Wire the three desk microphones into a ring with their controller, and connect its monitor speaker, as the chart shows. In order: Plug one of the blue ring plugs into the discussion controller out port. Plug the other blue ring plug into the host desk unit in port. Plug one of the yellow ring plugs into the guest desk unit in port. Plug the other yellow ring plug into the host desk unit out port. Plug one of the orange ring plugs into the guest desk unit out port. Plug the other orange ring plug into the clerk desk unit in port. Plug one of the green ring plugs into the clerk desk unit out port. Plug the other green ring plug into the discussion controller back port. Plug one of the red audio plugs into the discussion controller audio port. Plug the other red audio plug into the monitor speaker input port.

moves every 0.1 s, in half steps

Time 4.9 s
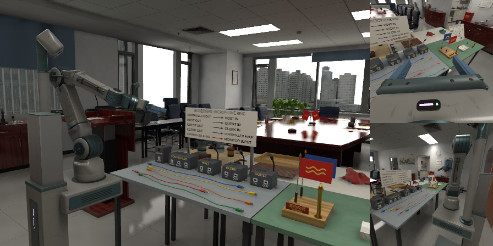C507 R472529568592529527532488406110e342488588

hold
B500500498
B500500491
B500500481
B500500471
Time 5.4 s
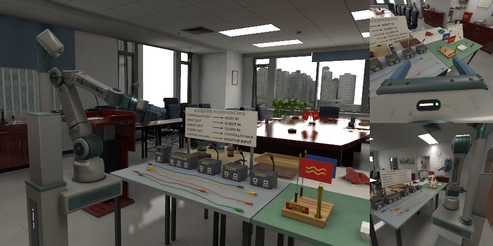C507 R473529565592529525529488405110e343488588

R501500498 B500500463
B500500455
B500500447
B500500440
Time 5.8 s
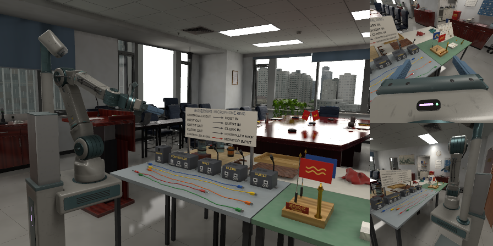C507 R473529552595529513517488402110e347488592

B500500434
B500500429
B500500424
R501500498 B500500420
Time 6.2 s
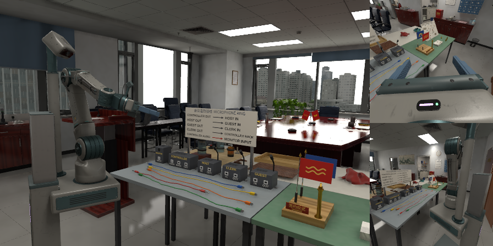C507 R469529531595529493497488401110e354488596

B500500417
B500500416
B500500415
B500500416
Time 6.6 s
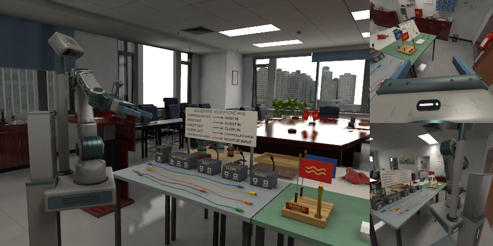C507 R459529508591529470473488405110e363488598

B500500417
B500500420
B500500424
B500500428
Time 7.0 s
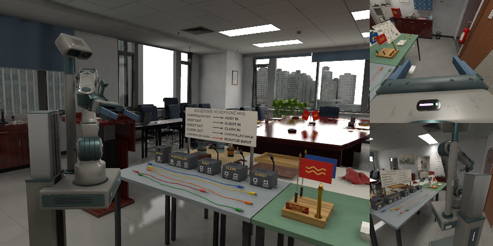C507 R445529489581529450451488414110e373488599

B500500434
B500500440
B500500448
B500500455
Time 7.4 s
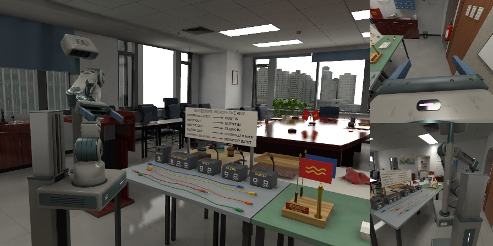C507 R431529476571529436436488424110e380488598

R501500503 B500500464
B500500472
B500500481
B500500490
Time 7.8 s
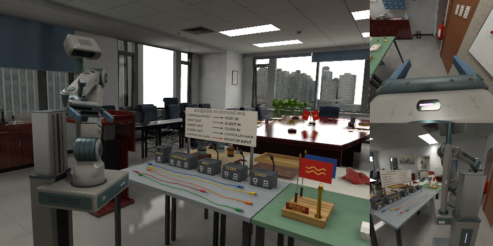C507 R424529472565529430430488430110e383488597

B501500501
B505500513
B511500527
R504500499 B516501540
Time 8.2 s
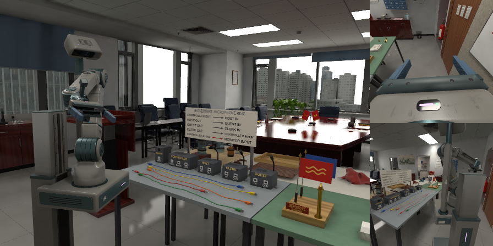C507 R428529473567529432432488428110e384488597

B520501551
R502500501 B524501559
B527502566
B530502573
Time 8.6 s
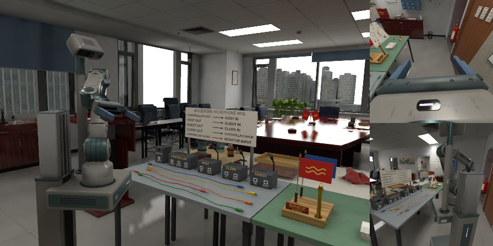C507 R452529482577529444445488417110e387488598

R501500503 B532502577
B532502578
B532503579
B531503576
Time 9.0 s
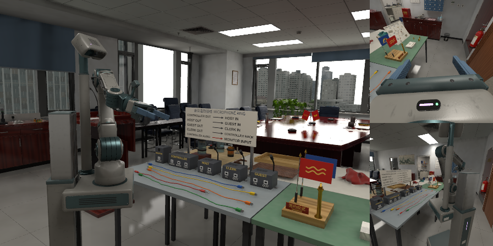C507 R481529502588529463465488407110e391488599

B530502570
B527502562
B523502556
B519501547
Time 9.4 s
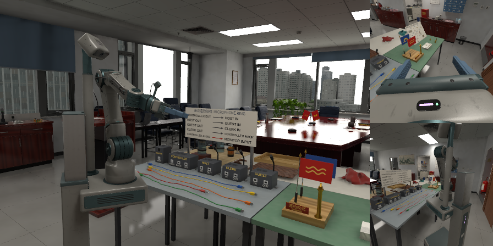C507 R502529523594529481484488402110e395488601

R499500497 B515501535
R499500497 B510501523
B504501511
R497498497
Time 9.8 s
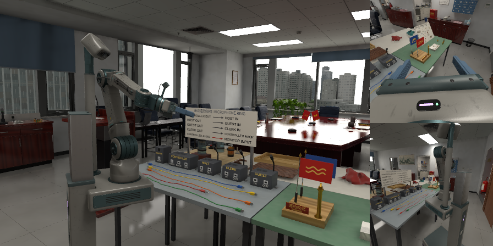C507 R508529532595529488492488401110e396488602

hold
hold
hold
hold
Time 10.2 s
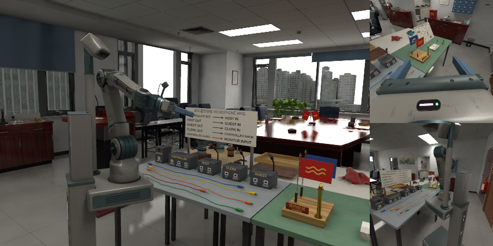C507 R508529531595529488491488401110e396488602

R521502519499490502496 B500500500
R546506540501480504490
R565510559500472506500
R576512572499466508494
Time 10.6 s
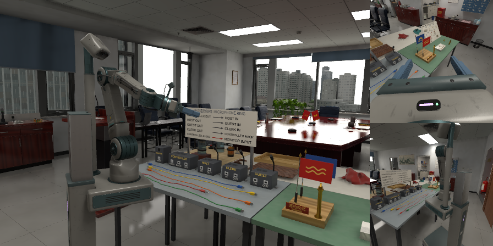C507 R516530539595532500504487401100e399485596

R578512584499462508500
R577514587500462506494
R571516594500462506500e554482454
R565520598500464506494
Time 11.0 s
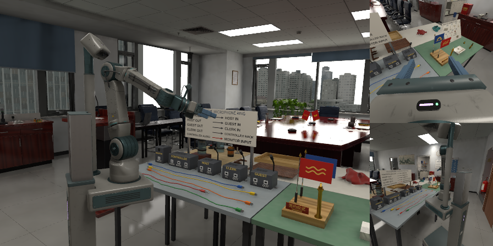C507 R532533558589538525532488406088e409481585

R558522600499464504500
R551522602499466504495
R544524606499468504500
R537526608499468504495
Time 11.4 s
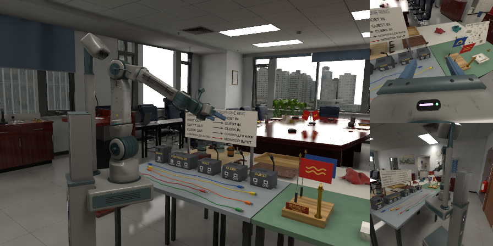C507 R544538580579541546554489417077e420479577

R531528608499468504500
R526528609499468504495
R519530613499470504500
R512530613499472504496
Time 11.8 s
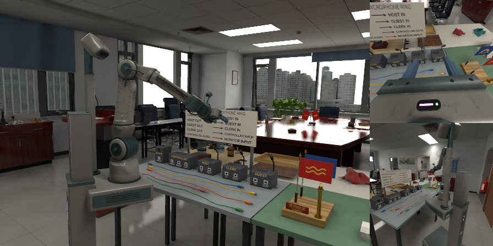C507 R549544604565544562573490432067e433479571

R507532611499472502500
R500534611497472501495
R494534611497472503500
R488534611497472503496
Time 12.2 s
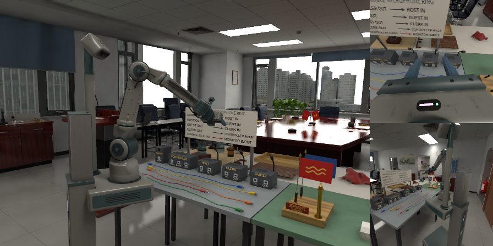C507 R549552628549546574585490449058e445481569

R483536608497474503500e563518495
R479536607497474503496
R473536605497474503500
R465538604497474503496
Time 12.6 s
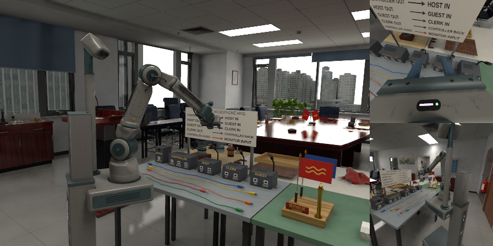C507 R545559651533549581594491467050e458485569

R457540602497474503500
R451542596495474503496
R440542590493474502500
R431544585493474502496
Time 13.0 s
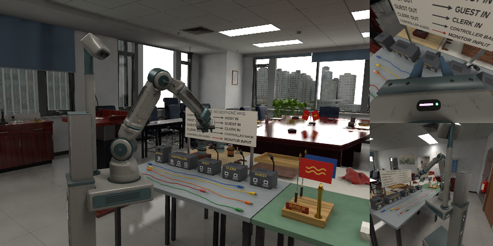C507 R534568671516553583599493486042e468489575

R425544579495474503500
R421544571493474502497
R417544568493476502500
R416544568493476502500
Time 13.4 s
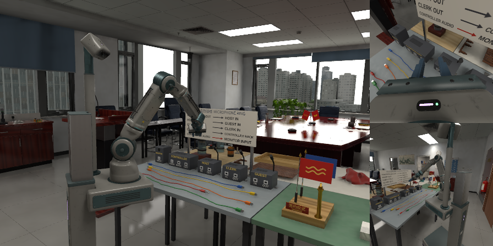C507 R517578687500557582600494505035e474493582

R414546565491476501500
R414544565491476501500
R412544564491478501500
R413546563492478499500
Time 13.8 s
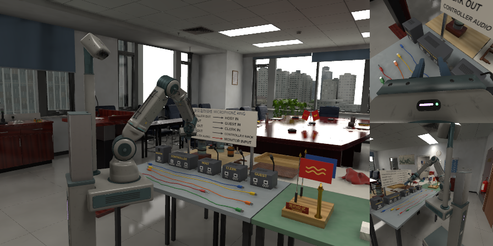C507 R499588701485562577597496522035e477498593

R414546561492478499500
R414546561494478500500
R414546561494478500500
R414546561492478499500
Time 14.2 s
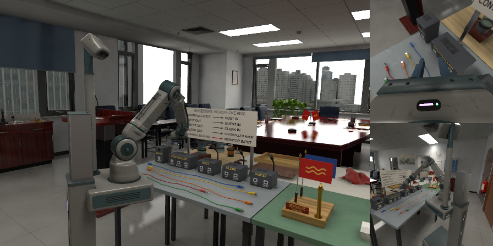C507 R480598714473566570592497538035e478504607

R414546561492478498500
R414546559492478498500
R416548559494478498500
R416548559494478498500
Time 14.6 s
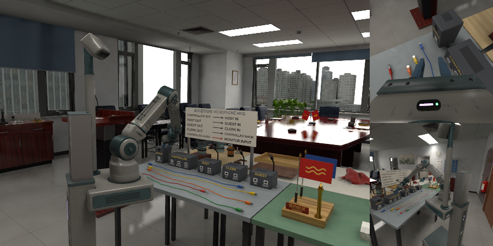C507 R462608727463570561585498553035e473511624

R416550559494478498500
R419550556494478498500
R432560548495476496500
R446568537495476496500
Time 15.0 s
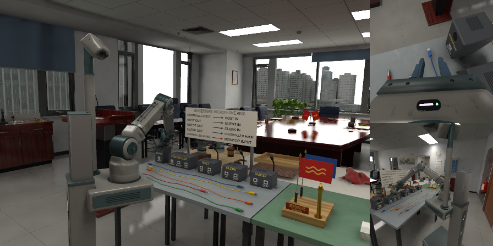C507 R445619739454573551574500567035e466522640

R468558521497480497500
R484538510498488499500
R495518503500494500500
hold
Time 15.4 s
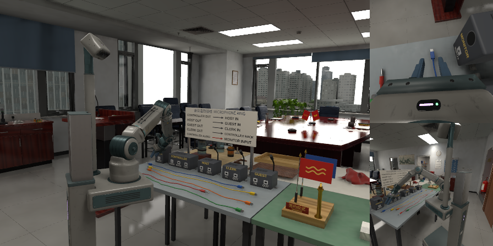C507 R440628742450575544567500575035e464531647

R500502500
hold
hold
hold
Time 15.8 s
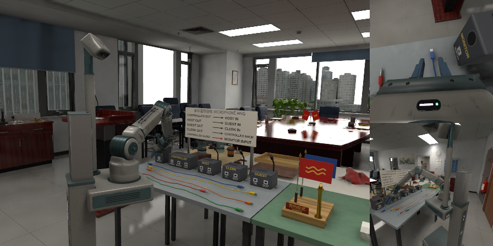C507 R440629742450574544566500575035e464531647

R492514506500498500500
R485530514500494500500
R480546523500492500500
R479552525501492498500
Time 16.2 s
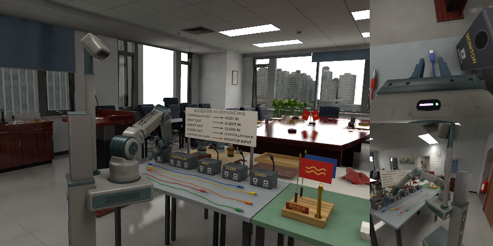C507 R437636746448575542563500578035e463537650

R479550521
R484544516500498500500
R491532508
R495520503
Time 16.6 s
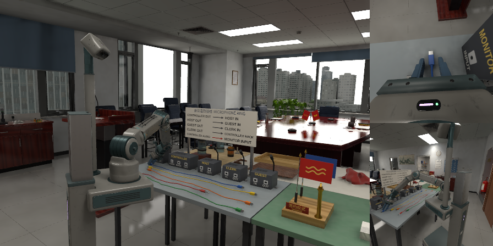C507 R434645749448575541562500579035e461546655

R497508501
hold
hold
R500500500500500500465
hold
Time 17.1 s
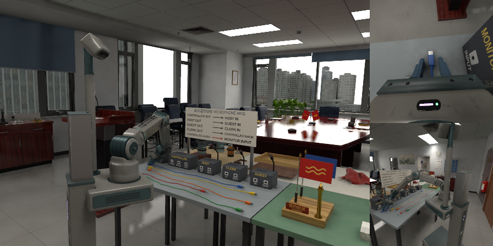C507 R434645749448575541562500579021e461547655

hold
hold
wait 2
R502478494500508500500
R502454488500520500500
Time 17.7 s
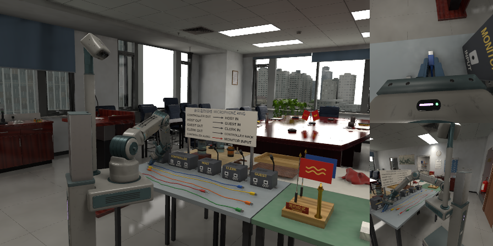C507 R434644749448575542563500577014e461546655

R504430480499530497500
R505422477497536497500
R510424474495538496500
R518436470495538496500
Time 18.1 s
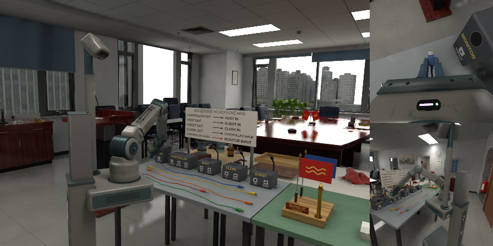C507 R435629744462576552581500559014e458526647

R529450469495538496500
R538464466494538498500
R550480461494538498500
R558494456494538498500
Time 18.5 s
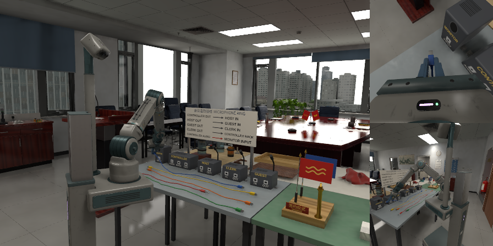C507 R443620737479579558594500534014e454513639

R568506452496538499500
R572514452498540499500
R576518451500540500500
R576518451500538500500
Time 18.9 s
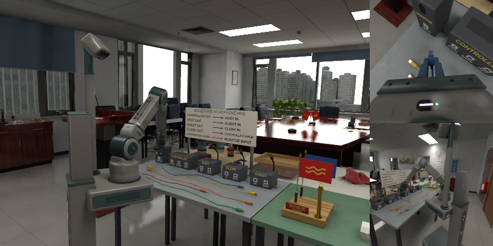C507 R458623726497580560600500505014e462511632

R577518449503538499500e576514459
R575518450504538499500e576520459
R575516450506538500500e570522459
R574516452507538498500e558522464
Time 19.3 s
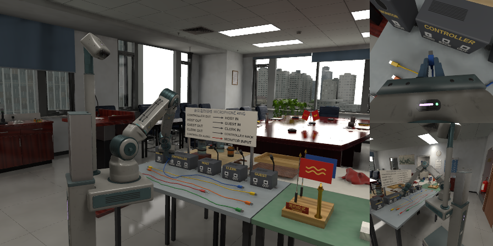C507 R474626716514578561597500477014e477514624

R572520458507538498500e546524475
R571524468505538497500
R566532492505536497500
R555538511503534497500
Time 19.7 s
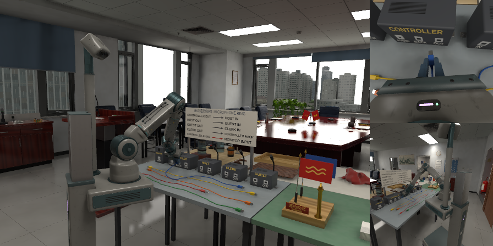C507 R489631710532575558588500452014e485520621

R540534521501526498500
R524522518500516500500
R511510512500508500500
R505504506
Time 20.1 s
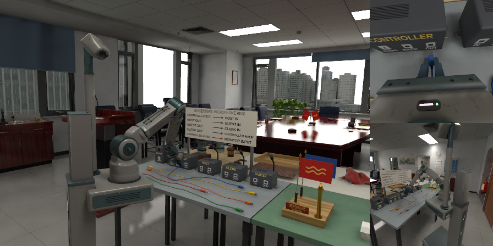C507 R495637713540575553580500440014e486526627

hold
R500500500
hold
hold
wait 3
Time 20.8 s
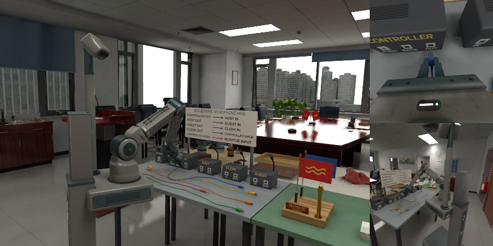C507 R496637714540575553580500440014e486527627

R506496506500504500500
R513496512500506500500
R512496514500506500500
R509498511
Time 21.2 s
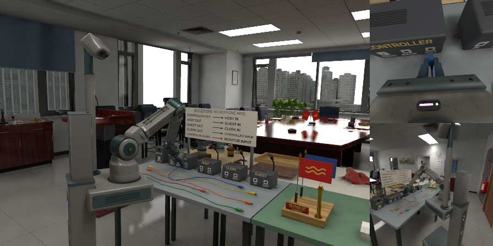C507 R498636716542575552578500437014e485527628

R509498511
R509500511
R509500511
R512498514
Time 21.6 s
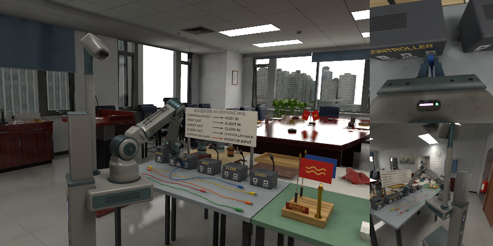C507 R499637718541575551578500437014e484528629

R515498517
R515498517
R515498517
hold
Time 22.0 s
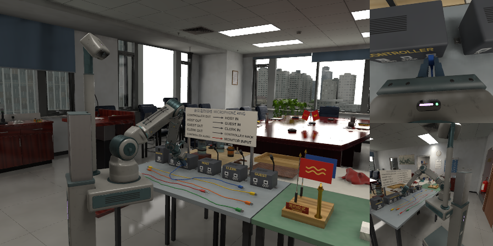C507 R500637720541576550578500437014e484528630

hold
hold
R505498506
R502498501
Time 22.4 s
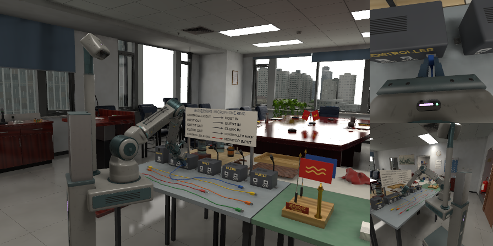C507 R500637720541576551578500437014e484528630

R501498498
R499498496
hold
R499498496500500500500
hold
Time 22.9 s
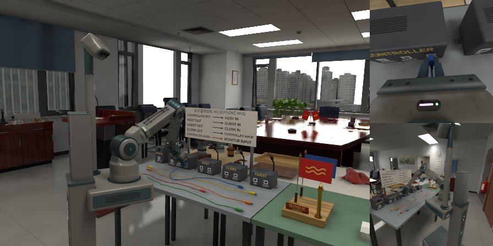C507 R500637720541575552578500438014e485529630

hold
hold
R500498500
hold
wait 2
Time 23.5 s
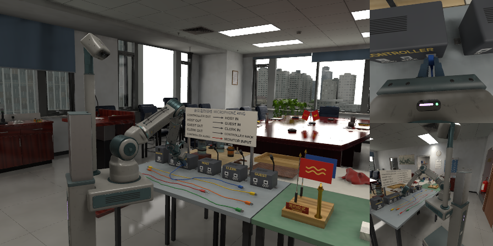C507 R500637720541575551578500437014e484528630

R501500498500500500519
hold
hold
hold
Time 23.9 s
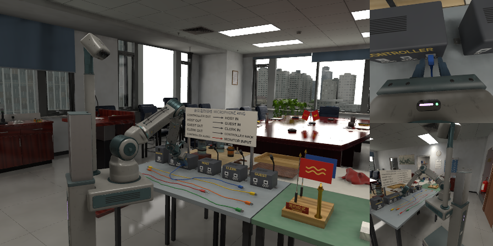C507 R500637719541575551578500437033e484528630

R494492494500504500500
R484472478500512500500
R477450459500520500500
R480438443500528500500
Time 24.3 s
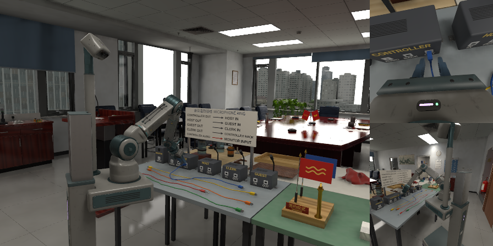C507 R497629713547575547571500430033e482523628

R494440433500534500500
R520458423500538500500
R545476418500540500500
R563488415498540499500
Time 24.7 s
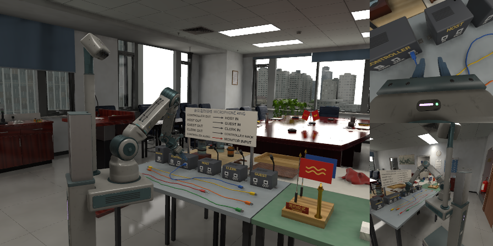C507 R503622697558575533549501413033e477512621

R569492415498540499500
R571492416500538500500
R570494417500538500500
R574496421500540500500
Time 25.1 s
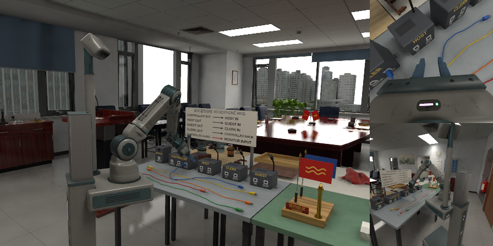C507 R518620679565575515523500403033e479509615

R574498425499540502500
R579500429499538502500e524506476
R583502430498538499500e528512477
R584504434498538499500e530518484
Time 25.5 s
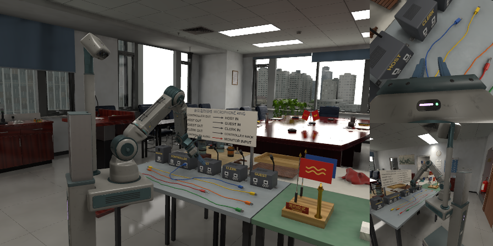C507 R535620664566575496494500400033e484510610

R586506439500538500500e531522487
R590508441500538500500e535530490
R593510446500538500500e536538493
R594512448500538500500e539544496
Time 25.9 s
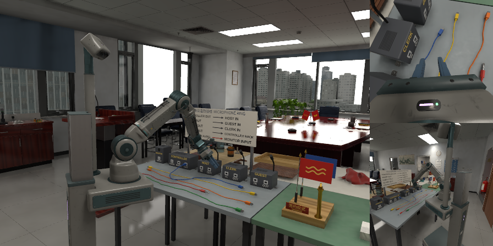C507 R554622652562576478466500406033e491516607

R594514450501538498500e540550498
R591516451501538498500e542558501
R582524455500538500500
R563538461500534500500
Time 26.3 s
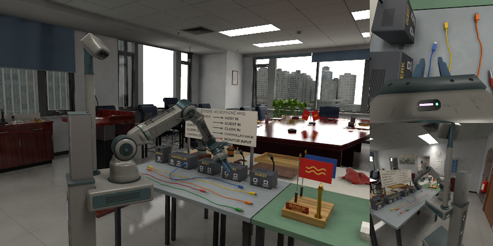C507 R573627643553576461441500419033e500528607

R541548469498530499500
R521542481499520497500
R509528492501512498500
R503514497
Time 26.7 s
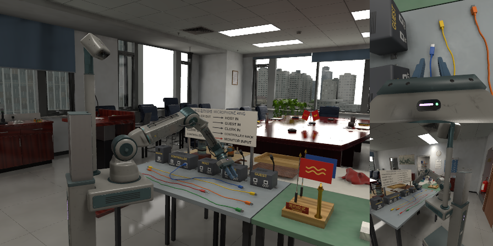C507 R577635639547575454431500428033e504539610

R501506498500502500500
hold
hold
hold
R513510485500504500500
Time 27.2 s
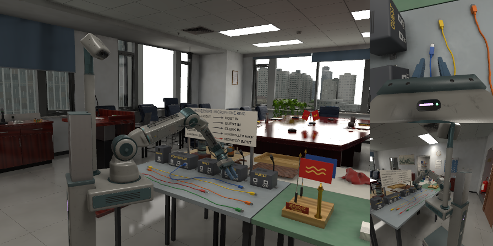C507 R577635639547575454430500428033e504540610

R526524471500510500500
R532536464500512500500
R529538467500510500500
R520532477
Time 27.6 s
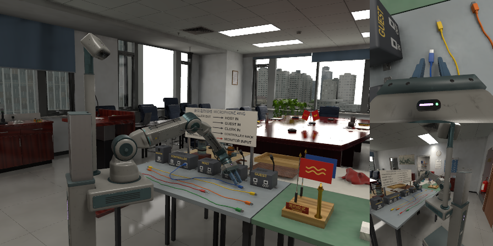C507 R583642633544575451425500434033e508547609

R510526488
R503514497
hold
hold
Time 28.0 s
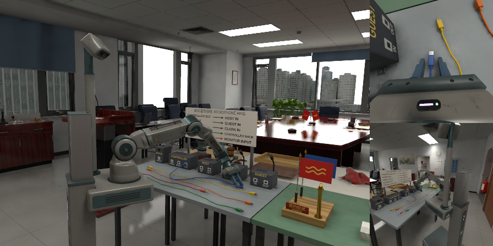C507 R584645631543575450425500434033e509550609

R500500500500500500467
hold
hold
hold
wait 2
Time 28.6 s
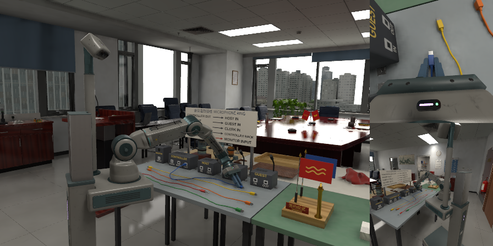C507 R584645631543575450425500434014e509550609

R496478501500492500500
R489456501500482500500
R483432501500472500500
R480424502500466500500
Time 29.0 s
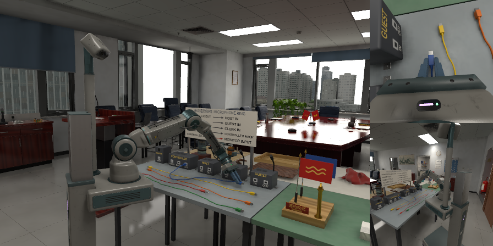C507 R582637631549575456434500425014e506540606

R477422505500464500500
R472428510500464500500
R467442517500464500500
R461456525500462500500
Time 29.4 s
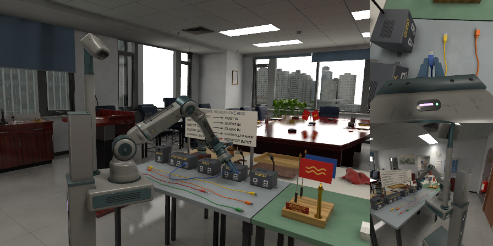C507 R576622633560575471456500410014e499521599

R454470534500462500500
R449482541501462503500
R442498549501464503500e479474493
R439508554500464500500e485482501
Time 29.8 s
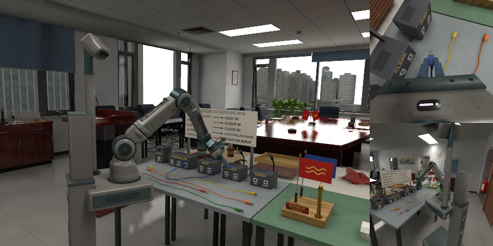C507 R566618642565575489482500402014e493512596

R435514559500462500500
R432516562500462500500
R433518560500462500500
R433516560500462500500
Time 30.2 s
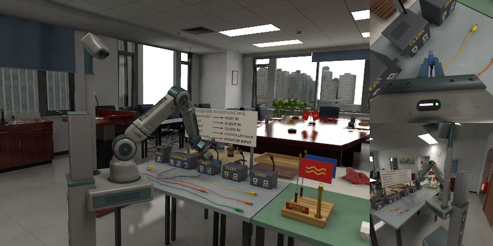C507 R551621654566575507510500401014e490510599

R431516560499464502500
R431516558499464502500
R431516560502462501500
R431516560502462501500
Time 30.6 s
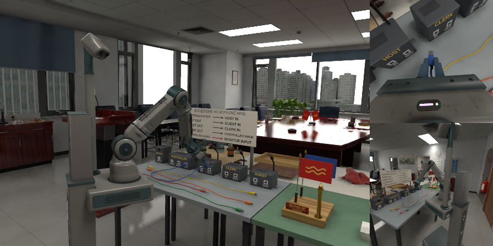C507 R537625667561575525537500407014e489510601

R431516558500462500500
R433518558500462500500
R443522560500462500500
R458526560500464500500
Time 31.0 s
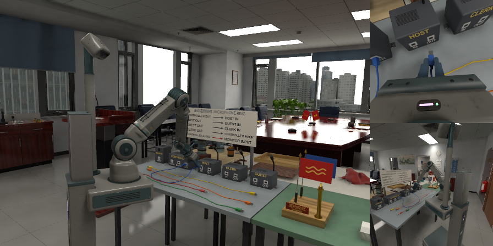C507 R523629680552575540561500421014e490513605

R482532555500466500500
R505534550502468501500
R514530536502476501500
R514520521500486500500
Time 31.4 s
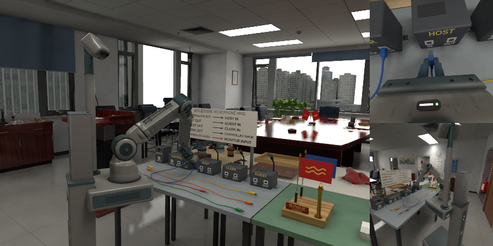C507 R521635690542575551577500437014e496521607

R507508511500494500500
R503502505
R502500501500498500500
hold
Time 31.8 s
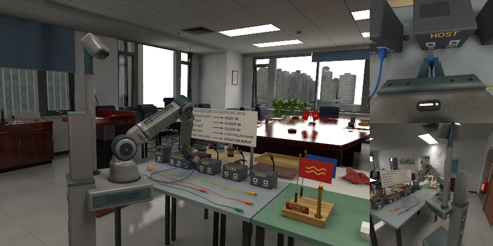C507 R522637692540575552579500439014e497523607

hold
hold
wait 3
R508500509497502503500
R514500517494502505500
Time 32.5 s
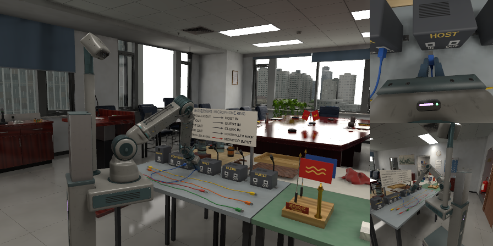C507 R523637692540576552579500439014e496523608

R513498519
R510498514
R510498509
R507500511
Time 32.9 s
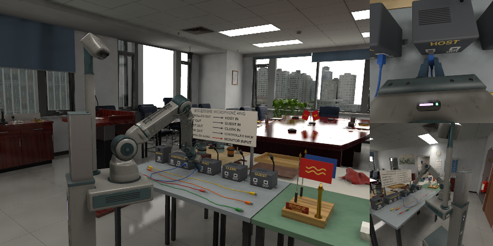C507 R526636696539577550579500439014e493522612

R508500513
R512498514
R514498517
R515498519
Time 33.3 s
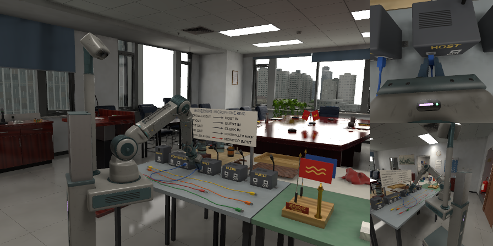C507 R527637697538578549579500439014e492522615

R515498519
hold
hold
hold
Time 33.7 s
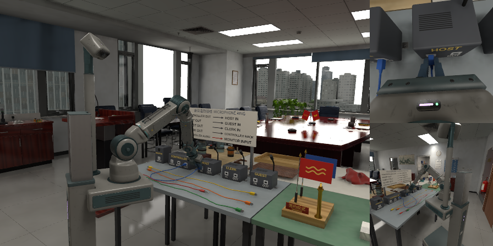C507 R528637698538578549579500439014e491523616

R505498506
R500498500
R499498497
R497498497
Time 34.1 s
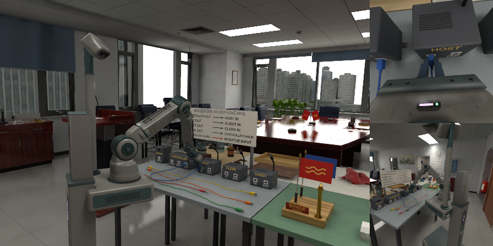C507 R528637698539577550579500439014e493523615

hold
hold
hold
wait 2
R500498500
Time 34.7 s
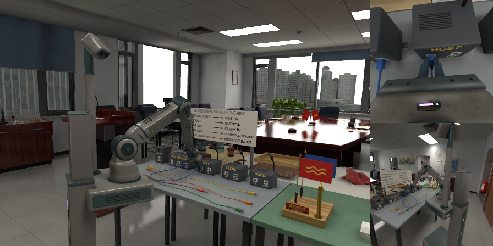C507 R528637698539577550579500439014e493523614

hold
hold
hold
R499498497500500500519
hold
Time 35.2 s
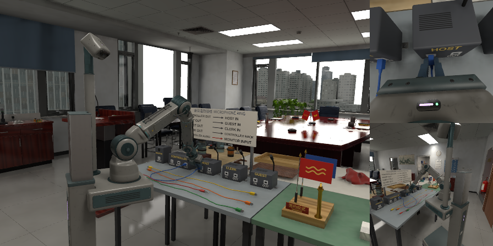C507 R528637698539577550579500439018e493523615

hold
R500500500
R495492494500504500500
R486470479500512500500
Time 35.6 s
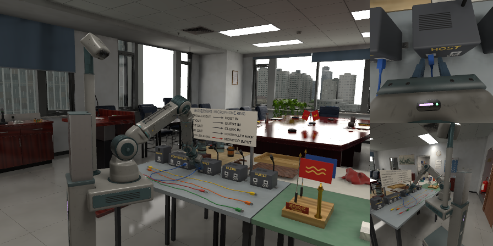C507 R527636698539577550578500438033e492522614

R479448462500520500500
R480436443500528500500
R493440429499534502500
R521458421499538504500
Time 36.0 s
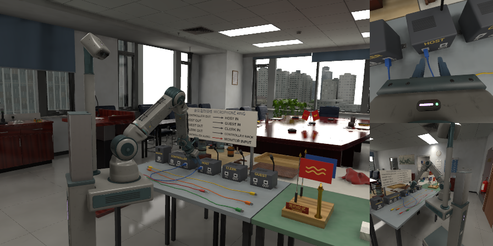C507 R524624686548577542565500424033e484509609

R546478416497540503500
R561490414497540503500
R565494416497540501500
R565494414500540500500
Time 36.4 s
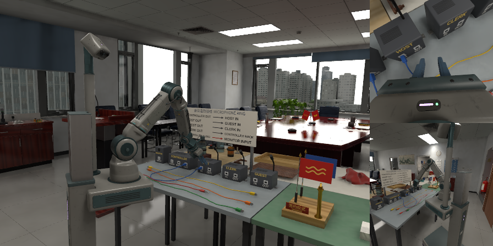C507 R535621669556579525540500409033e481505605

R567496416501540498500
R568498417501540496500
R570500417500538494500
R572502418500538494500
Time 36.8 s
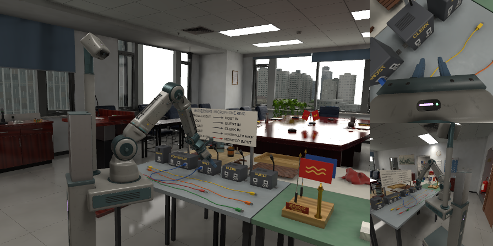C507 R550620651563577508513501401033e484505601

R572504420500540494500
R575506421499540491500
R577508422498538493500
R577510422499538496500
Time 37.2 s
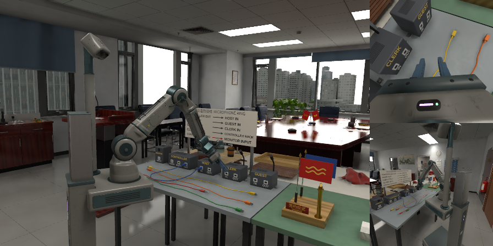C507 R566622634566574489484500401033e489510600

R577514424499538496500
R577518424497540495500
R570526432499538497500
R556540444499536497500
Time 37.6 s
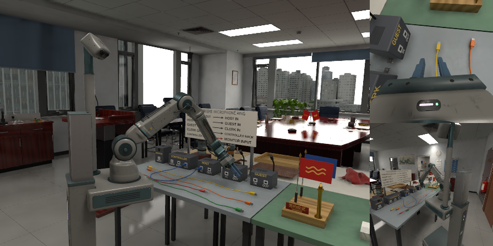C507 R582626618562573470456500410033e498519599

R540546460499532497500
R521542479499522497500
R509528490501512498500
R501514496500506500500
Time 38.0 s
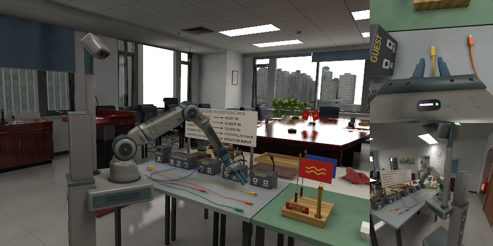C507 R588634613557572459441500419033e504530601

R501506498
hold
hold
hold
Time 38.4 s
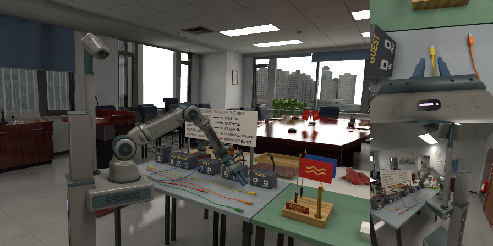C507 R588635612556572459440500420033e504531601

R514510488
R527524473
R536536465500502500500
R532540470
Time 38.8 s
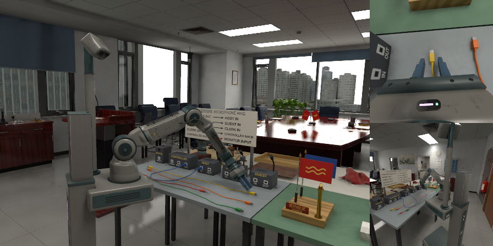C507 R594640607555572458440500420033e507535599

R521534481
R509526490
R503512497
hold
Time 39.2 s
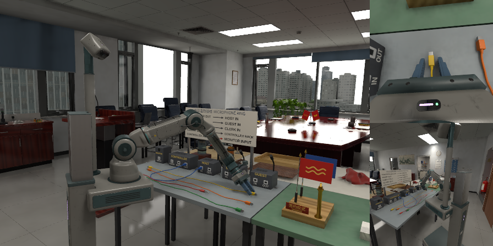C507 R596645605556572458440500420033e509541599

R500500500
R500500500500500500467
hold
hold
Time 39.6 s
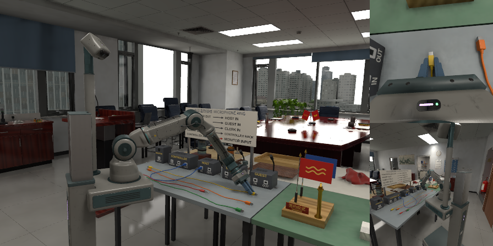C507 R596645605556572458440500420014e509541599

hold
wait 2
R499486502500490500500
R501470504500480500500
R502456507502470501500
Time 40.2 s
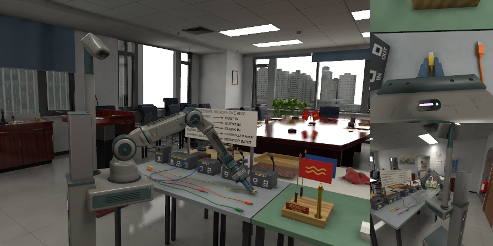C507 R596641606560572464448500415014e508537598

R503450509501464503500
R503450509503462505500
R501456509502462507500
R501464511502462507500
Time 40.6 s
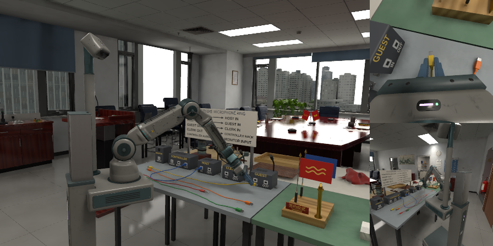C507 R596631608564574482473500404014e504526591

R500470515502460507500
R501478515500460506500
R501488517501460504500
R500498519501462503500
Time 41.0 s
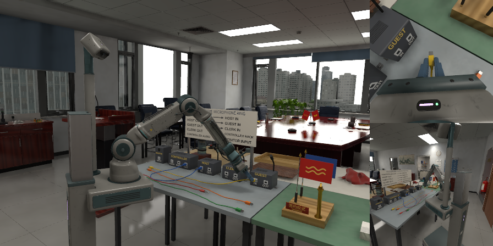C507 R596628612564577501503500400014e502521585

R500500519500462500500
R500502521500460500500e505502470
R498504518500460500500
R498504518503460499500
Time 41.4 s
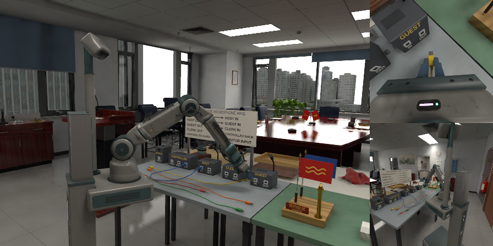C507 R596628616561577519531499405014e503521579

R500502521503460497500
R500502519504462495500
R500504519504462495500
R502506521504462495500
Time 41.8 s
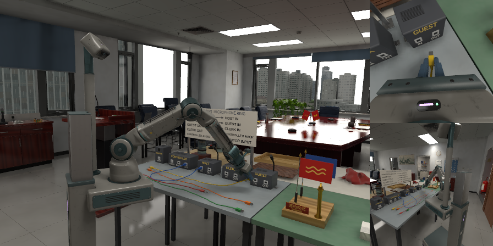C507 R596629620555574538557500418014e506525569

R505512529504462495500
R516524536504462495500
R522532543504466495500
R521530538503476497500
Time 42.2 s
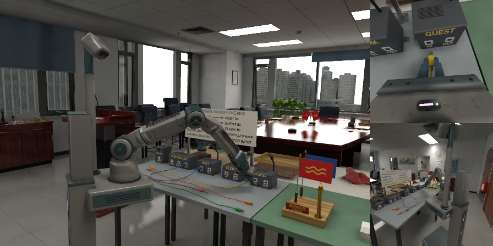C507 R599634628546572553576500435014e511534569

R517522526503484499500
R508510513
R503506505500498500500
hold
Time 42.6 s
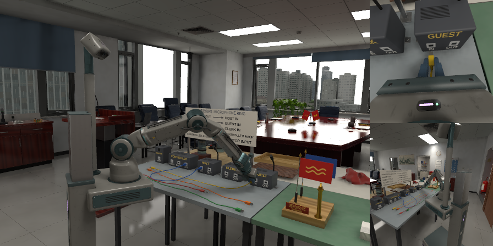C507 R601637631543571556579500439014e513539572

R500500500
hold
hold
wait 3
R509500511497500501500
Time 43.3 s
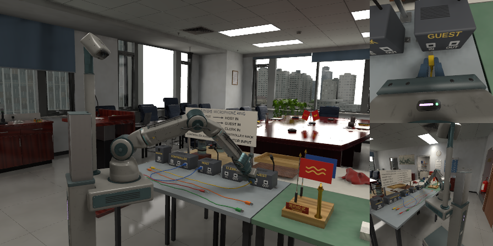C507 R601637631543571555579500439014e513539572

R517502518
R517502520497500501500
R511500512
R510498509
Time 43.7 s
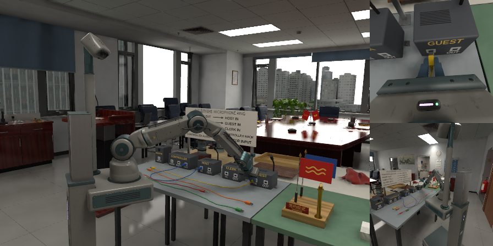C507 R604637634542572554579500439014e514541578

R509500511
R508500513
R512498516
R515500519
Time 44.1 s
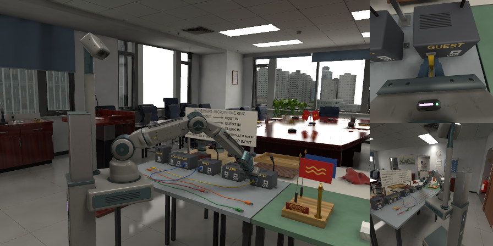C507 R606637636542573554579500439014e514543581

R515500519
R513500519
R508500515
hold
hold
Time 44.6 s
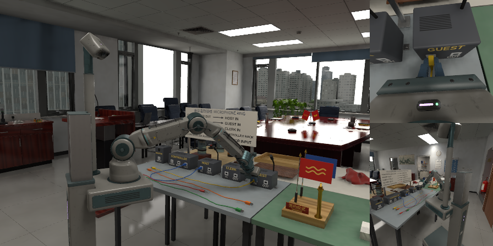C507 R607637637542573554579500439014e514544583

R504498508
R499498504
R497498501
R497498501
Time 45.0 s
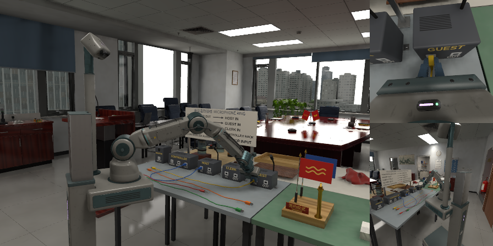C507 R607637637543573554579500438014e514543582

R498498499
hold
hold
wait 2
R496498499502498501519
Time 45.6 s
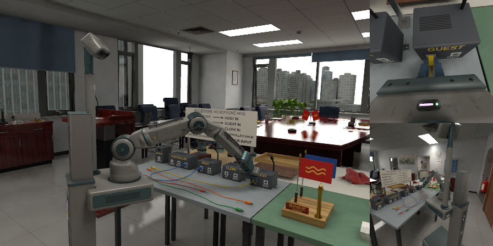C507 R607637637543573554579500439014e514543582

R496498501
hold
R500500500500500500500
R494490492500496500500
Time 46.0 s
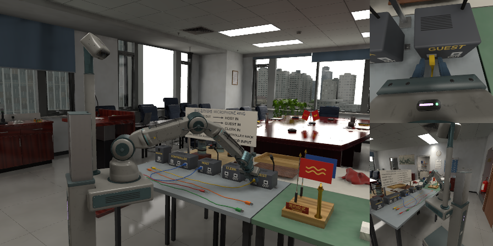C507 R606637637542572555579500439033e514543581

R480470477500490500500
R462448467500484500500
R441436467499476502500e473434452
R422442488499472502500
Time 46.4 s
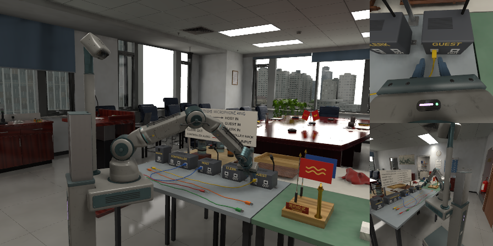C507 R599627631536572559586500448033e511533574

R406460518499470502500
R399478548499470502500
R398488558499472502500
R397492560499474502500
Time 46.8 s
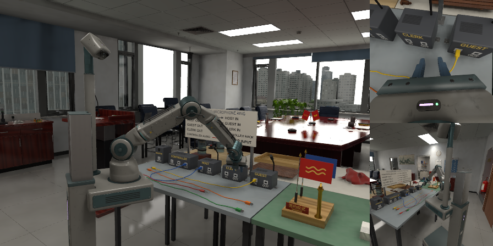C507 R578621638522573565594500467033e505522571

R397492560499474502500
R399492560498472499500
R400490558498472499500
R400492558499474502500
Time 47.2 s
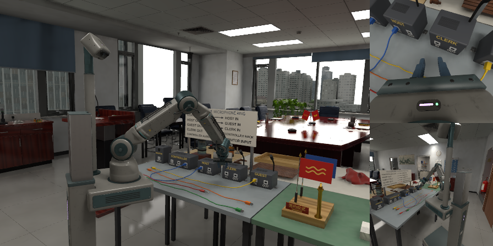C507 R557619651510574567599500486033e500516573

R400494558499474502500
R399496560499474502500
R402496559500474500500
R402498559500474500500
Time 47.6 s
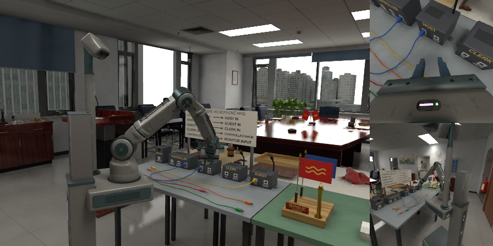C507 R535619663496574567600500505033e497512578

R402500559500474500500e491494529
R401502561497474501500e492496533
R403502561497474501500e492498539
R403504561500474500500e492500546
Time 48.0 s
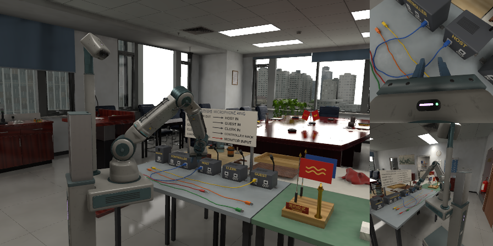C507 R514619676484575565597500524033e495511585

R403506560500474500500e491502549
R403508560500474500500e491506554
R405508562500474500500e490508558
R405510562498474499500e487510561
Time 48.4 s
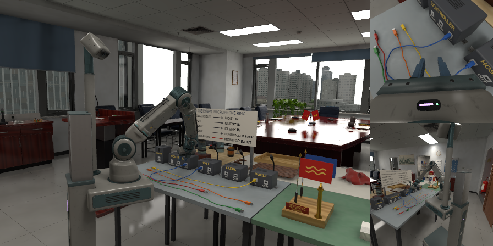C507 R493620689472575560591500542033e493512596

R405510560498474499500e484512564
R405510560500474500500
R405512560500474500500
R405512560500474500500
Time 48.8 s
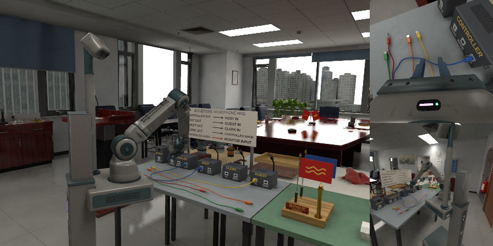C507 R473623702461575553581500559033e488515610

R405514560500474500500
R415526555498474499500
R429542547498474499500
R450550532500480500500
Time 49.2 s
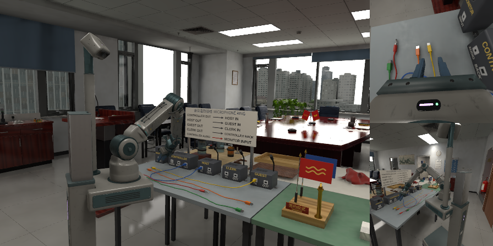C507 R455629713452576544568501574033e482521626

R474542517500486500500
R492526506
R497512501501498498500
R498504499
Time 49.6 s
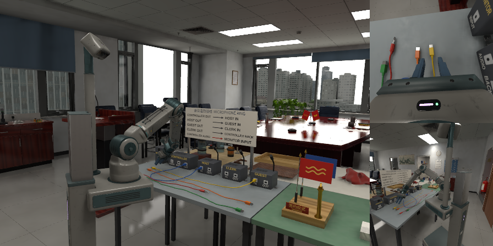C507 R451635716449576540563501578033e482527631

hold
hold
hold
R488512511502498501500
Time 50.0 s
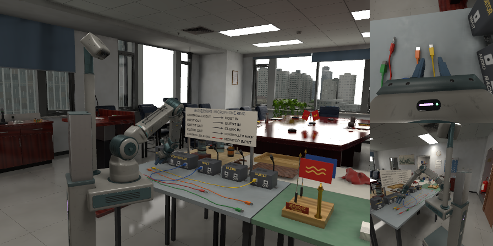C507 R451635716449576541563500578033e482527631

R474524523502496501500
R466536529500494500500
R468538528500496500500
R478534516
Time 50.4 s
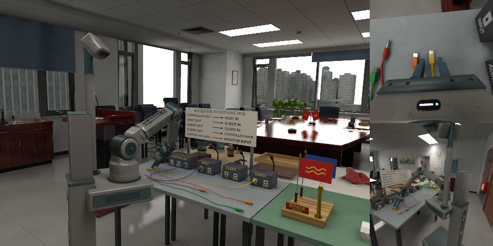C507 R444643721448576539560500580033e480534637

R491524508
R497512503
hold
hold
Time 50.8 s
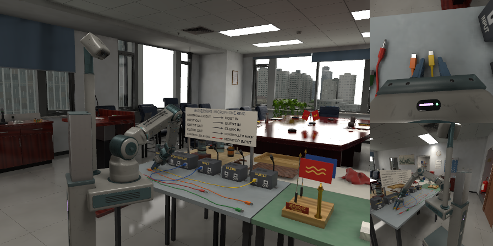C507 R443645722448576539560500580033e480537639

R500500500500500500467
hold
hold
hold
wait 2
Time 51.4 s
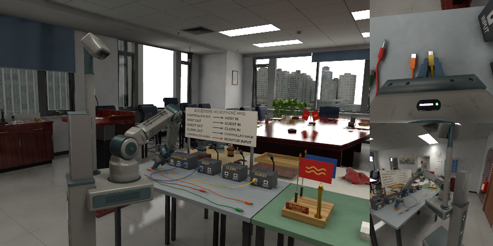C507 R443645722448576539560500580014e480537639

R505474497500508500500
R514448494500518500500
R522422490500528500500
R529414488500534500500
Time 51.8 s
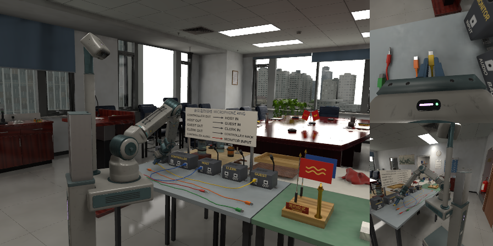C507 R447633721454576547572500570014e480528634

R535418484500536500500
R545430479500536500500
R555448473500536500500
R563464468498536499500
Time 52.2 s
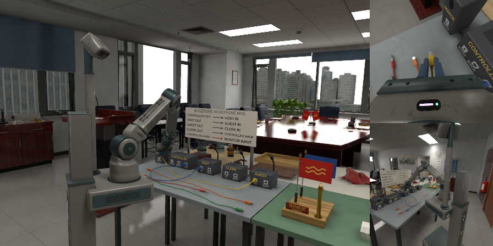C507 R457620716469576557588500548014e479514622

R573482460498536499500
R580496454496536499500
R588508448496536499500
R590514447494536498500
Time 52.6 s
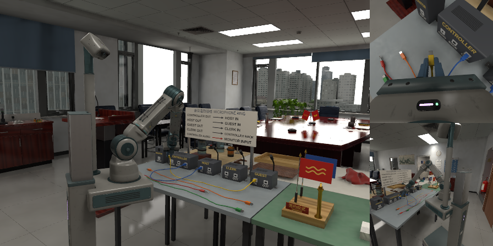C507 R474619706486577562597500523014e483510611

R593518446494536498500
R593518446496536499500
R592518443498536499500
R593518444497536501500
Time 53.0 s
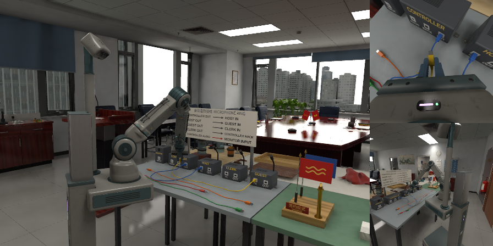C507 R494623694502579561600500496014e491512600

R593518444500536500500e533518450
R593518446501536498500e537524444
R593516444503536499500e543534436
R593516446504536499500e543538436
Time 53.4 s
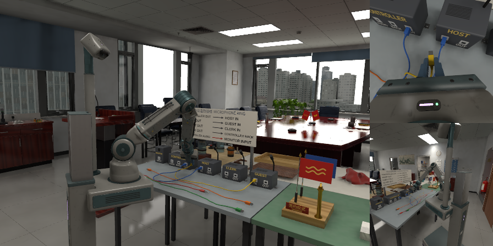C507 R514627682519579559595500470014e499517589

R590520455505536497500e540542448
R584524468505536497500e534546467
R572532491503534497500
R559536512503530499500
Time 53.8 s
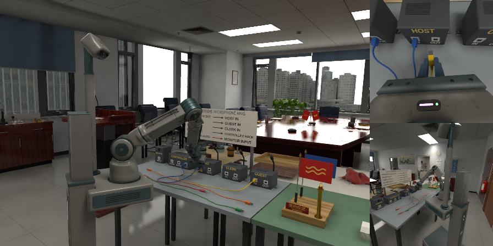C507 R531633678534576555585500447014e506526582

R540532521501522498500
R522522517501514498500
R509510511501508498500
hold
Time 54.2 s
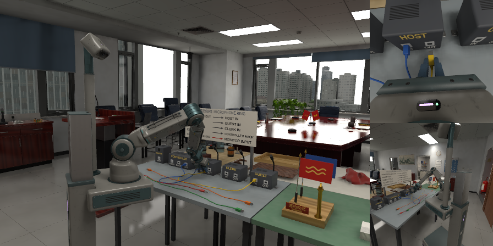C507 R536637681540576551579500439014e509533586

R501500503
hold
hold
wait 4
R507498511497502503500
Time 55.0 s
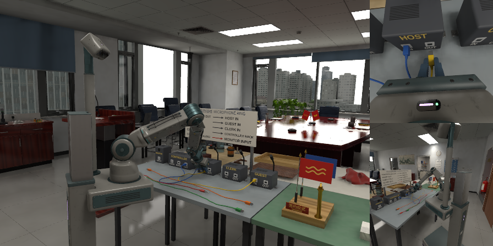C507 R536637681540576551579500439014e509533586

R512496521494502505500
R512496521
R510498514
R510498509
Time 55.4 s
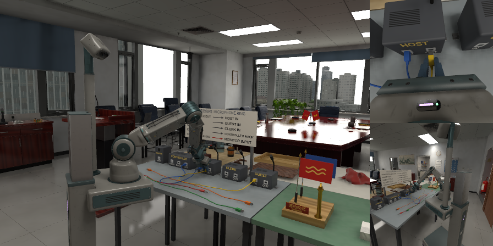C507 R538636685539578549579500438014e507531593

R509500511
R510500514
R512498516
R514498517
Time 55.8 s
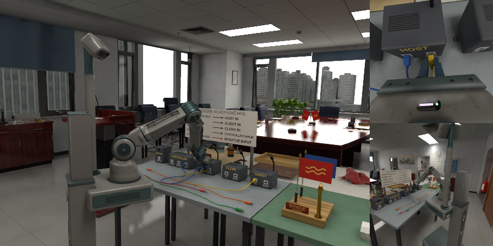C507 R540637687538579548578500438014e506531595

R515498519
R515498517
hold
R514498517
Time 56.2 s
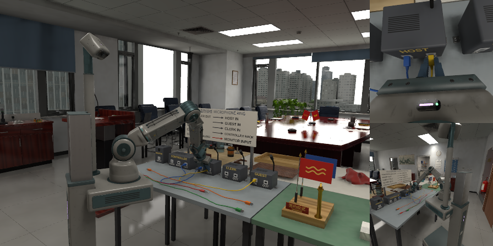C507 R540637688538579548578500438014e505530597

hold
hold
hold
hold
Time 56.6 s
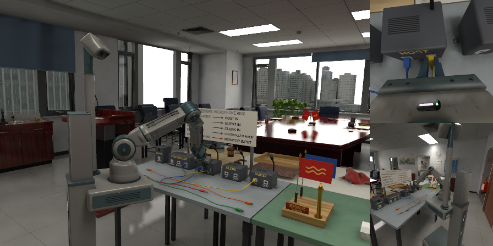C507 R541637688538579548578500438014e505531597

R505496506
R502498501
R500498500
R499498497
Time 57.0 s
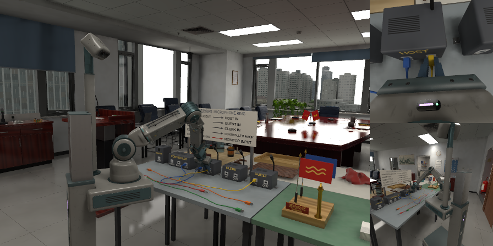C507 R541637688539578549579500438014e506532596

hold
hold
hold
hold
hold
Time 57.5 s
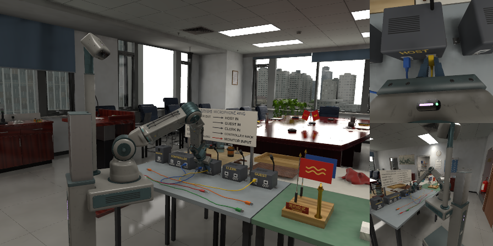C507 R541637688539578549579500438014e506532596

R499496497500500500519
hold
hold
hold
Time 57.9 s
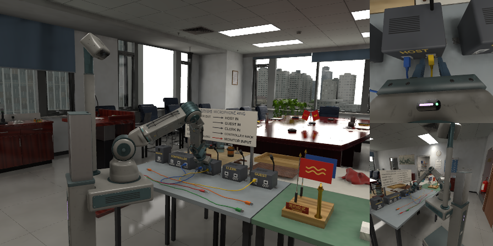C507 R540636688539578549579500438033e506531595

R494490492500506500500
R484468478500514500500
R477446459502522501500
R476434442502530501500
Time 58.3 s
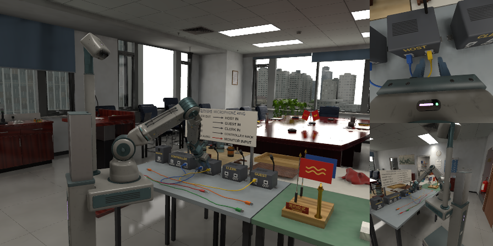C507 R537628682544578545571501429033e504525592

R491442428500536500500
R509462419497540501500
R526482412497540501500
R537490409499540502500
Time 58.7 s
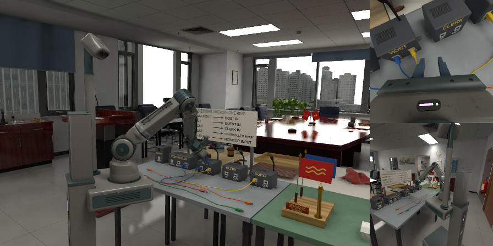C507 R540621664555578530548500412033e498515585

R540494408500540500500
R540496406500538500500
R540496406501538498500e496490467
R538496407499538496500e499494470
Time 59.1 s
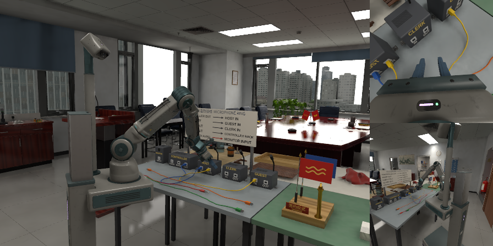C507 R549620644562577514521501402033e496512578

R540498408500538494500
R540500408501538492500
R539502405499540491500
R539504405499540491500
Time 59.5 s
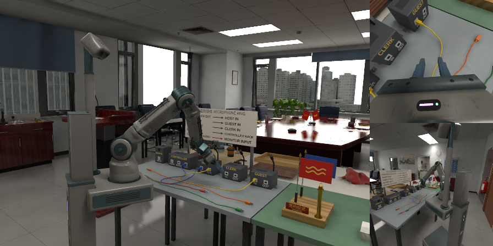C507 R557620625568574495492500400033e496511573

R539506403499538491500
R540508401498538493500e512514476
R538510401498538493500e514518477
R537514403497538495500e515520480
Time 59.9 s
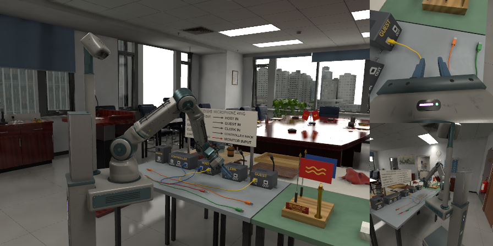C507 R565622604567570476465501406033e498514569

R535516404497538495500e516522482
R534518406497538495500e518526483
R530528417497538497500
R526542437499536497500
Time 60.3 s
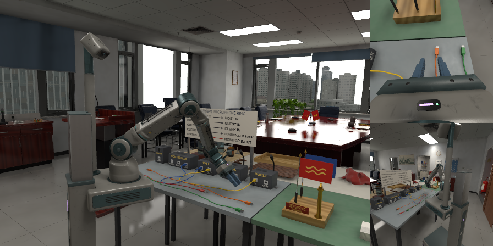C507 R573627585559568456440500420033e503519565

R518548462499530497500
R509540478498520499500
R503524490498510499500
R501510496
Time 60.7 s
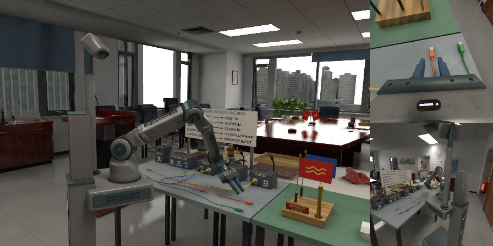C507 R575634581554567448431500428033e508528567

R502504501500502500500
hold
hold
hold
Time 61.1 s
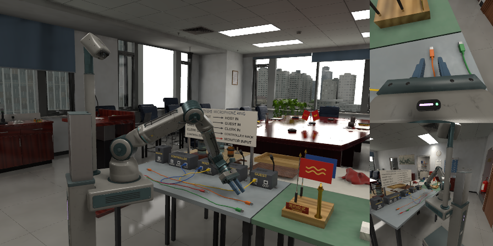C507 R575635581553567448430500429033e508528567

R513510485
R526524472498498499500
R530536465
R528540471
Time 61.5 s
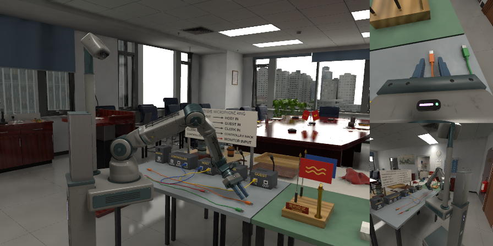C507 R580640575554566448431500428033e510532565

R519534479
R509526490
R503512497
hold
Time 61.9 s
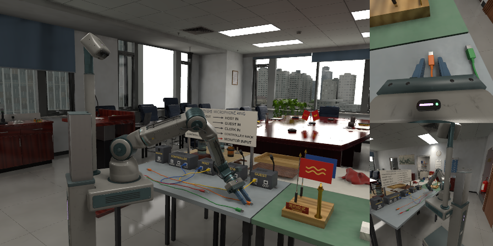C507 R582645573554566448431500428033e512537565

hold
R500500500498500499467
hold
hold
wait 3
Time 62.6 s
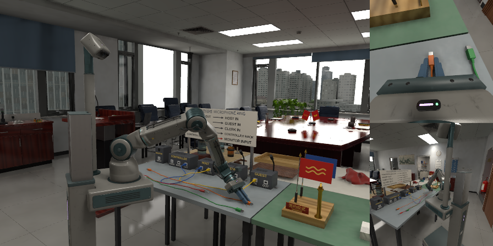C507 R582645573554566447431499428014e512537565

R501482503502490501500
R504464508502478501500
R508446509502470501500e472448470
R509440511503464503500e467446464
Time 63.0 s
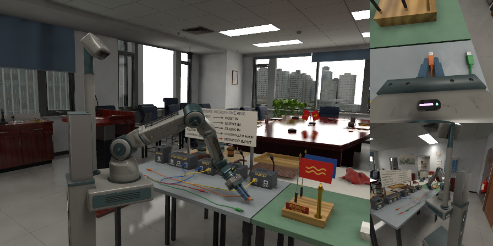C507 R583638575560566456441500419014e509531562

R510438514503462503500
R510442516503462505500
R512452521504462508500
R516462522504462508500
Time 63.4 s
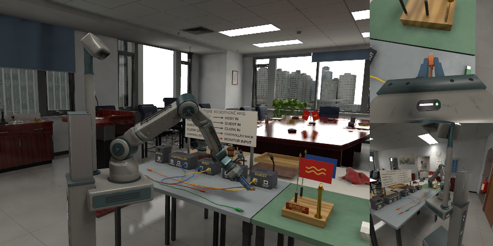C507 R585626578567570475466500406014e501519556

R519474527504462508500
R523484533502460507500
R526496536502460507500
R528502536502462507500
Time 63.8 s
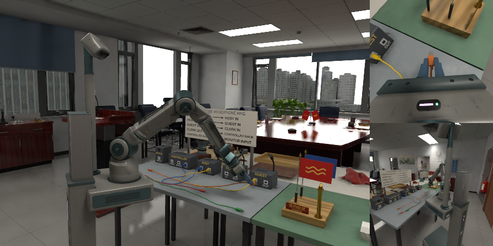C507 R590623585567574496494500400014e499517554

R529508541500462506500
R530510543499462504500
R530512545500460500500
R530512543501460498500
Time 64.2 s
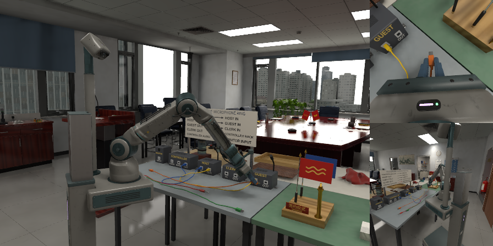C507 R596625594563576515522500402014e502520557

R531510541501462496500
R530510543502462494500
R529510541504462493500
R530510539505462491500
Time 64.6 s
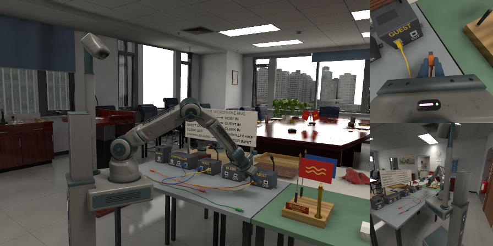C507 R602627603559573533549500413014e506526561

R531512541507462492500e526548504
R532518546507464492500
R534526551507466492500
R533532548506468494500
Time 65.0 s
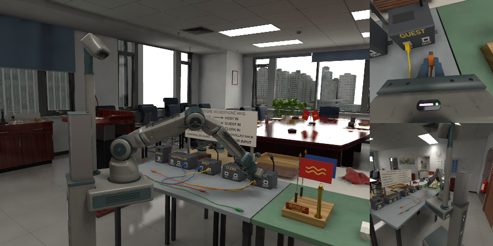C507 R609631613552568552570501429014e512537563

R526530538503476497500
R515522526501484498500
R508510515
R503504505500498500500
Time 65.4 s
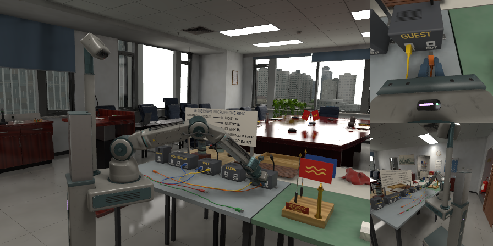C507 R613636619546567559579500439014e516547568

R502500501
hold
hold
hold
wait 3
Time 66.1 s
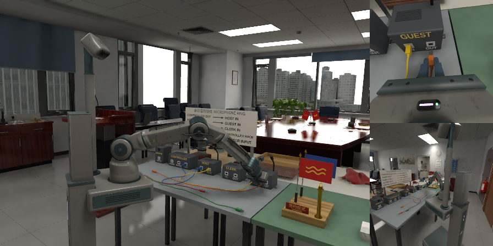C507 R613636619545567559579500439014e516548568

R512500514
R523502528
R520504529
R514502517501500498500
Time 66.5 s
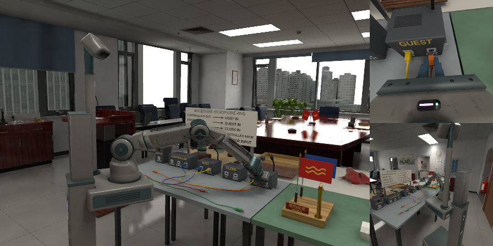C507 R617637624545567559579500439014e517551573

R510498507
R508500509
R510500514
R512498516
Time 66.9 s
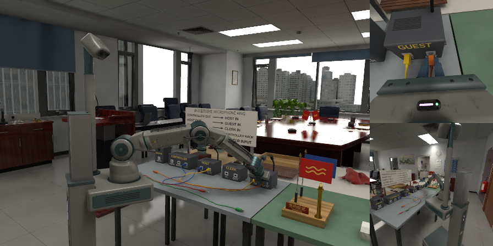C507 R619637625545567559579500439014e517554575

R513498519
R513498519
R513498519
R511498518
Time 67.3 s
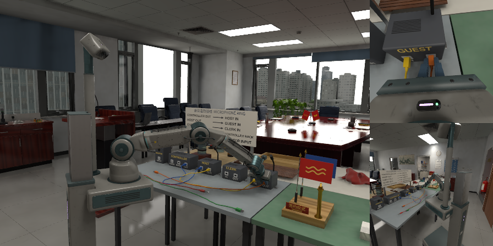C507 R620637627545567559579500439014e518555577

hold
hold
R504498508
R499498504
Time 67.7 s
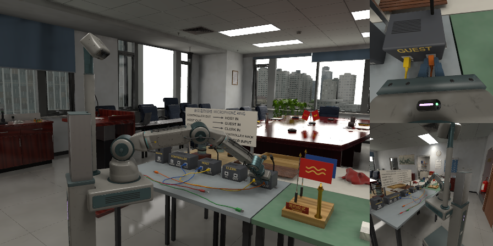C507 R620637627545567559579500439014e518555577

R497498501503500499500
R496498501
R496498499
hold
hold
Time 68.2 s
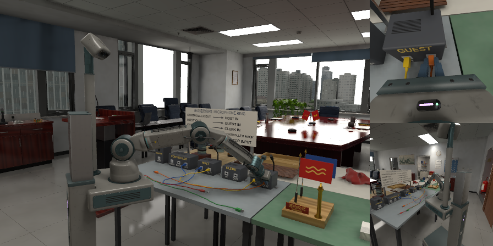C507 R620637627546566559579500438014e518555576

hold
R496498499
hold
hold
R498498499500500500500 B500500500
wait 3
R500500500
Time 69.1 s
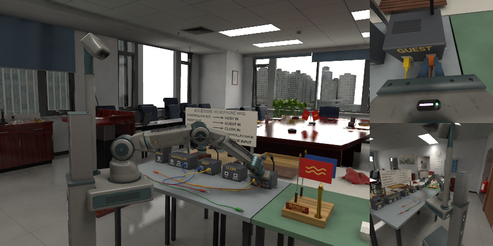C507 R620637627546566559579500438014e518555576

hold
hold
hold
R500500500500500500519
hold
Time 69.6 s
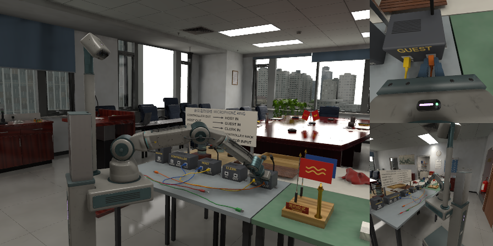C507 R620637627546566559579500439025e518555576

hold
hold
R495494496
R483478482500494500500
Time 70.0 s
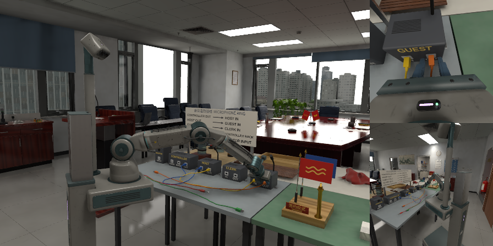C507 R619637627546566559579500439033e518554576

R467460466499486502500
R446444460499478502500
R427442471497474501500
R410454499497472501500
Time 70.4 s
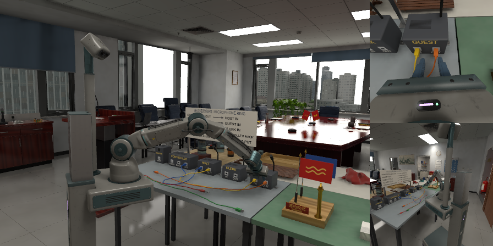C507 R609627620537567564586500450033e514541567

R399472529497472503500
R395484546497474503500
R395488553497474501500
R394488555497474501500
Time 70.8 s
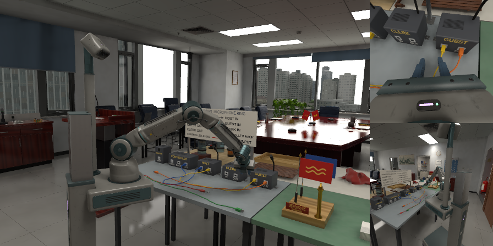C507 R587622627524569569594500467033e507527565

R395490553497474501500
R394490555497474501500
R395490553497474501500
R397492553497474501500
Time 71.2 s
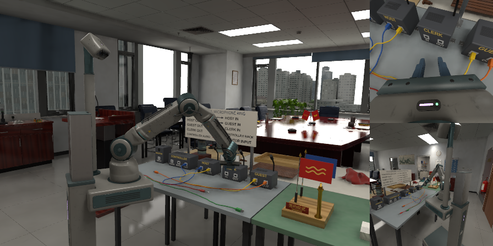C507 R565620638511570571599500485033e502518567

R397494553497474501500
R398494551497476501500
R396496551497476501500
R396498551497474501500
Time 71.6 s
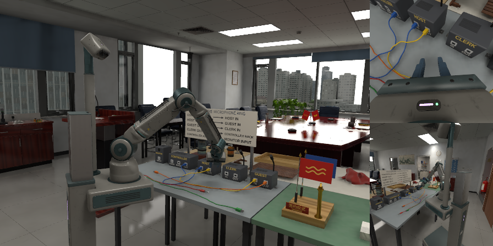C507 R543618649498571570600500503033e497512571

R398500551497474501500
R398502551497476501500e490488520
R398502551497476501500
R398504549498474499500
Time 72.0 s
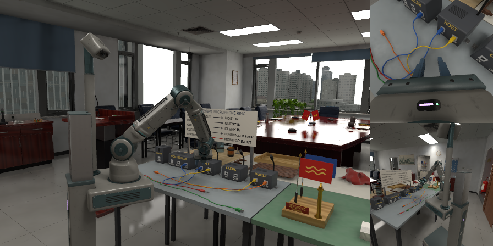C507 R521619660485573567598500521033e494509576

R398506549498474499500
R396508549498476499500
R398510549498476499500
R398512549498476499500
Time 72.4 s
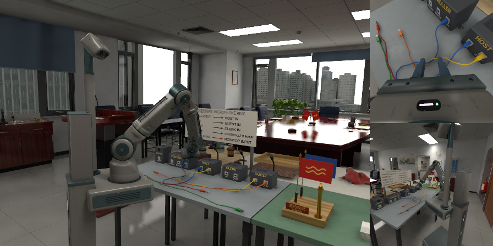C507 R499620670474574562592500538033e493508583

R399512548497476501500
R399512548498476499500
R399512548498476499500
R399512548498474499500
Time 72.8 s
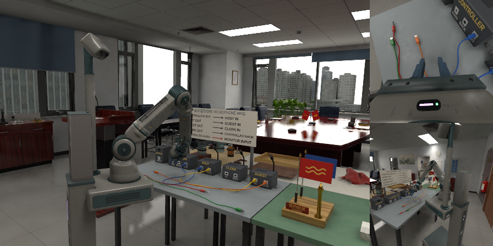C507 R477623680464575556584500554033e491510595

R403518547498474499500
R420536542499476497500
R439550533499478497500
R464546520498484499500
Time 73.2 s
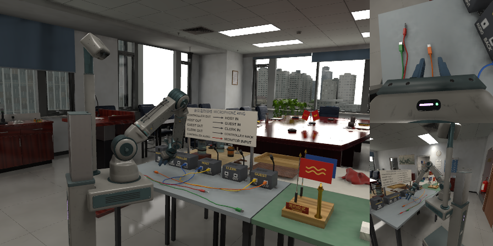C507 R460630689455576547573500569033e490515609

R484534510498490499500
R495518503
hold
hold
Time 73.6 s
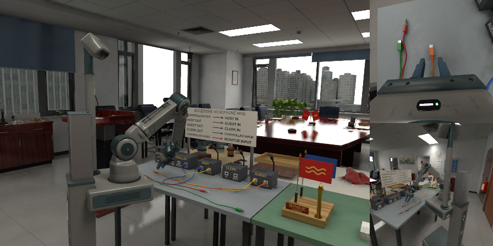C507 R457635691453576545570501572033e490519613

hold
R500500500
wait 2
R497502501
R488512513
R475524526502498501500
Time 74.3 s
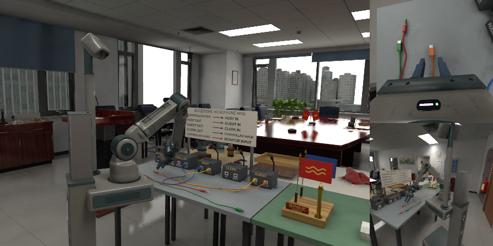C507 R457636691454576545570501572033e490520614

R469536530
R472540529
R481534519
R491524510
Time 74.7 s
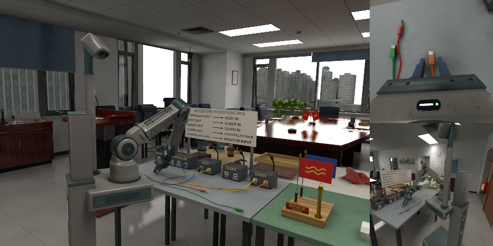C507 R451644697453576545569500572033e492528621

R499512502
hold
R500500500
hold
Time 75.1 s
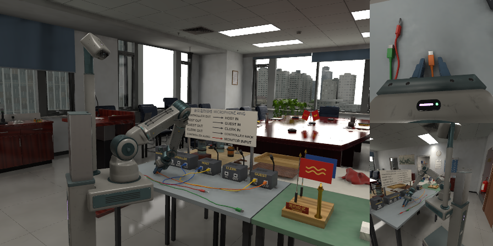C507 R451645698453576545569500572033e493530621

R500500500500500500467
hold
hold
hold
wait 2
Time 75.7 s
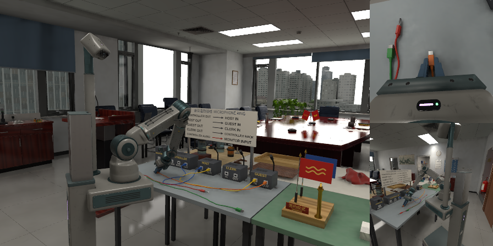C507 R451645698453576545569500572014e493530621

R507474498500508500500
R516444495500516500500
R526418490501524498500
R535408488500530500500
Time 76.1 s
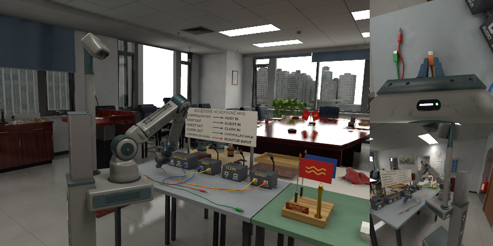C507 R455633696460576551578500562014e491521615

R550412482500534500500
R564426476500536500500
R579448469500536500500
R592470462498536499500
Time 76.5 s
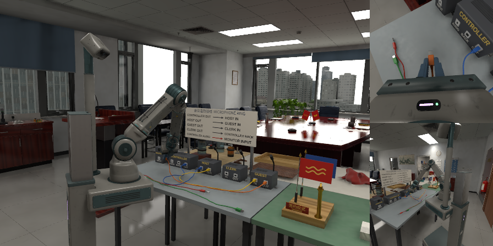C507 R470619691475576559592500539014e487508600

R599492458496536499500
R602508457496534499500
R604516456496532499500
R605516454496532499500
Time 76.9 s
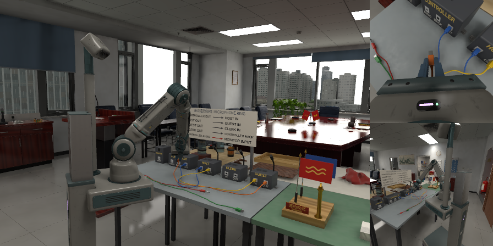C507 R492620681490578562599500516014e490507590

R605516454496532499500
R603516453496532501500
R605516454496532501500
R603516453498532499500
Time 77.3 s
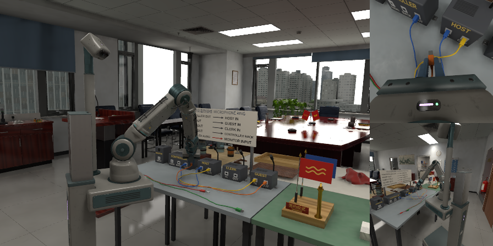C507 R514624672505580560600500492014e493508584

R603516453501532498500
R605514454503532499500
R602514455503532499500
R602514455503534497500
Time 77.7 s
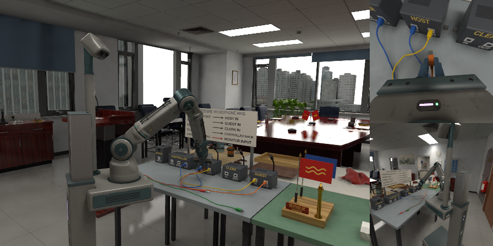C507 R536627662519579558595500469014e499514576

R604516456505534497500
R604520464505534497500e536554459
R592532489503532497500
R575540514503530499500
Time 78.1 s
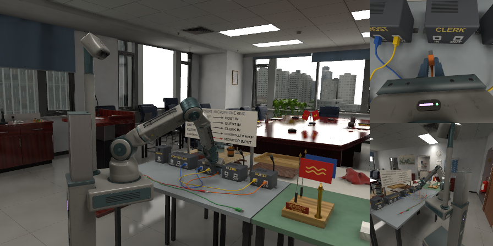C507 R556633657534577554585500447014e507525568

R549534524503522499500
R527522521501514498500
R510510514
R504504508500502500500
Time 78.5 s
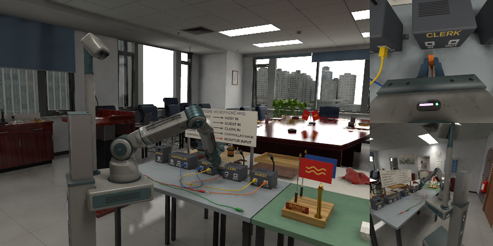C507 R562637661539576551579500439014e511535570

hold
hold
R498500499500500500500
hold
R500500500
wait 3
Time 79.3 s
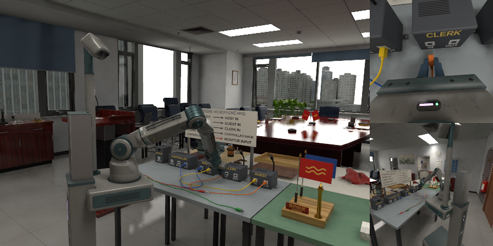C507 R562637661539577551579500439014e511535570

R507498511497502501500
R514496521495504503500
R514496523
R510498516
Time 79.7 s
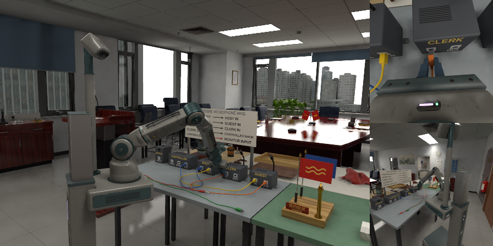C507 R564637665539578549578500438014e510532579

R510498507500502500500
R512498510
R510500514
R512498516
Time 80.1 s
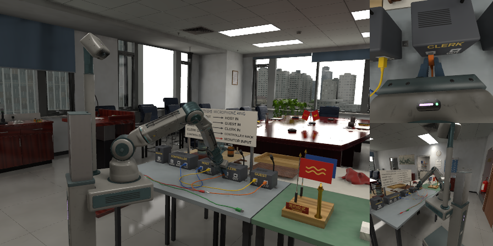C507 R566637666539579548578500437014e509531583

R514498517e501506517
R517498520e502510513
hold
hold
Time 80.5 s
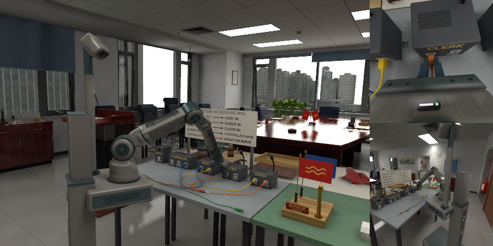C507 R566637667539579547578500437014e508531586

R515498517
hold
hold
R517498520
R518498523
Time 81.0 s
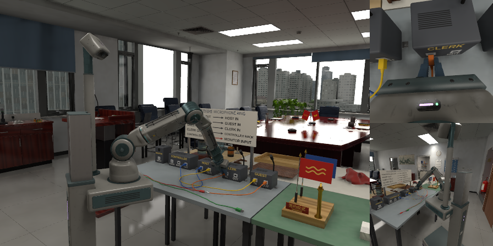C507 R566637667539579547578500437014e508531586

hold
R512496514
hold
hold
hold
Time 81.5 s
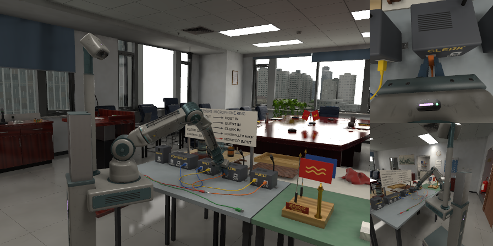C507 R567637668539579547578500437014e508532586

R508496509
R501496503503500499500e497494501
R500496500e498494499
R498496499e500498494
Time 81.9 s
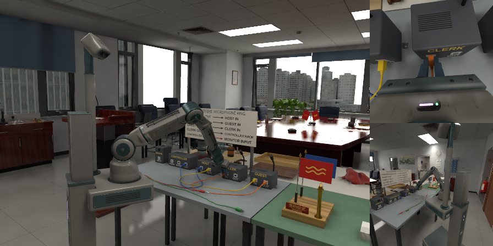C507 R567637668539579548578500437014e508531587

R498496499e501500492
Re500500494
hold
R499496497
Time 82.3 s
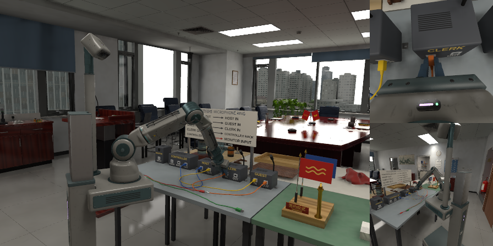C507 R567637668539579548578500437014e508531586

hold
hold
R498498499
hold
hold
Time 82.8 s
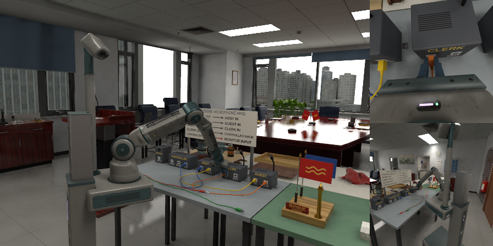C507 R567637668539579548578500437014e508531586

hold
R500500500
hold
hold
hold
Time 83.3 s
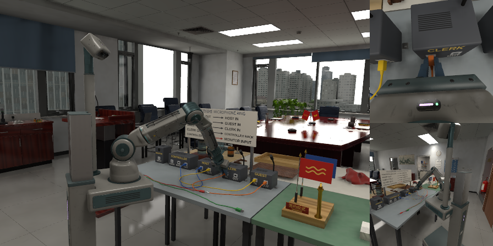C507 R567637668539578548578500437014e508531586

R500500500500500500519
hold
hold
hold
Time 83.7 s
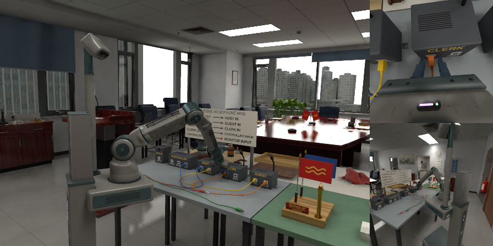C507 R567637668539578548578500437033e508531586

R497494495500502500500
R487474481500510500500
R477450466500518500500
R471436447499528502500
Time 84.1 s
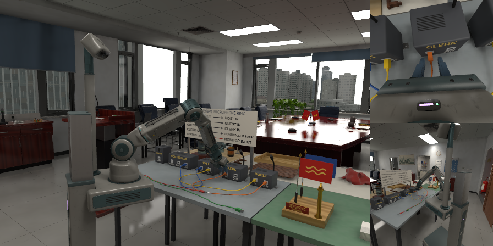C507 R564630663544578544572500430033e507527581

R470436436499534504500
R478454424499536504500
R487474414497538503500
R495488410497540503500
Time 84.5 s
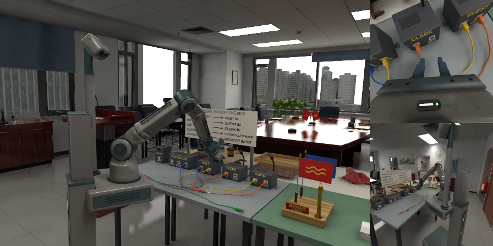C507 R560621646552580530550500413033e500516572

R497494409499538504500
R496496406499538502500
R497496405500538500500
R496498406498538499500e485486468
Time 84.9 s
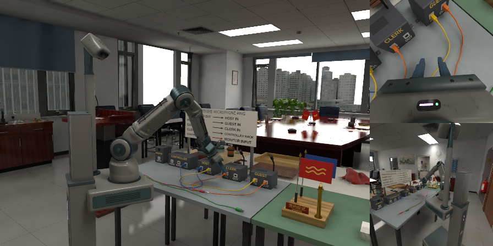C507 R559620626558580515524501403033e495510566

R498500407499540497500
R499500405499540496500
R497500405500538494500
R495502404500538494500
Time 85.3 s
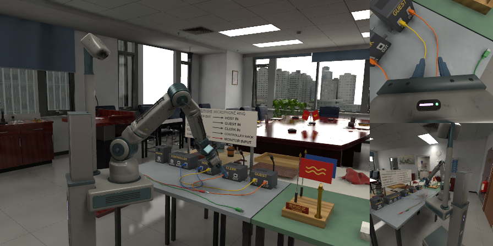C507 R559620606562578497495500400033e492508559

R495508402499538496500
R495510402499538496500
R495510402497538495500
R494510400497538497500e498506474
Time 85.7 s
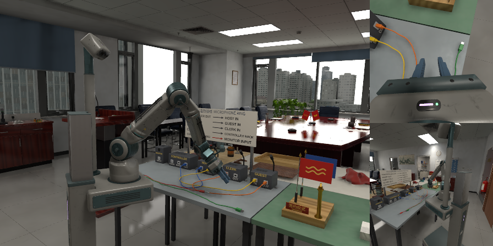C507 R558622585562576479468500405033e491508554

R494514401498538499500
R493518403500538500500
R496524413498538499500
R501538431498536499500
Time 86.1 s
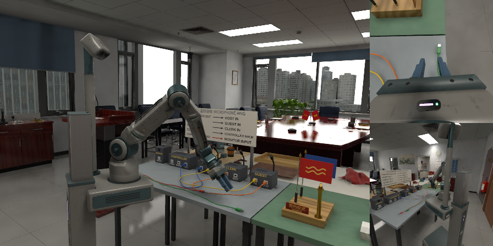C507 R557626565554575462443500418033e492510549

R504548453498532499500
R504542474498524499500
R502528486500516500500
R501514496
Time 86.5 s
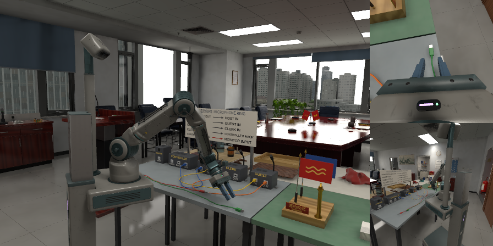C507 R558634560548575454431500428033e498518549

R503506499
hold
hold
hold
R512512487
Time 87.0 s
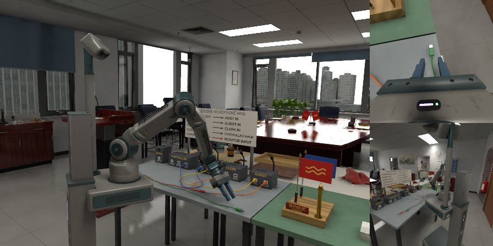C507 R558635560548575454431500428033e498518549

R525526474498498499500e515528480
R532536466
R531540470501498498500
R521534481501498498500
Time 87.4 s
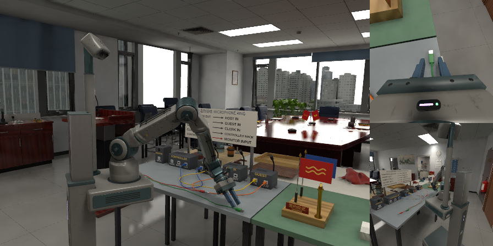C507 R564642554548575454432500427033e502525545

R509526490
R503514497
hold
hold
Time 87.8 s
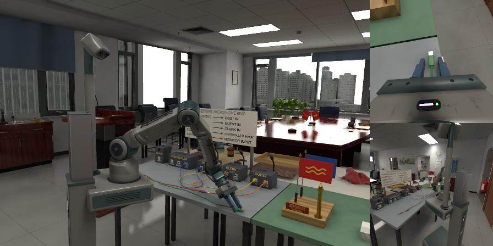C507 R566645553549574455432500427033e504528544

R500500500500500500467
hold
hold
hold
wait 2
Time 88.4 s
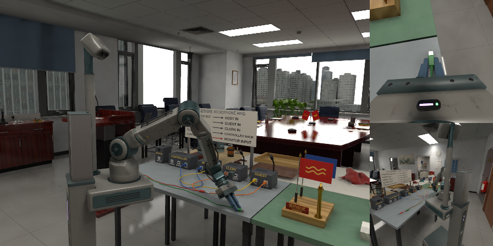C507 R566645553549574455432500427014e504528544

R502476507500490500500
R504450514502480501500
R502426521501470503500
R502418526501466503500
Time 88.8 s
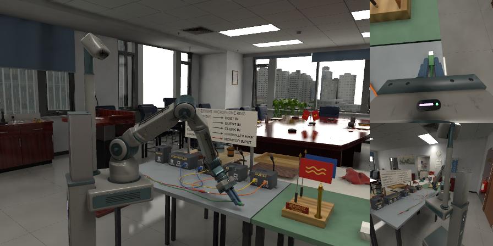C507 R566636556554575462442500418014e498520544

R504420533503462505500
R505430544503462505500
R505446552503462505500e460458506
R503462562503462505500e472472508
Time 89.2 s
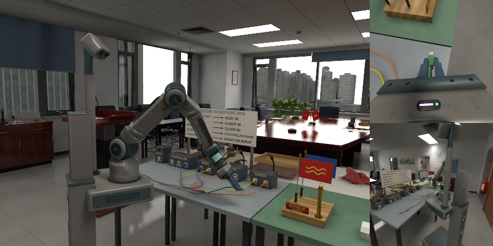C507 R567621564559578479467500406014e487507545

R504478573503462505500e488484513
R505492583503462505500e503496518
R506506592501462504500e515506519
R505514598501462504500e522516522
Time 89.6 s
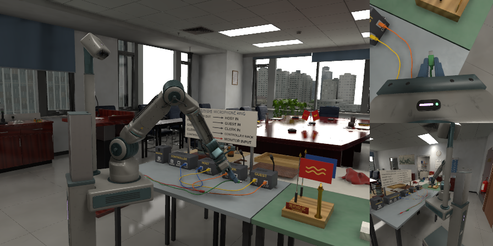C507 R568619582560580496494500400014e487505549

R504518600499462502500
R504518600500462500500
R504518600501462498500
R504516600501462498500
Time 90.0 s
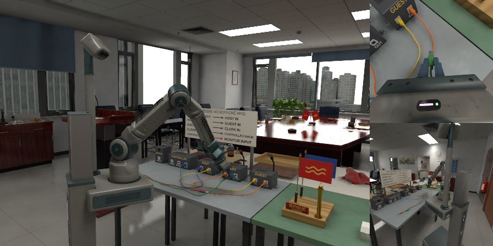C507 R568623603558580513522499403014e493510554

R504516600503462497500
R502516599504462495500
R503516597504462495500
R504516600504462495500
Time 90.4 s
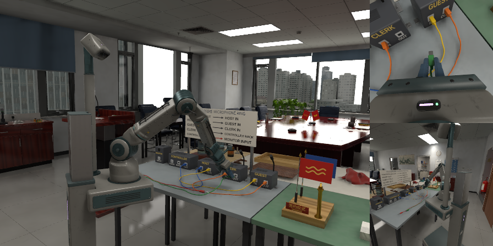C507 R569627624554578530549500413014e500517559

R507520597504462495500
R511524590504462495500
R517530579503464497500
R523536566503468499500
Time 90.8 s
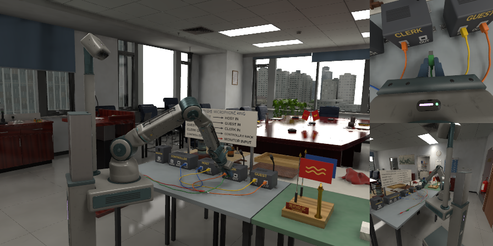C507 R571632644546576546571500429014e506525567

R521530547501478498500
R515520526501486498500
R507510511
R505504504500498500500
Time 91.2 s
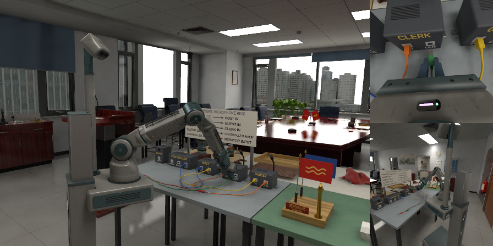C507 R575637651541575552579500438014e509531573

hold
hold
hold
hold
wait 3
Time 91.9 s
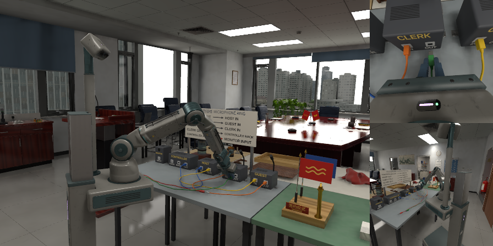C507 R575637651540576552579500439014e509531574

R507498511500498500500
R515496519
R516498522
R512498516
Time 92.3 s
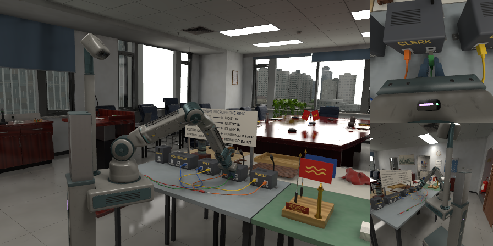C507 R577637654540576552579500439014e509531579

R509500511
R510500509501500498500
R508500513
R510498514
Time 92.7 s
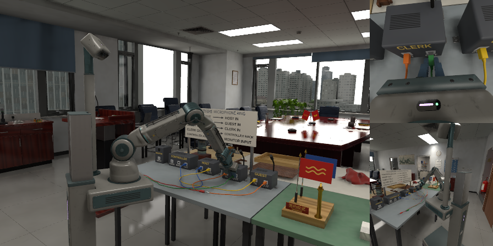C507 R579637656540576552579500439014e509531583

R513498519
R515498519
hold
R513498519
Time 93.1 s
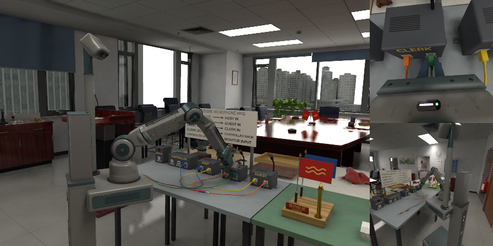C507 R580637657539576552580500440014e508531587

hold
hold
R512498521
R514498521503500499500
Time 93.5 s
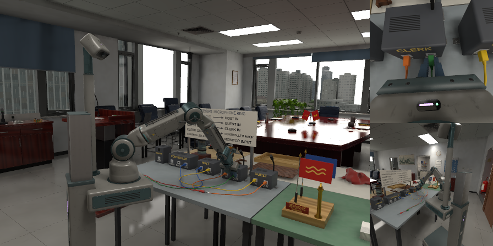C507 R580637657539576551579500439014e508531587

R514498521
hold
hold
R510496516
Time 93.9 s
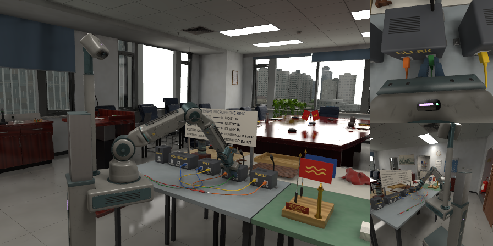C507 R580637658539577551579500439014e508531589

R512496514503500497500
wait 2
R505496510
R501498504
R497496501
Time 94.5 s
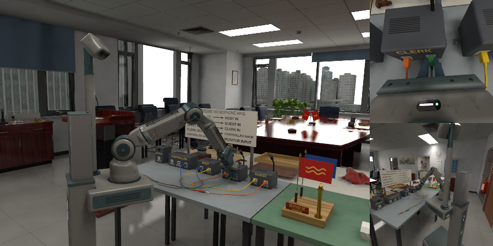C507 R580637658540576551579500439014e508531587

R496496499
hold
hold
R496496499
hold
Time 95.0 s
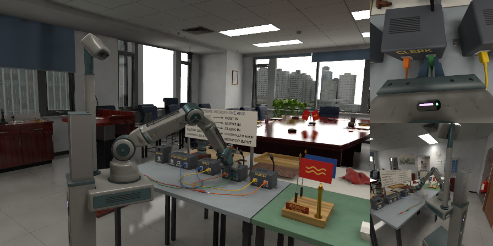C507 R580637658540576552579500439014e509532585

hold
R498498499500500500500
hold
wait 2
R500500500
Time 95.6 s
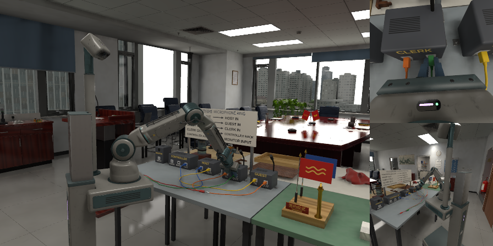C507 R580637658540576552579500439014e509532585

hold
hold
hold
R500500500500500500519
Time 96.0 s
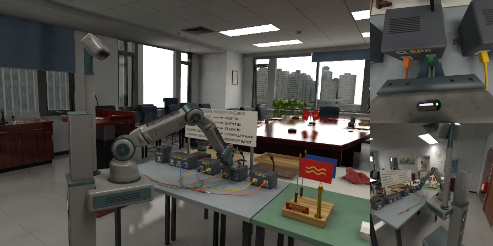C507 R580637658540575552579500439015e509532585

hold
hold
hold
R497494495500498500500
R485476483500492500500
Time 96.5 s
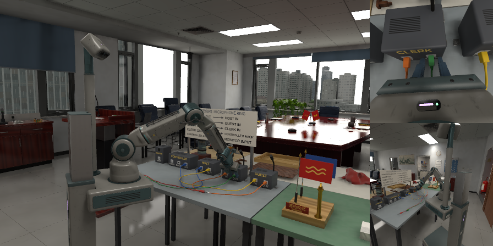C507 R580637657540576552579500439033e509532585

R469454471500484500500
R451438463501476503500
R435436467499472502500
R413450485499470502500
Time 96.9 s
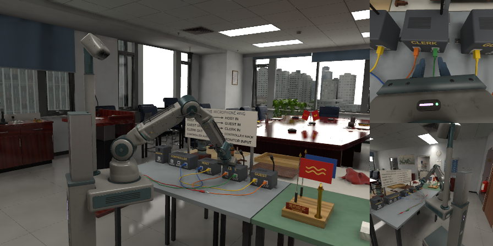C507 R571625651531576557588500452033e503520577

R396470505499470502500
R390484517499470502500
R390490524500470500500
R387490525500470500500
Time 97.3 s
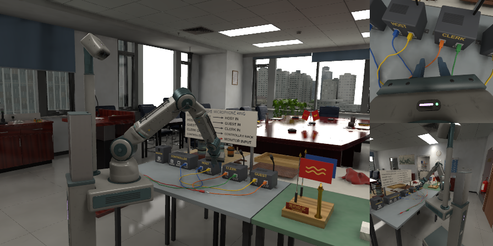C507 R548620653518576562596500472033e497513570

R388492523499472502500
R390492524499472502500
R388494523499470502500
R388496523500472500500
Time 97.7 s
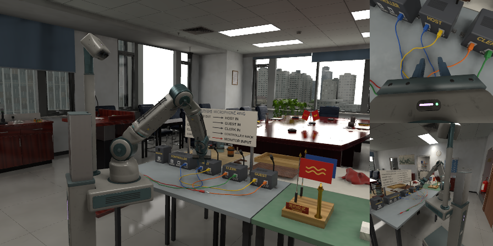C507 R524619658505576564600500493033e494509568

R390498522500472500500
R390500522499472502500
R388502523499472502500
R388504523500472500500
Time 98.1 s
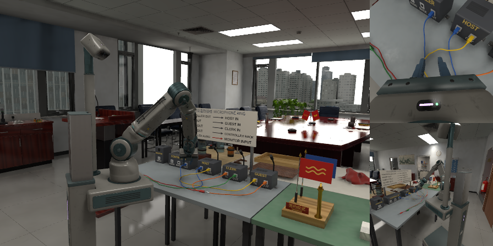C507 R501619662492577564599500513033e492507569

R390504522500472500500
R391506520499472502500
R388508521499470502500
R391512520500472500500
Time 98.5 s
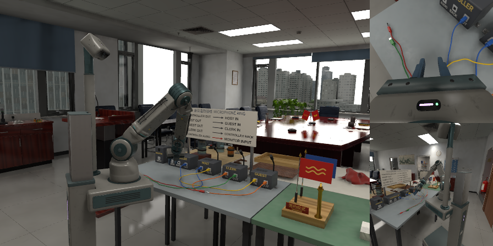C507 R477620667478577560594500533033e493508574

R391512520500472500500
R391512520498472499500
R391512520498472499500
R391516520500472500500
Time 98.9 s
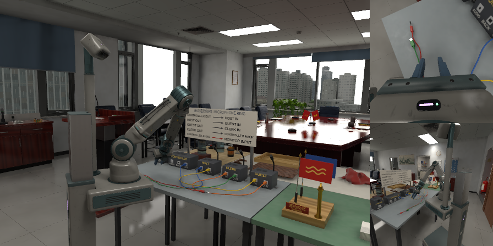C507 R454623671467577554585500552033e495511585

R395522519500472500500
R412538518500472500500
R434550517500474500500
R465546512500482500500
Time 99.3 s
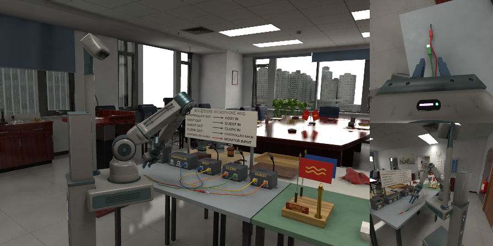C507 R435630675457577546573500568033e497520601

R486532506500488500500
R495516503
R497506501
R500502500
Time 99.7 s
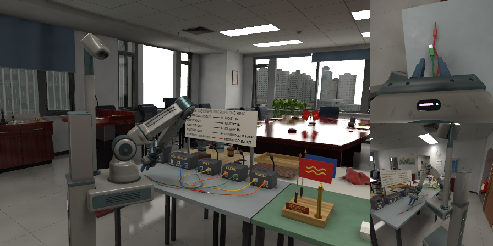C507 R433635676454577544569500572033e498524605

hold
hold
R499500502
R488510513499498502500
R475522526
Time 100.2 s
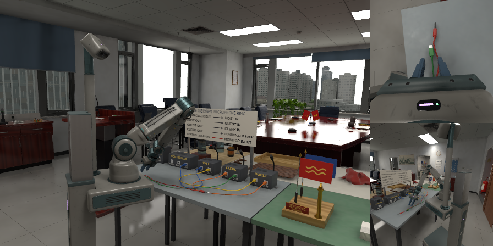C507 R432636676454577544569500572033e498526607

R469532530500496500500
R473536527
R481532519
R491524510
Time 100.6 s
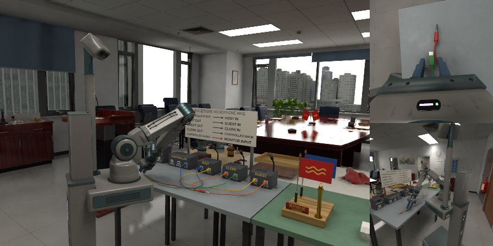C507 R426643682453577543568501574033e499534616

hold
hold
R500502500
hold
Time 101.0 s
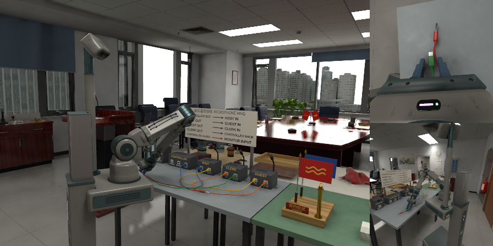C507 R426644682453577543568500573033e499536616

R500502500498500499467
hold
hold
hold
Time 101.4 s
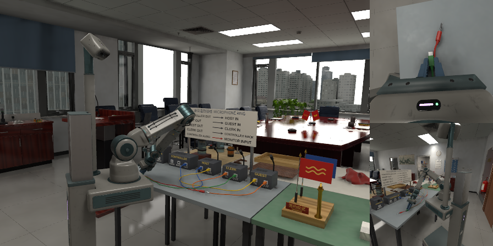C507 R426644683453577543568500573014e499536617

hold
hold
R504480501500508500500e497484491
R507458504498520499500e492466481
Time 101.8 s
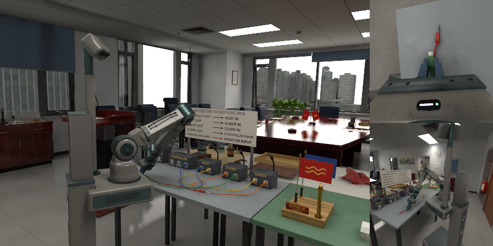C507 R426641683455578544571501570014e499535616

R510438507497530497500e480442477
R513428511495534496500e463422478
R519428512492536493500e445408481
R523436514490536493500e429406486
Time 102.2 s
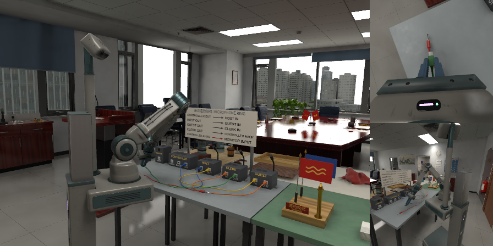C507 R430627685470581550586500550014e491519611

R529450520489536494500e420414494
R534462524490536497500e418428501
R543476528490536497500e428446509
R550488533491538495500e442466517
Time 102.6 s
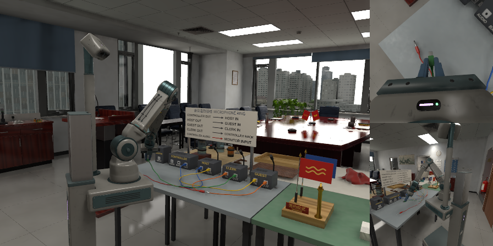C507 R438620690486586550597501525014e475504611

R557502539492538498500e467490523
R561512540496538499500e493510527
R566516542500538500500e515526526
R566516544503538499500e526534523
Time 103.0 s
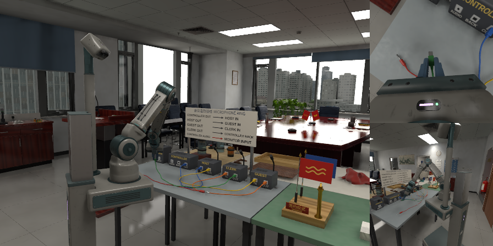C507 R451623699501587549600501497014e472505616

R566516544507538498500
R563516545509538497500
R564514543511536497500
R562516543514536496500
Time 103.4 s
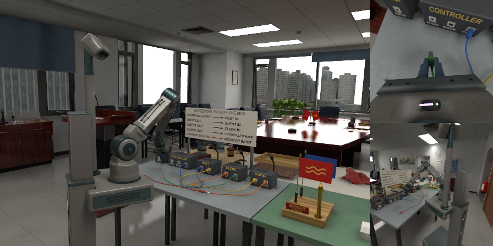C507 R465626709516583553596500471014e478513621

R564518543514536494500
R561522547512536495500
R558530548508534494500
R552536548506532495500
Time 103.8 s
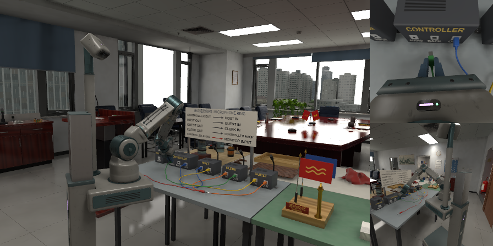C507 R478632719533578553585500447014e482524628

R537532537505524497500
R522522524503514499500
R511510512501506498500
R505504506
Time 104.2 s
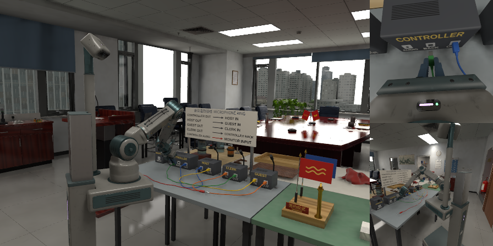C507 R482636724539577550579500439014e482531634

hold
hold
hold
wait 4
R508498509497504503500
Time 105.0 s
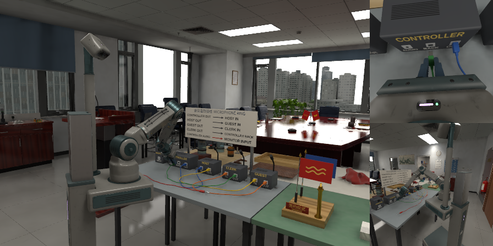C507 R482636724539578550579500439014e482531634

R515498517494506505500
R515498517497504503500
R511500512
R510498509
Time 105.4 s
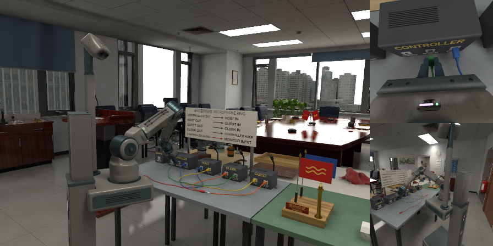C507 R485636727538579547578500437014e481532635

R509500511
R508500513
R512500514
R515500517
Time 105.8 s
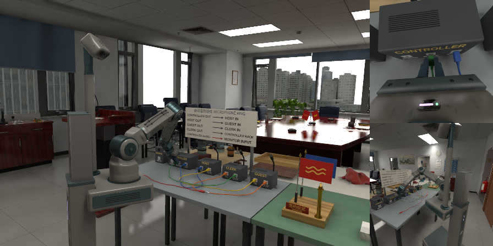C507 R486636729538580546578500437014e481533636

R515500517
R515500517
hold
hold
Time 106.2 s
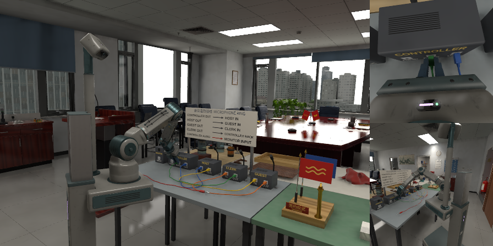C507 R487636730538580546578500437014e481534637

hold
hold
R505498504
R502498501
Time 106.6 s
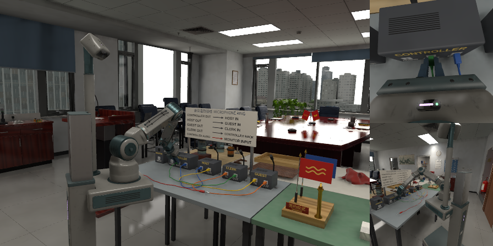C507 R487636730538580547578500437014e481534636

R501498498
R499498496
hold
hold
hold
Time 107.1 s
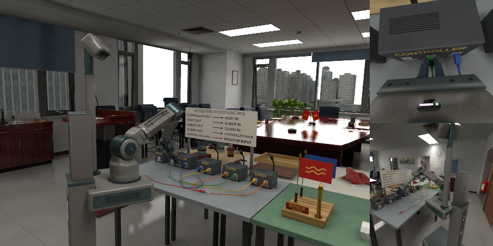C507 R487636730538579548578501437014e481534636

hold
hold
R501498498500500500500
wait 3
R500500500
hold
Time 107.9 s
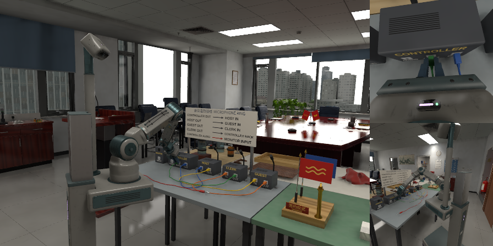C507 R487636730538579548578501437014e481534636

hold
hold
R500500500500500500519
hold
hold
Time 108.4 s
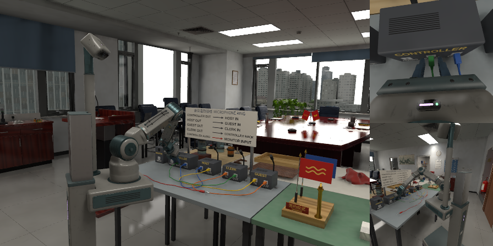C507 R487636730538579548578501437033e481534636

hold
R497494495
R486474483500494500500
R474454471500486500500
R460438460501478498500
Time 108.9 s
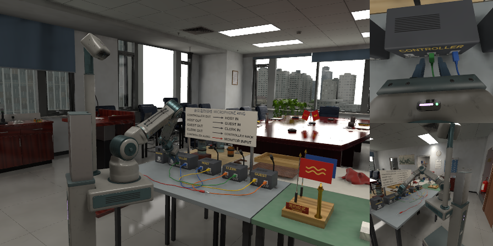C507 R484631727536579550581501441033e481528633

R449436455501472498500
R441454454500466500500
R436476459500462500500
R434492462500462500500
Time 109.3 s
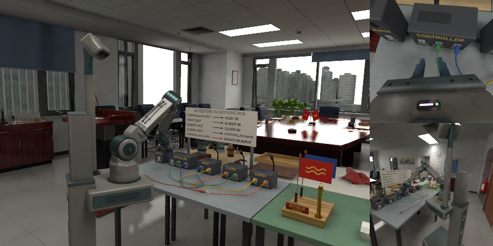C507 R472621718524578557592500462033e480516623

R434498464500462500500
R434498464500462500500
R432498464502462501500
R430498463502464501500
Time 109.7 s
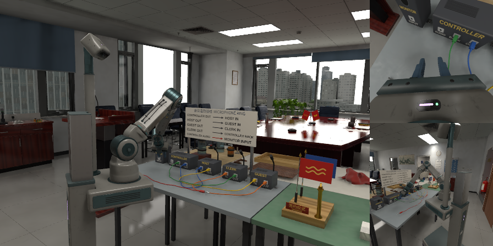C507 R458620710507578562599500489033e481513617

R431498461502464501500
R427498458502462501500
R425498457500462500500
R424496455500462500500
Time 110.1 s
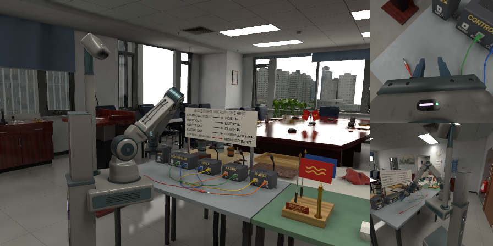C507 R443620701490577563599499516033e483512613

R422496456502462501500
R425502457501462503500
R432510464501464503500
R444528478500466500500
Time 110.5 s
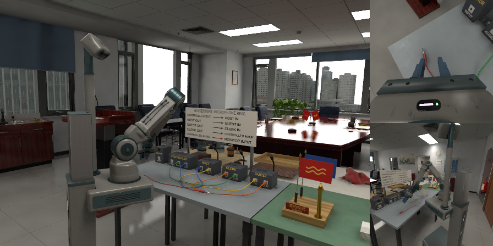C507 R427620692473576559591499542033e485513612

R459540491500470500500
R477540501499478502500
R489530503499486502500
R497516501500492500500
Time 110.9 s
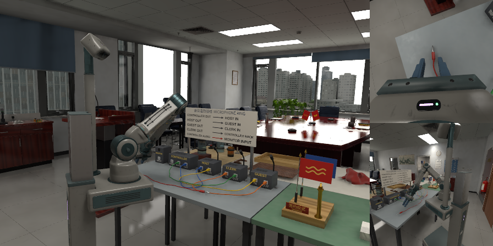C507 R421628691463576553582500557033e488521618

R500506500
hold
hold
hold
R495514509502502501500
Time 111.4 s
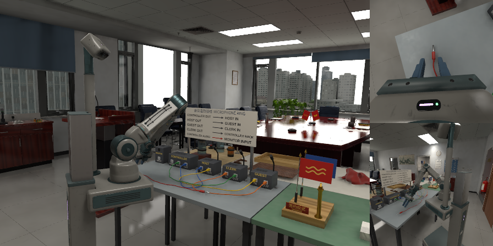C507 R421629691463576553581500558033e488521619

R492532518
R490546526499504502500
R491550529499506502500
R491548522
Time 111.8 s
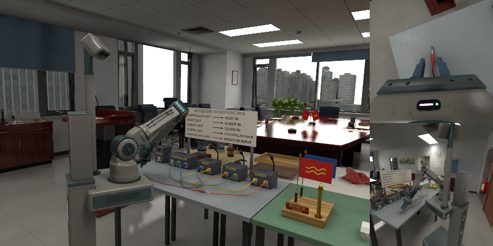C507 R419637696463576554583500556033e491532626

R493542517
R494532511
R496520505
R499508502
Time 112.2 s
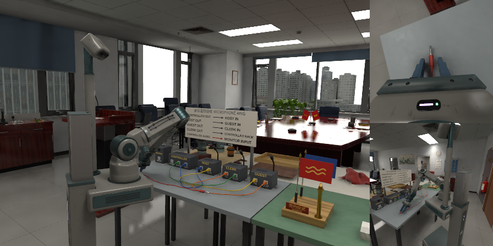C507 R418645699463576554583500556033e492540630

R500502500
hold
R500500500500502500467
hold
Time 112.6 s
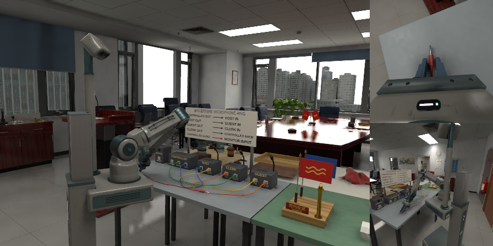C507 R418645699464576554584500555013e492541630

hold
hold
hold
hold
R504476501500508500500
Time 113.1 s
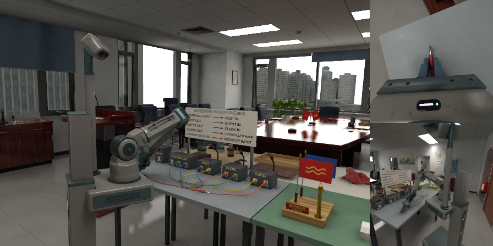C507 R418645699464576554584501554013e492541630

R509452505501520498500
R513432506497530497500
R518426510494534498500
R524432512492536498500
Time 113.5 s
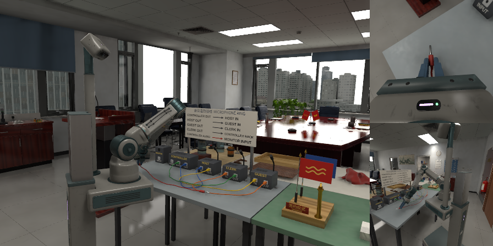C507 R421630701478578559594500535013e486527627

R531444516492538498500
R540460521494540498500
R547474525494538498500
R555490530494538498500
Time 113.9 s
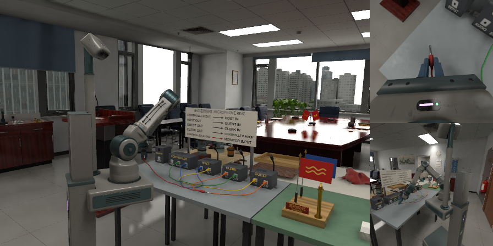C507 R430623706496581559600500507013e477515625

R561504534496540499500
R564514535500540500500
R566516538503538499500
R566516538505538497500
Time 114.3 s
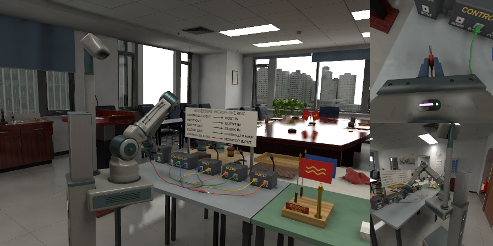C507 R443626713513581558598500478013e476518629

R564516537507538498500
R566518538508538496500
R565522540508538496500
R561532545506536495500e505554537
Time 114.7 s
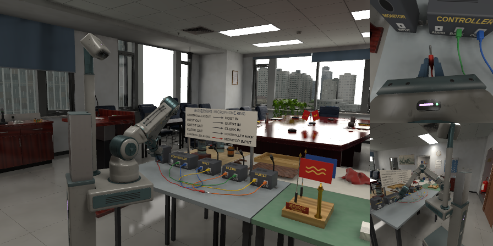C507 R457630722531577555588500452013e476525634

R558538548505532497500
R542534539503522497500
R524522524503514499500
R511510512
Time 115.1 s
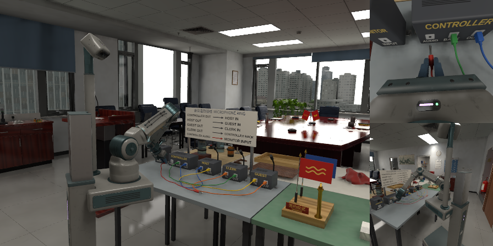C507 R465636729540576551579500439013e476535641

R505504506
R500502500500500500500
hold
hold
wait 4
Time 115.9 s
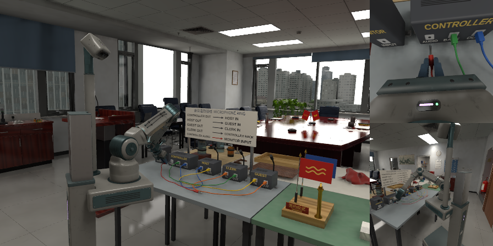C507 R465637729540576551579500439013e476536642

R506498508
R516498522500502500500
R519500527497502501500
R515500519
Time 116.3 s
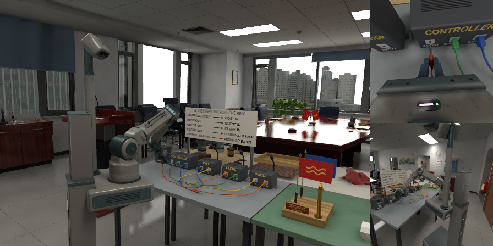C507 R468637733540576550579500438013e476537643

R511500512
R510500509
R509500511
R511500512
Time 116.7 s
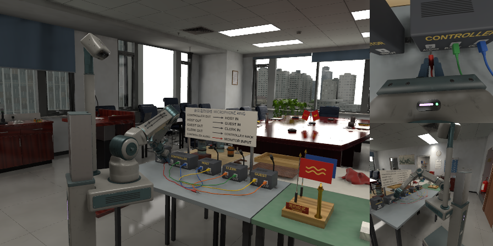C507 R470637736540577550579499438013e476539643

R511500512
R509498511
R512500514
R514500517
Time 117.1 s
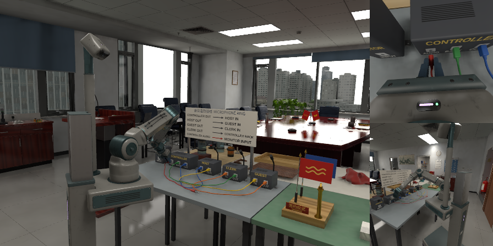C507 R472637738540577550579499438013e476540644

R512500514
R514498517
R517500520503500499500
R520500523
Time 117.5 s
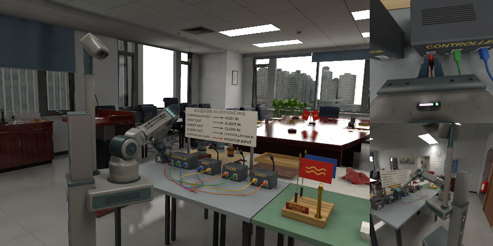C507 R473637740539577550579500439013e476541644

hold
R505500504
R504498501
hold
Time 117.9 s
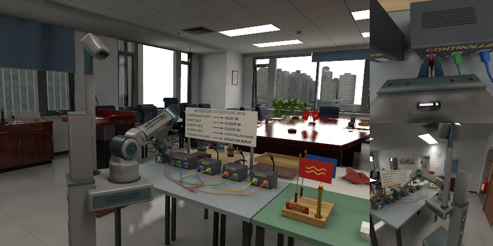C507 R473637741539577550579500438013e476541644

R504498501
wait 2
R507498504
R510498507
hold
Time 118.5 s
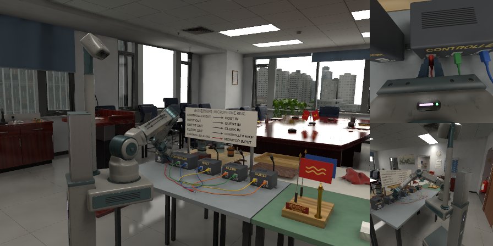C507 R473637741539578550579500438013e476541644

hold
R503498503
R501498498
R499498496
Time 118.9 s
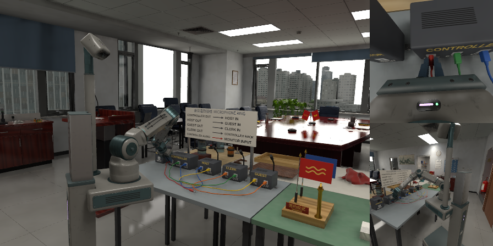C507 R473637741539577550579500438013e476541644

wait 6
R501498498500500500500
hold
hold
hold
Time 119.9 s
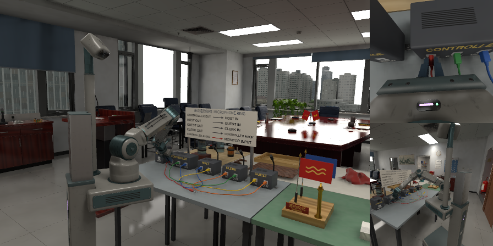C507 R474637741539577550579500439013e476541644

R500498500500500500520
hold
hold
hold
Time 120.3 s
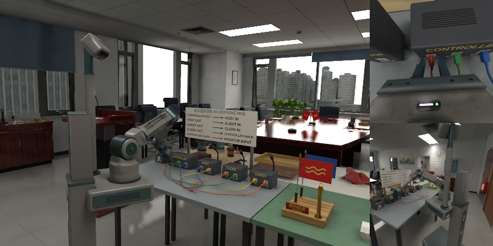C507 R474637741539577550579500439033e476541644

R496494492500504500500
R486474479500514500500
R479454462500522500500
R475438446500528500500
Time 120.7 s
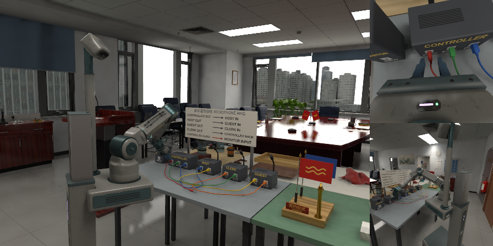C507 R470630735545577546572500430033e474536643

R481440433500534500500
R498454422500536500500
R515472413498538499500
R528484406498538499500
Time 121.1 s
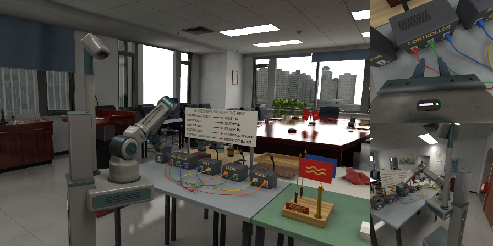C507 R471621718555577533551500414033e472525638

R532492405500538500500
R535494404500538500500e512474468
R535494402498538499500e513476466
R533494401498538499500e511474466
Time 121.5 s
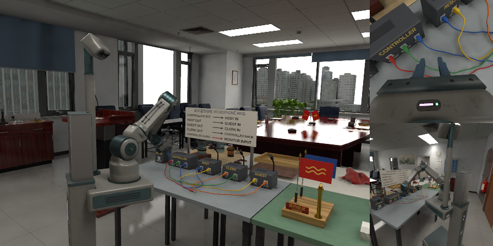C507 R478620698562576517526500404033e474518631

R532496401498538499500
R534500400500538500500
R534502400500538500500
R532502399497538501500
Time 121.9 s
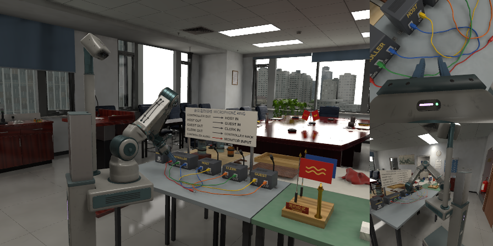C507 R485620677565576500499500400033e475513623

R532504401497538501500e515486465
R532506401500538500500e520490464
R532508401500538500500
R530510400498538499500
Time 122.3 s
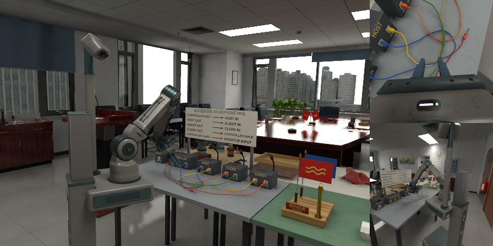C507 R492621655562576482472500404033e479509616

R530512400498536499500
R530512400500536500500
R530514400500538500500e523496461
R530518407498538499500e528504465
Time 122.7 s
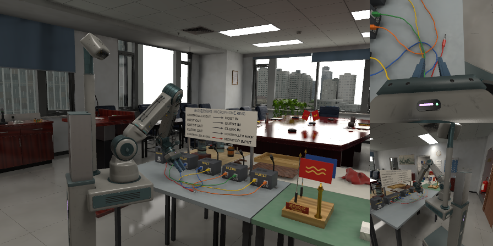C507 R498624634555576466447500415033e482507608

R526528418498536499500e529514476
R520542437500532500500
R516546457500528500500
R512538476500520500500
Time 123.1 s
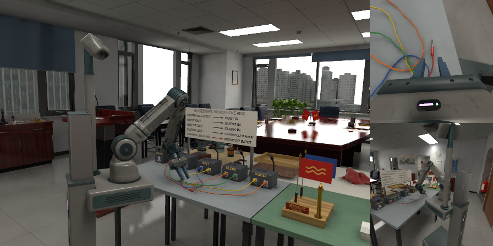C507 R503632622546576454429500429033e489512605

R506526489500512500500e510518514
R501514496e500506515
R500504500500502500500e495500509
hold
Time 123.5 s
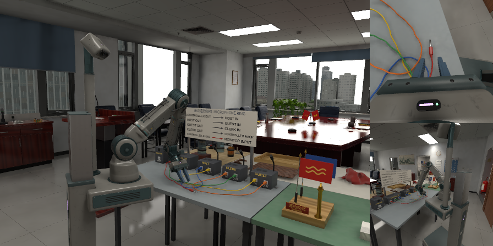C507 R503635621544576452427500432033e490514607

hold
R500500500
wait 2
R513510485
R526522472498498499500e504504501
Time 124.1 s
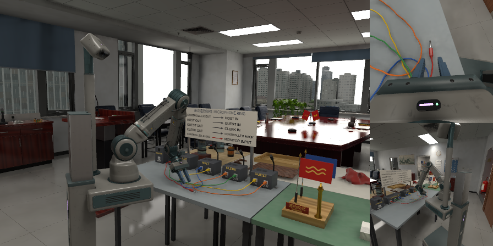C507 R505637620544576452427500432033e490515607

R532534466e479498533
R528538471500496500500e449492568
R519532481e437494579
R509520490e442498572
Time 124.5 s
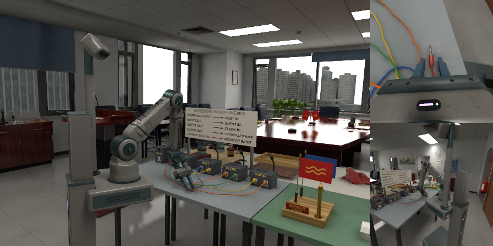C507 R510644614545576453428500431033e482514618

R505508497e463500543
R502502501
hold
hold
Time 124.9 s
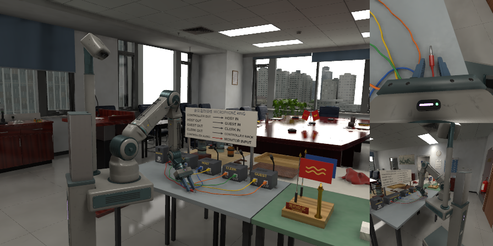C507 R510645614545576453428500431033e477514624

R498500499500500500467
hold
R500500500
hold
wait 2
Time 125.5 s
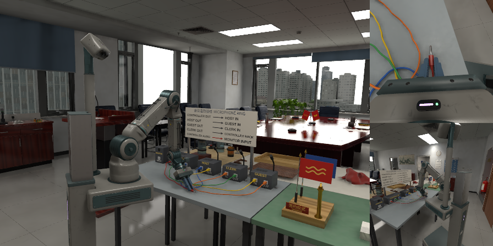C507 R510645614545576453428500431012e477514624

R495474509500492500500
R490448520500484500500
R485422529500478500500
R482412536500472500500
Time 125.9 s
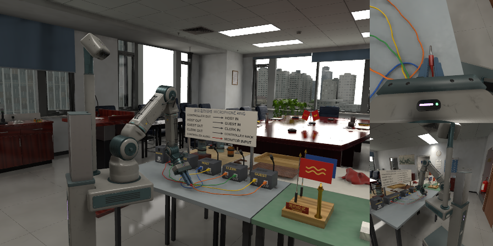C507 R508635618550576458435500424012e471506619

R473412550500468500500
R465422564500466500500
R456442578500464500500
R451464587500464500500
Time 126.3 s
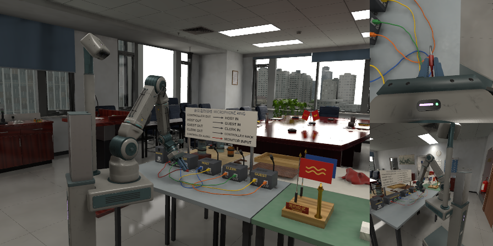C507 R501619631558576472456500410012e457494612

R447486594501466498500
R446502596501470498500
R444510596500470500500
R442512595499470502500
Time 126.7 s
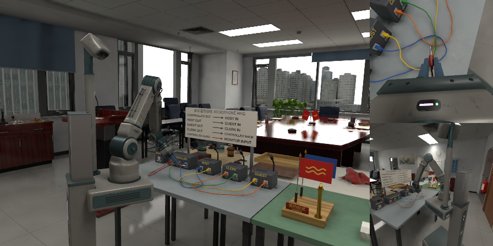C507 R490618651564576486479500402012e452496618

R442512595500470500500
R444512596500470500500
R442514597502470501500e492526539
R442512595502470501500
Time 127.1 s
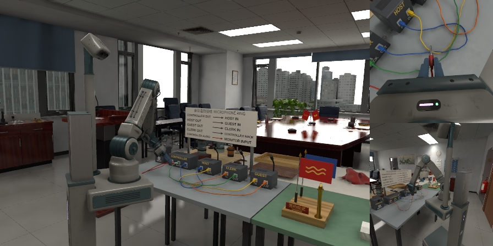C507 R477620671565576500501499400012e449501627

R442512595502470501500
R440512596500468500500
R441512594500468500500
R442510595502470501500
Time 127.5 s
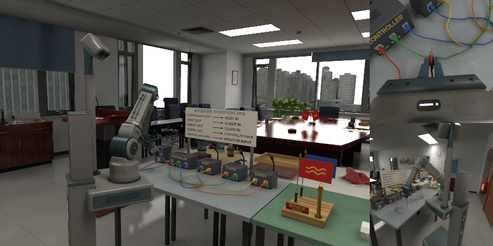C507 R464623692564576514523499403012e446507636

R442510595502470501500
R441512594502470501500
R441512594500470500500
R441510594500470500500
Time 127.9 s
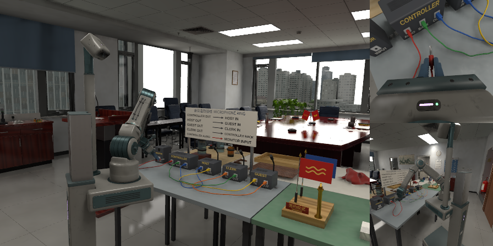C507 R452626712559576528544499410012e442514644

R441510594502468501500
R441512594502468501500
R444514596502468501500
R451520596502468501500
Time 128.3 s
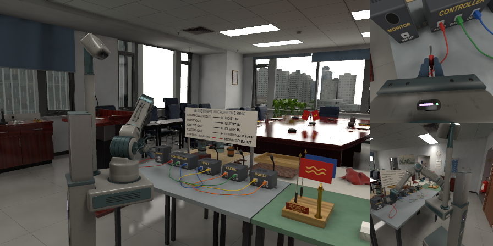C507 R439628732551576540563500422012e438524651

R476530589502468501500
R499538577502470501500
R514532555502478501500
R516522530500488500500
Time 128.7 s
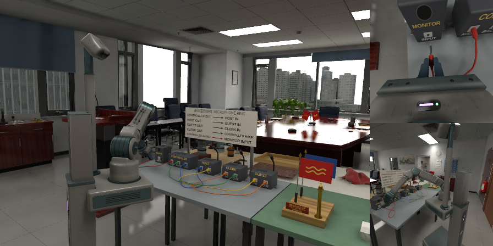C507 R437635749541576550577500436012e439534657

R511510512500494500500
R505504504
R502500501
hold
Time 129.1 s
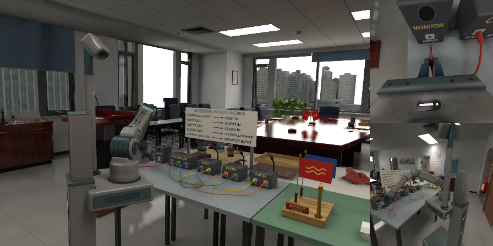C507 R438637750540576551579500439012e440536657

hold
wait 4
R508500509
R520500523503498499500
R523500526
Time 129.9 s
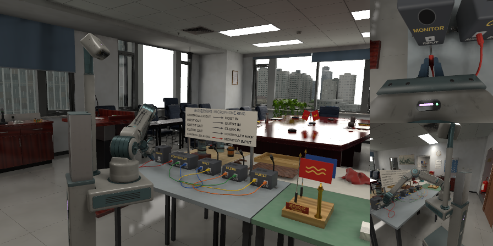C507 R440637753540576552579500439012e440538658

R517500520
R510498514
R507500511
R509500511
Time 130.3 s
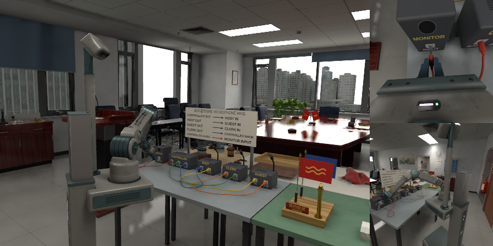C507 R443637756540575552579500439012e441540659

R509500511
R511498512
R511498512
R512498514
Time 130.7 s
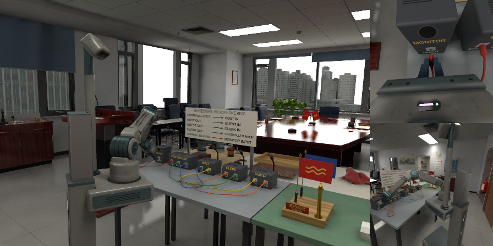C507 R444637758540576552579500439012e442542659

R514498517
R514498515
R515498517
R519500521501500498500
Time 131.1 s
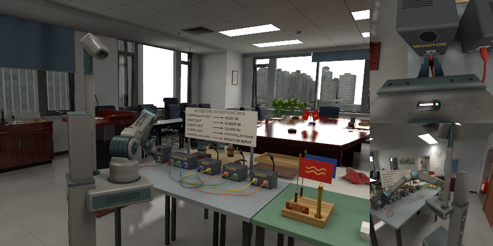C507 R445637760539576551579500439012e443544660

R524500524
R521500519503500499500
R508500501502500501500
R506498495
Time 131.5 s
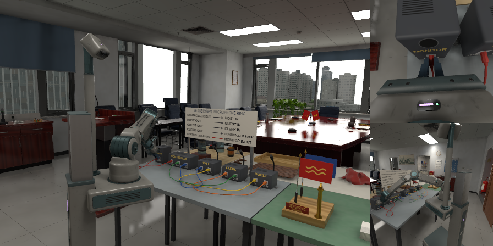C507 R447637762539577551580500439012e444545660

hold
hold
R508498502
R511498506
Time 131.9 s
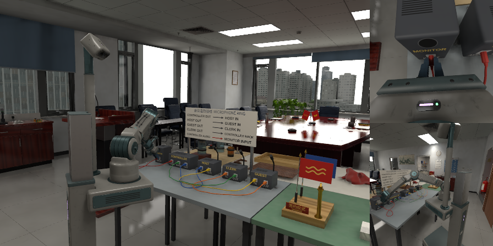C507 R447637762539577551580500439012e444545660

R513498506
R511500506
R506500500
R504500495
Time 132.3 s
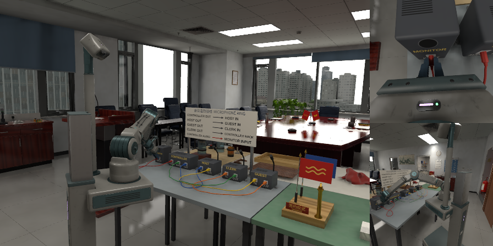C507 R447637762539577551579500439012e444545660

R502500494
hold
R502498494498502499500
hold
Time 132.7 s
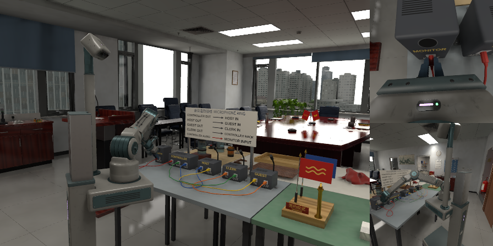C507 R447637762539576552580500440012e444544660

hold
hold
hold
R501498498500500500500
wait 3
R501498498500500500521
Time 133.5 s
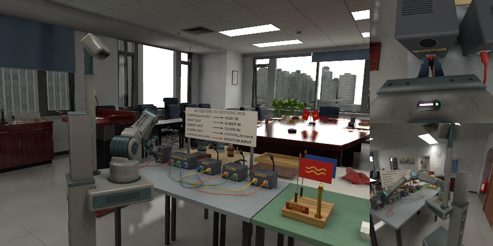C507 R447637762539577551580500440012e444544660

hold
hold
hold
R495492494
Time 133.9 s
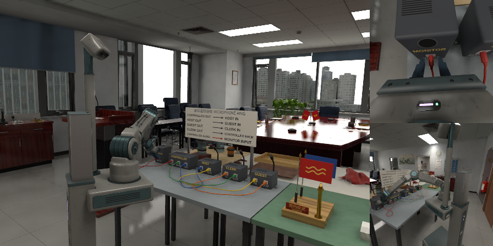C507 R447636761539577551580500440033e444544660

R486472479498502499500
R477448461498502499504
R469430446
R470420436500500500515
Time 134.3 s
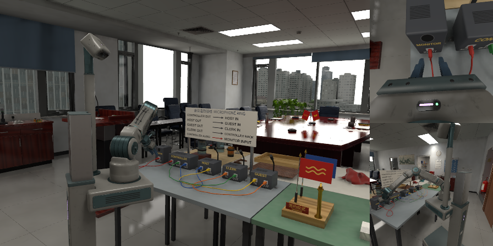C507 R441625752539577551579500439051e443533655

R476418429
R484420424500502500518
R492420420
R493420418498500499518
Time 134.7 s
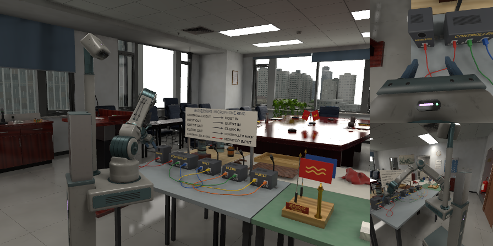C507 R438607736540576551579500439085e443513643

R494420418
R494422420498500499516
R495428425
R493438435499502502506
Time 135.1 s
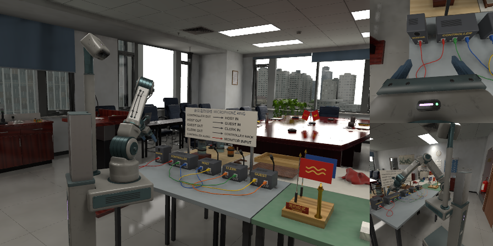C507 R437592720540576551579499439110e441497626

R496454455
R498472472
R499490489498500499500
hold
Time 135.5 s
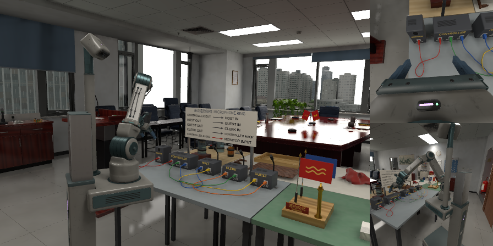C507 R436587715540577551579500439110e440492617

hold
hold
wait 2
R503498499
hold
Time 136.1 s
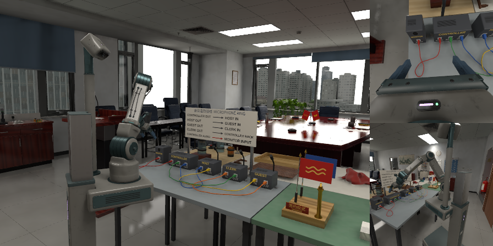C507 R437586715540577551579499439110e440492618

hold
hold
hold
R500500500
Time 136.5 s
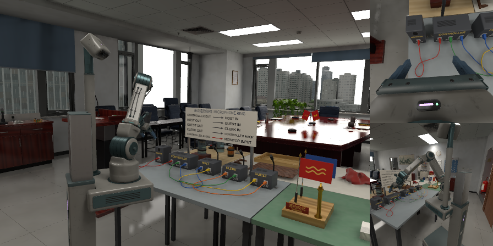C507 R437586715540577551579499439110e440492617

hold
hold
hold
hold
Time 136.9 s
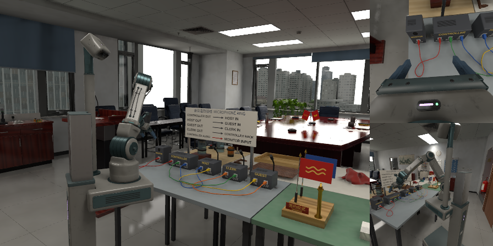C507 R437586715540577551579499439110e440492618

done
